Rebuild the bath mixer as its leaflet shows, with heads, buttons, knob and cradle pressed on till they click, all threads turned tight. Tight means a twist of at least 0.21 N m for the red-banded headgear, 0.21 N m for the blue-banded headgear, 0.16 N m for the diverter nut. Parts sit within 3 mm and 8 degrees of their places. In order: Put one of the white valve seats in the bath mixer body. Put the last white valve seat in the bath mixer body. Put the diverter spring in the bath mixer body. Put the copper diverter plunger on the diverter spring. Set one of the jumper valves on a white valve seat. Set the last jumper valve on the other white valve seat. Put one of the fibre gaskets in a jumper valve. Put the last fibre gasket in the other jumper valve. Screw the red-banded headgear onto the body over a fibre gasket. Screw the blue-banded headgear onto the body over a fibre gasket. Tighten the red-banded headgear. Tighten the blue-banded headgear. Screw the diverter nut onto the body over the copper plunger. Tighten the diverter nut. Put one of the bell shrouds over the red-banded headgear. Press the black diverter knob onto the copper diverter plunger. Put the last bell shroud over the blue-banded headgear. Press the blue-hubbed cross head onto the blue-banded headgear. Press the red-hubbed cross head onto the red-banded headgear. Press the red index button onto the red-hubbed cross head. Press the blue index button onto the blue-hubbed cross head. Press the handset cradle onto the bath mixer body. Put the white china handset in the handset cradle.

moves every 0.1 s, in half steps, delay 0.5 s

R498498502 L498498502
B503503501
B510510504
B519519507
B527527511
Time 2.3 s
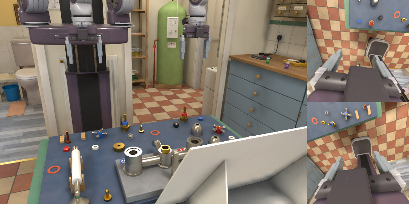C522 R436548463499600500402500480094e407433488 L543546489501600500402501479094e500441516

B534534514
B540540515
B543544516
B543544517
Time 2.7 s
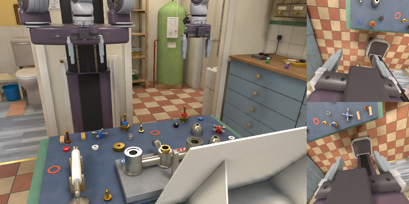C522 R439548462500600500402500479094e409433487 L545545488501600500402501478094e502441515

B542542516
B538538515
B532532513
B525525510
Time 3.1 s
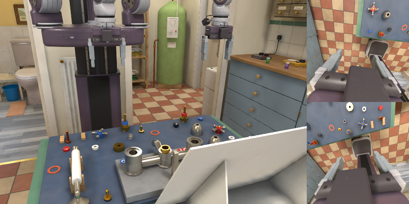C522 R462548451499600500403500475094e428433476 L567546481501600500403501474094e520441507

B516516506
B507507502
hold
hold
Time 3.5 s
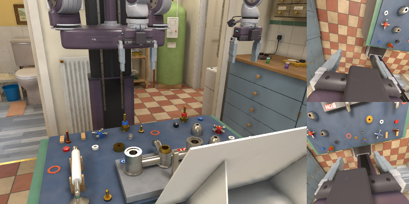C522 R488548440499600501405499470094e453433463 L592547475500600500405500470094e544441499

hold
hold
hold
hold
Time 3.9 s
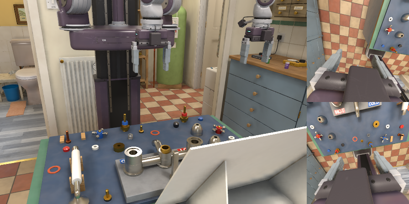C522 R497548437499600501405499469094e464433459 L600546474500600500405500468094e553441496

hold
hold
R492504498 L492504496
R486512492 L490512488
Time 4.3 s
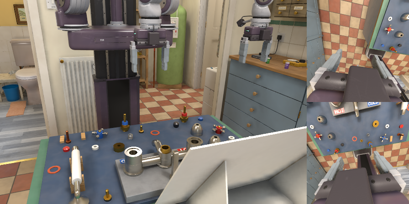C522 R496548437499600500405499469094e464433458 L599546474500600500405500468094e554441496

R474528484 L482528472
R458544475 L475542456
R446556467 L465554443
R441562463500500500460 L461562437498500500460
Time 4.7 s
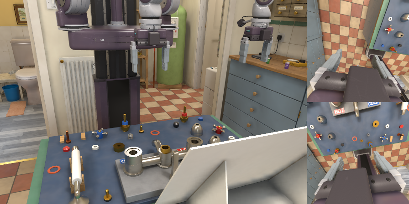C522 R496548437499600500405500469094e464433458 L599546474501600500405501468094e553441496

R437564463498500500460 L459566433498500500460
R437566463498500500460 L459568433498500498460
R437566463498498500475 L457568433498500498474
R435566461 L457568431
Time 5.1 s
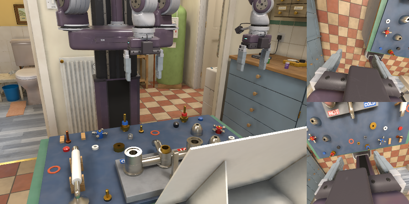C522 R490556432499600501405500469094e464436454 L595554466500600500405500468094e554445491

R435566461498500498500 L457568431
R437568461 L459566431
R437566461 L459564433
R441562463 L461562437
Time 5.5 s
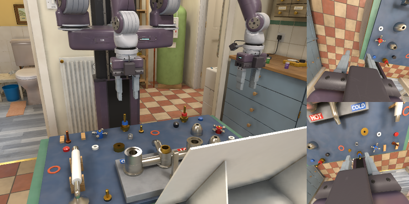C522 R477571424499600501405500469030e463445442 L586569451500600500405501468033e555455480

R448552471 L467554446
R460540477 L475540460
R474524488 L484522476
R486510496 L492510490
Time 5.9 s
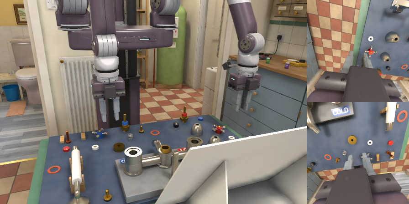C522 R463586416500600501405501469029e457458429 L578584436501600501405501468029e553468468

hold
hold
L500498500
hold
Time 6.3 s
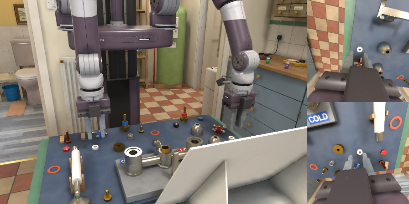C522 R454596409500600501405501469029e449469421 L571595426501600500405501468029e549480459

hold
hold
hold
hold
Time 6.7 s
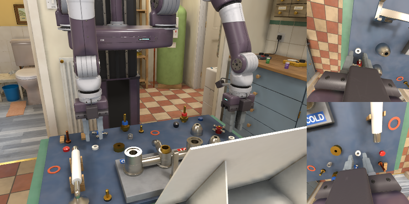C522 R453597409500600501405500469029e448471420 L571596425501600499405500468029e549482459

R498498504 L498496502
hold
L498496502
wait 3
R498512502 L498512504
R498526504 L496526504
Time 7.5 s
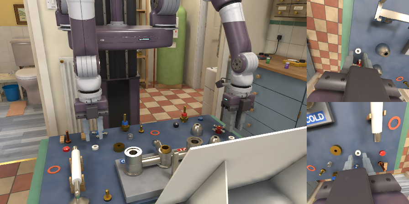C522 R453597409500600501405500469029e448471420 L571596425501600499405500468029e549482459

R500534504 L498534502
R500534504 L498534502
R498524502 L498524502500498500500
R498512502500500500500 L498512502
L498502502
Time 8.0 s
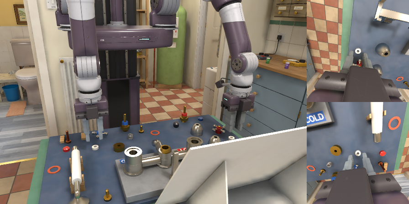C522 R453599410500600501405500468029e448473420 L571598425501600500405500468029e549484458

hold
hold
hold
R498498502500500500497 L500498502500500500497
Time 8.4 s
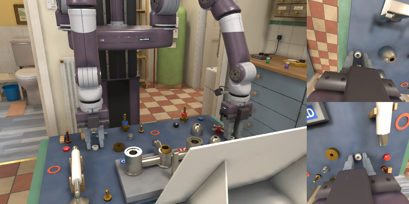C522 R453605410500600501405500468029e448478419 L570604425500600500405500468029e549489458

R498498502500500500496 L498498502500500500496
hold
R500500502500500500497 L498498500500500500497
hold
R498498502500498500497 L500498502500500500497
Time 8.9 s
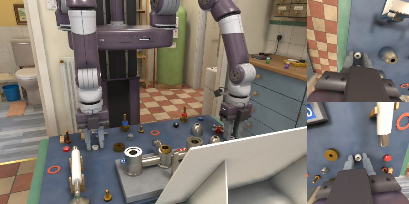C522 R453606410500600501405500469029e448479419 L570605425500600500405500467029e549489458

hold
R498498500500500500497 L498498502500500500497
hold
hold
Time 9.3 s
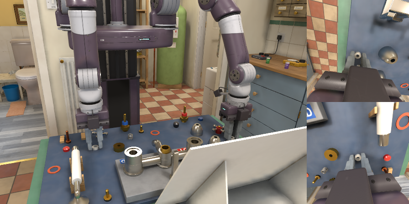C522 R453606410500600501405500469022e449479419 L570605425500600500405500467022e549489458

R500498504500500500496 L500498502498500500496
R500498502500500500509 L500498502498500500509
R498498502
hold
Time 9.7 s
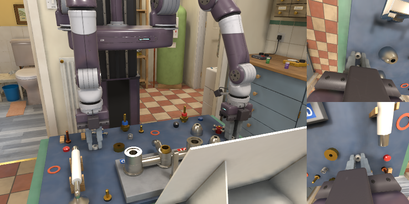C522 R453606410500600501405500468019e449479419 L570605425500600500405500467019e549490458

hold
hold
hold
R500490500 L498490500
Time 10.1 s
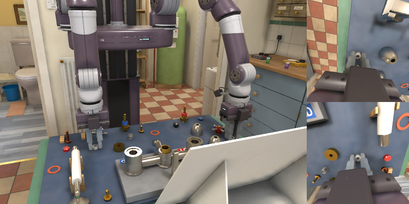C522 R453606410500600501405500468019e449479419 L571605425500600499405500467019e549489458

R502480498 L494480498
R512464490 L488462492
R522448478 L478446484
R539442463 L464440471
R553442447 L453440459
R561442439500500500500 L443446449
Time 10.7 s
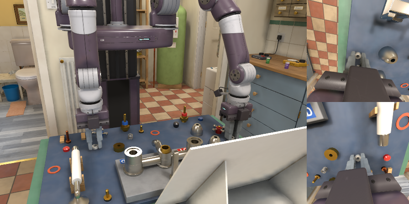C522 R453605410500600501405500468019e449478419 L570604425500600499405500467019e549489458

R565444435 L435454443
R567448435 L431462441
R567454435 L429466439
R565472439 L429470439
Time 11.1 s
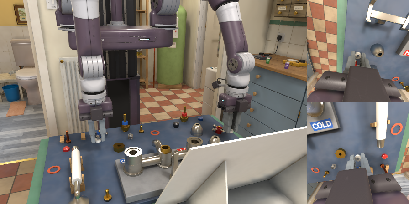C522 R459594403500600501405500468019e452468421 L564592420501600499405500467019e543478456

R559490445 L429476441500502502500
R545510459 L433486441
R528522472 L439498447
R512520486 L453510461
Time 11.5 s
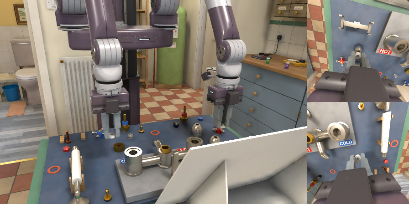C522 R472583390499600501405500468019e455466422 L552584409501600499405500467019e535474452

R504512498 L468518478
R500504502 L484516490
L496508498
L500502502
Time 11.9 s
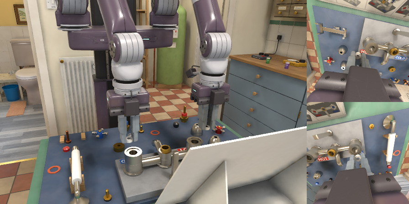C522 R484581378499600502405500468019e460474421 L537579396500600500405500468019e526476447

hold
hold
hold
hold
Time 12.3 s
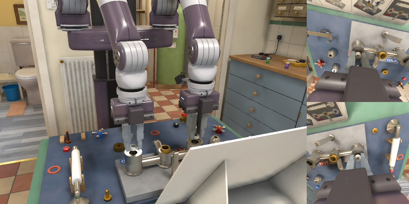C522 R486584376500600501405500468019e461479420 L530582389500600500405500468019e522482444

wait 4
R500500504 L498502502
R500504504 L498504502500500498500
R500508504 L498506502
R500508502 L498506502
R500506502 L498506502
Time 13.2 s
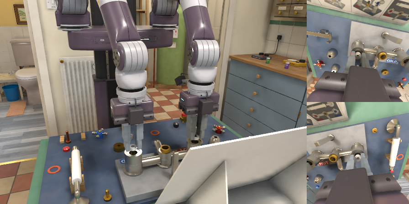C522 R486584376500600501405500468019e461479420 L530583389500600499405499468019e522482444

R500506502 L500506502
L500504502
R500500502498502500510 L500500502500500500510
R498498502498502500508 L498498502500500500508
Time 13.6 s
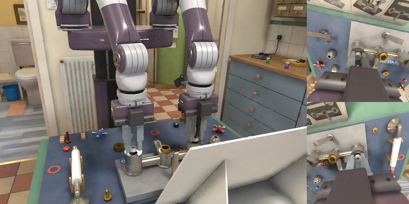C522 R486586377500600501405500468019e461480420 L530584389500600500405500468019e521483444

hold
hold
hold
hold
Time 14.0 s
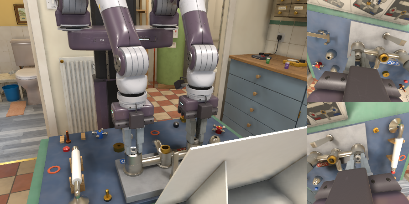C522 R487587376500600501405500468019e461481420 L530586389500600499405500468025e521485443

hold
R500498502
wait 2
R498492502 L498492504
R494484506 L494486508
R482474514 L482478516
R468468524 L468472526
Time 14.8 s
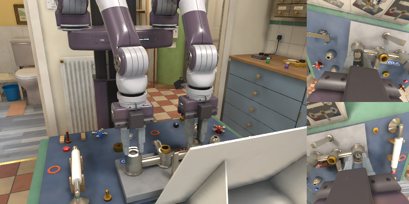C522 R487587376500600500405500469027e461481420 L530586389500600499405500468027e521485443

R449474537 L447478537
R433488549502500500497 L433490547
R425500553 L425500553
R421508555500500500497 L423508557
R421512559 L423516557
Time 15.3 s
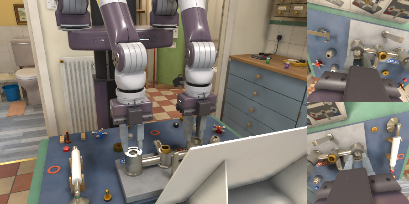C522 R485584377500600500405500469027e460477420 L528583391500600499405500468027e520481444

R421512559500500502497 L425520555e456498517
R421514559 L425526555e456508517
R421514559 L427532553
R421514557 L431536551
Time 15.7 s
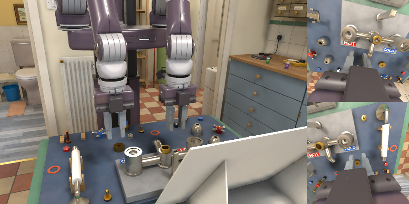C522 R470582388501600500405501469021e452464422 L512581401501600499405500468027e510472449

R421514557 L435538549
R423514555 L445532541
R427514553502500500503 L458524533
R441514543e454512487 L474514520
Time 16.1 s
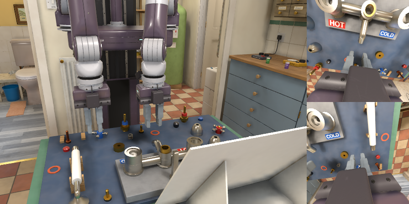C522 R453585401500600500405500469018e444461422 L496587413501600499405500468027e500472453

R460512531500500500497e466514490 L488506510e494504500
R478510520500500502500 Le500504502
R490504510
hold
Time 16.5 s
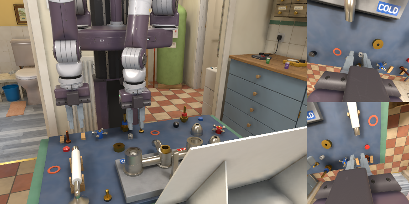C522 R438588411500600500405500469018e436461421 L484594422501600499405501468027e493476454

R500498502
hold
R500498502500500500503
R502498502
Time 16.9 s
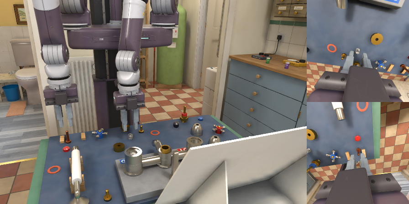C522 R428591419501600500405501469018e428463419 L480596424500600499405500468027e490477455

R502498502500500500497
hold
hold
hold
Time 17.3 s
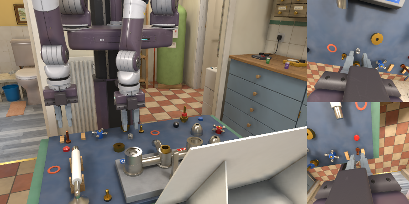C522 R427591419500600501405500469018e427463419 L480596424500600499405500468027e490477455

hold
R504498504 L502500502
R504498504500500500503
hold
R500498502498500500497
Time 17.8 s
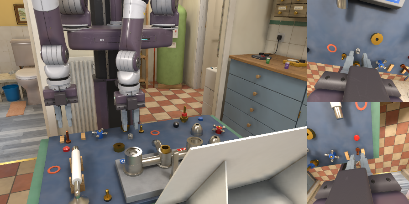C522 R428591419500600501405500469018e427463419 L480596424500600499405500468027e490477455

hold
hold
R502498502
hold
hold
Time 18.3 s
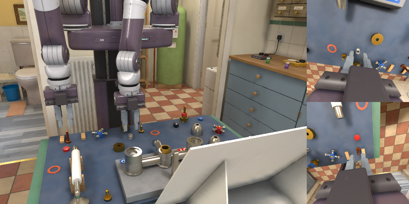C522 R428591419500600501405501469021e428463419 L480596424500600499405500468027e490477455

L502510504
R500498502500500500503 L500522504
L500528502
R502498502500500500497 L500526502
L502518504
L502510504
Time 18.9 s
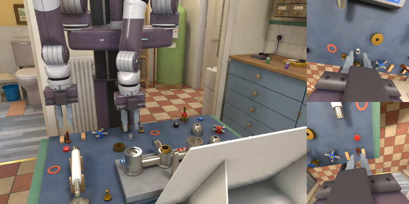C522 R428591419500600500405500469018e428463419 L480596424500600499405500468027e490477455

hold
hold
L500498502500498502497
L500498502500498502496
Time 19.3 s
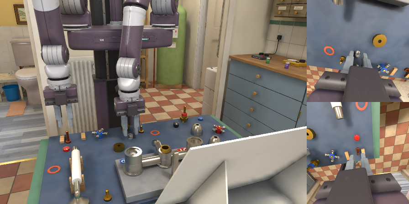C522 R428591419500600500405501469020e428463419 L480602424500600500405500468027e490482454

L502498502500500500500
L502498502500502500497
hold
L500498502498500500497
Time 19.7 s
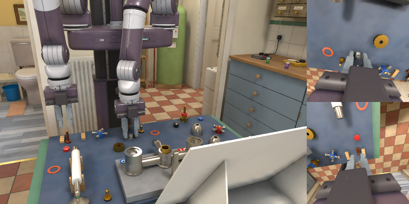C522 R428591419500600500405501469018e428463419 L480603424500600499405500468027e490484454

hold
L502500502500500500497
hold
L502498502
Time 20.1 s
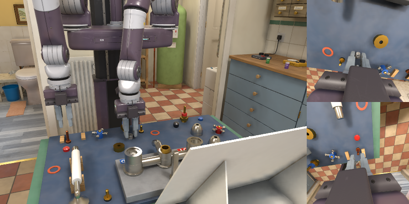C522 R428591419500600500405501469018e428463419 L480603424499600500405499468020e490484454

L502498502500500500496
L500498502500500500509
hold
hold
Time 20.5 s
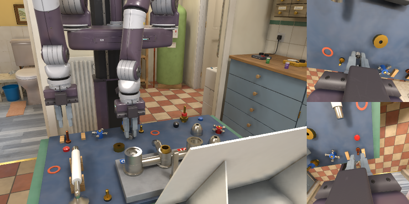C522 R428591419500600500405501469018e428463419 L480603424500600499405499468016e490484454

hold
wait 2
L502492502
L504482500
L510466490
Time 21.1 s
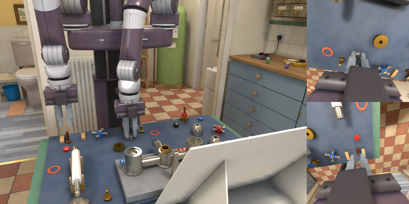C522 R428591419500600500405501469018e428463419 L480603424500600500405499468017e490484454

L516454478
L527446462
L535444450
L541444443
L545446437
L547454435
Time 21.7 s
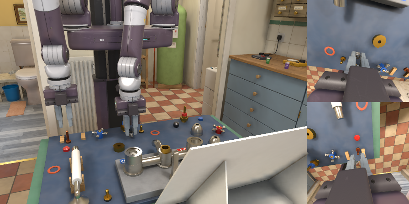C522 R428591419500600500405501469018e428463419 L481599423499600499405499468017e491480454

L547460433
L547472431
L549482429
L549494431
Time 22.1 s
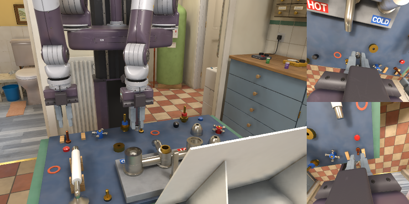C522 R428591419500600500405501469018e428463419 L488588413499600499405499468017e497473452

L545504439
L533514454
L520520472
L510516486e504526490
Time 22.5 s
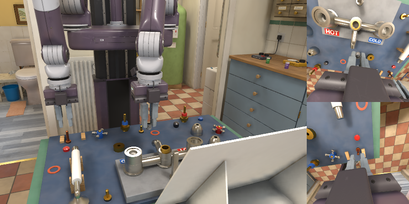C522 R428591419500600500405500469018e428463419 L498579398499600500405499468017e503474448

L502510496e500512494
Le500506498
hold
hold
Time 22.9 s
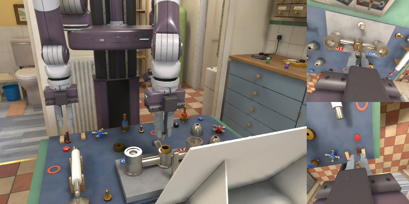C522 R428591419500600500405500469018e428463419 L507580384500600500405500468017e509484442

hold
hold
hold
hold
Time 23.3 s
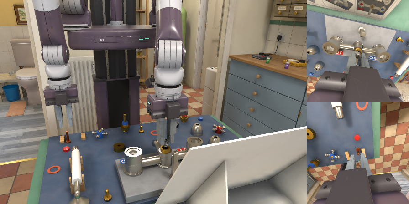C522 R428591419500600500405500469018e428463419 L508582382500600500405500468017e509487441

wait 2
L502500504
L500504504
L500506502
L500506502
L502508504
L502512504
L500512502
L500508502
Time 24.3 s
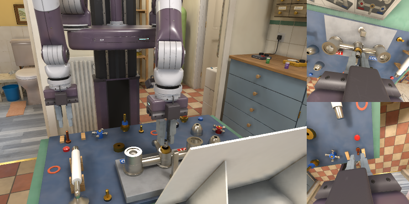C522 R428591419500600500405500469018e428463419 L508583382500600500405500468017e509488441

hold
hold
hold
R500514502
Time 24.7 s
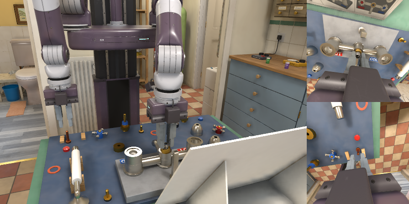C522 R428591419500600500405500469018e428463419 L508586382500600500405500468017e509491440

R500528502
R500536502500498502500
R500534502
R500524504500500500500
R500512504
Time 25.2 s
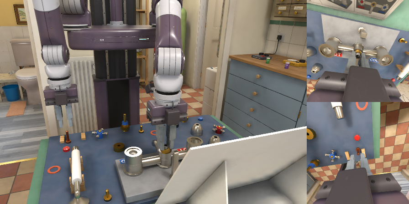C522 R428591419500600500405500469018e428465419 L508586382500600499405500468017e509491440

hold
hold
R502498502500500500488
hold
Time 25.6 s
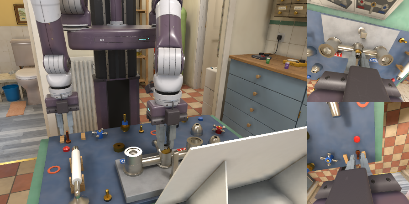C522 R428598419500600501405500468018e428471417 L508587382500600499405500468017e509491440

hold
hold
hold
R500498502500500500497
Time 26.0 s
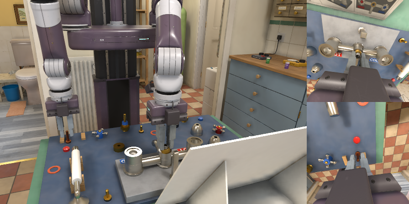C522 R428600419500600501405500468018e428473417 L508586382500600499405500468017e509491440

hold
hold
R502492502 L502498502500500500510
R504482502 L502498502500500500508
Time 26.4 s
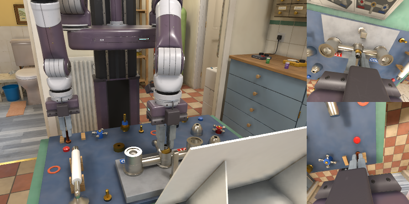C522 R428600419500600501405500468007e428473417 L508586382500600500405500468017e509491440

R514466496
R528456490
R548456483 L502492506
R568462471 L506484510
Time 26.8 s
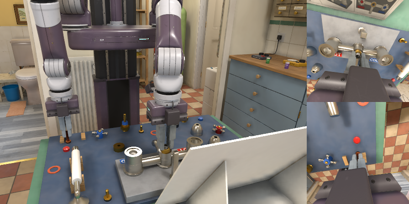C522 R428600419500600501405500468007e428473417 L508586382500600500405500468017e509491440

R580468467 L514476522
R589472463 L525472538
R591474461 L539474559
R593474461 L549482577500500500497
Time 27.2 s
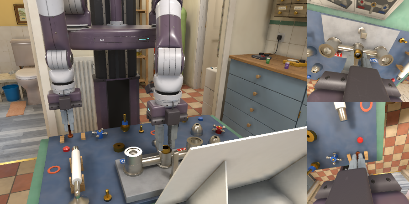C522 R434592416500600501405500468007e433464420 L508586382500600500405500468025e509490440

R593474463 L553488587
R593474463 L557490589502500498497
R591474463 L559492589
R591476463 L557494589
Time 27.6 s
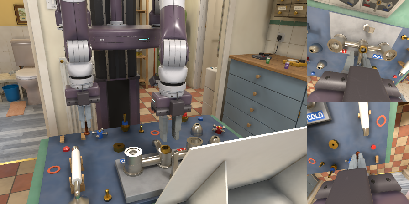C522 R449586409499600501405500468007e443461422 L512582388500600499405500468025e511483442

R591476461 L557494589502500500500
R589474461 L553494583
R589476463 L545496571
R587480463 L533496556
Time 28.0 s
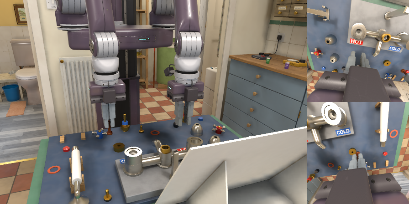C522 R469581401499600501405499468007e454460426 L524580406500600498405500468019e518470449

R578492465 L520496534
R568506471 L510498516
R548520479
R526528486
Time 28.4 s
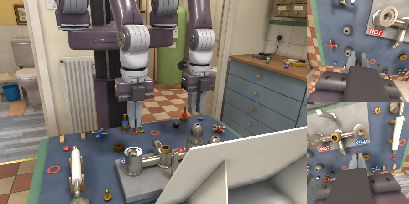C522 R489576392499600501405499468007e463463427 L536579423500600498405499468019e526462457

R510522496
R502512500
L498498504
hold
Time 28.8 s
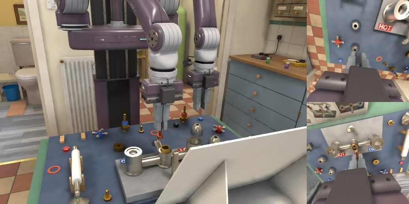C522 R505576385499600501405499468007e470474427 L541578429500600499405500468019e530460461

hold
hold
hold
hold
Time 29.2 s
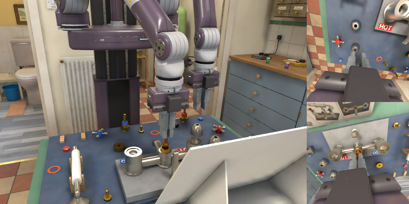C522 R508580384499600501405500468007e472482427 L541579430500600499405500468019e530460461

R496498502 L496498500
R494498502 L494498500
hold
hold
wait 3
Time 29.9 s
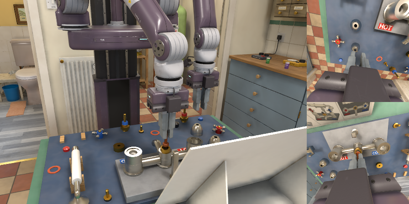C522 R508580384500600501405500468007e472481427 L540579429500600499405500468019e530460460

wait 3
R500500502
R500502500
R498504500
R498504502
R498506502
R498506502
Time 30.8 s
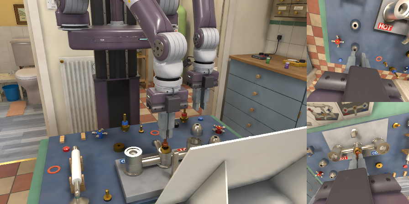C522 R508580384500600501405500468007e472482427 L540579429500600499405500468019e529460460

hold
hold
hold
R498504502
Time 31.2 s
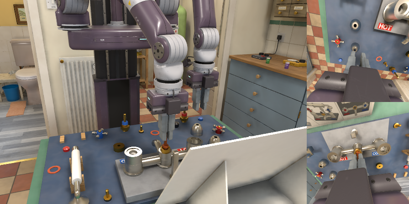C522 R508581383500600501405500468007e472483426 L540579429500600499405500468019e529460460

R498510502
R498508502
R498504502498500500510
hold
hold
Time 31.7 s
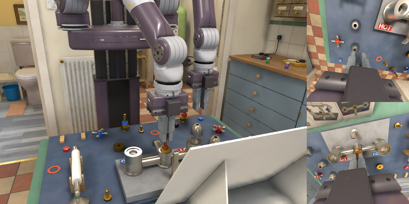C522 R508582383500600501405500468007e472484426 L540579429500600499405500468019e529460460

L490500504
L478504504
R498490500 L456512507
R498480500 L432518511
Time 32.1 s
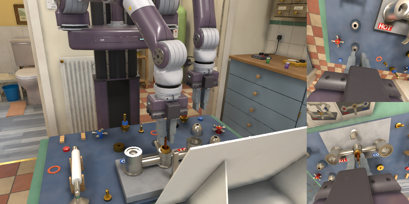C522 R508584384499600500405499468017e472485426 L540579429500600499405500468019e529460460

R494464498 L414522513
R486450496 L402526513
R472452484498500498500 L396530515
R456464469498500498504 L394530517
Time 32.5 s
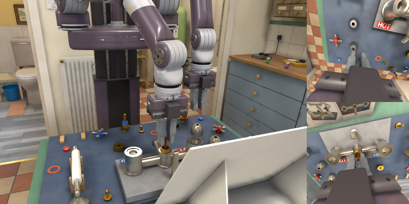C522 R508584384499600500405499468017e472485426 L537580430500600499405500468019e528460460

R443486457496500498500 L398528515
R435506451494500498500 L402528515
R429520449494500500500 L416524513
R429526447494500500500 L436518509
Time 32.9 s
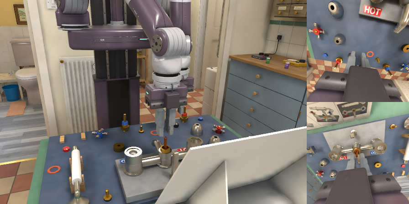C522 R506576382500600500405500468017e471479427 L518585432501600500405501468019e517463458

R433534451494500498500 L460510507
R439542453494500498500 L480502504
R445554461494500500500 L494500502
R452560465494500500500
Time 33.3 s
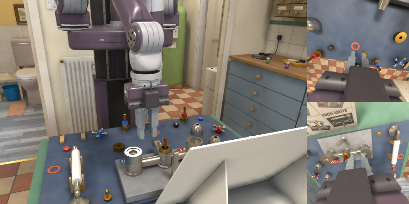C522 R494575372502600497405501468021e464475422 L496592435501600500405501468019e501468457

R466554476
R478542486496500500500
R488526494
R496512498
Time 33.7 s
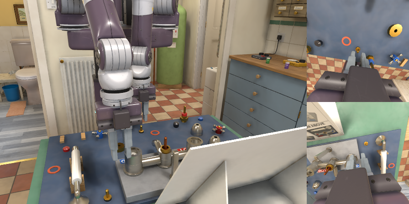C522 R478585361503600493405501468021e454485415 L489594436500600499405500468019e494471457

hold
R502498502
hold
hold
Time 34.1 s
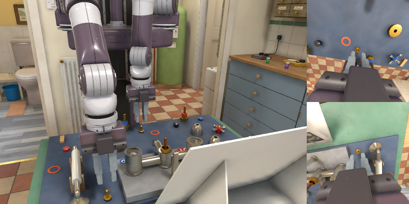C522 R472594357503600491405500468021e450494413 L489594436500600499405500468019e494471457

hold
hold
hold
R502498504 L502498502
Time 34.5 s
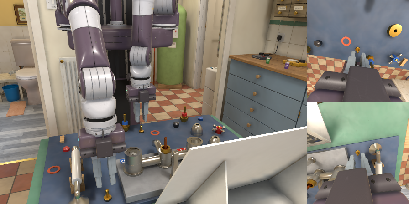C522 R472595356503600491405500468021e450496413 L489594436500600499405500468019e494471457

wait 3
R500508502 L500510504
R500520504 L500522504
R500526504 L500528502
R502526502 L500528502
R500520502 L502520502
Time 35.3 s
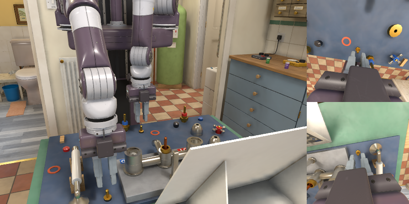C522 R472595356503600491405500468021e450496413 L489594436500600499405500468019e494471457

R500510504 L500508502
L500502502
hold
hold
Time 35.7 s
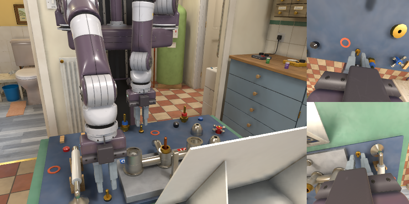C522 R472600356503600491405500468021e450500414 L489599436500600500405500468019e494474456

R500498502500500500486 L500498502500500500488
hold
hold
R500496502500500500497 L500498502500500500497
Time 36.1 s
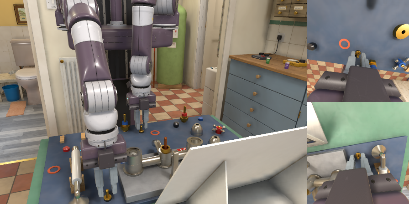C522 R473602357503600491405500468021e450504414 L489601436500600499405500468019e494477455

hold
hold
hold
R500490504 L502490502
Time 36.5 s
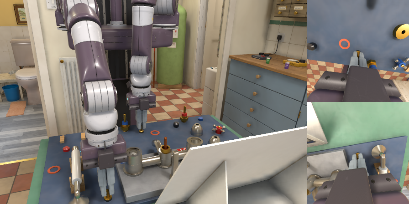C522 R473603357503600491405500468007e450504414 L489601436500600500405500468007e494477455

R502480506 L504480500
R506460510 L508466492
R512442518 L516454482
R520428528 L532450466
R523424538500500500500 L545454451
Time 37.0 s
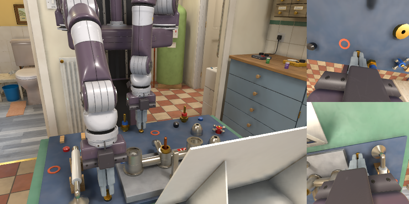C522 R473602357503600491405500468007e450504414 L489601436500600500405500468007e494477455

R529426544 L553458441
R533434548 L559460435
R535456553 L561462433
R535480555 L559462433
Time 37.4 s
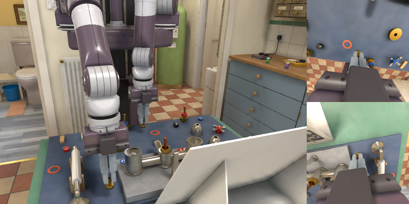C522 R474593359503599490405500468007e451494414 L492593433500600499405500468007e496471456

R527502544 L559462433
R520514532 L559462433
R510514516 L559468433
R504508508 L557474433
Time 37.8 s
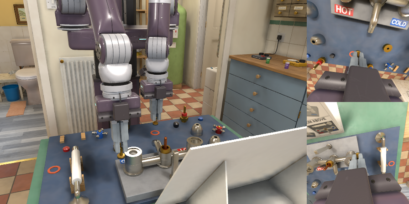C522 R482578369503599490405500468007e457472420 L505583418499600500405499468007e507466453

L553488439
L547506447
L533520464
L520528480
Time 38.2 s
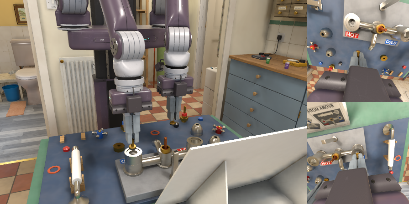C522 R486580376503599490405500468007e460471423 L517576405500600500405500468007e513466450

L508522490
L500512498
R498498502 L498504502498500500500
hold
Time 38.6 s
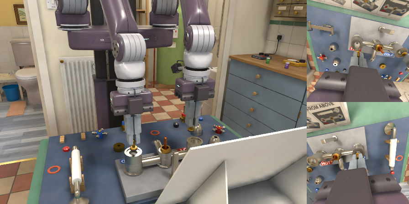C522 R487580376503599490405500468007e460471423 L528575392500600500405500468007e520473446

hold
hold
hold
hold
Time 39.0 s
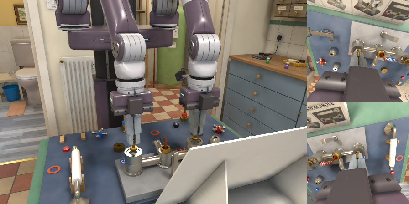C522 R487580376503599490405500468007e460471423 L530579389500600500405500468007e522479444

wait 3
R498504502500502500500
R498508504
R498508504
R498508502
R498506502
R498504502
hold
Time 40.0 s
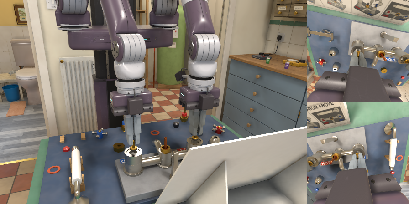C522 R487581376503600491405500469007e460472423 L530579389500600499405500468007e522479444

R498500500
hold
R500500502
hold
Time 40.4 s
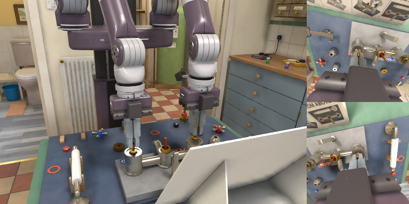C522 R486583377503600491405500469007e460473422 L530579389500600499405500468007e522479444

R500500504
R500502504
R502502504
R502500504
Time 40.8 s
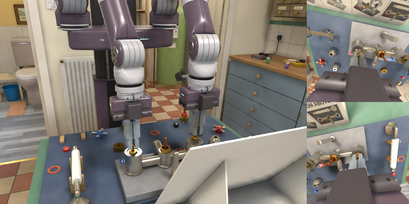C522 R486584376503600491405500469007e460474422 L530579389500600499405500468007e522479444

R500500504
hold
R500500504
R500500504
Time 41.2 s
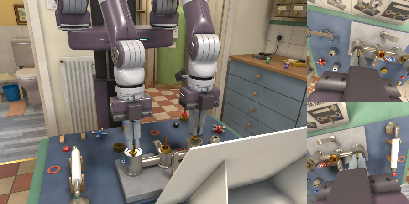C522 R486584377503600491405500469007e461474422 L530579389500600499405500468007e522479444

hold
hold
hold
R500500502 L498500504
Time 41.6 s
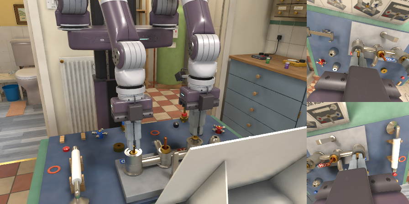C522 R487585377503599490405500469007e461475422 L530579389500600499405500468007e522479444

R498502502 L498502502
R498504502 L500506502
R498506500 L500508502
L500510502
R500502500 L498512502
L498514502
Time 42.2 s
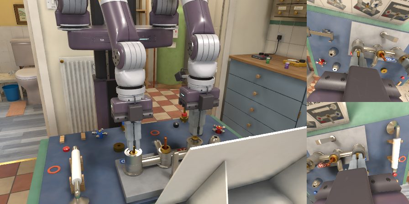C522 R487585377503599490405500469007e461475422 L530579389500600499405500468007e522479444

L498512502
L500510504
L500506504
L500502502
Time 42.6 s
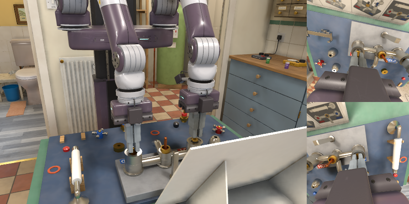C522 R486586377503600491405500469007e461476422 L530582389500600500405500468007e522481443

hold
hold
hold
hold
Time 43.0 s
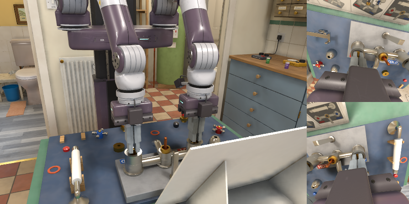C522 R487587377503600491405500469007e461477422 L530585389500600500405500468007e522483443

R498498502
hold
R498498502
R498498502
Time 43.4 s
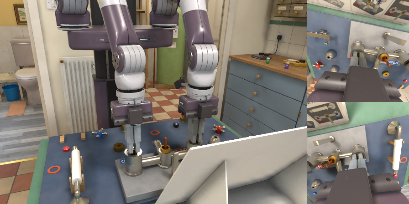C522 R487587377503600491405500469007e461477422 L530585389500600499405500468007e522484443

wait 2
R500498502500500500510 L498498502498500500510
hold
L500498502500500500500
hold
R498494502 L500494504
R496488502 L498486504
R488478504 L494476510
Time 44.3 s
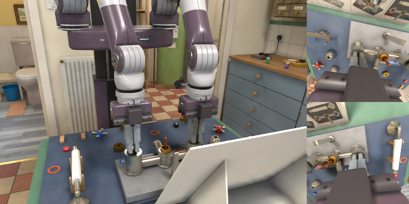C522 R486587377503600491405500469009e461477422 L530585389500600499405500468017e522484443

R476466504 L486464524
R454468507502500500500 L475468540
R430482509504500502500 L463486561
R414498509506500502523 L453508575502500500523
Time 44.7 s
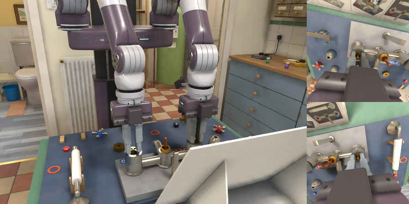C522 R486587377503600491405500469017e461476422 L530585389500600499405500468017e522483443

R406512511506500502500 L449526581
R402518511504500502500 L449536585
R402520511506500502500 L449538587
R402518511506500504500 L449538587
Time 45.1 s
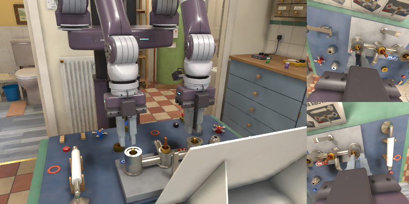C522 R481581377503600491405500469017e457470422 L527579394500600498405500468017e520475446

R402520513504500504500 L449538585
R408526511504500502500 L455534577
R416534511504500502500 L465528564
R434538509 L475518542
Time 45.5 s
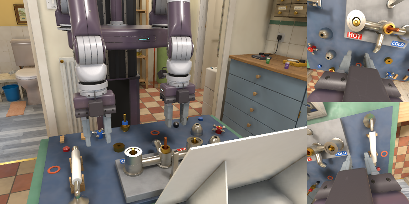C522 R458583379502600495405501469040e443467418 L515585413500600499405500468040e512469451

R460540505502500502500 L488510524
R480532504 L496504512
R494518502
R498506502
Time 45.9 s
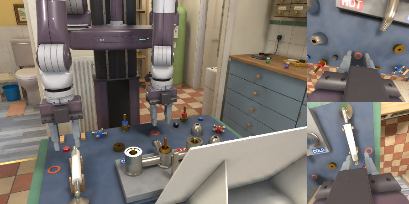C522 R440588381502600499405501468040e434469415 L505593429500600499405500468040e507471453

hold
hold
R502498502
hold
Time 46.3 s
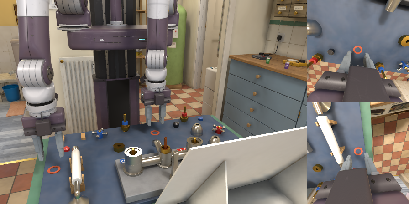C522 R430596382501600501405501468040e427476413 L502596435500600499405500468040e504472454

hold
hold
hold
hold
R502498502
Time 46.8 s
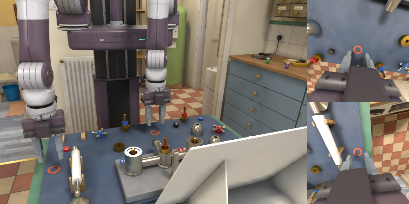C522 R430597382501600501405501468040e427477413 L502596435500600499405500468040e504472454

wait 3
R502512502 L502514502
R502528504 L502530502
R502538504 L502538502
R502536502498500502500 L502538502
R500526502 L500528502
R500512502 L500514502
hold
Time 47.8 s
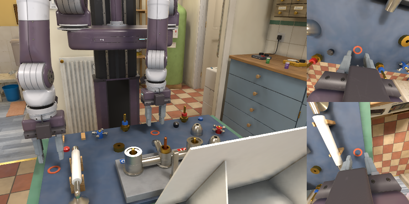C522 R430600383501600501405501468040e427480412 L502598435500600499405500468040e504475453

L502500504
R502498502500500500497 L502498504498500500497
R502498502500500500496 L500498502498500500496
L500498502500500500500
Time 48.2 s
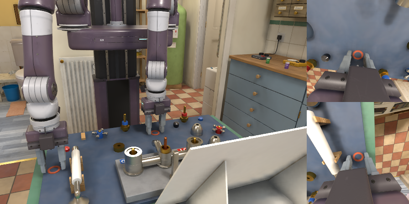C522 R430606383500600500405500468040e428485411 L502605434500600500405500468040e504481452

R500498502500500500497 L500500502500500500497
hold
R500500502 L500498502
hold
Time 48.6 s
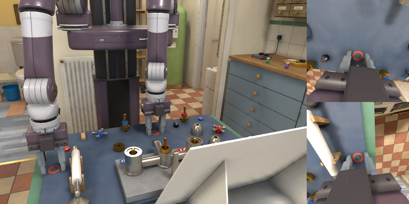C522 R430607383500600500405500468036e428486411 L502606435500600499405499468036e504481452

hold
hold
R502498502
L502498502
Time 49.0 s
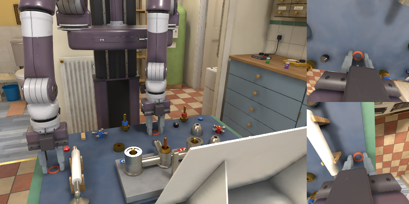C522 R430607383500600500405500468033e428486411 L502606434500600499405499468033e504481452

hold
R500496502
R500496502500500500507
hold
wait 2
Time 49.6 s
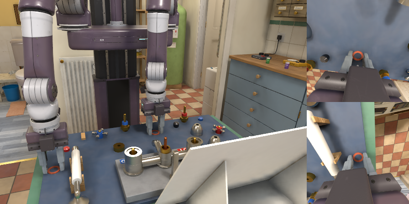C522 R430607383500600500405500468033e428486411 L502606434500600499405499468033e504481452

hold
R500500502
R500502500
R500504500
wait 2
R502498504
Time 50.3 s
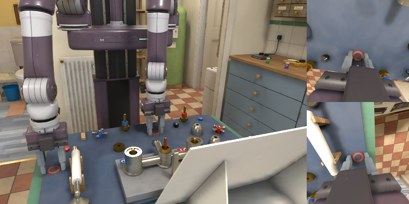C522 R430607383500600501405500468040e428485411 L502606434500600499405499468033e504481452

R502496504
hold
R500496502
R500498502498500500497
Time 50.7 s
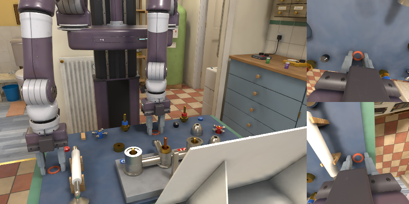C522 R430607382500600501405500468040e428486411 L502606434500600499405499468033e504481452

R500498502
R500498502500500500497
hold
R502498502500500500497
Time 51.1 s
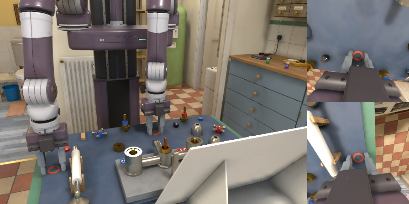C522 R430607382500600501405500468040e428486411 L502606434500600499405499468033e504481452

hold
hold
R500496502500500500496
R500496502500500500509
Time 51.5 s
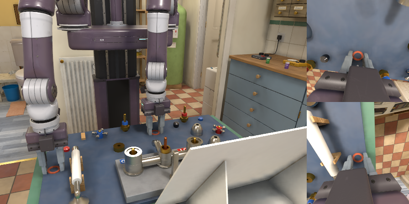C522 R430607382500600500405500468034e428486411 L502606434500600499405499468033e504481452

R500498502
hold
hold
hold
R502490502 L502492502
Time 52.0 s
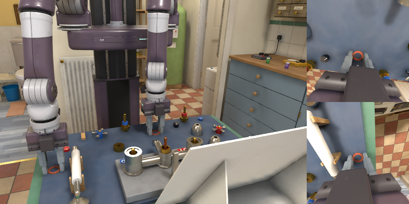C522 R430607382500600500405500468033e428486411 L502606434500600499405499468033e504481452

R502478502 L502482498
R504458502 L508464488
R508438502 L516452476
R522426500 L529448460
R540426499 L537448443
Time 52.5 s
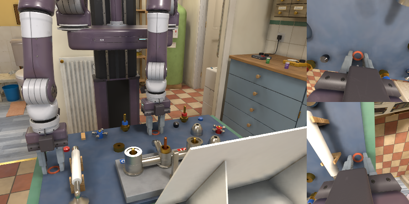C522 R430607382500600500405500468033e428486411 L502606434500600499405499468033e504481452

R560438497 L545450431
R576454495 L547452427
R588466493 L547452427
R594472493 L547454427
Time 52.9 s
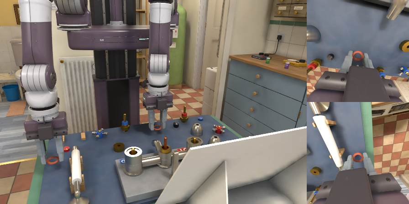C522 R432595382500600500405500468033e429474413 L505596429500600498405499468033e507473453

R596474493 L547456425
R596476493 L547460427
R596480493 L543474431
R596482493 L539492439
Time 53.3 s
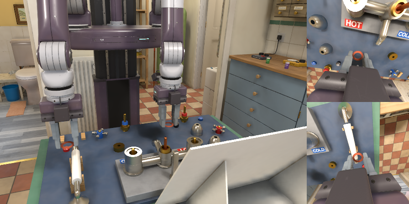C522 R448584381499600500405499468033e439467417 L515586413500600499405499468033e514469450

R588492495 L529512456500500500500
R576504495 L518522472
R554516497 L506520488
R532524500 L500510498
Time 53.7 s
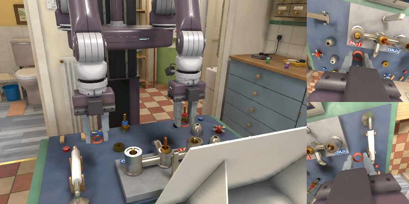C522 R468579378499600500405499468033e451468420 L525577397500600499405499468033e519472446

R514520502 L498502502
R504510502
hold
hold
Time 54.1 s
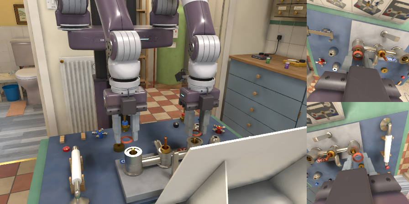C522 R484579377499600501405499468033e458473421 L530581390499600500405499468033e522479444

hold
hold
hold
R496498502 L498498502
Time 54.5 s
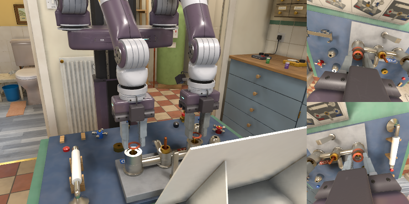C522 R487583377500600500405500468033e461478421 L530581389500600499405500468033e522480443

hold
L498498502
hold
hold
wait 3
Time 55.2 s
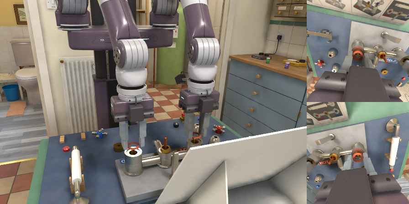C522 R486583377500600500405500468033e461478421 L530582389500600499405500468033e522481443

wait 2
R500502502 L498502502
R498506502 L498504502
R498508502 L500508502500500498500
R500510500 L500510502
R500510500 L498510502
R500508502 L500508502
R498506504 L500506504
R498504502 L500504504
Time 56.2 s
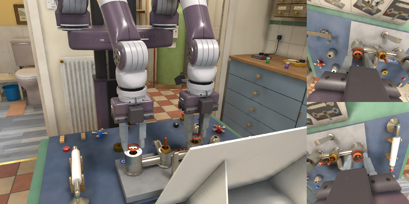C522 R486584377500600500405500468033e461479421 L530582389500600499405500468033e522481443

hold
R500498502500500500510 L498498502500500500509
R500498502500500500509
hold
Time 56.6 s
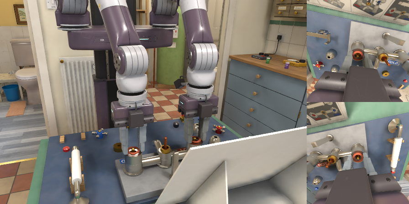C522 R486587377500600500405500468033e461481420 L530585389501600500405500468033e522484443

L500498502
hold
hold
hold
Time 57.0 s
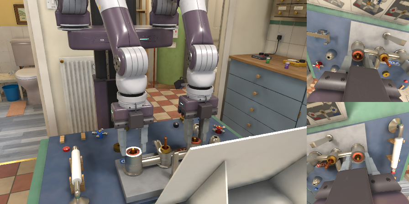C522 R486587377500600500405500468043e461482420 L530585389500600500405500468042e522484443

hold
R498492506 L500490506
R498484510500496500500 L500482510500496500500
R496476524500484500500 L500470526498488500500
R491474542500474500500 L499464544498480500500
R485478566500460500500 L501470570500468500500
R481486584500446500500 L503482590502458500500
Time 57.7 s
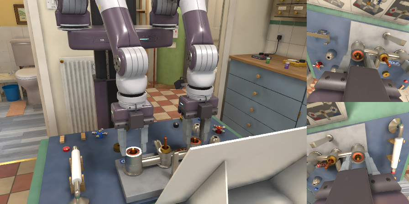C522 R486587377500600500405500468042e461482420 L530585389500600500405500468042e522484443

R481496594500440500500 L503494602502452500500
R481502598502438500500 L502502608502450500500
R479502600502436500500 L504508610502448500500
R479502600502434500500 L504508608500448500500
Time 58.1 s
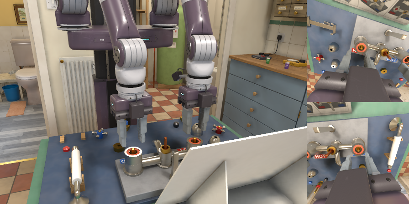C522 R485583383500600500411500455042e461474422 L530580396501600498410500457042e522475445

R479504600500436502500 L502508610500448500500
R479504598500436502500 L502506608502450500500
R479504596502438500500 L503508606502450500500
R481506592502442500500 L501508600502452500500
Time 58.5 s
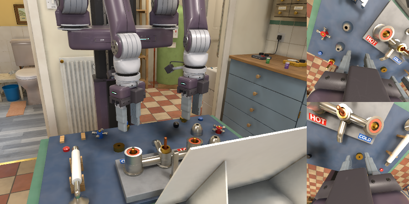C522 R481582403500600500440500420042e462464429 L531579418501600499431500428042e523464453

R483506578502452500500e512498520 L501508584500462500500e509500538
R487506558502462500500e512500514 L501506564500470500500e505504542
R494504534502478500500 L499504540502482500500
R498502516502490498500 L498502518502492500500
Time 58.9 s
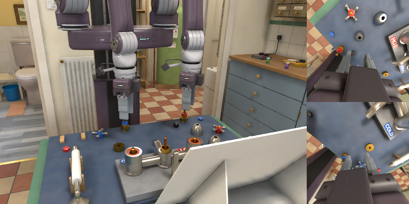C522 R477583425500600500485500401042e464458437 L532581442501600499463499407042e525458461

R498500504
Re476504518 L500498500e498502510
Re476504518
Re476504520
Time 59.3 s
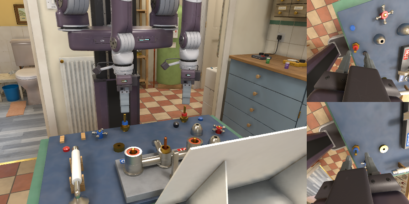C522 R474584439500600500519500402042e468457443 L532583458500600499490499401042e528458469

R498498504500500500500e476504520
Re478504518 Le500500496
hold
hold
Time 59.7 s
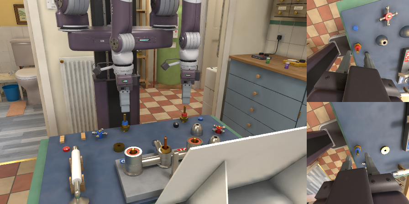C522 R474585440500600500521500402042e468458445 L533584459500600499492499400042e528458472

hold
hold
R498518502500500500500 L498518502e508516480
R498540502498498500500 L496540502
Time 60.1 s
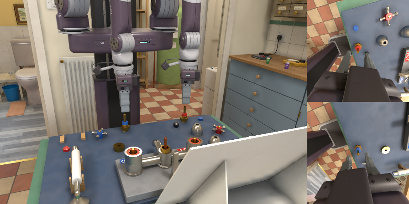C522 R473584441500600500521500402042e466458447 L532583459500600499492499400042e527458472

R500558500498496500500 L498558502e517554456
R498566502 L500566502
R498560500 L500562502
R498546502 L498548502
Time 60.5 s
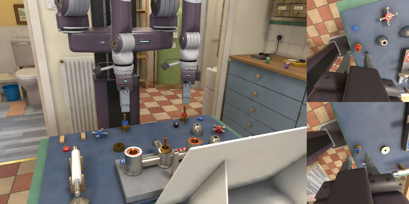C522 R474585440500600500521500402042e466458447 L533584459500600499492499400042e528458471

R498528504 L496528504
R498514502 L498512502
Re455512537
Re455508537 L498500502
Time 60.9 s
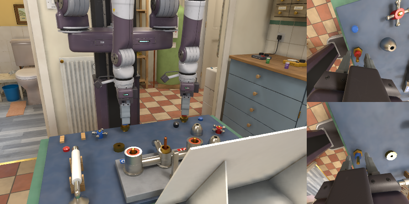C522 R473598441499600500523500403042e470469444 L533598459500600500492500400042e531469463

Re455506539
Re455506539
R498498502500500500476e455506539 L498498502500500500476
Re455506539
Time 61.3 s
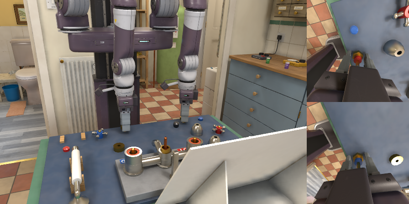C522 R473604441499600500523500403042e471477443 L532603459500600499492499400042e531477461

Re455506537 L500498500
Re455506537
Re455506539
Re455506539
Re455506539 L498498502
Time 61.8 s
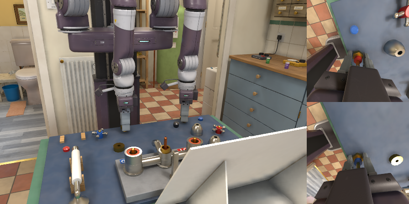C522 R473604441499600500523500403029e471477443 L532603459500600499492499400029e531477461

Re455506539
Re455506539
hold
hold
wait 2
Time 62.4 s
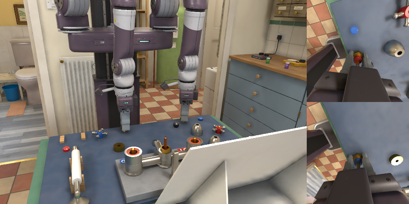C522 R473604440499600500523500403029e471477443 L532603459500600499492499400029e531477461

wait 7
R498492500 L498490500
R498482498500498500500 L498480496500498500500
R502464488500494500500 L498464484500492500500
R504450474500490500500 L498450466500484500500
R509446452500482500500 L497442446500474500500
R513452436500476500500 L497446430500468500500
R511468444500480502500 L497462442500474500500
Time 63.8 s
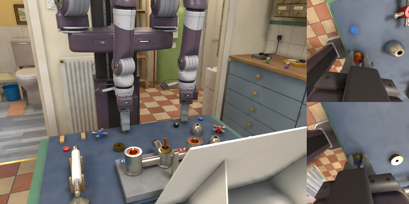C522 R473603440499600500523500403029e471475443 L532602459500600499492499400029e531475461

R509482462500486500500 L497478458500482500500
R506486470498490498500 L498484468498486500500
R502486472498490500500 L498486474500486500500
R504484472498490502500 L496486472500486500500
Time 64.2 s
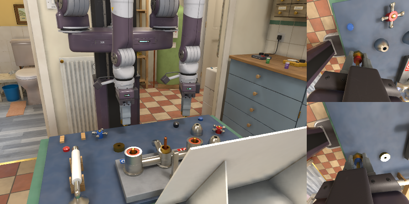C522 R475593432500600500533500406029e467466439 L532591450500600499507499400029e528465460

R504486472500490500500 L496486470498486500500
R509478452500482500500 L499482450498476500500
R515468426500472500500 L497476422500464500500
R517462410498468500500 L495470404500458500500
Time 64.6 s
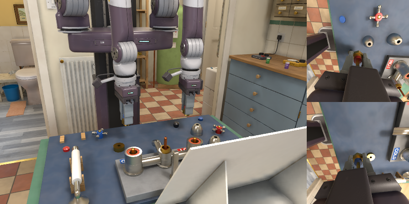C522 R477589424500600500542500409029e466464437 L532587441500600499520499402029e527463459

R517460406498466500500e492500488 L495470398498454500500e493504458
R519460406498466498500 L495470400498454500500
R519464410500468498500 L495472404498454500500
R517476416498470500500 L495478406498456500500
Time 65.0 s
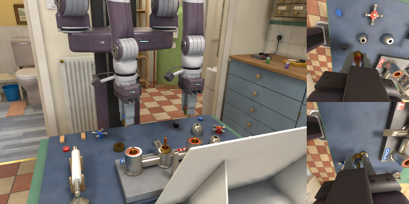C522 R479585414500600500554500416029e463462433 L531583431500600499537499407029e525462456

R515490422498472500500 L495488412498460500500
R513508442498478500500 L497504432498468500500
R509522464498486498500 L499516454498478500500
R504522484 L498516476498488500500
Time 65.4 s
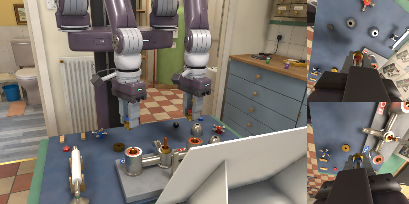C522 R483578396500600500571500430029e460463429 L531578411500600500563500422029e523463450

R500512496498498500500 L498508492
R498504502 L500502502
R500500504 L500500504498500500500
L500498502
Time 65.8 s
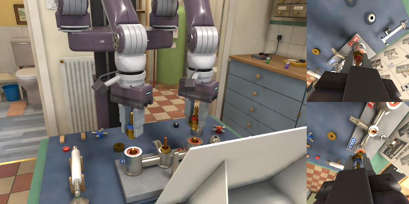C522 R486576379500600501584500446029e460472423 L530576393500600500583500444029e522472444

hold
hold
hold
R498500504 L500500504
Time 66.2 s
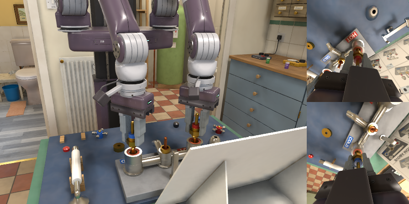C522 R487580376500600500586500449029e460476422 L530579389500600499586500449029e522477442

R498504504 L500504504502500500500
R498508504 L500508504
R498508502 L500508502
R498510502 L498508502
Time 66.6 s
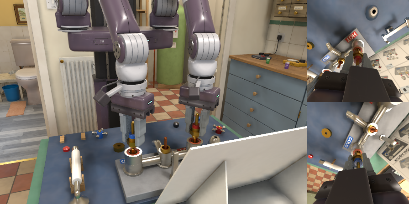C522 R487580376500600500586500449029e460476422 L530579389500600499586499449029e522477442

R500508502 L498508502
R500506502 L498508504
R500506502 L500506504
R498504502 L500504502
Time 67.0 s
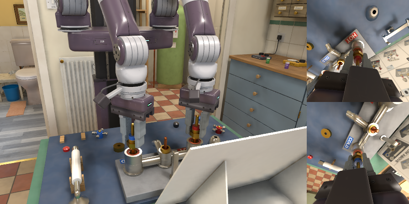C522 R487582377500600500586500449029e460478422 L530581389500600500586500449029e522478442

R498502502 L500502502
R500500502
hold
hold
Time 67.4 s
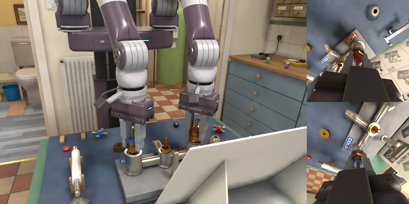C522 R487584377500600500586500449029e460479421 L530583389500600500586500449029e522480442

R498500502500522500500 L500500502500522500500
R498498502500548500500 L500500504500548500500
R498498502500576500500 L500500504500576500500
R498498502500596500500 L500500504500598500500
R498498502500606500500 L500500504500606500500
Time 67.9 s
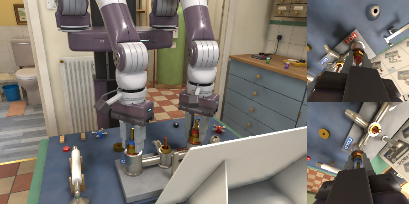C522 R487585377500600500586500449029e460480421 L530583389500600499586500449029e522481442

R498498502500608500500 L500500504500608500500
R498498502500608502500 L500500504500610500500
R498498502502608502500 L500500504500610500500
R498498504502608500500 L500500504500608500500
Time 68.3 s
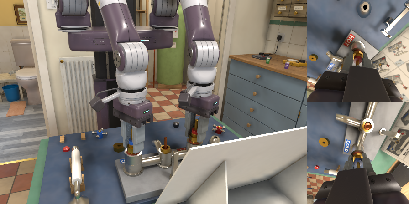C522 R487585377500600500564500423029e460480421 L530583389500600499565500424029e522480442

R498498504500608502500 L500500504500608500500
R498498504502608502500 L500500504500608500500
R498498504502608502500 L500500504500608500500
R498498504502608502500 L500500504500608500500
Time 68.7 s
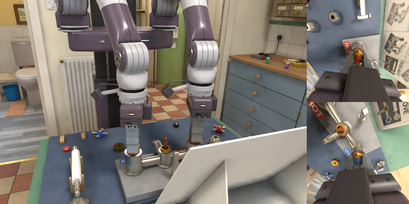C522 R487585377499600500489500401029e460481421 L530583389500600500489500401029e522480442

R498498504502608502500 L500500504500608500500
R498498504502608502500 L500500504500608500500
R498498504502608502500 L500500504500608500500
R498498504502606502500 L500500504500606500500
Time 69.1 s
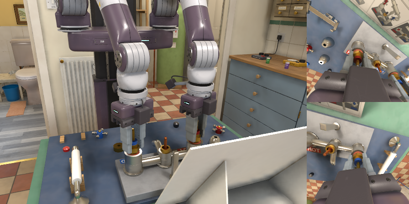C522 R487585376499600501420499441029e460481421 L530583389500600499420500440029e522480442

R498498504500608502500 L500500504500608500500
R500498504500608502500 L500500504500608500500
R500498504502608502500 L500500504500608500500
R500498504502608502500 L500500504500608500500
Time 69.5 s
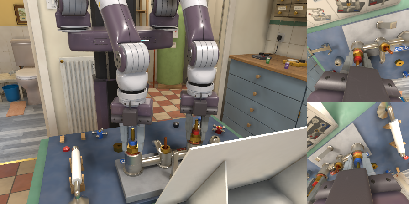C522 R486585376499600502402499518029e460482421 L530583389501600499402501518029e522480442

R500498504502608502500 L500500504500608500500
R500498502502608502500 L500500504500608500500
R500498502502604502500 L500500504500604500500
R500498502502584500500 L500500504500584500500
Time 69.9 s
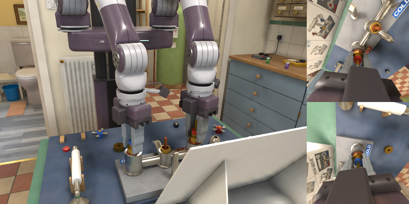C522 R486585376500600502446498584029e460481421 L530583389500600499445501584029e522480442

R500498502500560500500 L500500504500560500500
R500498502500534500500 L500500504500534500500
hold
hold
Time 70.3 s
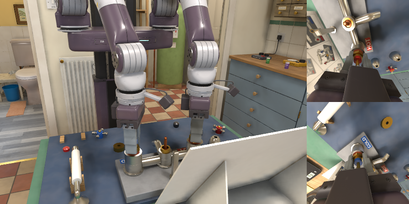C522 R486585377501600502534498594029e460481421 L530583389500600499533501594029e522481442

hold
R500500502502500500511 L500500504500500500511
hold
L500500502500498500500
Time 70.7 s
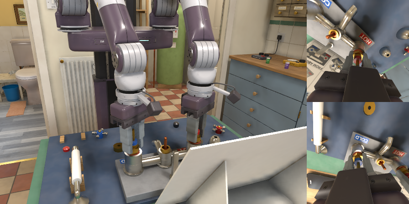C522 R486585377501600501566498575029e460481421 L530583389500600499566501575029e522481442

R500498502
R500498502500486500500 L498496502500486500500
R500498502500464500500 L498496502500464500500
R498498504500434500500 L500498502500434500500
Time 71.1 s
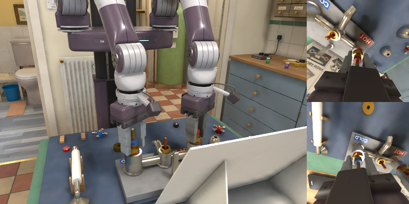C522 R486585377501600502567498575040e460481421 L530584389500600499567500574040e522481442

R498498504498406500500 L500498502500406498500
R500498502500390498500 L500498502500390498500
R500498502500386498500 L500498502500386500500
R498498502500384498500 L500498502500386500500
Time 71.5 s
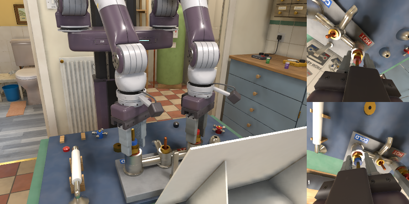C522 R487585376501600502560498580040e460482421 L530584389500600499560500580040e522481442

R498498504500384500500 L498498504500386500500
R498498504500386500500 L498498504500384500500
R498498502500386498500 L498498502500384500500
R498498502500386498500 L498498502500386500500
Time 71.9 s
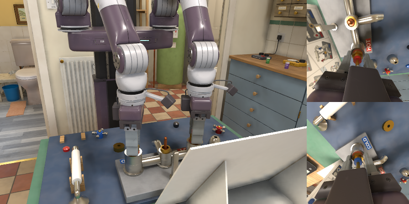C522 R487585377500600503493497600040e460482421 L530584389501600499493501600040e522481442

R498498502500386500500 L498498502500386500500
R500498502500384500500 L500498502500386500500
R500496502500384500500 L500498502500384500500
R498498502500386500500 L498498502500384500500
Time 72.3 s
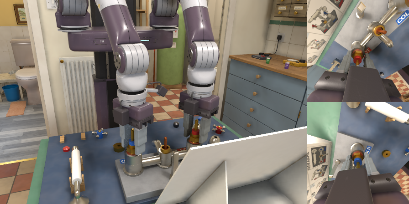C522 R486585377499600502419498559040e460482421 L530584390500600500419501559040e522481442

R498498502500386500500 L498498502500386500500
R498498500500386498500 L498498502500386500500
R498498500500386498500 L500498502498384500500
R498498502500384500500 L500498502498384498500
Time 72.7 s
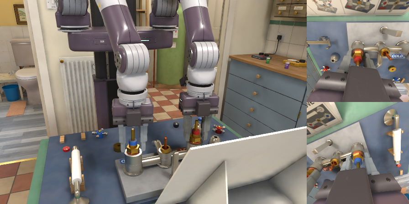C522 R486585377498600502406499465040e460482421 L530584389500600500406500465040e522481442

R500496502500384500500 L500498502500386500500
R500496502500384500500 L498498502500386500500
R500498502500386498500 L500498502500386500500
R500498502500386498500 L500498502500384500500
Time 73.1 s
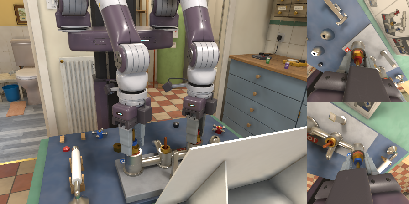C522 R486585376499600501466500406040e460482421 L530584389500600499467499406040e522481442

R500498502500386498500 L500498502500384500500
R500498502500398498500 L498498500498400500500
R500498502498422500500 L500498502498422498500
R498498502498450500500 L500496502500450498500
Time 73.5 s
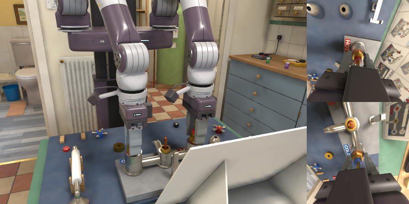C522 R486585376499600500541501409040e460481421 L530584389500600500541500409040e522481441

R498498502500478500500 L498498502500478500500
R500498502500496500478 L498498502500496500478
R500498502
hold
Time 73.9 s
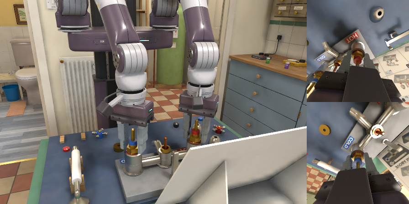C522 R487585376500600501594500465040e460481421 L530584389500600499594500465040e522481442

hold
R500498502500514500500 L500498502500514500500
R500498502500536500500 L500498502500536500500
R500498502500564500500 L500498502500564500500
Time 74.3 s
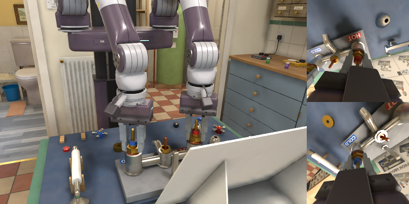C522 R486585376500600500598500480029e460481421 L530584389501600499598499481029e522481441

R498498502500592500500 L500498502500592500500
R498498502500610500500 L498498502500610500500
R498498502500616502500 L498498502500616500500
R498498502500616502500 L498498504500616500500
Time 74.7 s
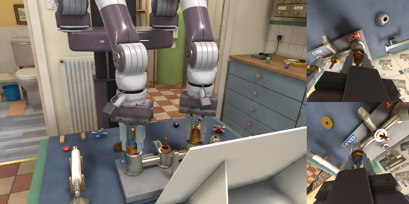C522 R486585376500600500596500472029e460481421 L530584389501600499596499473029e522481441

R498498502500614502500 L498498504500614500500
R498498502500614502500 L498498504500614500500
R498498502500616502500 L498498504500616500500
R498498502500616502500 L498498504500616500500
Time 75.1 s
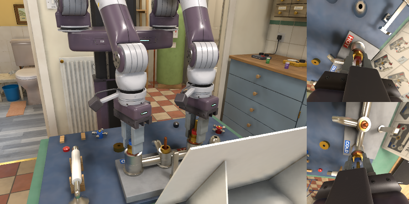C522 R486585376500600500554500416029e460481421 L530584389501600499555499416029e522481442

R500498502502614502500 L498498504500616500500
R500498502502614502500 L500498504500614500500
R500498502500616502500 L500498504500614500500
R500500502500616502500 L500498504500616500500
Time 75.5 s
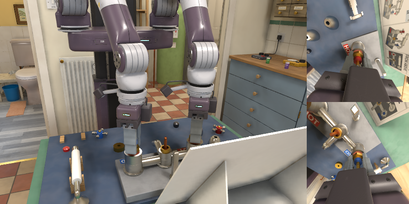C522 R486585377499600500471500404029e460481421 L530584389500600499471499404029e522481442

R500500502500614502500 L500498504500616500500
R500498502500616502500 L500498504500616500500
R500498502500616502500 L500498504500614500500
R500498502500614502500 L500498504500614500500
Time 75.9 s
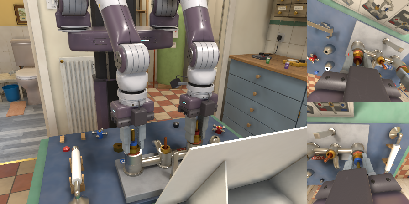C522 R486585377499600501408499461029e460482421 L530584389500600499408500460029e522481442

R498498502502614502500 L500498504500614500500
R498498502502616502500 L500498504500616500500
R498498502502616502500 L500498504500616500500
R500498502502614502500 L500498504500614500500
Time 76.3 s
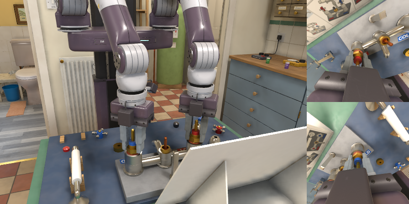C522 R487586377500600502411499546029e460482421 L530584389500600499411500545029e522481441

R500498502502614502500 L500498504500614500500
R500498502502602502500 L500498504500602500500
R500498502502580502500 L500498502500580500500
R500498504502550500500 L500498502500552500500
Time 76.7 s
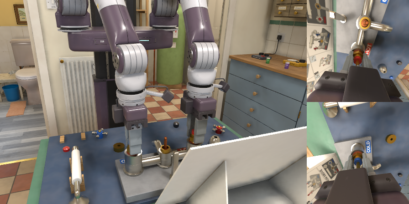C522 R487586377501600502478499598029e460482421 L530584389500600500477500597029e522481441

R500498504502522500500 L500498502500522500500
hold
hold
R500498504502500500511 L500498502500500500511
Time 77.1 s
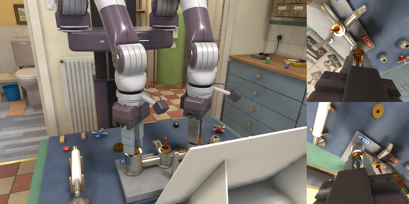C522 R487586376501600501554499584029e460481421 L530584389500600500553500585029e522481441

hold
hold
R498498502
R498498502500496500500 L500496504500496500500
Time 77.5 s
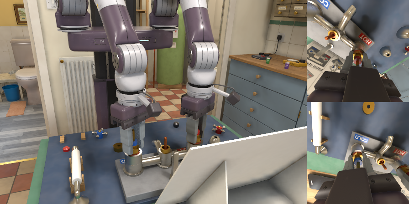C522 R487586376501600501567499575029e460481421 L530584389500600500566500575029e522481441

R498498502500476500500 L500496504500476500500
R500498502500450500500 L500498502500450500500
R500498502500420500500 L498500502500420500500
R498498502500396498500 L498498502500396500500
R498498504500386498500 L500498502500386498500
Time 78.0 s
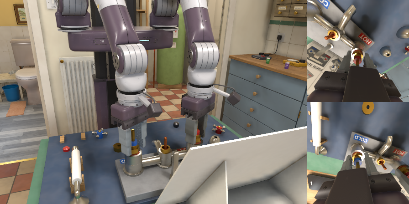C522 R487586377501600502567498575040e460482421 L530584389500600500566500575040e522481441

R498498504500384498500 L500498504500386498500
R498498504500384500500 L498498504500386500500
R498498502500386500500 L498498502500384500500
R500498502500386498500 L500498502500384500500
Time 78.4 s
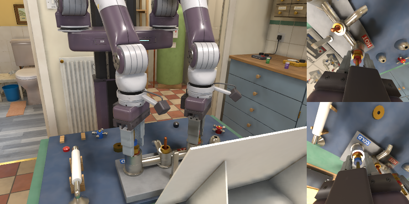C522 R487586377500600502536498593040e460482421 L530584389500600500535500594040e522481441

R500498502500386498500 L500498502500386500500
R498498502500384500500 L498498502500386500500
R498498502500384500500 L498498502500384500500
R498498502500386498500 L498498502500384500500
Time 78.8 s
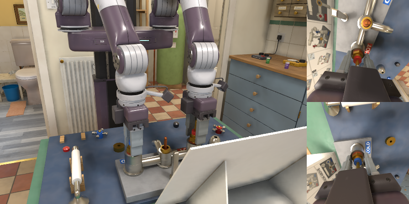C522 R486586377499600503442498582040e460482421 L530584389500600500442500582040e522481441

R498498502500386498500 L498498502500384500500
R498498502500384500500 L498496502500386500500
R498498502500384500500 L500496502500386500500
R498496502500386500500 L500498502500384500500
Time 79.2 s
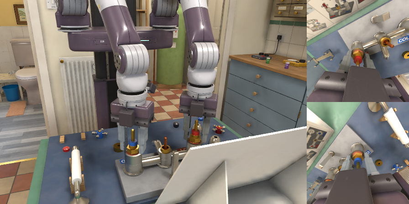C522 R486586377499600502402498519040e460482421 L530584389500600500402500519040e522481441

R498496502500386500500 L500498502500384498500
R500498502500384500500 L498498502498386498500
R500500502500384498500 L498498502498386500500
R500498502500386498500 L500498502500386500500
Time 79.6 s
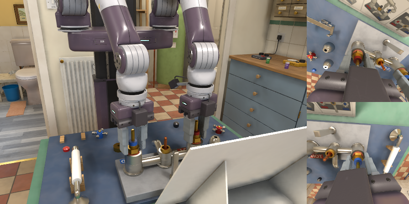C522 R486586377499600501422500437040e460482421 L530584389500600500422500437040e522481441

R500498500500386498500 L500498502500386500500
R500498500500384498500 L500498502500384500500
R498498502498388498500 L500498502500388500500
R500498502498410500500 L500498502498408500500
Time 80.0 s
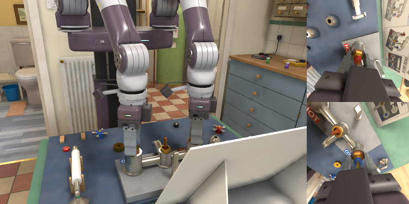C522 R486586377499600501509501400040e460482421 L530584389501600499509499400040e522481442

R500498502500436500500 L500498502498434498500
R500498504500464500500 L500498502500466500500
R498498502500488500478 L498498502500490500478
hold
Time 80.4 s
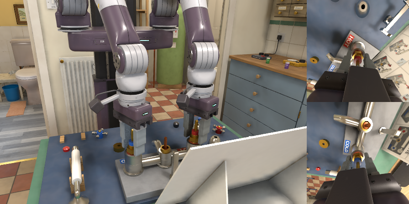C522 R486586376500600501582500443040e460481421 L530584389500600500582500443040e522481441

hold
hold
R500498502500506500500 L500498502500504500500
R498498502500526500500 L500498502500524500500
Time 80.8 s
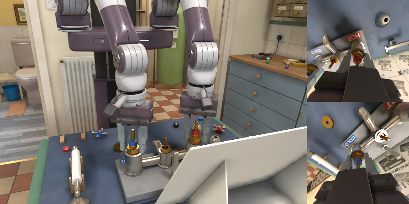C522 R486586376500600501598500480040e460482421 L530584389500600499598500480040e522481442

R498498502500550500500 L500498502500550500500
R498498502500580500500 L500498502500580500500
R498498502498602500500 L500498502500604500500
R498498502500612502500 L498498502500614500500
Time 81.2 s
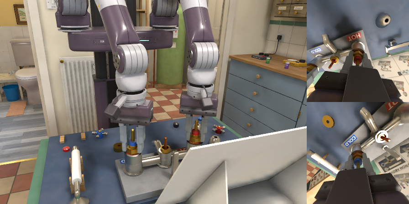C522 R486586377500600501598500480029e460482421 L530584389500600499598500480029e522481442

R498498502500616502500 L498498502500614500500
R498498502500616502500 L498498504500614500500
R498498502500616502500 L498498504500616500500
R498498502500614502500 L498498504500616500500
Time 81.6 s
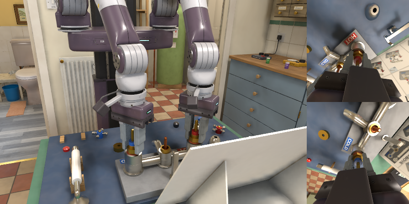C522 R486586377500600500578500438029e460482421 L530584389500600499579500438029e522481441

R498498502500614502500 L498498504500616500500
R498498502502614502500 L498498504500614500500
R498498502502616502500 L498498504500614500500
R498498504502616502500 L500498504500616500500
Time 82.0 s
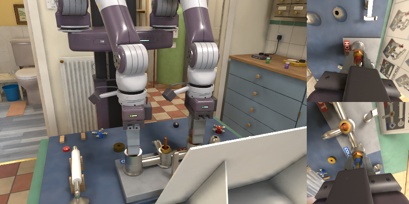C522 R486586377500600500503500400029e460482421 L530584389500600499504499400029e522481441

R498498504502614502500 L500498504500616500500
R500498504502616502500 L500498504500616500500
R500498504500616502500 L500498504500616500500
R500498504500616502500 L500498504500616500500
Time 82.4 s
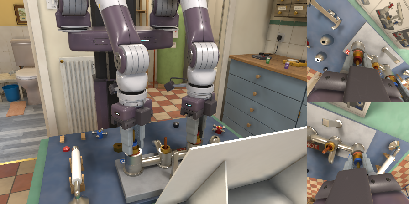C522 R486586377499600501425500433029e460482421 L530584389500600499426500433029e522481441

R500498504502616502500 L500498504500614500500
R500498504502614502500 L500498504500614500500
R500498504502614502500 L500498504500616500500
R500498504502616502500 L500498504500616500500
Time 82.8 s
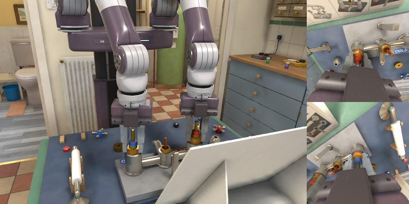C522 R486586377499600502401499514029e460482421 L530584389500600499401500514029e522481441

R500498502502614502500 L500498504500614500500
R500498502502614502500 L500498504500614500500
R500498502502612502500 L500498504500612500500
R500498502502592502500 L500498502500592500500
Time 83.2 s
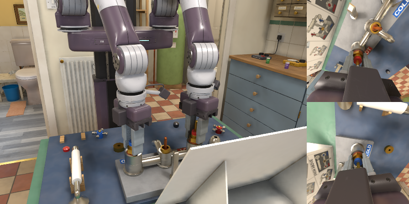C522 R486586377500600502447499585029e460482421 L530584389500600499447501585029e522481441

R500498502502566500500 L500498502500566500500
R500498502502536500500 L500498502500536500500
hold
hold
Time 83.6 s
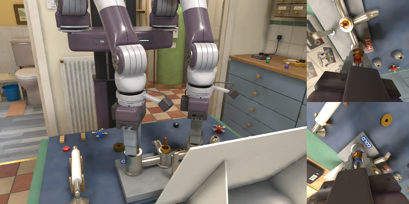C522 R486586377501600501531499595029e460482421 L530584389500600499530501595029e522481441

R500498502502500500511 L500498502500500500511
hold
hold
hold
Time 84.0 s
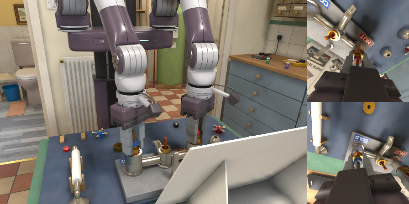C522 R486586377501600501567499575029e460482421 L530584389500600499566500575029e522481441

R498498504500494500500 L500496504500496500500
R498498504500474500500 L500496504500476500500
R500498504500450500500 L500498502500450500500
R500498502500420500500 L498498502500420500500
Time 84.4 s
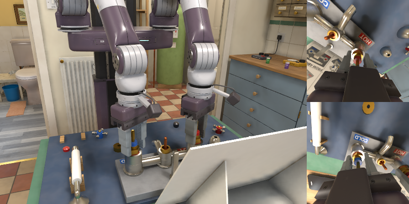C522 R487586376501600501567498574040e460482421 L530585389500600499566500575040e522482441

R500498502500398498500 L498498502500396500500
R498498502500388498500 L500498502500386500500
R498496502500384498500 L500498504500384500500
R498498504500384500500 L498498504500386500500
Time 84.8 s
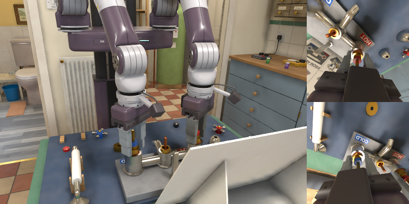C522 R487586377501600502556498583040e460482421 L530584389500600499556501583040e522481442

R498498504500386500500 L498498502500386500500
R498498502500386498500 L500498502500384500500
R500498502500384498500 L500498502500384500500
R500498502500384500500 L498498502500386500500
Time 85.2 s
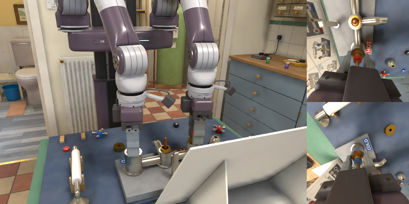C522 R487586377500600503483498598040e460483421 L530584389500600499482501598040e522481441

R498498502500386500500 L498498502500386500500
R498498502500386498500 L498498502500384500500
R498498502500384498500 L498498502500384500500
R498498500500384500500 L498498502500386500500
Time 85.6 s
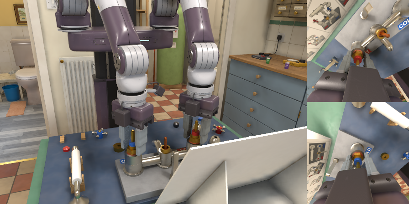C522 R486586377499600502413498550040e460483421 L530584389500600499413501549040e522481442

R498498502500386500500 L500498502500386500500
R498498502500386500500 L500498502500384500500
R498496502500386500500 L500498502498384500500
R500496502500386500500 L498498502498386500500
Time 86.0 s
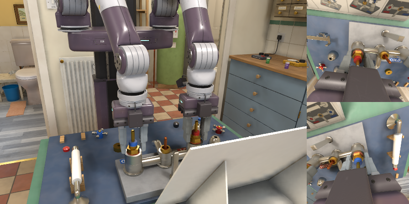C522 R486586377499600502406500466040e460483421 L530584389501600499406500465040e522481441

R500498502500384498500 L498498502500386500500
R500498502500384498500 L500498502500386500500
R498498502500386498500 L500498502500386500500
R500498502500386500500 L500498502500384500500
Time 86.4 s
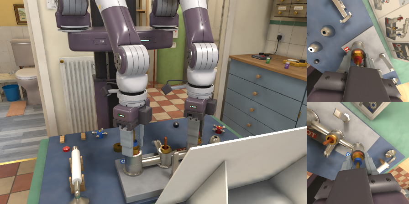C522 R486586376499600501466500406040e460482421 L530584389501600500467500406040e522482441

R500498502498390500500 L500498502498388500500
R500498502498410498500 L500498502498410498500
R500498502500434498500 L500496502500436500500
R500498502500464500500 L498496502500466500500
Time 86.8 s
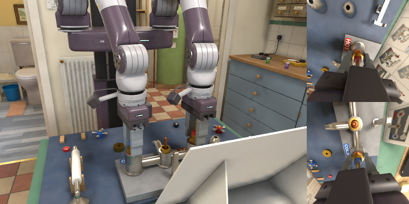C522 R486586376500600500550501414040e460482421 L530585389500600500550500414040e522482441

R498498502500488500478 L498498502500488500478
hold
hold
hold
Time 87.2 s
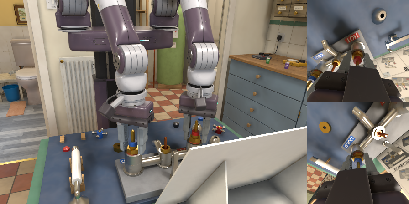C522 R486586377500600500595500470040e460482421 L530584389500600499596499471040e522481441

R500498502500506500500 L500498502500506500500
R498498502500526500500 L500498502500526500500
R498498502500550500500 L500498502500550500500
R498498502500580500500 L500498502500580500500
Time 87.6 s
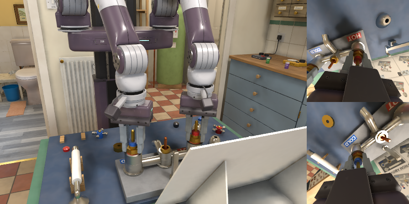C522 R486586376500600500598500481029e460482421 L530584389500600499598500481029e522481441

R498498502500604500500 L500498502500602500500
R498498502500612502500 L498498502500612500500
R498498502500614502500 L498498502500614500500
R498498502500614502500 L498498504500614500500
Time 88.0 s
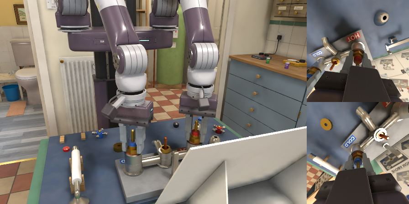C522 R486586376500600500594500467029e460482421 L530584389500600499595500467029e522481441

R498498502500614502500 L498498504500616500500
R498498502500614502500 L498498504500616500500
R498498502502614502500 L498498504500614500500
R498498502502616502500 L498498504500614500500
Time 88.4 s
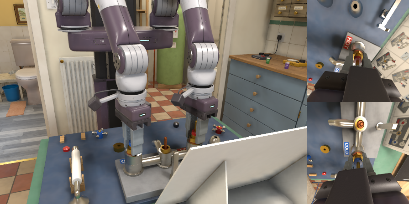C522 R486586377500600500545500411029e460482421 L530584389500600499545499411029e522482441

R498498502502616502500 L498498504500616500500
R498498504500616502500 L500498504500616500500
R500498504500614502500 L500498504500614500500
R500498504500614502500 L500498504500614500500
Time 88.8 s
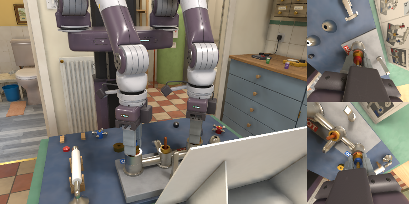C522 R486586377499600500461500408029e460482421 L530585389500600499461500408029e522481441

R500498504500616502500 L500498504500616500500
R500498504500616502500 L500498504500616500500
R500498504500614502500 L500498504500616500500
R500498504502614502500 L500498504500614500500
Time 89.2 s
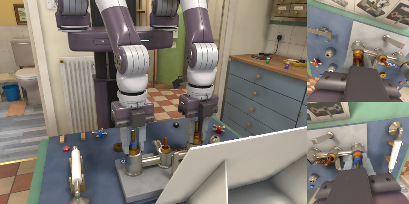C522 R486586377499600502404499471029e460483421 L530585389500600499404500471029e522481441

R500498504502616502500 L500498504500614500500
R500498502502616502500 L500498504500614500500
R500498502502616502500 L500498504500616500500
R500498502502614502500 L500498504500616500500
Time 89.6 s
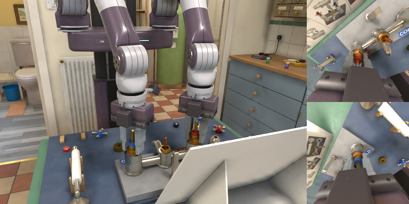C522 R486586377500600502416499555029e460483421 L530585389500600499416501555029e522481441

R500498502502610502500 L500498504500612500500
R500498502502592502500 L500498502500592500500
R500498502502566500500 L500498502500564500500
R500498502502534500500 L500498502500534500500
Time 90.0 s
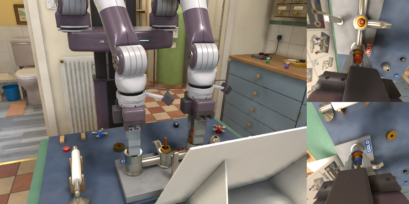C522 R487586377501600501500499600029e460482421 L530585389500600499499501600029e522482441

R500498502502510500500 L500498502500512500500
R500498502502502500500
hold
hold
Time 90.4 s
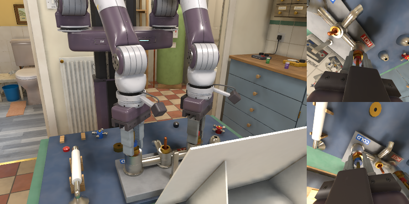C522 R487586377501600501559499581029e460482421 L530585389500600499558500581029e522482441

R500498502502500500511 L500498502500500500511
hold
hold
hold
R498498504500494500500 L500498504500496500500
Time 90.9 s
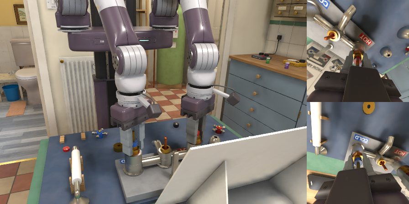C522 R487586377501600501567499575029e460482421 L530585389500600499566500575029e522482441

R498498504500474500500 L500498504500476500500
R500498504500450500500 L500498502500450500500
R500498502500422500500 L498498502500420498500
R498498502500398498500 L498498502500396498500
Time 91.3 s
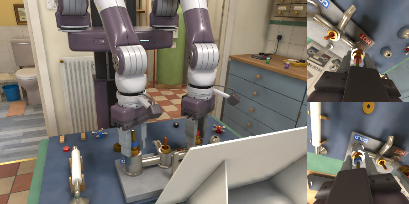C522 R487586376501600501567498574040e460483421 L530585389500600499566500575040e522482441

R498498502500386498500 L498498504500386500500
R498498504500384500500 L500496504500386500500
R500498504500384500500 L500496502500386500500
R500498502500384498500 L500498502500384500500
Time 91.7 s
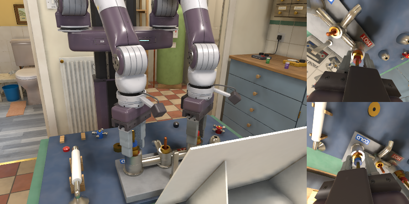C522 R487586377501600502544498590040e460483421 L530585389500600500544500590040e522482441

R498498502500386498500 L498500502500384500500
R498498502500386500500 L498498502500386500500
R498498502500386500500 L498498502500386500500
R498498502500386498500 L500498504500384500500
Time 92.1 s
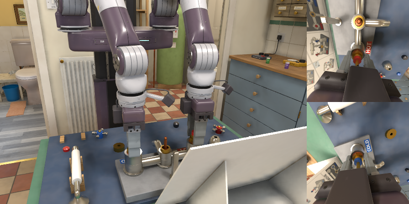C522 R487586377500600502472498596040e460483421 L530585389500600500472500596040e522482441

R498498502500384498500 L500498502500384500500
R498498502500384500500 L498496502500384500500
R498496502500386500500 L498498502500386500500
R498496502500386500500 L498498502500386500500
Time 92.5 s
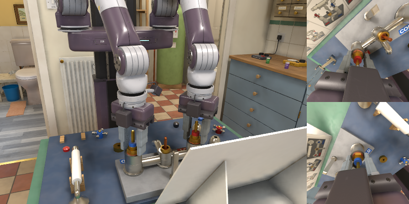C522 R486586377499600502408498540040e460483421 L530585389500600500408500540040e522482441

R498498502500384500500 L500498502500384500500
R500498502500384500500 L500498502500384500500
R500498500500386500500 L500498502500386500500
R500498500500386498500 L498498502498386498500
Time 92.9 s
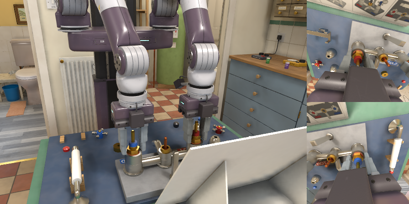C522 R486587377499600501410499456040e460483421 L530585389500600500411500455040e522482441

R498498502500384498500 L498498502498384498500
R498496502500384498500 L498498502500386500500
R500498502500386498500 L500498500500386500500
R500498502498390500500 L500498502500388500500
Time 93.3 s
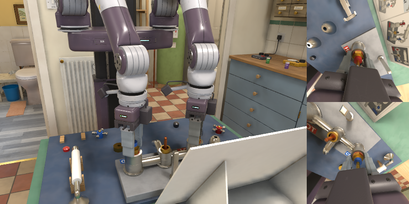C522 R486586377499600501476500403040e460483421 L530585389500600500477500403040e522482441

R500498502498408500500 L500498502500408500500
R500498502500434498500 L500498502500434500500
R500498502500466498500 L500498502498466500500
R498498502500490500478 L500498502498490500478
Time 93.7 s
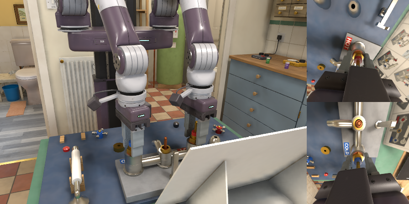C522 R486586376500600501559501419040e460482421 L530585389500600500559499419040e522482441

hold
hold
hold
R500498502500504500500 L500498502500504498500
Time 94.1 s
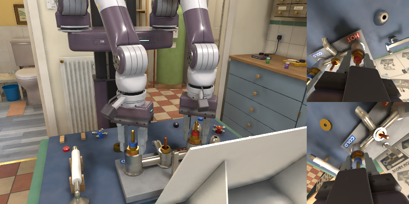C522 R486586376501600500597500475040e460482421 L530585389500600500597500476040e522482441

R498498502500524500500 L500498502500524498500
R498498502500548500500 L500498502500550498500
R498498502500578502500 L500498502500578498500
R498498502500602502500 L500498502500600498500
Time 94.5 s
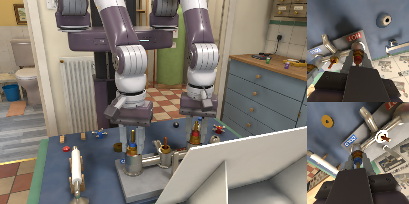C522 R486586376501600501598499480029e460482421 L530585389500600499598500480029e522482441

R498498502500610502500 L498498502500610498500
R498498502500612502500 L498498502500614498500
R498498502500614502500 L498498504500614500500
R498498502502614502500 L498498504500614500500
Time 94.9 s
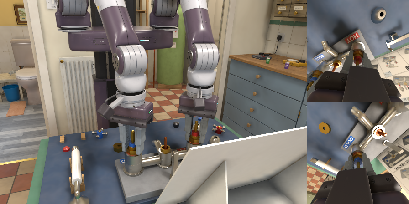C522 R486586376501600500589500455029e460482421 L530585389500600499589500455029e522482441

R498498502502614502500 L498498504500614500500
R498498502502612502500 L498498504500612500500
R498498502502612502500 L498498504500612500500
R500498502502612502500 L500498504500614500500
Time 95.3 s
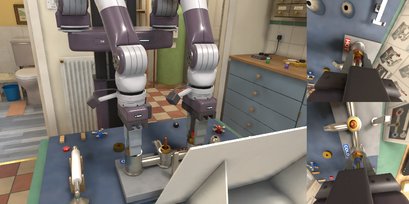C522 R486586377500600500516500401029e460482421 L530585389500600500517500401029e522482441

R500500502500614502500 L500498504500614500500
R500500502500614502500 L500498504500612500500
R500500502500614502500 L500498504500614500500
R500500502500612502500 L500498504500614500500
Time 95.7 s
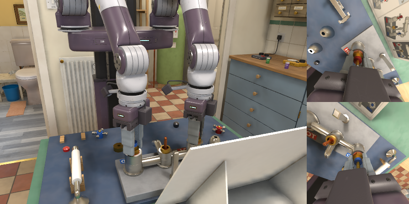C522 R486586377499600501445500417029e460482421 L530585389500600500445500416029e522482441

R500500502500612502500 L500498504500614500500
R498500502500612502500 L500498504500612500500
R498500502502614502500 L500498504500612500500
R498500502502614502500 L500498504500612500500
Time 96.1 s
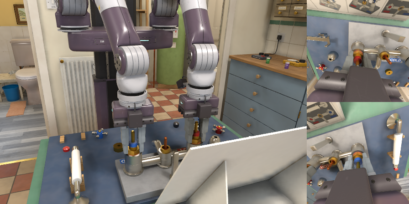C522 R486587377499600502401499487029e460483421 L530585389500600500401500487029e522482441

R498498502502614502500 L500496504500614500500
R498498502502610502500 L500496504500610500500
R498498502502588502500 L500496504500588500500
R498498502502564502500 L500496504502564500500
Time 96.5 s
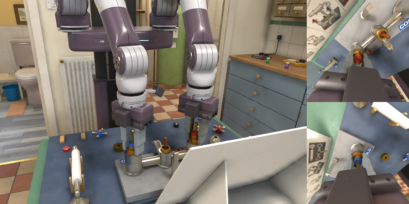C522 R487587377500600502433499574029e460483421 L530585389501600499433501574029e522482441

R498498502502536502500 L500496504502536500500
hold
hold
R500498504500504500511 L500496504500504500511
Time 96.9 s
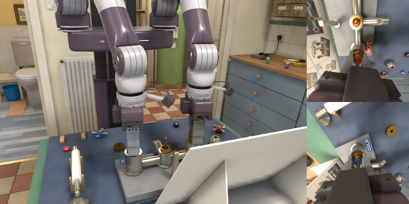C522 R487587377501600501498499600029e460483421 L530585389500600499498501600029e522482441

hold
hold
R498498502 L500498502
hold
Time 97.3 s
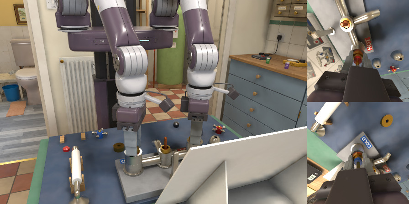C522 R487587377501600502518498598029e460483421 L530585389500600499518501598029e522482441

R498490502 L500490502
R500478502 L500476502
R498456504500494500500 L500452504500496500500
R496436508502488500500 L502432506500492500500
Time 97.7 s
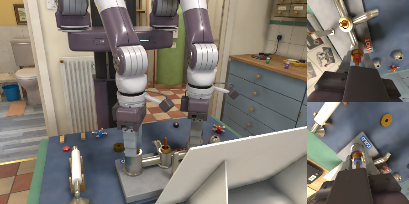C522 R487587377501600502520498598040e460483421 L530585389500600499520501598040e522482441

R496426512500474500500 L506420510500480500500
R494428518500458500500 L512422516500464500500
R490446524500442500500 L520444522502448500500
R488466528502430500500 L526472528502434500516
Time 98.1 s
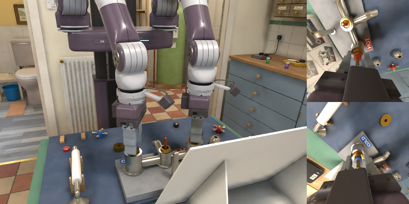C522 R487584377501600502520498598040e460481421 L530582389500600499519500598040e522480442

R486484530502422500500 L528502530500424500500
R486496532500418500506 L528522532500420500500
R486506532500416500500 L528534534500420500500
R486512532502418500500 L528540534500420500500
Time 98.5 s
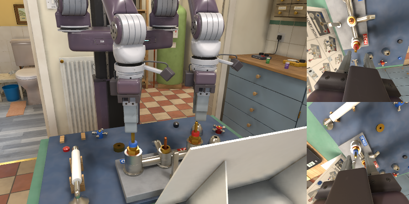C522 R486569379501600502495498600040e458468424 L532566392501600499499501600040e522467446

R486522532502420500500 L528542534500422500500
R486530532500420500500 L528544534500422500500
R486536530500422500500 L528544532500420500500
R486540532500422500500 L528544534500420500500
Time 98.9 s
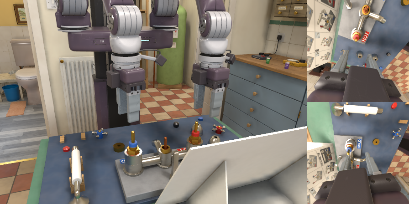C522 R483566385500600502440499580046e457461428 L538568398500600499445501584056e526463448

R486540532500422500500 L528542532500424500500
R486538530500422500500 L526542530500430500500
R484538530500422500500 L520538526500442498500
R484538530500424500500 L514530518500458498500
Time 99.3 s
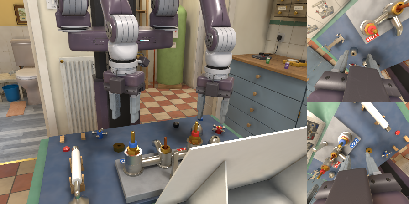C522 R480572392499600502405498531046e457461429 L545578405500600499407500538056e531467449

R486538530500424498500 L506518510500478500500
R486540528500422498500 L502508506500490500500
R486538530500424500500
R486536530500428500500
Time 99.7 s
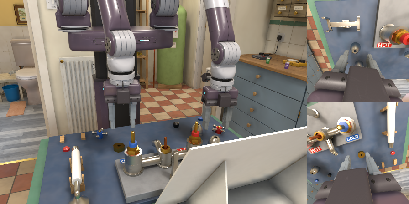C522 R477582399498600502406499465046e458465429 L551588412500600500402500479056e537474449

R488530524500438500500e508518492 Le500502502
R492522518500452500500
R496514512500472498500
R496506506500488498500
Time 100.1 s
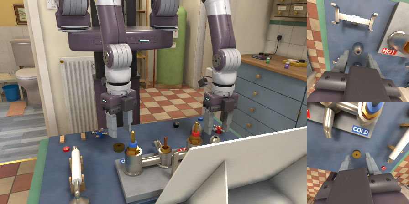C522 R474590404499600501435500424046e458469429 L552591413500600500405500467056e538476449

R496500502498496500500
hold
R500498502500500500500
hold
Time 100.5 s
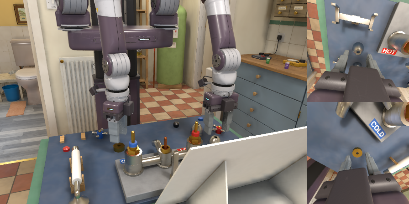C522 R472597409499600501474501404046e460473428 L552592413500600500405500468056e538477449

hold
hold
R498512502500496500500
R498528502500492498500
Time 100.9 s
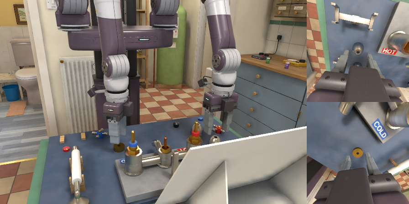C522 R472597409499600500476500403046e460473428 L552591413500600500405500468056e538476449

R498536502500492498500
R498536502500494498500
R500526502
R500514502498498500500
hold
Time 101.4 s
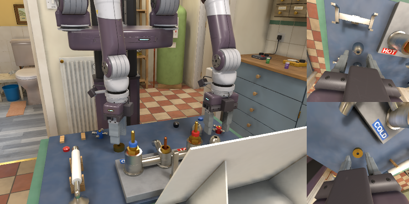C522 R472599409499600501478500403046e460476427 L552591413500600500405500468056e538476449

hold
hold
R498498500500500500478
hold
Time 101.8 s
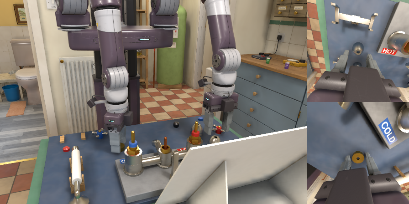C522 R472606409500600501481501402046e460481426 L552591413500600500405500468056e538476449

hold
hold
hold
hold
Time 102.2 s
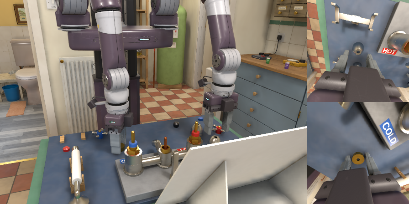C522 R472606409499600500482500402046e461482427 L552591413500600500405500468056e538476449

R500492502
R502482500500498500500
R510464494500488500500
R520450486500476500500
R534442476500462500500
R544442469500450500500
R553444463500442500500
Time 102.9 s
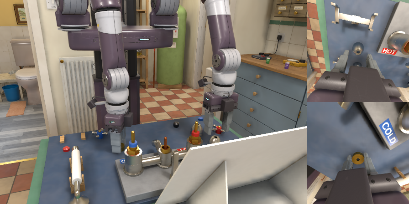C522 R472605409499600500482500402036e461480427 L552591413500600500405500468056e538476449

R557444461500438498500
R557444461500436498500
R557444461500436498500
R557448461500436500500
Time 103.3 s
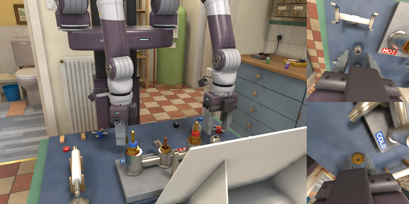C522 R476596406499600500499500400036e462474428 L552591413500600500405500468056e538476449

R557452461498436500500
R557466461498438498500
R553484465500444498500
R538504473500456498500
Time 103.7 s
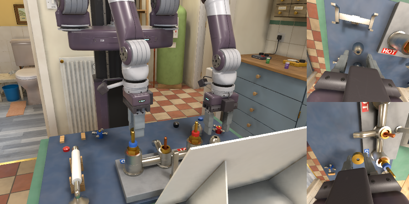C522 R489584397500600500544500410036e464470429 L552591413500600500405500468056e538476449

R524516482498470498500
R510516492498484498500
R502508498
R500500500
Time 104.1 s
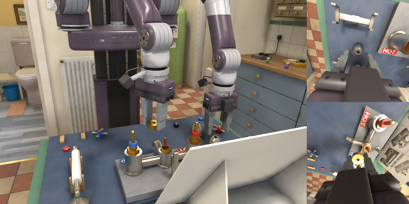C522 R501575388500600500581500441036e468471429 L552591413500600500405500468056e538476449

hold
hold
hold
hold
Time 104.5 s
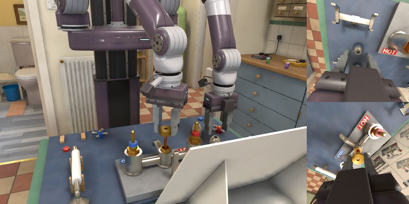C522 R508577384500600501593500463036e471480428 L552592413500600500405500468056e538476449

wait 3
R496502502
R496506504
R496508504
R498510502
R498510502
R498510502
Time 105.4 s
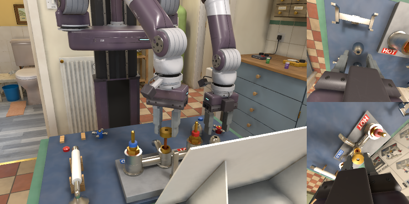C522 R508578383501600500593500463036e471481428 L552591413500600500405500468056e538476449

R498512502
R498512502
R498514502
R498514502
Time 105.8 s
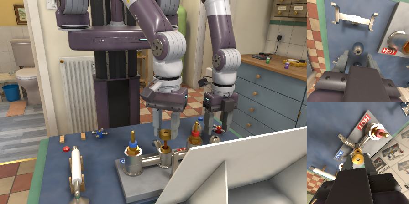C522 R508580384501600501593500463036e471482427 L552591413500600500405500468056e538476449

R498514502
R498512500
R498510502
R496510502
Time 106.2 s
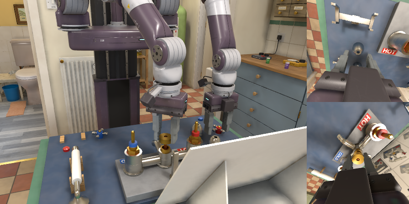C522 R508583384501600501593500463036e471485427 L552591413500600500405500468056e538476449

R498508502
R498504502
R498500502
hold
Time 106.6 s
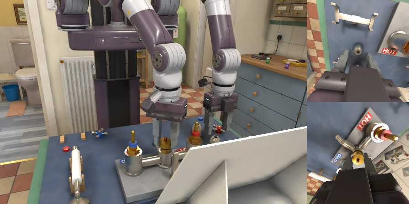C522 R508586383501600501593500463036e471488427 L552591413500600500405500468056e538476449

hold
R498500502500524500500
R498500502500552500500
R498500502500580502500
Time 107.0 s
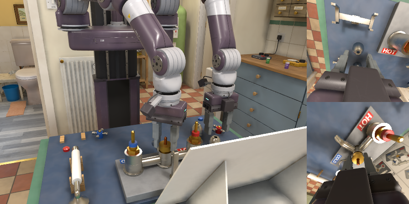C522 R508588384500600501593500463036e471490427 L552591413500600500405500468056e538476449

R498500502500604502500
R496500502500614502500
R496500502500616502500
R496500504500616502500
R496500504502616500500
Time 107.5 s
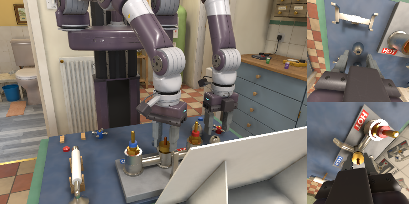C522 R508588384500600500584500446036e471490427 L552591413500600500405500468056e538476449

R496500504502614500500
R496500504502614502500
R496500504502616502500
R496500504500616500500
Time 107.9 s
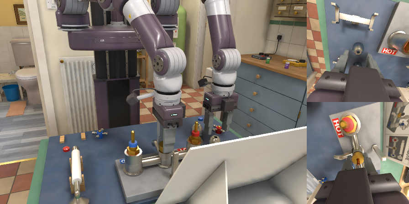C522 R508589384499600500518500402036e472490427 L552591413500600500405500468056e538476449

R496500504500616500500
R496500504500616502500
R496500504500616502500
R496498504500616502500
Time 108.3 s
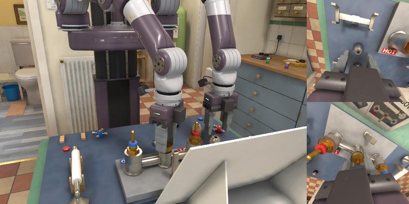C522 R508589384498600501437500423036e472491427 L552591413500600500405500468056e538476449

R496498504502614502500
R496498504502614502500
R496498504500616502500
R496498504500614502500
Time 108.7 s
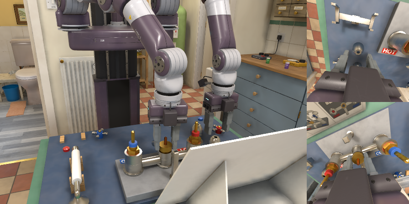C522 R508589384499600502400499499036e472491427 L552591413500600500405500468056e538476449

R498498504502616502500
R498498502502612502500
R498498502502590502500
R498498502502564502500
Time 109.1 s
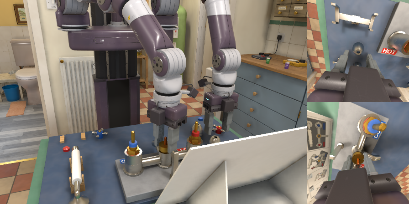C522 R508589384500600502435498576036e471491426 L552591413500600500405500468056e538476449

R498498502502536500500
hold
hold
R498500502502500500510
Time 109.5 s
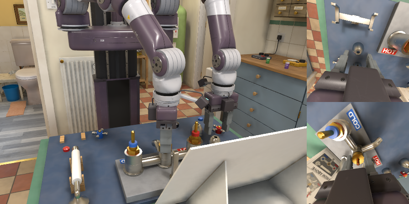C522 R508589384501600502516498599036e471491427 L552591413500600500405500468056e538476449

R498500502502500500508
hold
R498498504500500498500
R498498504500496498500
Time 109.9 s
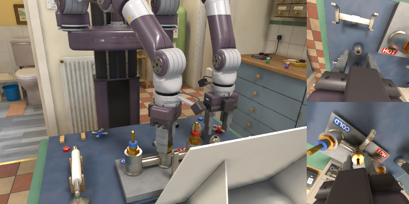C522 R508589384500600502545499589036e471491427 L552591413500600500405500468056e538476449

R498496502500476500500
R498496502500450500500
R498498502500422498500
R498498502500400498500
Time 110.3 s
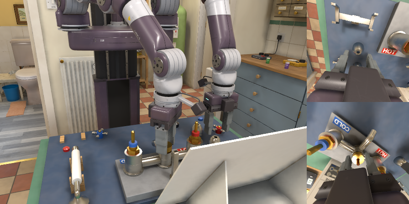C522 R508589384500600502545498589044e471492427 L552591413500600500405500468056e538476449

R498498502500390498500
R496498504500386498500
R496498504500386500500
R498498502500388500500
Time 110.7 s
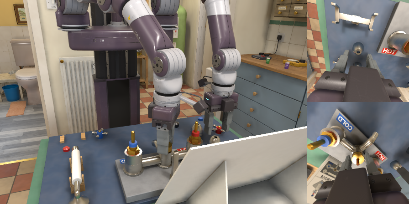C522 R508589384500600502519498598044e471491427 L552591413500600500405500468056e538476449

R498498502500388498500
R496498502500386498500
R496498502500386498500
R496498502500388500500
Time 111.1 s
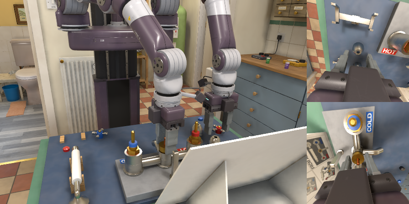C522 R508589384500600503450498586044e471492427 L552591413500600500405500468056e538476449

R496498502500388500500
R498498502500388500500
R498498502500386500500
R496498502500386500500
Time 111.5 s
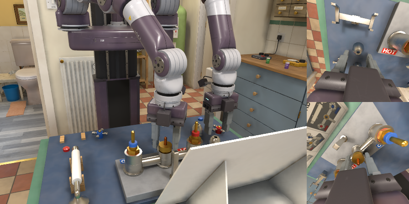C522 R508589384499600502402499518044e472492427 L552591413500600500405500468056e538476449

R496498500500388498500
R498498500500388498500
R498498502500388500500
R498498502500386500500
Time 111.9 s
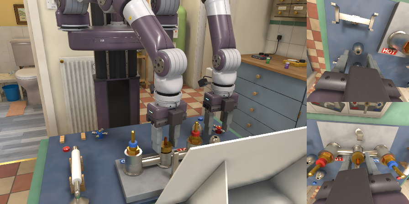C522 R507589384498600501422499438044e472491427 L552591413500600500405500468056e538476449

R498496502500386498500
R498496500500392498500
R498498502500412500500
R498498502500436500500
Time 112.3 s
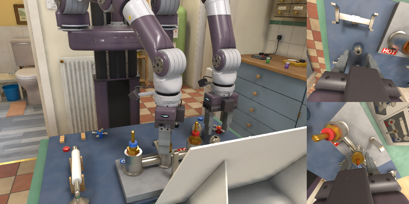C522 R507589384499600500496500400044e472491427 L552591413500600500405500468056e538476449

R498498502500466498500
R498498502500490498480
R498498502500498500500
hold
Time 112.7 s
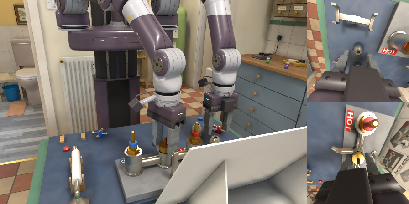C522 R507589383500600500577500437044e471491427 L552591413500600500405500468056e538476449

hold
R496498502500506500500
R496498502500524502500
R496498502500550502500
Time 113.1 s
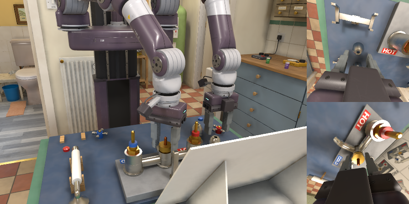C522 R508589383501600500589500455036e471490427 L552591413500600500405500468056e538476449

R496498502500578502500
R496498504500602502500
R496498504500612502500
R496498504500612502500
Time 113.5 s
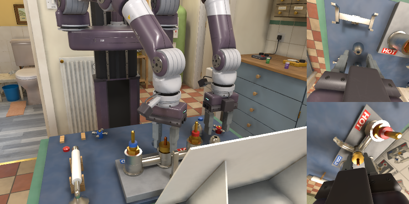C522 R508589384500600501588500452036e471490427 L552591413500600500405500468056e538476449

R496498504502612502500
R496498504502614502500
R496498504502614502500
R496498504502614500500
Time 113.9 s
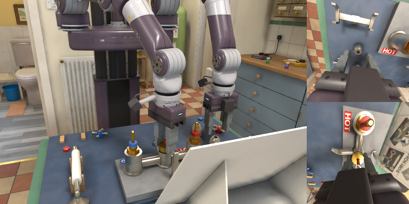C522 R508589384500600500551500414036e471490427 L552591413500600500405500468056e538476449

R498498504500612500500
R498498504500612500500
R498498504500614500500
R498498504500614500500
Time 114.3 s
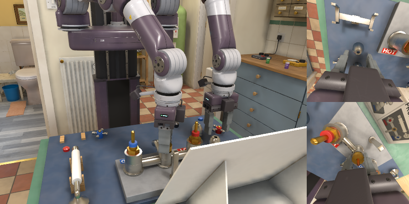C522 R508589384499600500469500405036e472491427 L552591413500600500405500468056e538476449

R498498504500612502500
R498498504500612502500
R498498504500614502500
R498498504500614502500
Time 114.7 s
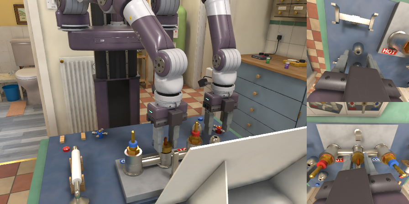C522 R508589384499600502404499471036e472492427 L552591413500600500405500468056e538476449

R498498504502612502500
R498498502502612502500
R498498502502612502500
R498498502502610502500
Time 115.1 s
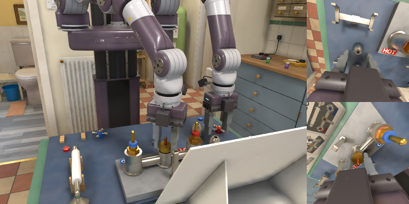C522 R508589384499600502410499544036e471492427 L552591413500600500405500468056e538476449

R498498502502590502500
R498498504502564502500
R498498504502534500500
hold
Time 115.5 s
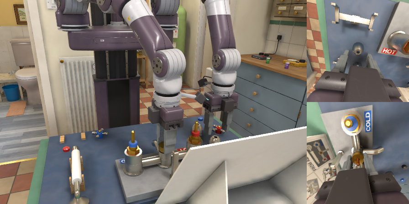C522 R508589384500600502474498597036e471492427 L552591413500600500405500468056e538476449

hold
R498498504500500500510
R498498504500500500508
hold
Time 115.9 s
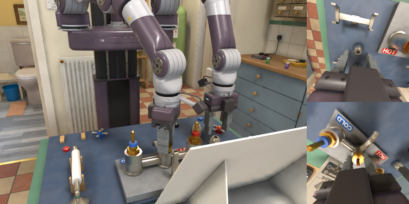C522 R508589384500600502540498592036e471492427 L552591413500600500405500468056e538476449

hold
R498498500500496498500
R498498500500476498500
R496498502500452500500
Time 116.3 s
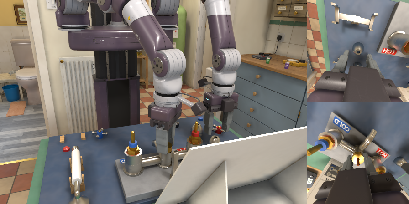C522 R508589384500600501545499589038e471491427 L552591413500600500405500468056e538476449

R498498504500422500500
R498498504500398498500
R498498502500388498500
R496498502500388500500
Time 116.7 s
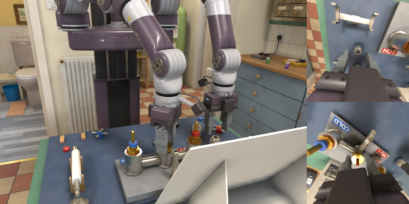C522 R508589384500600502544498590044e471491427 L552591413500600500405500468056e538476449

R496498502500388500500
R498498502502386498500
R498498502502386498500
R496498502500388498500
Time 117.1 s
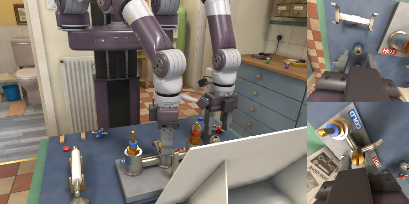C522 R508589384500600502490498599044e471492427 L552591413500600500405500468056e538476449

R496496502498388498500
R498496502500386500500
R498498504500386500500
R496500502500388500500
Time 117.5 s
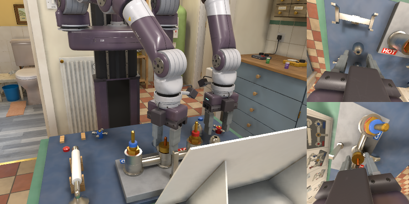C522 R508589384499600503418498558044e471492427 L552591413500600500405500468056e538476449

R496498502500388500500
R496498502500386500500
R496498502500386498500
R496498500500386498500
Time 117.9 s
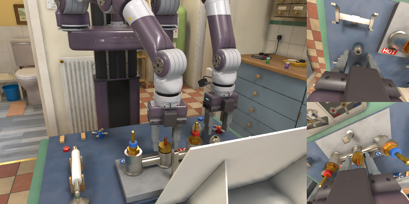C522 R508589384499600502403499476044e472492427 L552591413500600500405500468056e538476449

R498496500500388498500
R498496500500388500500
R498498502500388500500
R500498502500392498500
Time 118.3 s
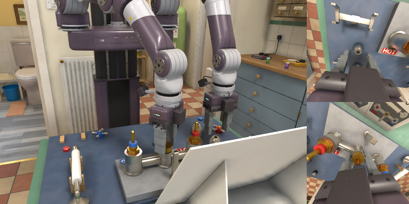C522 R507589384498600501455500411044e472492427 L552591413500600500405500468056e538476449

R500498502500410498500
R498498502500436500500
R498498502500466500500
R498496502500490498480
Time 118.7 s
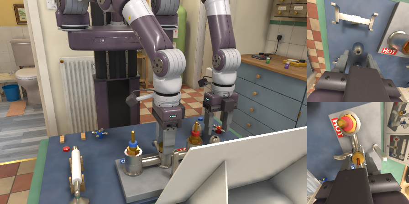C522 R507589384499600500538501407044e471491427 L552591413500600500405500468056e538476449

hold
R496498502500500500500
hold
R496498502500504500500
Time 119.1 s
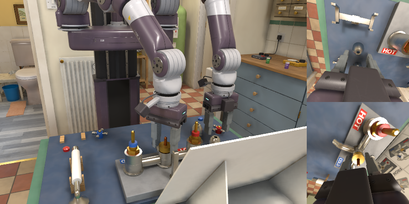C522 R507589384500600501587501451044e471491427 L552591413500600500405500468056e538476449

R496498502500524500500
R496498502500550500500
R496498502500580502500
R494498502500602502500
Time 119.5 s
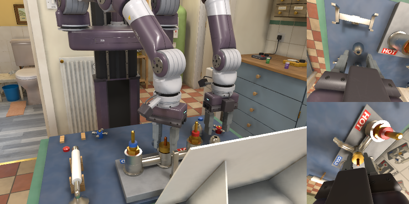C522 R508589384500600501590500455036e471491427 L552591413500600500405500468056e538476450

R494498502500610502500
R494498504500612502500
R494498504500614502500
R496498504500614502500
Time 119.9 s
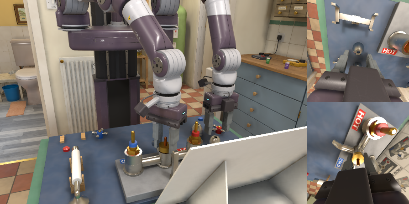C522 R508589384500600501580500439036e471491427 L552591413500600500405500468056e538476449

R496498504500612502500
R496498504502612502500
R496498504502614502500
R496498504500612502500
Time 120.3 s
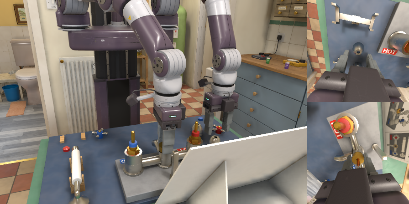C522 R508589384499600500501500400036e472491427 L553592413500600500405500468056e538476449

R498498504500612500500
R498498504500614500500
R498498504500614502500
R498498504500612502500
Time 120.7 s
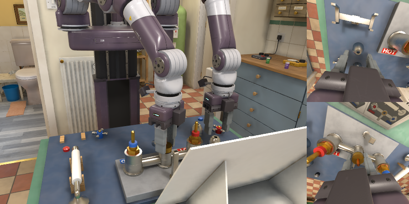C522 R508589384498600501425500434036e472492427 L552591413500600500405500468056e538476450

R498498504500612502500
R498498504500614502500
R498498504500614502500
R498498504502612502500
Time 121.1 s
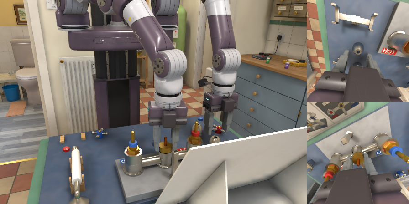C522 R508590384499600502400499503036e471492427 L552591413500600500405500468056e538476449

R498498504502612502500
R498498502502610502500
R498498502502590502500
R498498502502564500500
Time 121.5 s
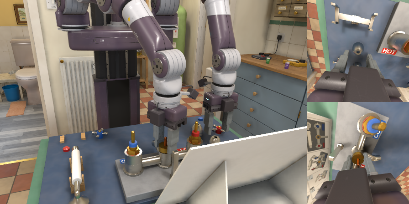C522 R508590384500600502437499577036e471492427 L552591413500600500405500468056e538476449

R498498504502534500500
hold
hold
hold
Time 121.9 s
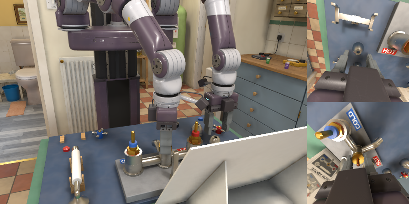C522 R508590384501600502516498599036e471492427 L552591413500600500405500468056e538476449

hold
R498498504502500500510
R498498504502500500508
R498498502500496498500
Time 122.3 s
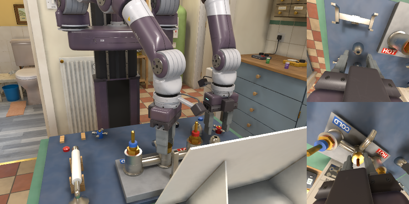C522 R508590384500600502545499589036e471492427 L552591413500600500405500468056e538476449

R498498502500476498500
R498498502500452500500
R498498502500422500500
R496498502500398498500
R496498502500388498500
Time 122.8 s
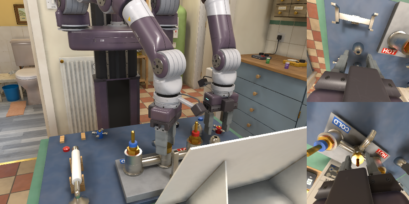C522 R508590384500600502545498589044e471492427 L552591413500600500405500468056e538476449

R498498502500388498500
R498498502500388500500
R496496502500386500500
R498496502500388498500
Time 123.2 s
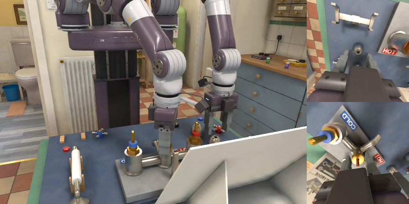C522 R508590384500600502511498599044e471492427 L552591413500600500405500468056e538476449

R498498502500388498500
R496498504500386500500
R496498502500386500500
R496498502502388500500
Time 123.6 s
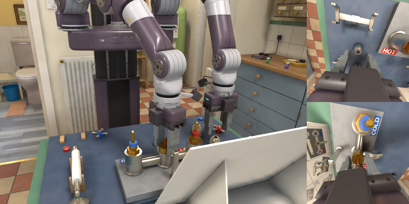C522 R508590384499600502425498566044e472493427 L552591413500600500405500468056e538476449

R496498502502388500500
R498498502500386498500
R498498502500386498500
R496498502500388498500
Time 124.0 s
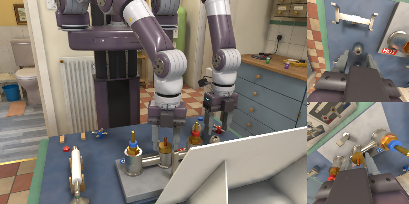C522 R508590384499600502401499486044e472492427 L552591413500600500405500468056e538476449

R496498500500388498500
R498498500500388500500
R500498502500386500500
R498498502500388498500
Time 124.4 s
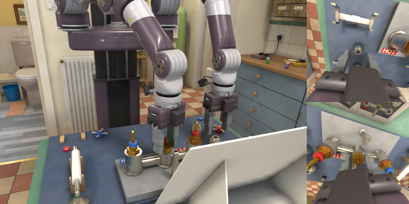C522 R507590384498600501437500422044e472492427 L552591413500600500405500468056e538476449

R498496500500392498500
R498496500500412498500
R498498502500436498500
R498498502498466498500
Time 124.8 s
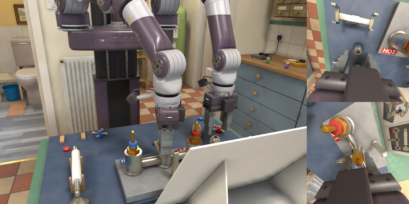C522 R507590384499600501517501401044e472492427 L552591413500600500405500468056e538476449

R498496502498488500480
R498496502500498500500
hold
hold
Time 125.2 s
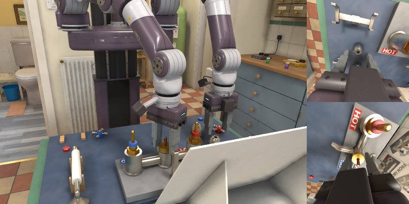C522 R507590384500600501585501447044e471492427 L552591413500600500405500468056e538476449

R496500502500506500500
R496500502500524500500
R496500502500548500500
R496500504500576502500
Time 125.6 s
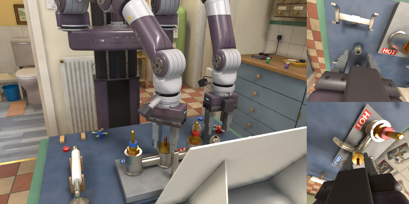C522 R508590383500600500590500456036e471491427 L552591413500600500405500468056e538476449

R496500504500600502500
R496500504500608502500
R496500504500610502500
R496500504500610502500
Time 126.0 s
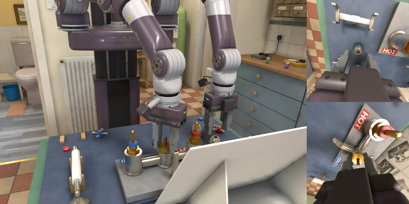C522 R508590383500600500583500445036e471491427 L552591413500600500405500468056e538476449

R496500504502610500500
R496500504500610500500
R496500504500610502500
R498500504502610500500
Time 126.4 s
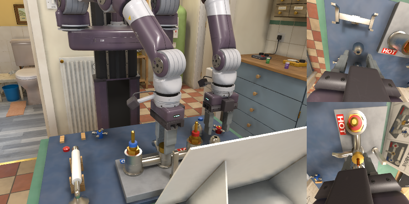C522 R507590384499600500524500403036e472491427 L552591413500600500405500468056e538476449

R498500504500610500500
R498500502500610500500
R498500502500610500500
R498500502500610502500
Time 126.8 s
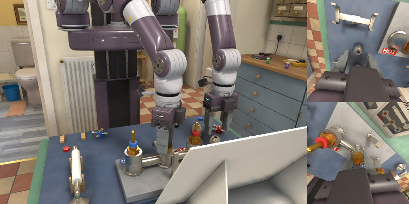C522 R507590384499600500453500412036e472492427 L552591413500600500405500468056e538476449

R498500502500610502500
R498500502500610502500
R498500502500610502500
R498500502500610502500
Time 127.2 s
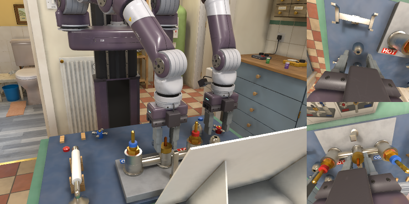C522 R508590384499600502401499485036e472493427 L552591413500600500405500468056e538476449

R498500502500610502500
R496500502500612502500
R496500502502610502500
R496500504502610502500
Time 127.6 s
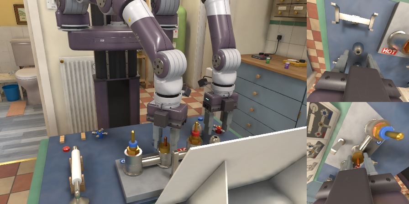C522 R508590384500600503416498555036e471493427 L552591413500600500405500468056e538476449

R498500504500606502500
R498500504500588502500
R498500504500564500500
R498498504500540500500
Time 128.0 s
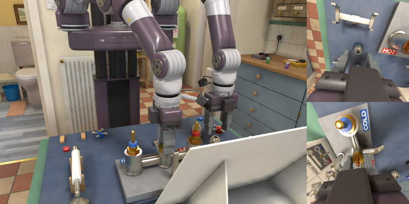C522 R508590384501600502485498599036e471492427 L552591413500600500405500468056e538476449

hold
hold
hold
L498520500
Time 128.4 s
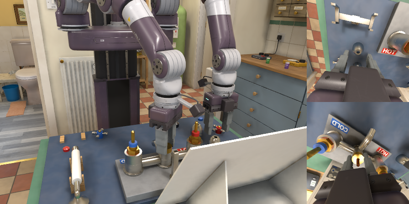C522 R508590384500600502555499583036e471492427 L552591413500600500405500468056e538476449

L498542500
L498554500
L498552500
L498538502
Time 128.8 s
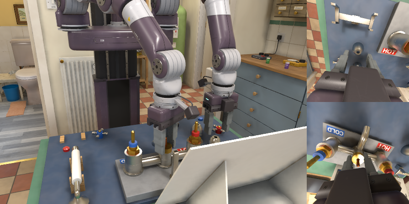C522 R508590384500600501568499573036e471492427 L552591413500600500405500468056e538476449

L498520502
L498506502
hold
L498498504498500500500
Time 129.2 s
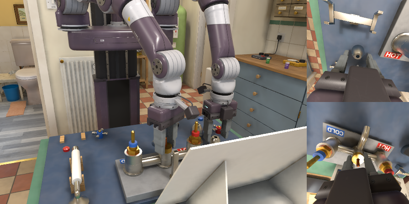C522 R508590384500600501568499573036e471492427 L552599413500600500405500468056e538484448

hold
hold
L500496500500500500484
hold
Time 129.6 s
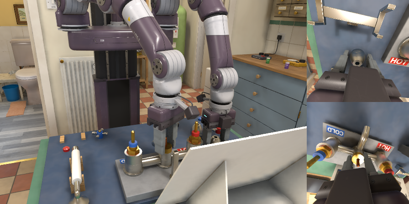C522 R508590384500600501568499573036e471492427 L552605413500600500405500468056e538489447

hold
hold
L498498502500500498495
hold
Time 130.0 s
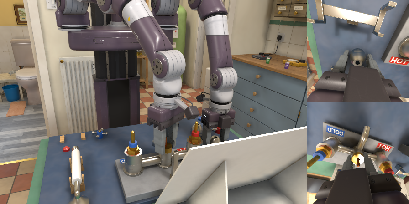C522 R508590384500600501568499573036e471492427 L552605413500600499405500468056e538489448

hold
hold
R498498504502502500510
R498498502502502500508
R498498502
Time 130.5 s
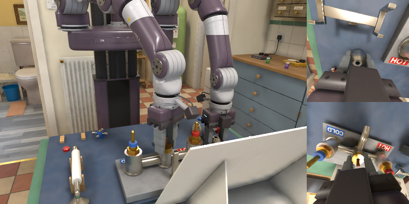C522 R508590384500600501568499573036e471492427 L552605413501600499405500468044e538489448

R498498502
L498494502
L498486500
R498494502 L494468494
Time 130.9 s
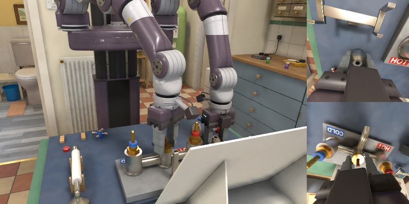C522 R508590384500600502568498573046e471492427 L552605413501600499405500468044e538489448

R496486502498502498500 L488446490
R496484502 L480426482
L470414472
L472430476
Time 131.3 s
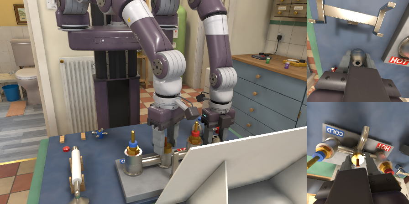C522 R508590384500600502569498573044e471492427 L552605413501600499405500468044e538489448

R498498502 L486464488
L496492498500500502500
hold
hold
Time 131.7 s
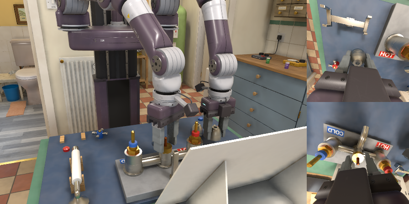C522 R508588384501600501569498572044e471490427 L549592410501600499405501468044e536480448

R498490502500500500471
R496478502 L498496502
R496456504500498500500
R494440508500494500500
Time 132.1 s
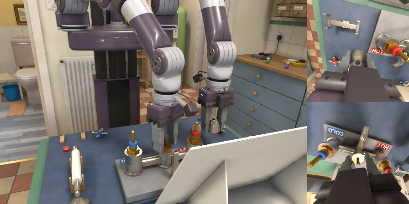C522 R508588384501600502569498572044e471490427 L547586407500600499405500468044e533474448

R484438516500482500500 L498488502
R470446524500468502500 L494478498
R453472535500450502500 L486456490
R441496543500436500500 L478436480
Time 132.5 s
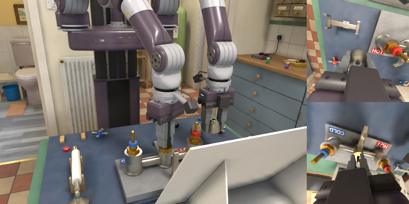C522 R507585384501600502569498572015e471488427 L547586407500600499405500468044e533473448

R435512549500428500500 L466426468
R433520553500424500500 L457426455
R433524553500424500500 L449444447
R433526553500424502500 L447468445
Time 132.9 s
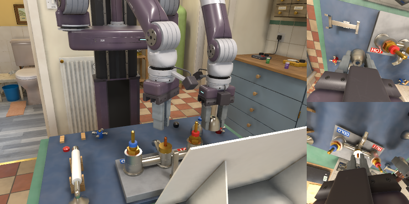C522 R503573387501600501555499583015e469474429 L546583407500600499405500468044e533472448

R433526553500424502500 L459494455
R433524553500424500500 L470510470
R435524553500424500500 L482514486
R435524553500424502500 L494508496
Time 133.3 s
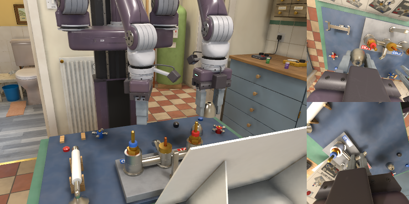C522 R490577398501600501503499600015e464464431 L538567398501600499405500468044e527464449

R435524553500424502500 L498502500
R435526553500424500500
R437528551500426500500
R443526547500434502500
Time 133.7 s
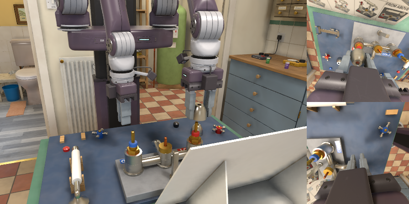C522 R474583411501600501442500582015e458461433 L530568389500600500405500468044e521468445

R455526539500448500500
R470524526500464500500
R484518514500480500500
R494508506
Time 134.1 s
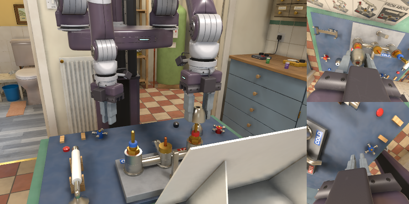C522 R462588421500600501410500544015e455462433 L530568389500600499405500468044e521469444

R498502504500498500500
hold
hold
L500504504500502500500
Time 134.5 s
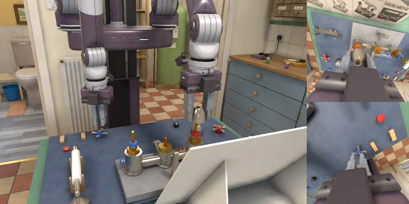C522 R453595428500600500400500509015e451467431 L530568389500600499405500468044e521469444

L500512504
L500522502
L500526502
L500530504
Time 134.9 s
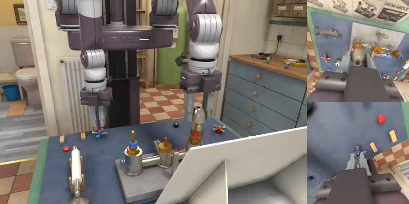C522 R453595428500600501400500508015e451468431 L530568389500600499405500468044e521469444

L500528502
L500522502
L500516502
L500516504
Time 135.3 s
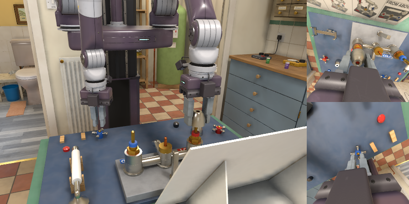C522 R453595428500600501400500508015e451468431 L530572389500600499405500469044e522471444

L498516502
L498518502
L500520502
L500516502
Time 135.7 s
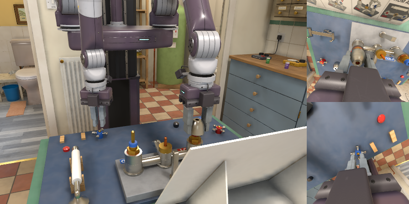C522 R453595428500600501400500508015e451468431 L530578389500600499405500469044e522476443

L500512502
hold
R498498502
hold
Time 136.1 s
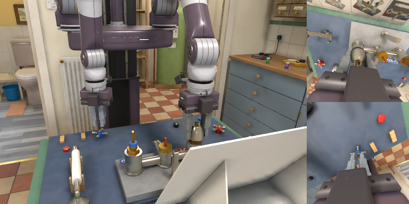C522 R453595428500600501400500508015e451468431 L530582389500600499405500469044e522479442

hold
L500498502500500500510
hold
hold
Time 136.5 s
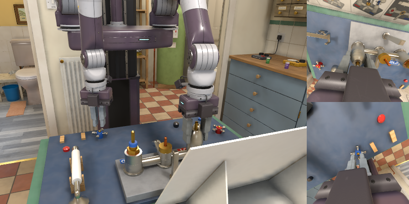C522 R453595428500600501400500508015e451468431 L530585389500600499405500469044e522482441

hold
hold
R500498502 L498490502
L498478504
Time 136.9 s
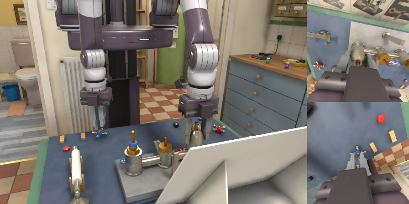C522 R453595428500600501400500508015e450468431 L530585389500600499405500469054e522482441

L500458506
Re510500484 L500442510e500480504
L498438526
L493446546
L491472568
L489500584502500500478
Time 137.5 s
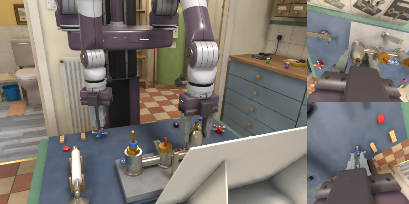C522 R453595428500600501400500508015e451468431 L530582389500600499405500469054e522478442

L489522590
L489536592
L491544592
L491544592
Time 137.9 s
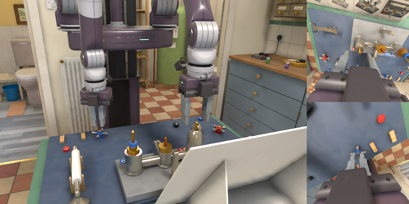C522 R453595428500600501400500508015e452467429 L529570396500600498405500469054e521465449

L489544592
L489544592
L489546588
L489544582
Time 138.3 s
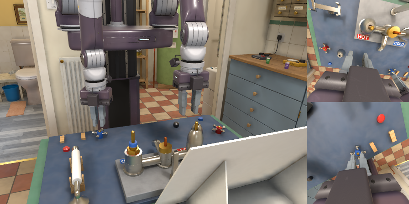C522 R453595428500600501400500508015e452468429 L527576415500600499405500469032e521462455

L491538566
L493532546
L496520526
L498510512
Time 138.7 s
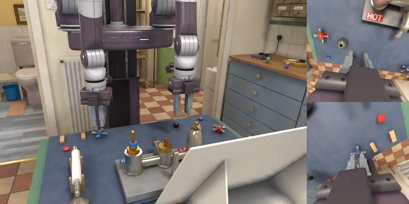C522 R453595428500600501400500508015e452467429 L525586432500600499405500469032e521463457

hold
hold
L500498502
hold
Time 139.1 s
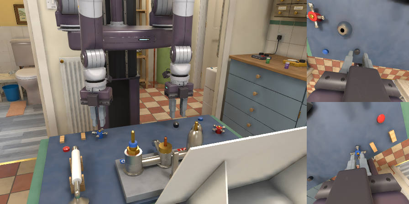C522 R453595428500600501400500508015e452467429 L523595446500600499405500469032e521469458

hold
Re500500502 L500512502e502512480
L500528500e504526472
L500536500e502536476
L498534502e500536482
L498524502
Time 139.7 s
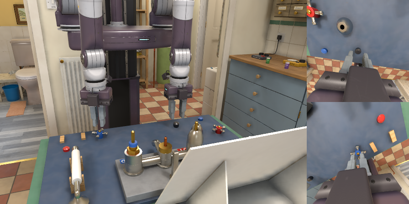C522 R453595428500600501400500508015e452468429 L523596448500600499405500469032e521470458

L498512502
L500504502
hold
L500498500
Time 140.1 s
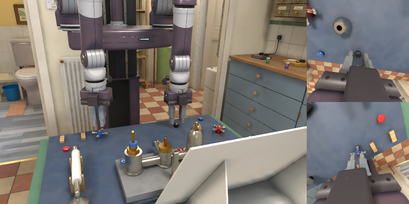C522 R453595428500600501400500508015e451468430 L523602447500600500405500469032e522475453

hold
L500498500500500500481
hold
hold
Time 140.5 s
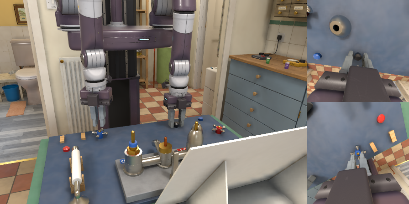C522 R453595428500600500400500508015e451467430 L523605448500600500405500469032e522479452

hold
hold
hold
L498490500
L498480498
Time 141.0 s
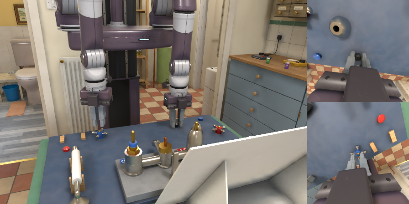C522 R453595428500600501400500508015e451468430 L523605447500600500405500469022e522479452

Re500500502 L496466486e494470494
L492454470
L487450446
L483452428
L481452416
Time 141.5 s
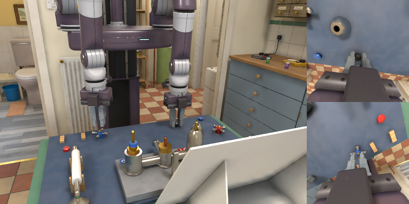C522 R453595428500600501400500508015e451468430 L523604447500600499405500469022e522478452

L479454410
L479456408
L479458408
L481458410
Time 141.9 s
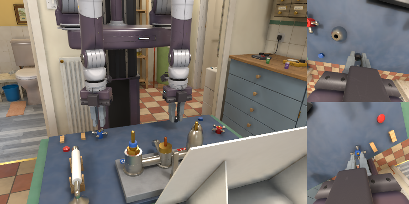C522 R453595428500600501400500508015e451468430 L521594438500600499405500469022e520470451

L479456410
L479456408
L479462412
L481472416
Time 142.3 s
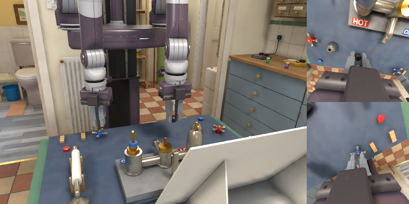C522 R453595428500600501400500508015e451468430 L516583416500600500405500469022e514465448

L483486424
L489506444
L492518466
L496518484
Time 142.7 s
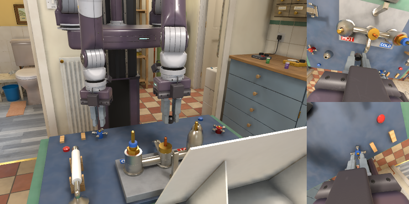C522 R453595428500600500400500508015e451467430 L511574396500600500405500469022e511468444

L498510496
L500504502
hold
hold
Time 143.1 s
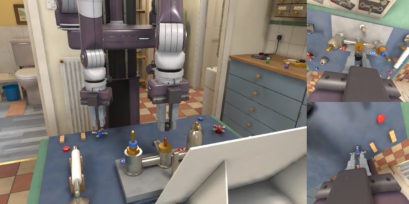C522 R453595428500600501400500508015e451467430 L509574383500600501405500469022e510476441

hold
hold
hold
hold
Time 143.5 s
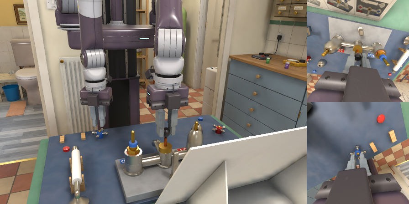C522 R453595428500600501400500508015e451467430 L508576382500600500405500469022e509480440

L502498504
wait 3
L498500502
L498504502
L500506502
L500506502498500500500
L500508504
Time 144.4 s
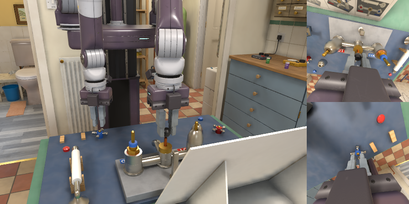C522 R453595428500600501400500508015e451467430 L509576382500600500405500469022e509480440

L500510504
L500512502
L500514502
L500514502
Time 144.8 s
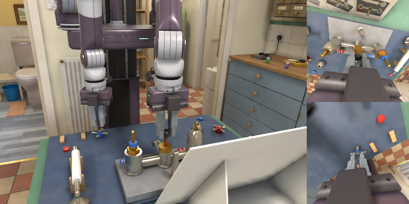C522 R453595428500600501400500508015e451467430 L508577382500600500405500469022e509481440

L500518504
L502522504
L502524504
hold
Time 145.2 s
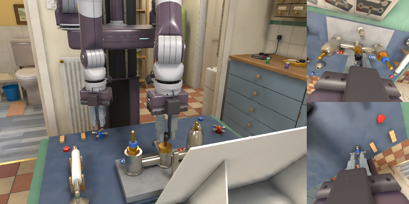C522 R453595428500600501400500508015e451467430 L508580382500600499405500469022e509483439

hold
L500516504
L500508504
L500498504
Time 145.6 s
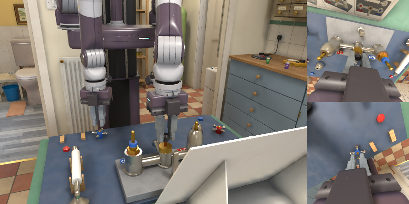C522 R453595428500600500400500508015e451468430 L508580382500600499405500469022e509484439

L500490504
L500484504
L500484504
L500490504
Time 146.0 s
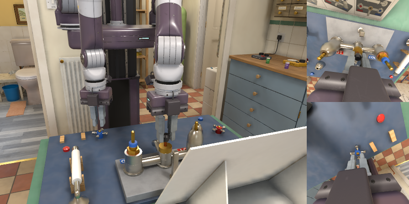C522 R453595428500600500400500508015e451468430 L508580382500600499405500469022e509484439

hold
hold
L500498502
L500504502
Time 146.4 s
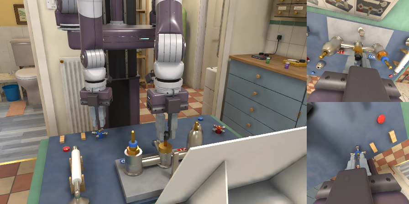C522 R453595428500600501400500508015e451467430 L508578382500600499405500469022e509482439

L500506504
L500508504500500500510
hold
hold
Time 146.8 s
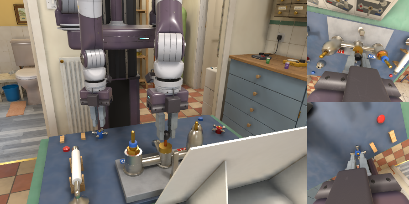C522 R453595428500600501400500508015e451467430 L508578382500600499405500469022e509481440

hold
hold
L500490502
L502480504
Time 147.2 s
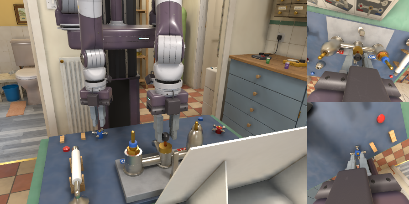C522 R453595428500600501400500508015e451467430 L508580382500600499405500469032e509483439

L504464510
L510452516
L520454534498500500500
L531466554498500498525
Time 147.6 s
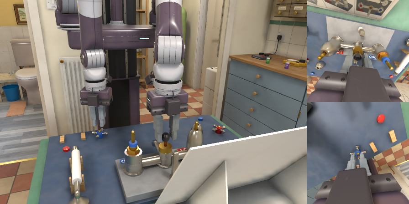C522 R453595428500600501400500508015e451467430 L508580382500600499405500469032e509483439

L541486569498500498500
L547504577498500498500
L549520581496500498500
L547530581
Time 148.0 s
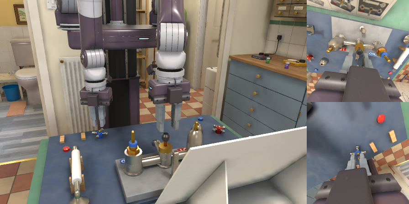C522 R453595428500600501400500508015e451467430 L510572384500600498405500469032e510476441

L547536581498500498500
L547538579496498498500
L545538577
L545538577498500498500
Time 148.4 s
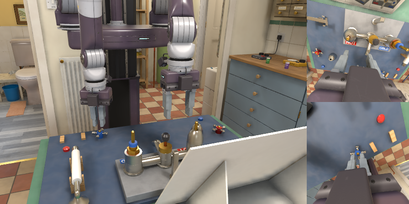C522 R453595428500600501400500508015e451468430 L519571399501600495405500469057e514463447

L543538575496500498500
L539538571496500498500
L531534556
L523528540498500498500
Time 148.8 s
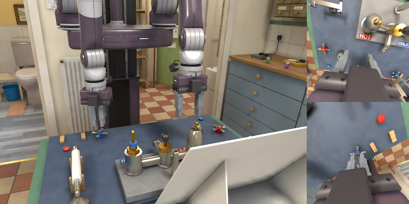C522 R453595428500600501400500508015e451468430 L531580418502600492405500468057e523461452

L514518522
L506508508
hold
L500498502
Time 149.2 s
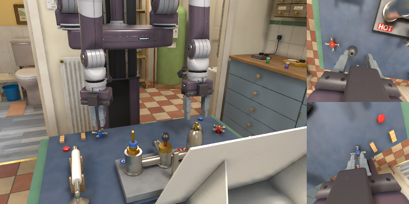C522 R453595428500600501400500508015e451468430 L539588431503599490405500468057e530464454

L500498502
hold
hold
hold
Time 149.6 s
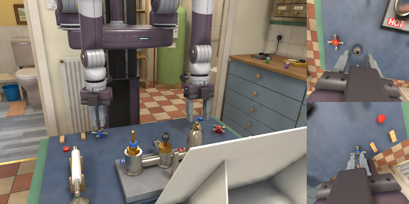C522 R453595428500600501400500508015e451468430 L541592435504599489405500468057e533467455

hold
L498498500
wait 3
L498520502
L500542502
L500554502
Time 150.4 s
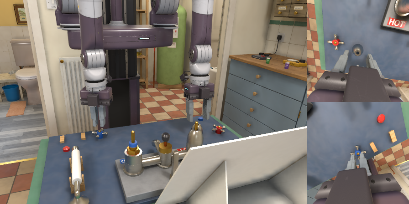C522 R453595428500600501400500508015e451468430 L541592435504599489405500468057e533467455

L500554502
L498538502
L498518502
L498506502500500500500
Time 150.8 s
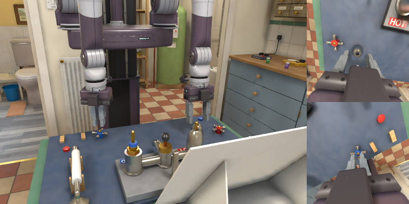C522 R453595428500600500400500508015e451468430 L541595435504599489405500468057e533469455

hold
L500498502
L500498502500500500484
hold
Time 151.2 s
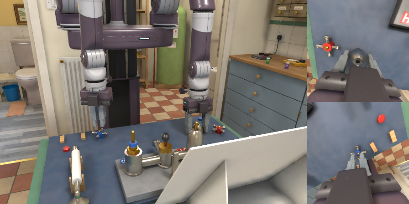C522 R453595428500600501400500508015e451467430 L541605434504599489405500468057e534480452

hold
hold
hold
L498498500498500500494
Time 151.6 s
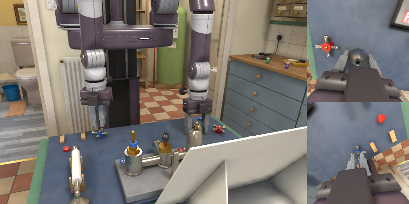C522 R453595428500600501400500508015e451468430 L541606435504599490405500468057e534480452

hold
L500498502500500500500
L500498502
hold
hold
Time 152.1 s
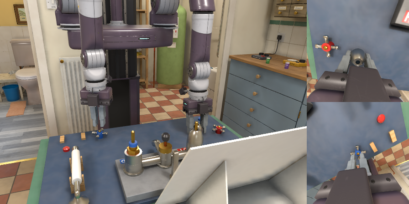C522 R453595428500600501400500508015e451468430 L541606435504599490405500468045e534480452

hold
Re500500498 Le496502508
L498496502
Re500500498 L496490502e494494510
L496480498e494486508
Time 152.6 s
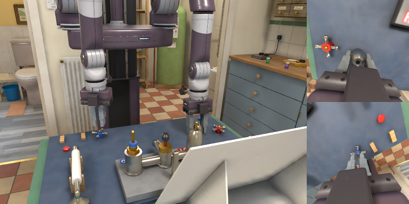C522 R453595428500600501400500508015e451468430 L541606435504599490405500468044e534480452

L488464488e486472510
Re500500502 L476450476e476458496
L459444457
L447442441
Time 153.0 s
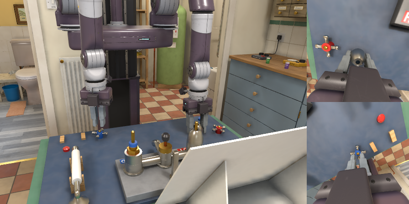C522 R453595428500600501400500508015e451468430 L541605435504599489405500468044e534480454

L437446433500500502500
L433448431
L433448429
L435448427500500500500
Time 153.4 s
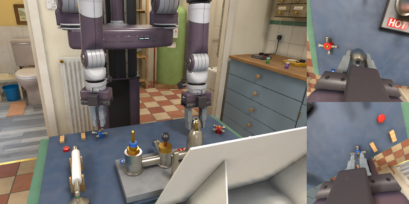C522 R453595428500600500400500508015e451468430 L538597431503599489405500468044e531474455

L433448427
L433448427
L435448429498502500500
L435450429
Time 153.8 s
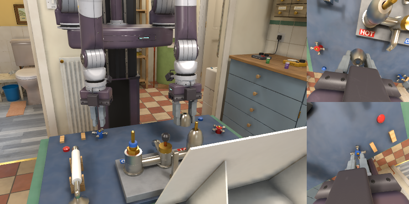C522 R453595428500600501400500508015e451468430 L524585416503599489405500468044e520467452

L435454429
L435460427
L437474431
L443490439
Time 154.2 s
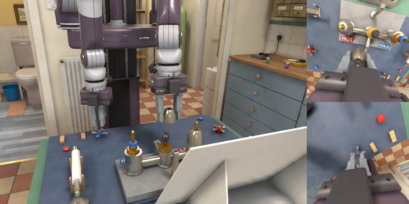C522 R453595428500600501400500508015e451467430 L510574400504599490405500468044e510463450

L459508455
L474520472
L488518486
L496510496
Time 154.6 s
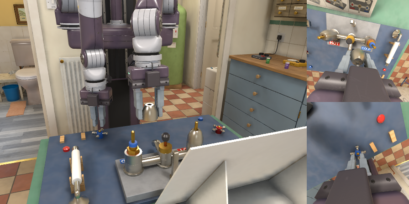C522 R453595428500600500400500508015e451467430 L495565384504599490405500468044e502466446

hold
L502500504
Le500496492
hold
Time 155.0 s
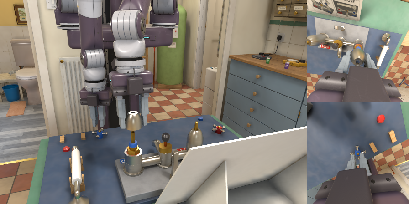C522 R453595428500600501400500508015e451467430 L487567375504599490405500468044e496479442

hold
hold
hold
hold
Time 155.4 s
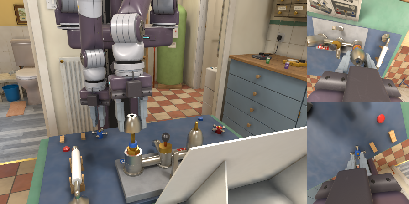C522 R453595428500600501400500508015e451467430 L487568375503599489405500468044e496479442

hold
L502496504
hold
L502498504
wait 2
R500508502500502502500 L502502502
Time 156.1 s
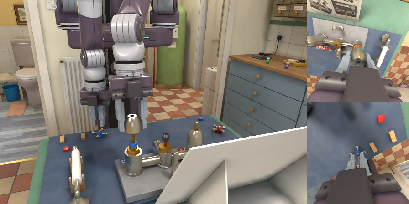C522 R453595428500600501400500508015e451467430 L487568375503599489405500468044e496479441

R500518502500506502500 L502510502
R502522502 L500520502
R502522502498502500500 L500528502
R500516502 L500530502
R500508502 L502528504
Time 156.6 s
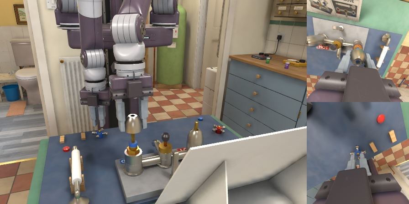C522 R453596428500600501400500509015e451468430 L487569375503599489405500468044e496479441

L500522504
R500500504500500500485 L500518504
L500516504
R500498502 L502516502
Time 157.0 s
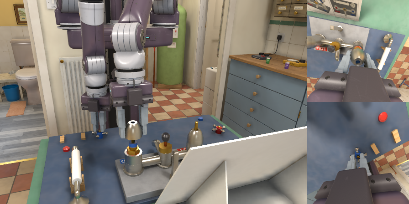C522 R453600428499600500401499511015e452472429 L487574375503599489405500468044e496482441

L502518502
L500520502
L500516502
L502512504
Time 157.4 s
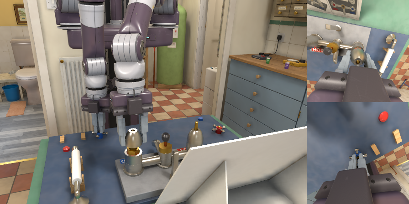C522 R453601428500600500401500511009e452474429 L487579375503599489405500468044e496487440

hold
hold
hold
hold
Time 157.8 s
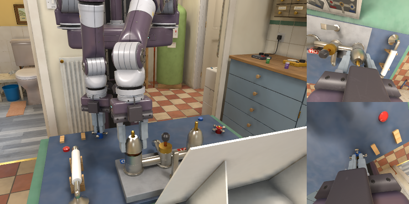C522 R453601428500600500401500511009e452474429 L487584375504599489405500468044e496491440

hold
R502498502 L500498502
hold
R502498502
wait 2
L500498504500498500510
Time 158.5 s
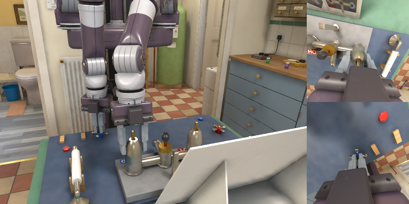C522 R453601428500600500401500511009e452474429 L487585375503599489405500468044e496493440

hold
hold
L502498502
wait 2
L500492504
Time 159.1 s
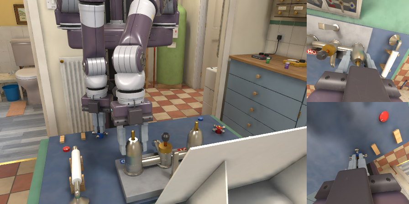C522 R453601428500600500401499511009e453474429 L487585375504599489405500468053e496493440

L500484504
L502466504
L504442504
R502494502 L510424510
R502488500 L522420520502500500500
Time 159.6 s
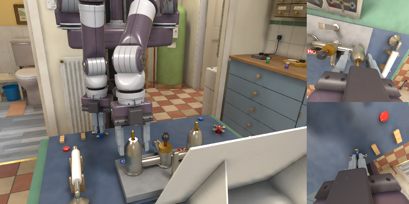C522 R453601428500600500401499511009e453474429 L487585375504599489405500468054e496493440

R506472494 L538432533
R514456482500496500500 L555458547504498502500
R524444468500492500500 L569486559504496502500
R535438454500488500500e496452514 L575510565504496502500
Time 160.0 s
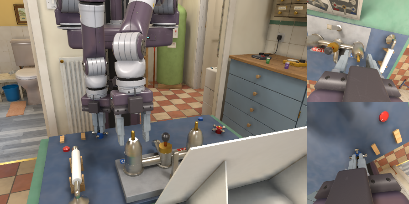C522 R453601428500600500401499511009e453474429 L488576375503599489405500468054e496486440

R541438441500484500500e498458514 L577526569504496500461
R543440435500482502500e502466510 L579532569506496500500
R547438431500484500500e502484506 L579532569504496500500e548488505
R547440433500484500500 L579532569504496500500
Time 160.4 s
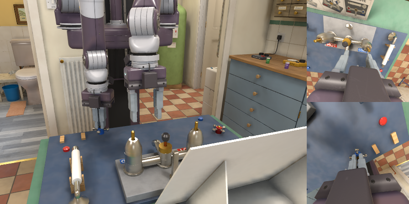C522 R455594425500600500400500509009e452468430 L497564383503599490406499467054e501469444

R545440435500484500500 L577532569504496500500
R545440433498482500500 L577534569504496500500
R545442433498482500500 L577532567504496500500
R547446433500484500500 L577532567504496500500
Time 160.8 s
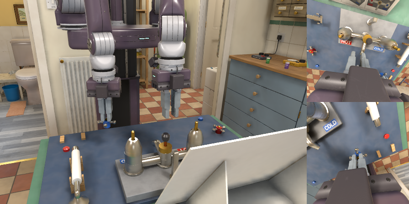C522 R465579409499600501400500496009e452458433 L516572399502600493407499464015e513462448

R545458433500484500500 L577534569504496500500
R545476433498484498500 L579534567
R537496445498486498500 L577532565504496500500
R527512460498490500500 L573532565
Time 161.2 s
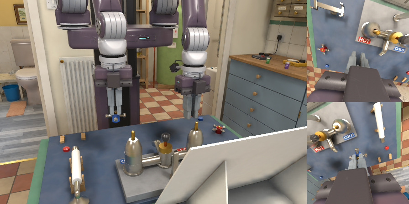C522 R474568396499600500401499484009e453455433 L531578411501600495408499462015e522462450

R516518478498494500500 L561532557502498500500
R506512492 L547528543502498498500
R498506500 L530520528502498498500
L514512514
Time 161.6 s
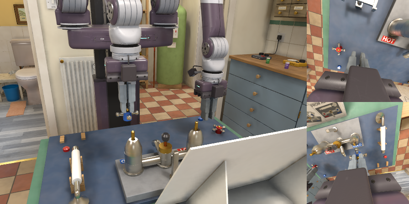C522 R485561380499600501404500471009e457461427 L551587427500600498409499459015e539466455

L504504506
R498498500 L500500502
hold
hold
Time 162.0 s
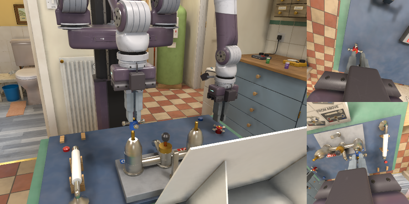C522 R487564377499600500405499469009e458466425 L561593436500600499409499458015e547470458

hold
hold
hold
R496498502 L496498500
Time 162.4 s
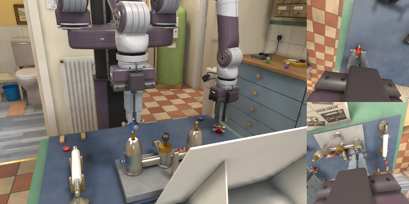C522 R487565376499600500405499469009e458466425 L563594437500600499410500457015e549472459

hold
R496496502 L496498500
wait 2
R498502502 L498506502
R498506502500502498500 L498516502500502500500
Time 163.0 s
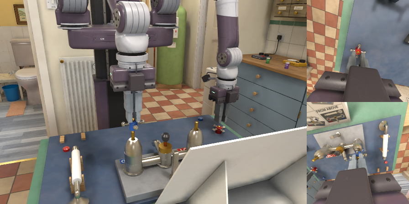C522 R487565377499600500405499469009e458466425 L562594437500600499409500457015e548472458

R498508502 L498522502
R496510502 L498524502500502500500
R498512502 L498516502
R498512502 L498506502
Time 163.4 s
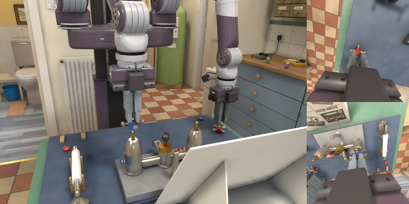C522 R487564377499600500405499469009e458466425 L562594437500600499409500457015e548472458

R498514502 L500500502
R498520504 L500500502500500500485
R498522502
R498524504
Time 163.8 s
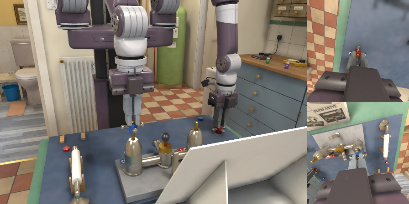C522 R486567377500600500405500470009e458467425 L562599437500600500409500459015e549476457

R496526504
R496522504
hold
hold
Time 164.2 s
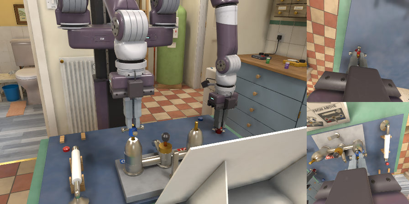C522 R487569376500600500405500470009e458469424 L562600437500600500409500459009e549477457

R496516504
R496508504
R496500504
R498494504
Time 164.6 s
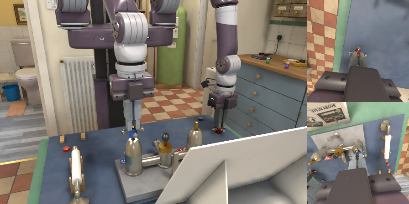C522 R487570376500600499405500470009e458470424 L562600437500600499409500459009e549478457

R498492504
hold
hold
R498492504500500500510 L498492498
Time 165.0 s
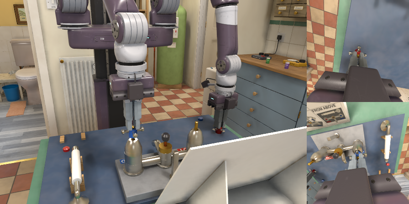C522 R487570376500600500405500470009e458470424 L562600437500600500409500459009e549477457

R498492502500500500507 L496482496
L490462490
R496496504 L482448480500502500500
R494494504 L473440462500504500500
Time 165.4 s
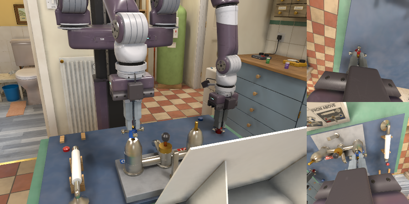C522 R486570376500600500405500470009e458469424 L562600437500600500409500459009e549477457

R492488504 L465438449500504500500
R480478510 L459436439
R464472519498500500500 L455438435500504500500
R444480531496500498500 L455438435
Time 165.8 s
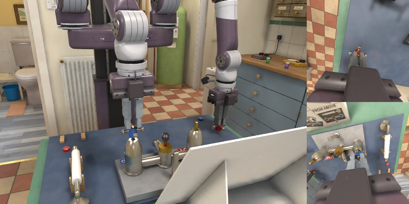C522 R487569377500600500405500470016e458469424 L560593434500600499409500459009e547471457

R429496539496500498514 L455438435498504500500
R425516541496500498500 L455438435500504502500
R423534541496500500500 L455440433500504502500
R425546539496498500500 L455444433500504500500
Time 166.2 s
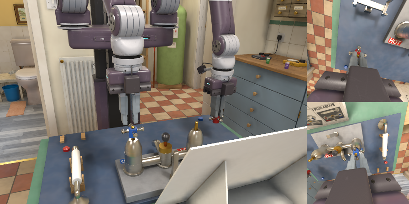C522 R484565378500600500405500470016e457465425 L553581424501600500408500461009e540464455

R427552539496498500500 L455450435500504500500
R429554539496500500500 L457466437498504500500
R429554541494500500500 L459486441498504502500
R427554541494500500500 L469504454
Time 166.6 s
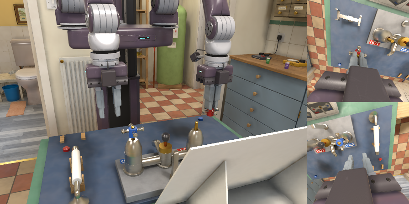C522 R469567386502600496405501470030e450456429 L543568410500600500407500464009e531458453

R431552539494500500500 L478516472498502500500
R437548535 L490514486
R446540531496498498500 L496508498
R450536527e453546547 L500504502e500502498
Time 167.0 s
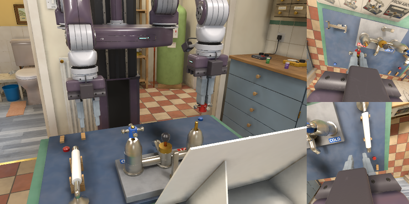C522 R453578394503600493405500469030e442458428 L534559395501600500406501467009e524458449

R454532527496500496500
R464526525
R480514518
R492508510
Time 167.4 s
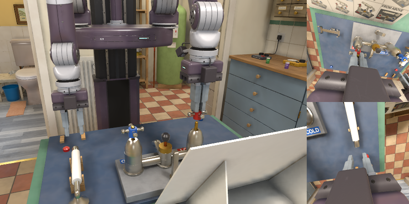C522 R439590402503599490405499469030e435464427 L530562389500600499405500468009e521464445

hold
hold
hold
hold
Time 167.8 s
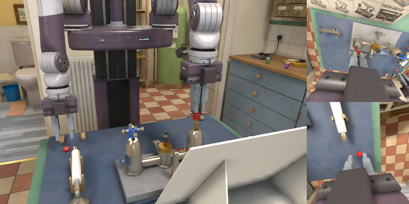C522 R431596407505599488405501468030e426473437 L529562390500600499405500468009e521464445

hold
hold
R502498502 L502498502
hold
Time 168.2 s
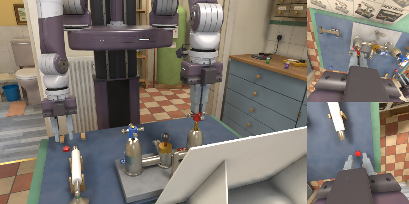C522 R430597407505599488405501468030e425474438 L530563389500600499405500468009e521464445

hold
R500514502 L500500504
R500530502 L500504504
R500536502 L500508502
R500536502498500500500 L500510502
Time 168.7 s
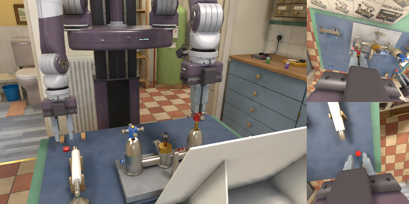C522 R430597407505599488405501468030e426474437 L530562389500600499405500468009e521464445

R500526502 L500512502
R500512504 L500514504
L500514504
R502500502500500500483 L500520504
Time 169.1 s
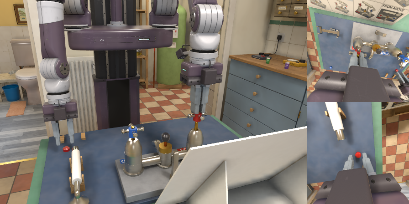C522 R430601407505599488405501468030e426477437 L530563389500600499405500468009e521464445

R502498500 L500520504
L500524504
L500526504
L500522504
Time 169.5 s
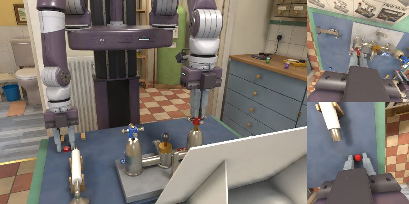C522 R430606407505599487405500468030e426483437 L530566389501600499405500468009e522467444

R500500500500500500490
hold
L500514504
L500506504
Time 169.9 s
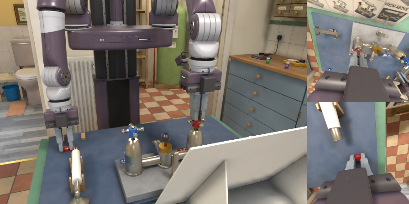C522 R430606407505599487405501468020e426483437 L530568389501600499405500468009e522468444

L500500504
L500494504
L500492504
L500490504
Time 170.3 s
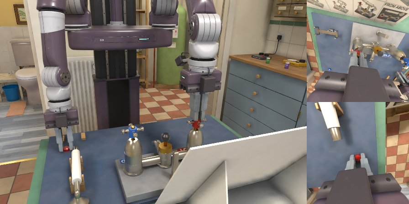C522 R430606408505599487405501468020e426484437 L530568389501600498405500468009e522468443

hold
hold
R502490504 L500492502500500500510
R506480502 L500492502500500500507
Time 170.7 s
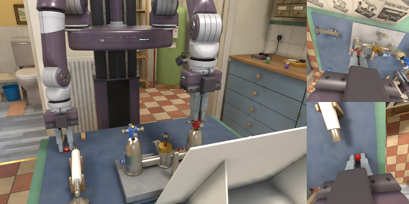C522 R430607407505599488405501468020e426483437 L530568389500600499405500468009e522468444

R516464500
R532454496 L500498506
R556450493 L502494506
R578450489 L504488510
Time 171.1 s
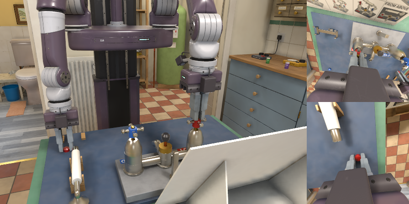C522 R430606407505599488405501468020e426483437 L530568389500600499405500468009e522467444

R590452487 L508478522
R596456485 L511474540
R592458487 L515482556498500500500
R586460487502500496500 L517494568
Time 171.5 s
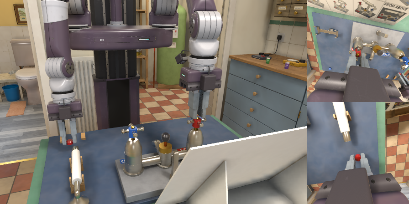C522 R436598406505599487405500468020e428476436 L530566390500600499405500468016e522467444

R562472491 L511498554498500500500
R528488496 L504498526
hold
hold
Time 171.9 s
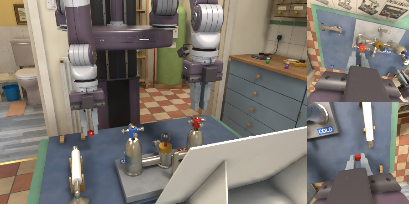C522 R454588403504599487405500468020e443465427 L532562395500600498405500468016e522461447

hold
hold
R522488500e508496504 L506508522500500498514
R558470495498500502500e512494502 L515522556498500498500e512498518
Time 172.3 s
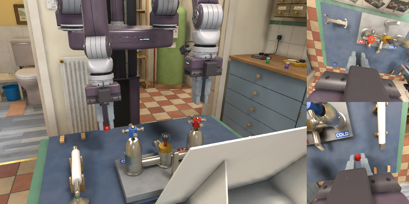C522 R465584401506599488405502468020e453459424 L534562404500600497405499468016e524454452

R584460489 L521534578
R596454487 L523542586496500500500
R596454487498500502500 L523542586
R594456487 L523544584498500498500
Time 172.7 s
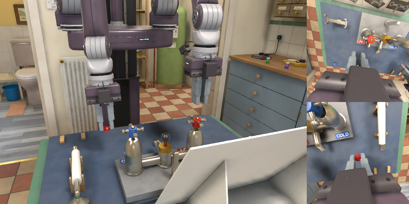C522 R467583401507599488405502468020e454459425 L534563406501600498405500468029e524454452

R594456487 L521546582498500496500
R594456487 L519546584
R588460487 L519540580498500498500
R578468489e516510506 L519536572e521528538
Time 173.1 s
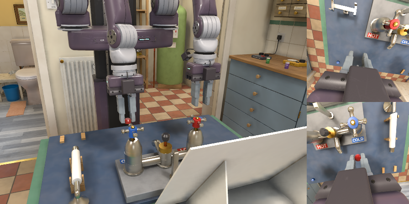C522 R483575398504599487405500468020e461456430 L539571421501600495405499468030e527454456

R572474489e514512502 L517534566496500500500e507538568
R572486491 L515536570
R576498489 L515540578496500500500
R560510491 L513536570e505538564
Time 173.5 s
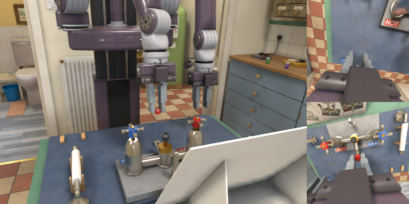C522 R504566395504599487405499468020e469456435 L544582438503600493405500468030e534457459

R536518495 L507526554
R520522494 L503520540
R508516496 L502510524
R500508500 L500504516
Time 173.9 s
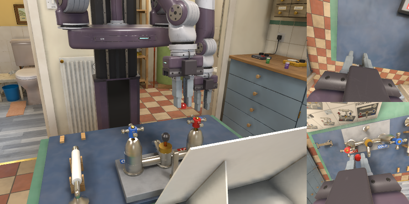C522 R521562392504599487405499468020e476461437 L548590453503600491405500468030e536465473

hold
R498498502
hold
L496500502
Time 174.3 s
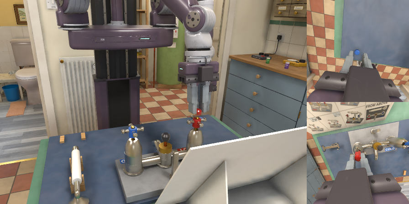C522 R529566391504599487405499468020e481473437 L551595462503599490405500468030e536471484

hold
hold
hold
hold
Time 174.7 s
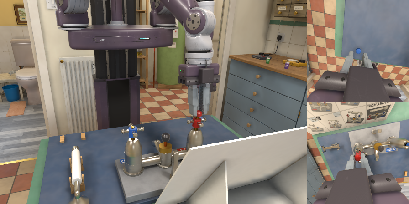C522 R530566391504599487405500468020e481474437 L551596464503599491405500468030e537472484

R494498502
hold
hold
hold
R498500500 L496510502500500500500
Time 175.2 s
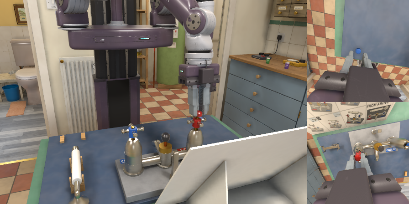C522 R530566390504599487405500468020e481474437 L551596464503600491405500468030e537472483

L496522500
R496502502 L496526500
R496504502 L496524502
R498504502 L496524502
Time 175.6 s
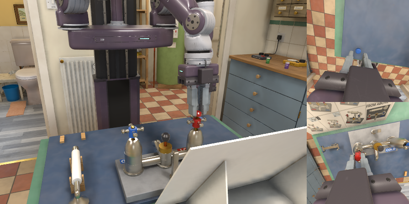C522 R529567391504599487405500468020e481474437 L551596464503600491405500468030e537472483

R498504502 L496520502
R496504502 L496514502e508514492
R496504502 L496506504e508506492
R498506500 L500504502
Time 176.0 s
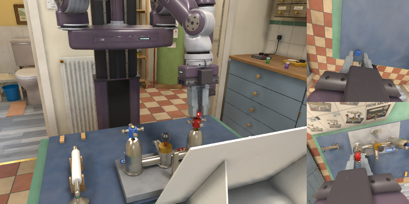C522 R529567390504599487405500468020e481474437 L551601463503600492405500468030e538476482

R498510500 L500506502500500498483
R498508500
R496508500
R496512500
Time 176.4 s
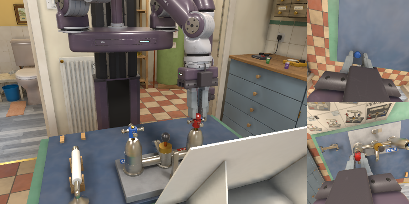C522 R529568390504599487405500468020e481476437 L550604463503600491405500468030e538480481

hold
hold
R496510500 L498498500500500500490
R496506500
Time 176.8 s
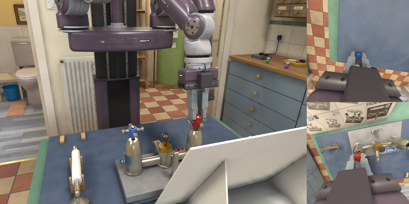C522 R529569391505599487405500468020e481477436 L550606464504599490405501468020e539481480

R496502500
R496498500
R496494500
hold
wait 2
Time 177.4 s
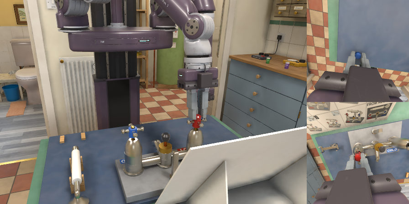C522 R529569391504599487405500468020e481477436 L550606464504599490405500468020e539481480

hold
R496494500500502500510 L496490500
L494480498
L488466490
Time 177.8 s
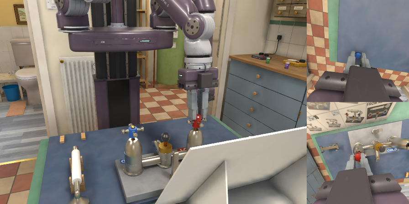C522 R529569391504599487405500468020e481476437 L550606463504599490405500468020e539481480

R498496502 L480456476
R496490502 L467452456
R492482500 L455454439
R478472496 L447458431
R460464491502498498500 L443460425
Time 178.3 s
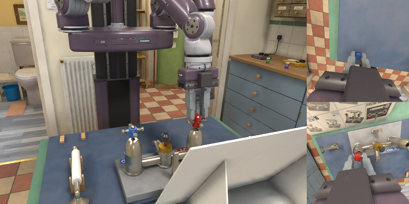C522 R529569390504599487405500469030e481476436 L550603463504599490405501468020e538477480

R436470485506498496500 L443460423
R416482479506500498508 L443462427
R416492479506500498500 L451468435
R426496483506500498500 L459474445498502502500
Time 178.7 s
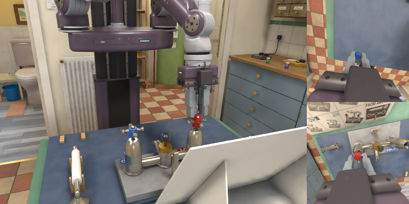C522 R529567390504599487405500469030e480474437 L544594454504599490405501468020e533469474

R432498485504500498500 L465476451498502504500
R442500487504500498500 L469480460
R452500489504500498500 L474486470
R456500491 L476486472
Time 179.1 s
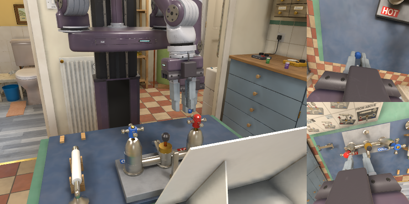C522 R516561387506599490405503468038e473464434 L532585438504599490405501468020e525461459

R456498491502500500500e476496486 L478486476500500500500e482496494
R458500491504500498500 L484490484
R472502496 L490494498
R490494498
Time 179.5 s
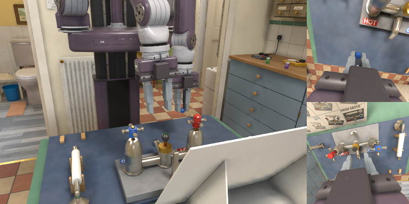C522 R502561383509599494405506468038e465459430 L524580426502599490405499469020e520455449

hold
R500498502
hold
hold
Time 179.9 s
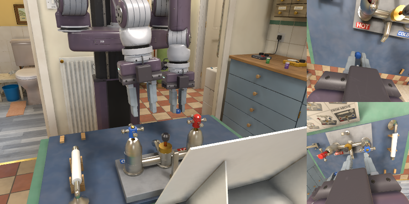C522 R492562381511599496406509468038e458457427 L519577421503599490405499469020e516454447

hold
R500500502 L496500502
hold
hold
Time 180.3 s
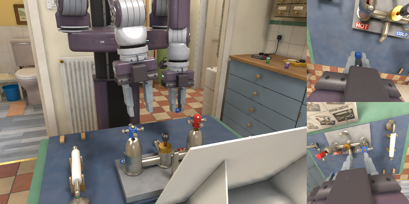C522 R491562380510599497406509468038e458457426 L519577421502599490405499469020e516454447

hold
R492498500 L506498504500498496500
R482498498 L514498502500498492500
R464498491502500498500 L516496498498498490500
R444502487504500498500 L516496494496500490500
R428508483506500498500 L512496488494500494500
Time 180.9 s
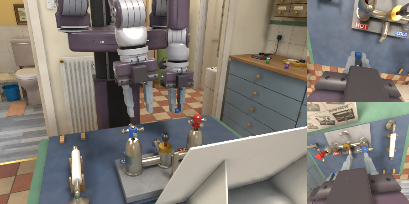C522 R491562380510599497406509468038e458457426 L519577421502599490405499469020e516454447

R420514481506500496500 L506496486492500496500
R424528481504500496500 L502494484490500498500
R430544485504500498500 L498494484490500500500e500504506
R436556487504500498500 L496496486492500502500e500502500
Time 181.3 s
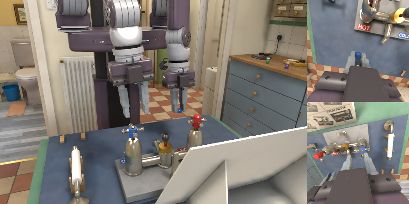C522 R486562379511599497406510468038e454457424 L522577420507599489405503468020e516454448

R442564485 L492498488492502504500
R446566487502500498500 L488496488492502506500
R450562489 L486496492494502506500
R458554491502500500500 L484498494496502508500
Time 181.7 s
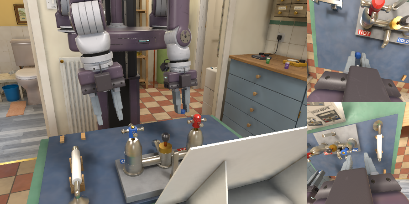C522 R471566375514599501406513469038e446459420 L523576417510598484405504468020e516455450

R468542494 L484498496496502508500
R482524498500500500500 L490498500500500506500
R494510500 L498496504506500502500
hold
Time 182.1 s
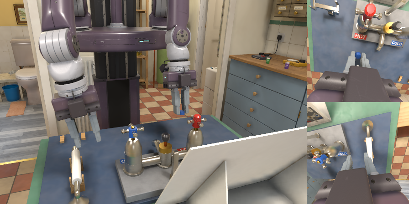C522 R458579372516599505406516469038e439469414 L522576414507597478405500468020e516455451

R500500502
hold
hold
hold
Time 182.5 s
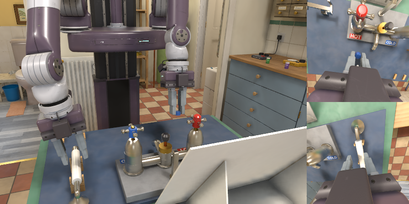C522 R451589370516598506407517469038e434478410 L518575412502597476405495469020e515455451

hold
hold
hold
hold
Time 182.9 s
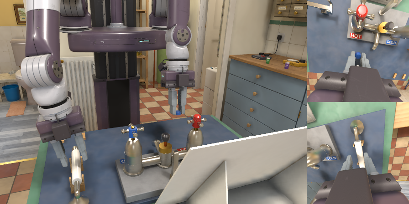C522 R451590370516599506406517469038e434479410 L519575412502598479405495469020e516454448

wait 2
L500500504500500502500
L494496502504500504500
L496492504510500504500
L502490504510500500500
L502486498e498504524
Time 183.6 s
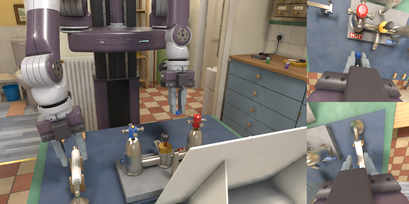C522 R451590370516599506406517469038e434479410 L519575412502598479405495469020e516454448

L490476488e489502536
L478468480e481502538
L463462459512500500500
L435456439e464508509
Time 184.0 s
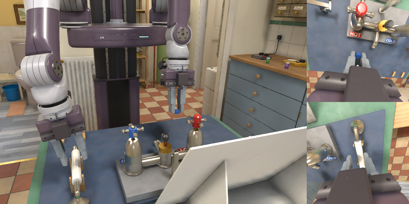C522 R451589370516599506407517469038e434478410 L518574413500598481405494469020e516452446

L413464423
L425476425506502510500e470538502
L439474423e478542500
L441478427e480554496
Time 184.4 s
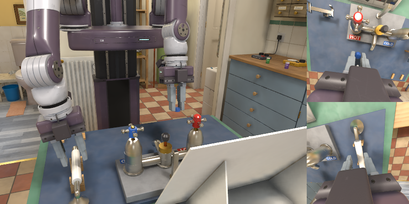C522 R451590370516599506406517469038e434479410 L518571409506598479405499468020e514451448

L429478413504502510500e474570488
L408484389504500510500e462600477
L402496385e460616473
L398508381e460630469
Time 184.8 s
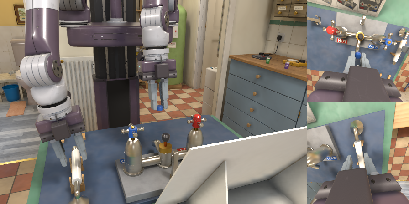C522 R451590370516599506407517469038e434478410 L502564394507598482405501468020e504451446

L394512376e458640465
L394516376506500510500e456644465
Le456646465
Le456646465
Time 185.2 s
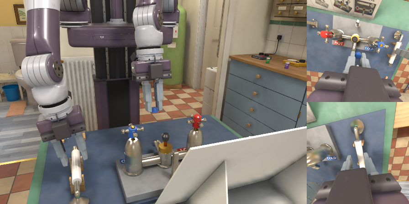C522 R451590370516599506406517469038e434478410 L500563390508598481405501468020e501454445

L392518374e456646465
Le456646465
Le456646465
Le456646465
L502498502500500500500
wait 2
L500498504
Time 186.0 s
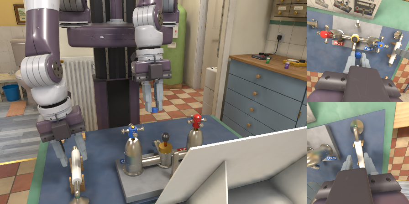C522 R451590370516599506406517469038e434478410 L500563390508598481405501468020e501454445

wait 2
L502488502496500498500
L504474500492500494500
L504462500490498490500
L502454500492498492500
L502466502496500494500
L502486504
hold
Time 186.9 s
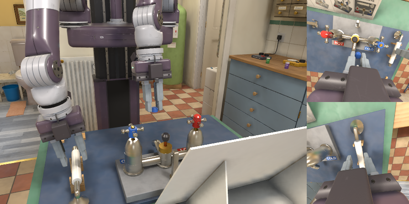C522 R451590370516599506406517469038e434478410 L500562390509598480405502468020e501453446

hold
hold
hold
hold
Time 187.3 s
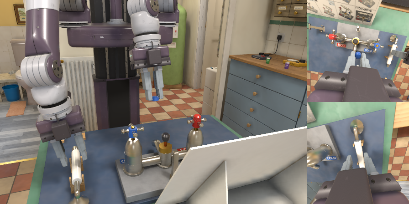C522 R451590370516599506407517469038e434478410 L500554390514596475406505467020e500447449

L504498504
hold
hold
hold
L502496500490500502500
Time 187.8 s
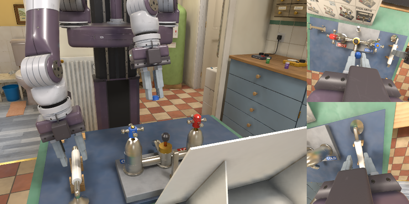C522 R451590370516599506407517469038e434478410 L500554390514596475406506467020e499447450

L502496496480500502500
L502496498476500504500
L500496498478500504500
L502496498480500502500
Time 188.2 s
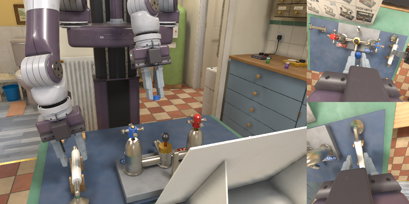C522 R451590370516599506406517469038e434478410 L501554390514596475406506467020e500447450

L500498500484502502500
L500496500484502502500
L500496500484502502500
L498496498480502504500
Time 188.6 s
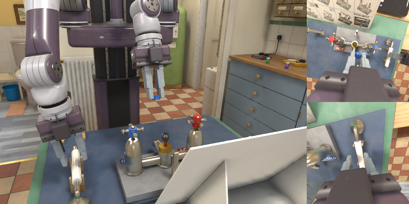C522 R451590370516599506407517469038e434478410 L501553389512591460406498467020e500444451

L498496496480502506500
L496494496480504512500
L496494498482506518500
L494496500488506520500
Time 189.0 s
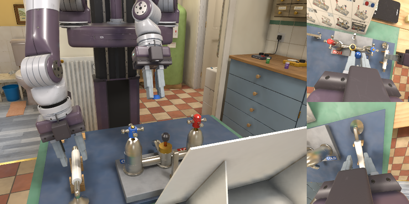C522 R451590370516599506406517469038e434478410 L501553388511587451405494469020e500444451

L494498502496506518500
hold
hold
hold
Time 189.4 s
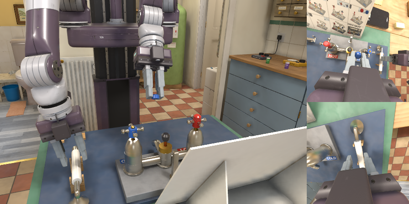C522 R451590370516599506407517469038e434478410 L500553387505579439405484472020e501444451

L500500504506502502500
L500500506516502502500
L500502506524500500500
L500502504530500496500
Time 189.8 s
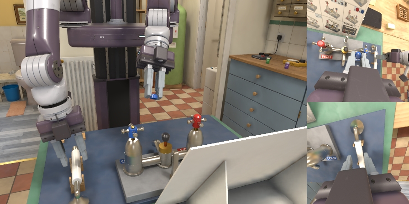C522 R451590370516599506406517469038e434478410 L499553387495577437406474476020e504444450

L494502500532500496500
L486502496532500498500
L480502488532500498500
L474506482532502498500
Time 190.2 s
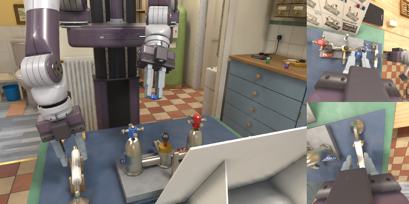C522 R451590370516599506406517469038e434478410 L499553388494584445406476474020e505444451

L472510474528500496500
L470514470522500494500
L472520470516500494500
L474524474512500494500
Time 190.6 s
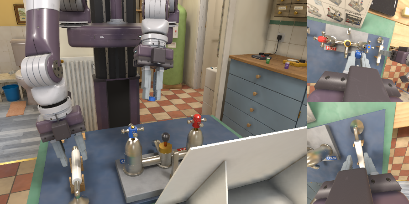C522 R451590370516599506406517469038e434478410 L497554387496593464406484469020e504445450

L482528480506500496500
L488530488502500496500
L494524494
L498514498498502500500
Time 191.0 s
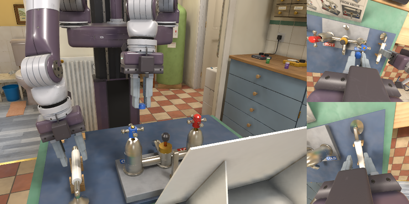C522 R451590370516599506406517469038e434478410 L491557380500599484406494468020e500456445

L500506502
hold
L502498502
hold
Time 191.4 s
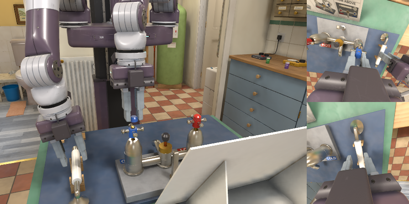C522 R451590370516599506406517469038e434478410 L487563376503599489406500467020e497469441

hold
hold
L502500504502500500500
L500502506
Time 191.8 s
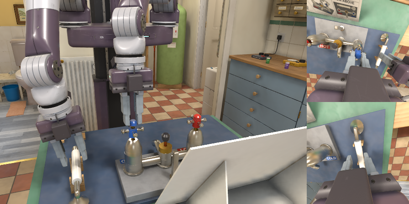C522 R451590370516599506406517469038e434478410 L487565375503599488405499468020e496472440

L500504504
L502504504
L502506504
L502506504
L500506502
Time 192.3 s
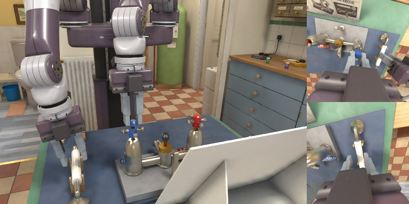C522 R451590370516599506406517469038e434478410 L487565375503599489405499468020e496472440

L502508502
L502512502
L502514502
L502514502500500498500
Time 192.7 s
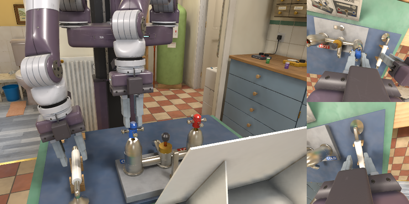C522 R451590370516599506406517469038e434478410 L487567375503599490405499468020e496473440

L502512502
hold
hold
L502508502
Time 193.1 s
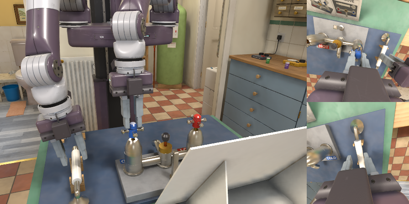C522 R451589370516599506406517469038e434478410 L487567375503599489405499468020e496474440

L502504502
L502498502
L502496502
L502494504
hold
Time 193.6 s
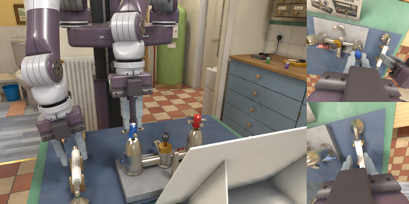C522 R451589370516599506407517469038e434479410 L487567375504599489405500468020e496475440

L502492502
hold
hold
L502492502500500500510
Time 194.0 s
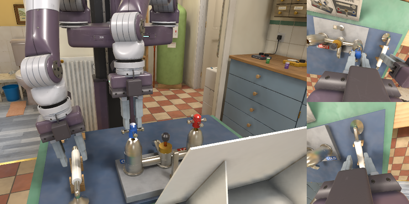C522 R451590370516599506407517469038e434478410 L487567375504599490405500468020e496474440

hold
L502496506
hold
L502496504
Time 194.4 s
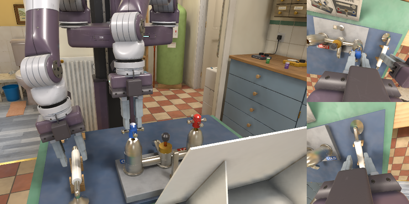C522 R451590370516599506407517469038e434478410 L487567375504599490405500468020e496474440

L504488502
L512474506
L526462510498500500500
L550462515
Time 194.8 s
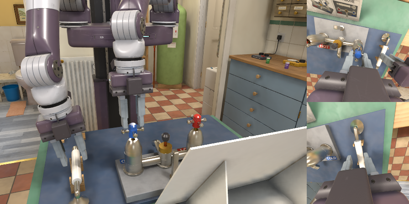C522 R451590370516599506407517469038e434478410 L487567375503599490405500468030e496474440

L574470519
L594482523498500500540
L604492527498500498540
L608496528498500498540
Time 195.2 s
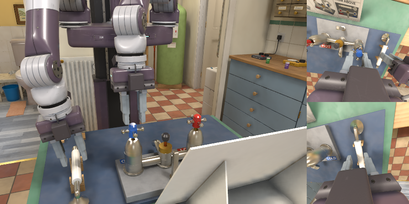C522 R451590370516599506407517469038e434478410 L489563376504599490405500468030e497471440

L610498528498500498525
L610500528498500498500
L608498528498500498500
L608502528498500498500
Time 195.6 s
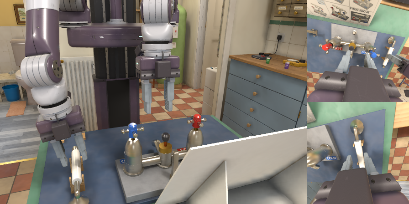C522 R451590370516599506407517469038e434478410 L506558379503599488405499468060e505461442

L606506527
L598522525498498498500
L586542521
L572564519498500498500
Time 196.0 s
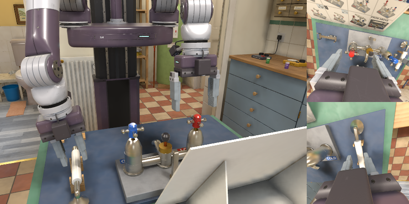C522 R451590370516599506407517469038e434478410 L529558385504599486405500469094e518456444

L560578517
L548578513498500498500
L534566510
L520546508
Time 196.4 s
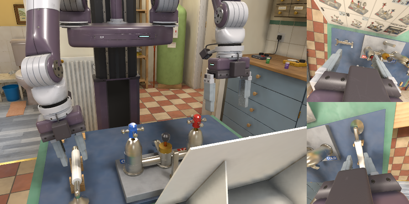C522 R451589370516599506406517469038e434478410 L551562390505599484405500468094e532456447

L510524504
L502508502
L498502502
hold
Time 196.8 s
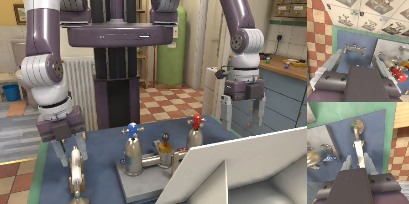C522 R451590370516599506406517469038e434478410 L564578392505599484405500469094e541468445

hold
hold
L500498502
hold
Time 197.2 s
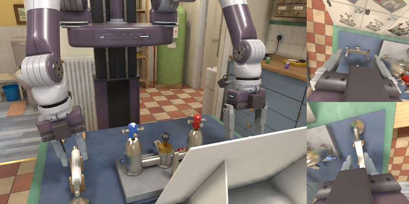C522 R451590370516599506406517469038e434478410 L566583393506598484405500468094e544474445

L498498502
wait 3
L500512500
L498528500498500500500
L498538502
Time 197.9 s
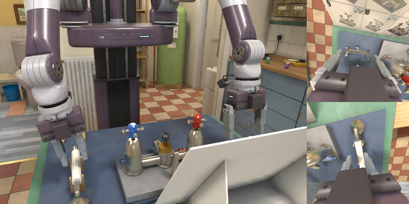C522 R451590370516599506406517469038e434478410 L566583393506598483405500468094e543474445

L498538504
L500526502
L500512502
hold
hold
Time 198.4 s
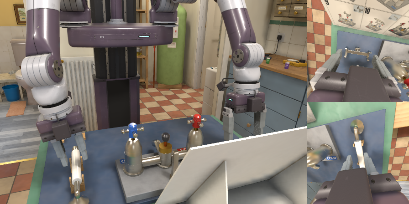C522 R451590370516599506406517469038e434478410 L566586393506598483405500468094e544477444

L498498502
L498498502500500500482
hold
hold
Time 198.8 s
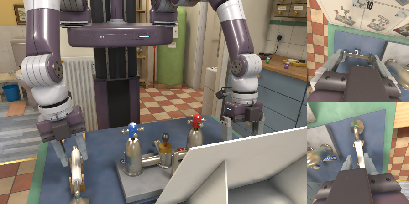C522 R451590370516599506406517469038e434478410 L566592393506598483405500468094e544483444

L500498502
hold
hold
L500490502
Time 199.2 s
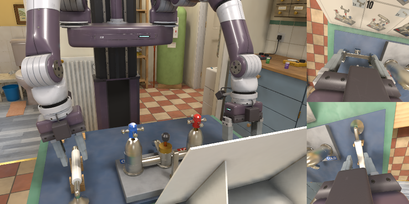C522 R451590370516599506406517469038e434478410 L566592393506598483405500468088e544483444

L498478502
L496454500
L490432496
L478416490
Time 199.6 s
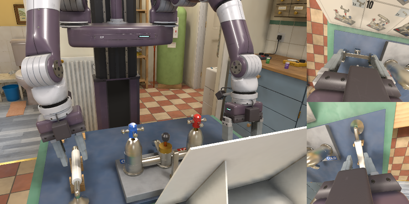C522 R451590370516599506406517469038e434478410 L566592393506598483405500468088e544483444

L468410486
L458410479
L450412475
L444414473
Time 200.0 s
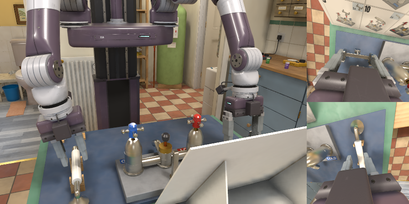C522 R451590370516599506406517469038e434478410 L565584392506598482405500468088e543475444

L440416471
L436426469e458478505
L430438465
L423458461
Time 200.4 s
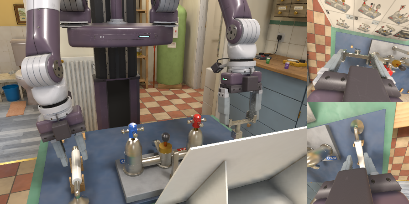C522 R451590370516599506406517469038e434478410 L558567388506598483405500468088e538464445

L419480459
L419512461
L421532461
L429548463
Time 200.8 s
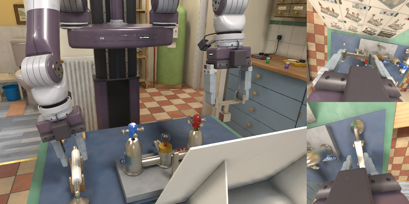C522 R451590370516599506406517469038e434478410 L544551382506598483405500468088e529455447

L436554469
L454550479
L472542490
L488528496
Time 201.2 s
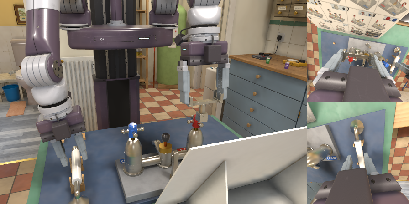C522 R451590370516599506406517469038e434478410 L525551372506598483405501468088e516462442

L498514502
hold
hold
hold
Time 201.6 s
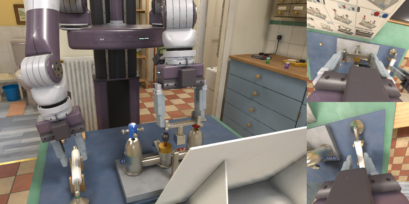C522 R451590370516599506406517469038e434478410 L515561366506598483405500468088e511472439

hold
hold
hold
hold
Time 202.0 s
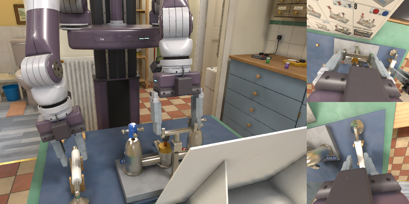C522 R451590370516599506406517469038e434478410 L514564366506598483405500468088e510476438

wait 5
R500514504 L502500504
R500530504 L502504506
R502538504 L502506504
R502538502 L500506504
R500526502 L500508504
R500512504 L500510504
L502510504
R502498502500500498476 L502510504
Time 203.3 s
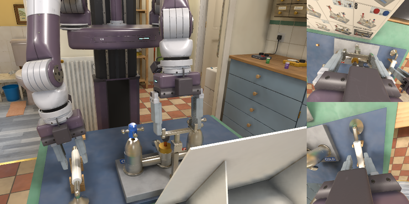C522 R451593370516599506407517469038e434481410 L514565366506598483405500468088e511477438

R500498502 L502512504
L502514504
L502512502
R502498502 L502518502
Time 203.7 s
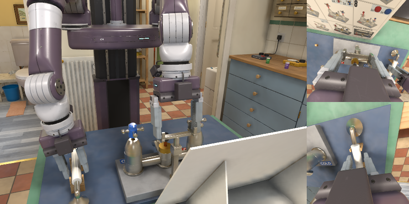C522 R451600370516599506407517469038e434487409 L514568366506598483405500468088e511479437

L502522502
L502526502
hold
hold
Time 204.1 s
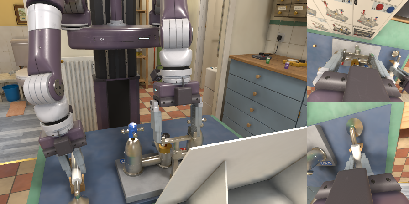C522 R451599370517598506407518469022e434488409 L514570366505598483405499468088e511480437

L502516502
L502508502
L502500504
L502494504
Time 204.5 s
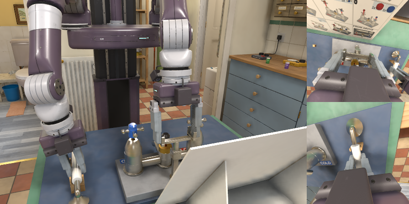C522 R451599371517598506407518469022e434488409 L514570366505598483405499468088e511482437

L502492504
hold
L502490504
hold
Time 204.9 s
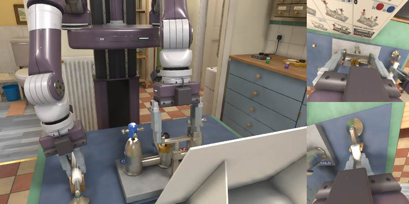C522 R451599370517598506407518469022e434488409 L514570366505598483405499468088e511482437

hold
L502492504500500498510
hold
hold
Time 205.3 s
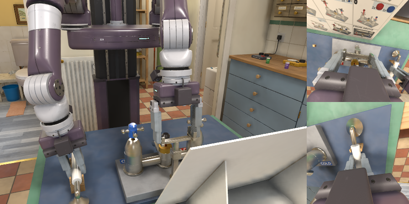C522 R451599370517598506407518469022e434488409 L514570366505598483405499468088e511480437

hold
R500494502 L500500504
R500486502
R504466502500502502500 L500494504
R508444502500504502500 L500486504
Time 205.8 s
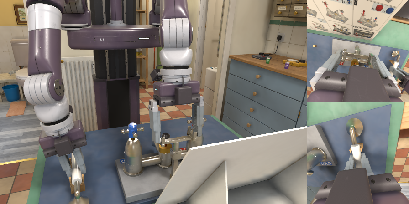C522 R451599370517598506407518469022e434487409 L514569366505598482405500468094e511479437

R518426502500512502500 L502470508
R530416502500522502500 L504450512
R542412501500530504500 L510444524502500502500
R554412501502538504500 L519448544
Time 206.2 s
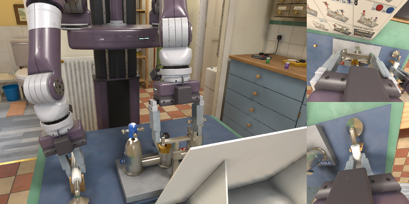C522 R451599370517598506407518469022e434487409 L514569366506598483405500468094e510480437

R560414501502542502500 L527462564504498502500
R562418501500544502500 L533478580508500502500
R568426499498550502500 L537494591508500502500
R576440499500556502500 L539502595508500502500
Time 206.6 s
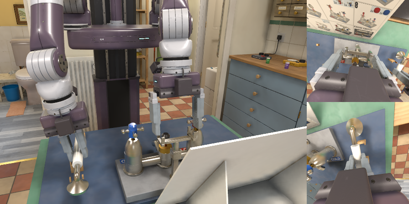C522 R456582370515599504403516481022e438470413 L514561367506598482405500468094e511470439

R584456497500560502500 L539508597510500502500
R590476497498566500500 L539512597510500502500
R596488497496572498500 L539514597508500502500
R598496497494574498500 L539514597508500502500
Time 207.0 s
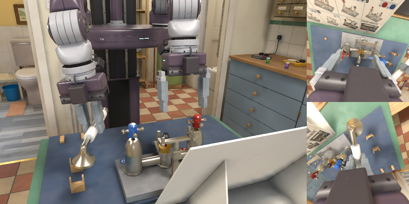C522 R467567369513599500401513509022e444461417 L519555379505599485405500468094e514458444

R594502497494570496500 L537514595510498502500
R586512499494564494500 L535514592510498502500
R568522501494550496500 L531512584508500502500
R544530501496534496500 L525508568
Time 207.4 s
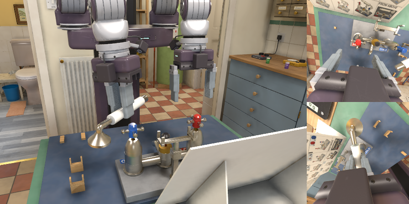C522 R485558368510599494415511552022e454459422 L528557399503600490405500468094e520448450

R520528500498518496500 L517506548504500500500
R506516500498508498500 L508502526
R498506500 L502500510
hold
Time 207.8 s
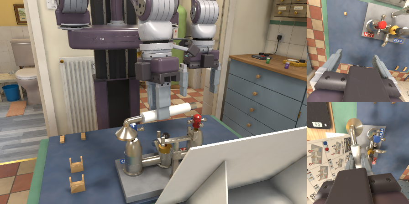C522 R505559367506599487453514587022e466468425 L536560419501600496405500468094e527443455

hold
L498498502
hold
hold
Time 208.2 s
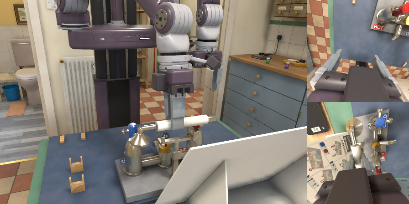C522 R512565367505599484469517594022e470477425 L541562429500600498405500468094e531442458

R498496502
hold
L494498500
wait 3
R496500504
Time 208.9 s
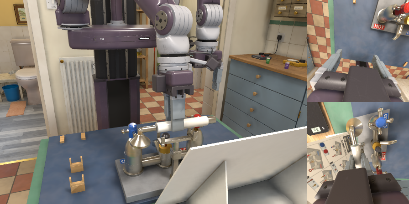C522 R511565367505599484469517594022e470477425 L541562430500600499405500468094e531442458

R496504504
R496508504
R498512504
R498514502
R498514502
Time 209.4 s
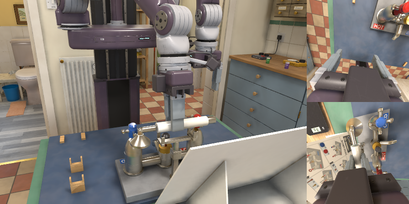C522 R511565367505599484469517594022e470477425 L540562429500600499405500468094e530442458

R498510502
R498506504
R498502504
R498500502
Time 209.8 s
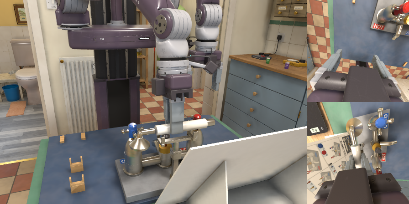C522 R511567367505599484469517594022e470478425 L540562429500600499405500468094e531442458

R496498502500500498500
hold
hold
hold
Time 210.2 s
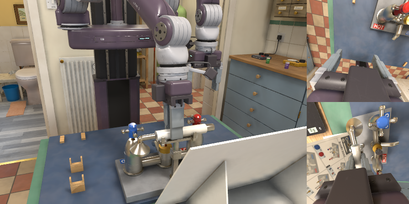C522 R511571367505599484469517594022e470481425 L540562429500600499405500468094e531442458

R498498502500500500512
hold
hold
hold
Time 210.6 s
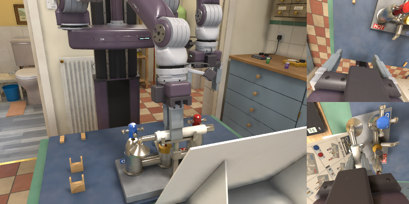C522 R511571367506599484469517594022e470481425 L540562429500600499405500468094e531442458

R498494502
R498486502
R494470506500496502500
R486452512500490502500
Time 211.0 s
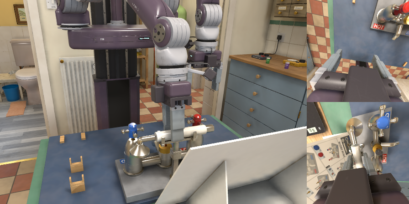C522 R511571367505599484469517594034e470481425 L540562429500600499405500468094e531442458

R468446522500476504500
R446456533502460508500
R425472545504444510540
R411488553506434512540
R403498559506428512540
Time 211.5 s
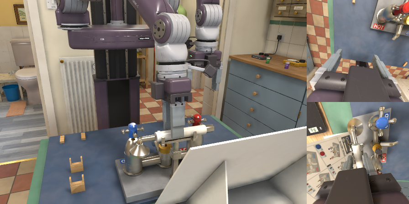C522 R511568367505599484468517593034e470478425 L540562429500600499405500468094e531442458

R401502561506426512520
R401506563508424512500
R401508563508426510500
R403510561508426508500
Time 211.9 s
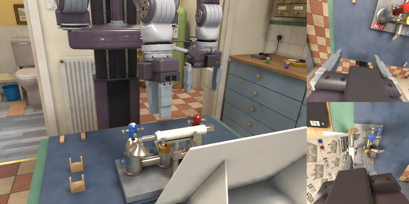C522 R501559374505599486442514580046e465461427 L540562429500600499405500468094e531442458

R405512559508428508500
R415512553506436506500
R429510543506448504500
R452508529504464504500
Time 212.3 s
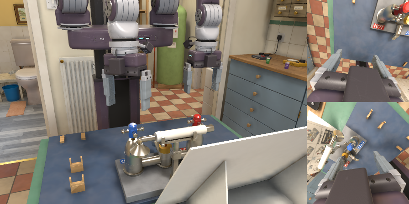C522 R480559386503600492408506538094e455449430 L540562429500600499405500468094e531442458

R474504518504480504500
R490500508502492502500
R496500504
hold
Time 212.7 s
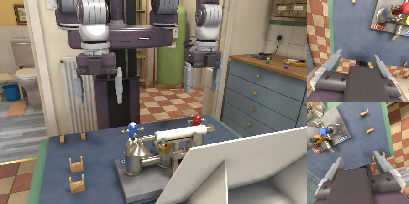C522 R459562400502600498402501482094e444443431 L540562429500600499405500468094e531442458

hold
hold
hold
hold
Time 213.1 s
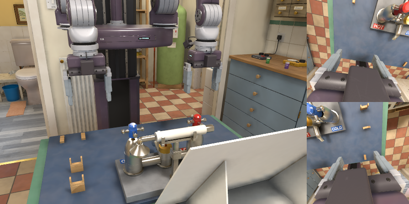C522 R454563403500600500405500468094e443442431 L540562429500600499405500468094e531442458

hold
hold
hold
hold
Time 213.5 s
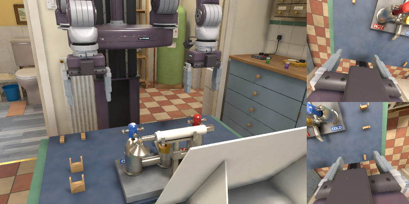C522 R454563403500600500405500469094e443442431 L540562429500600499405500468094e531442458

hold
hold
hold
hold
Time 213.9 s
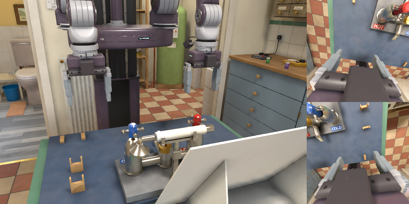C522 R454563403500600500405500469094e443442431 L540562429500600499405500468094e531442458

done
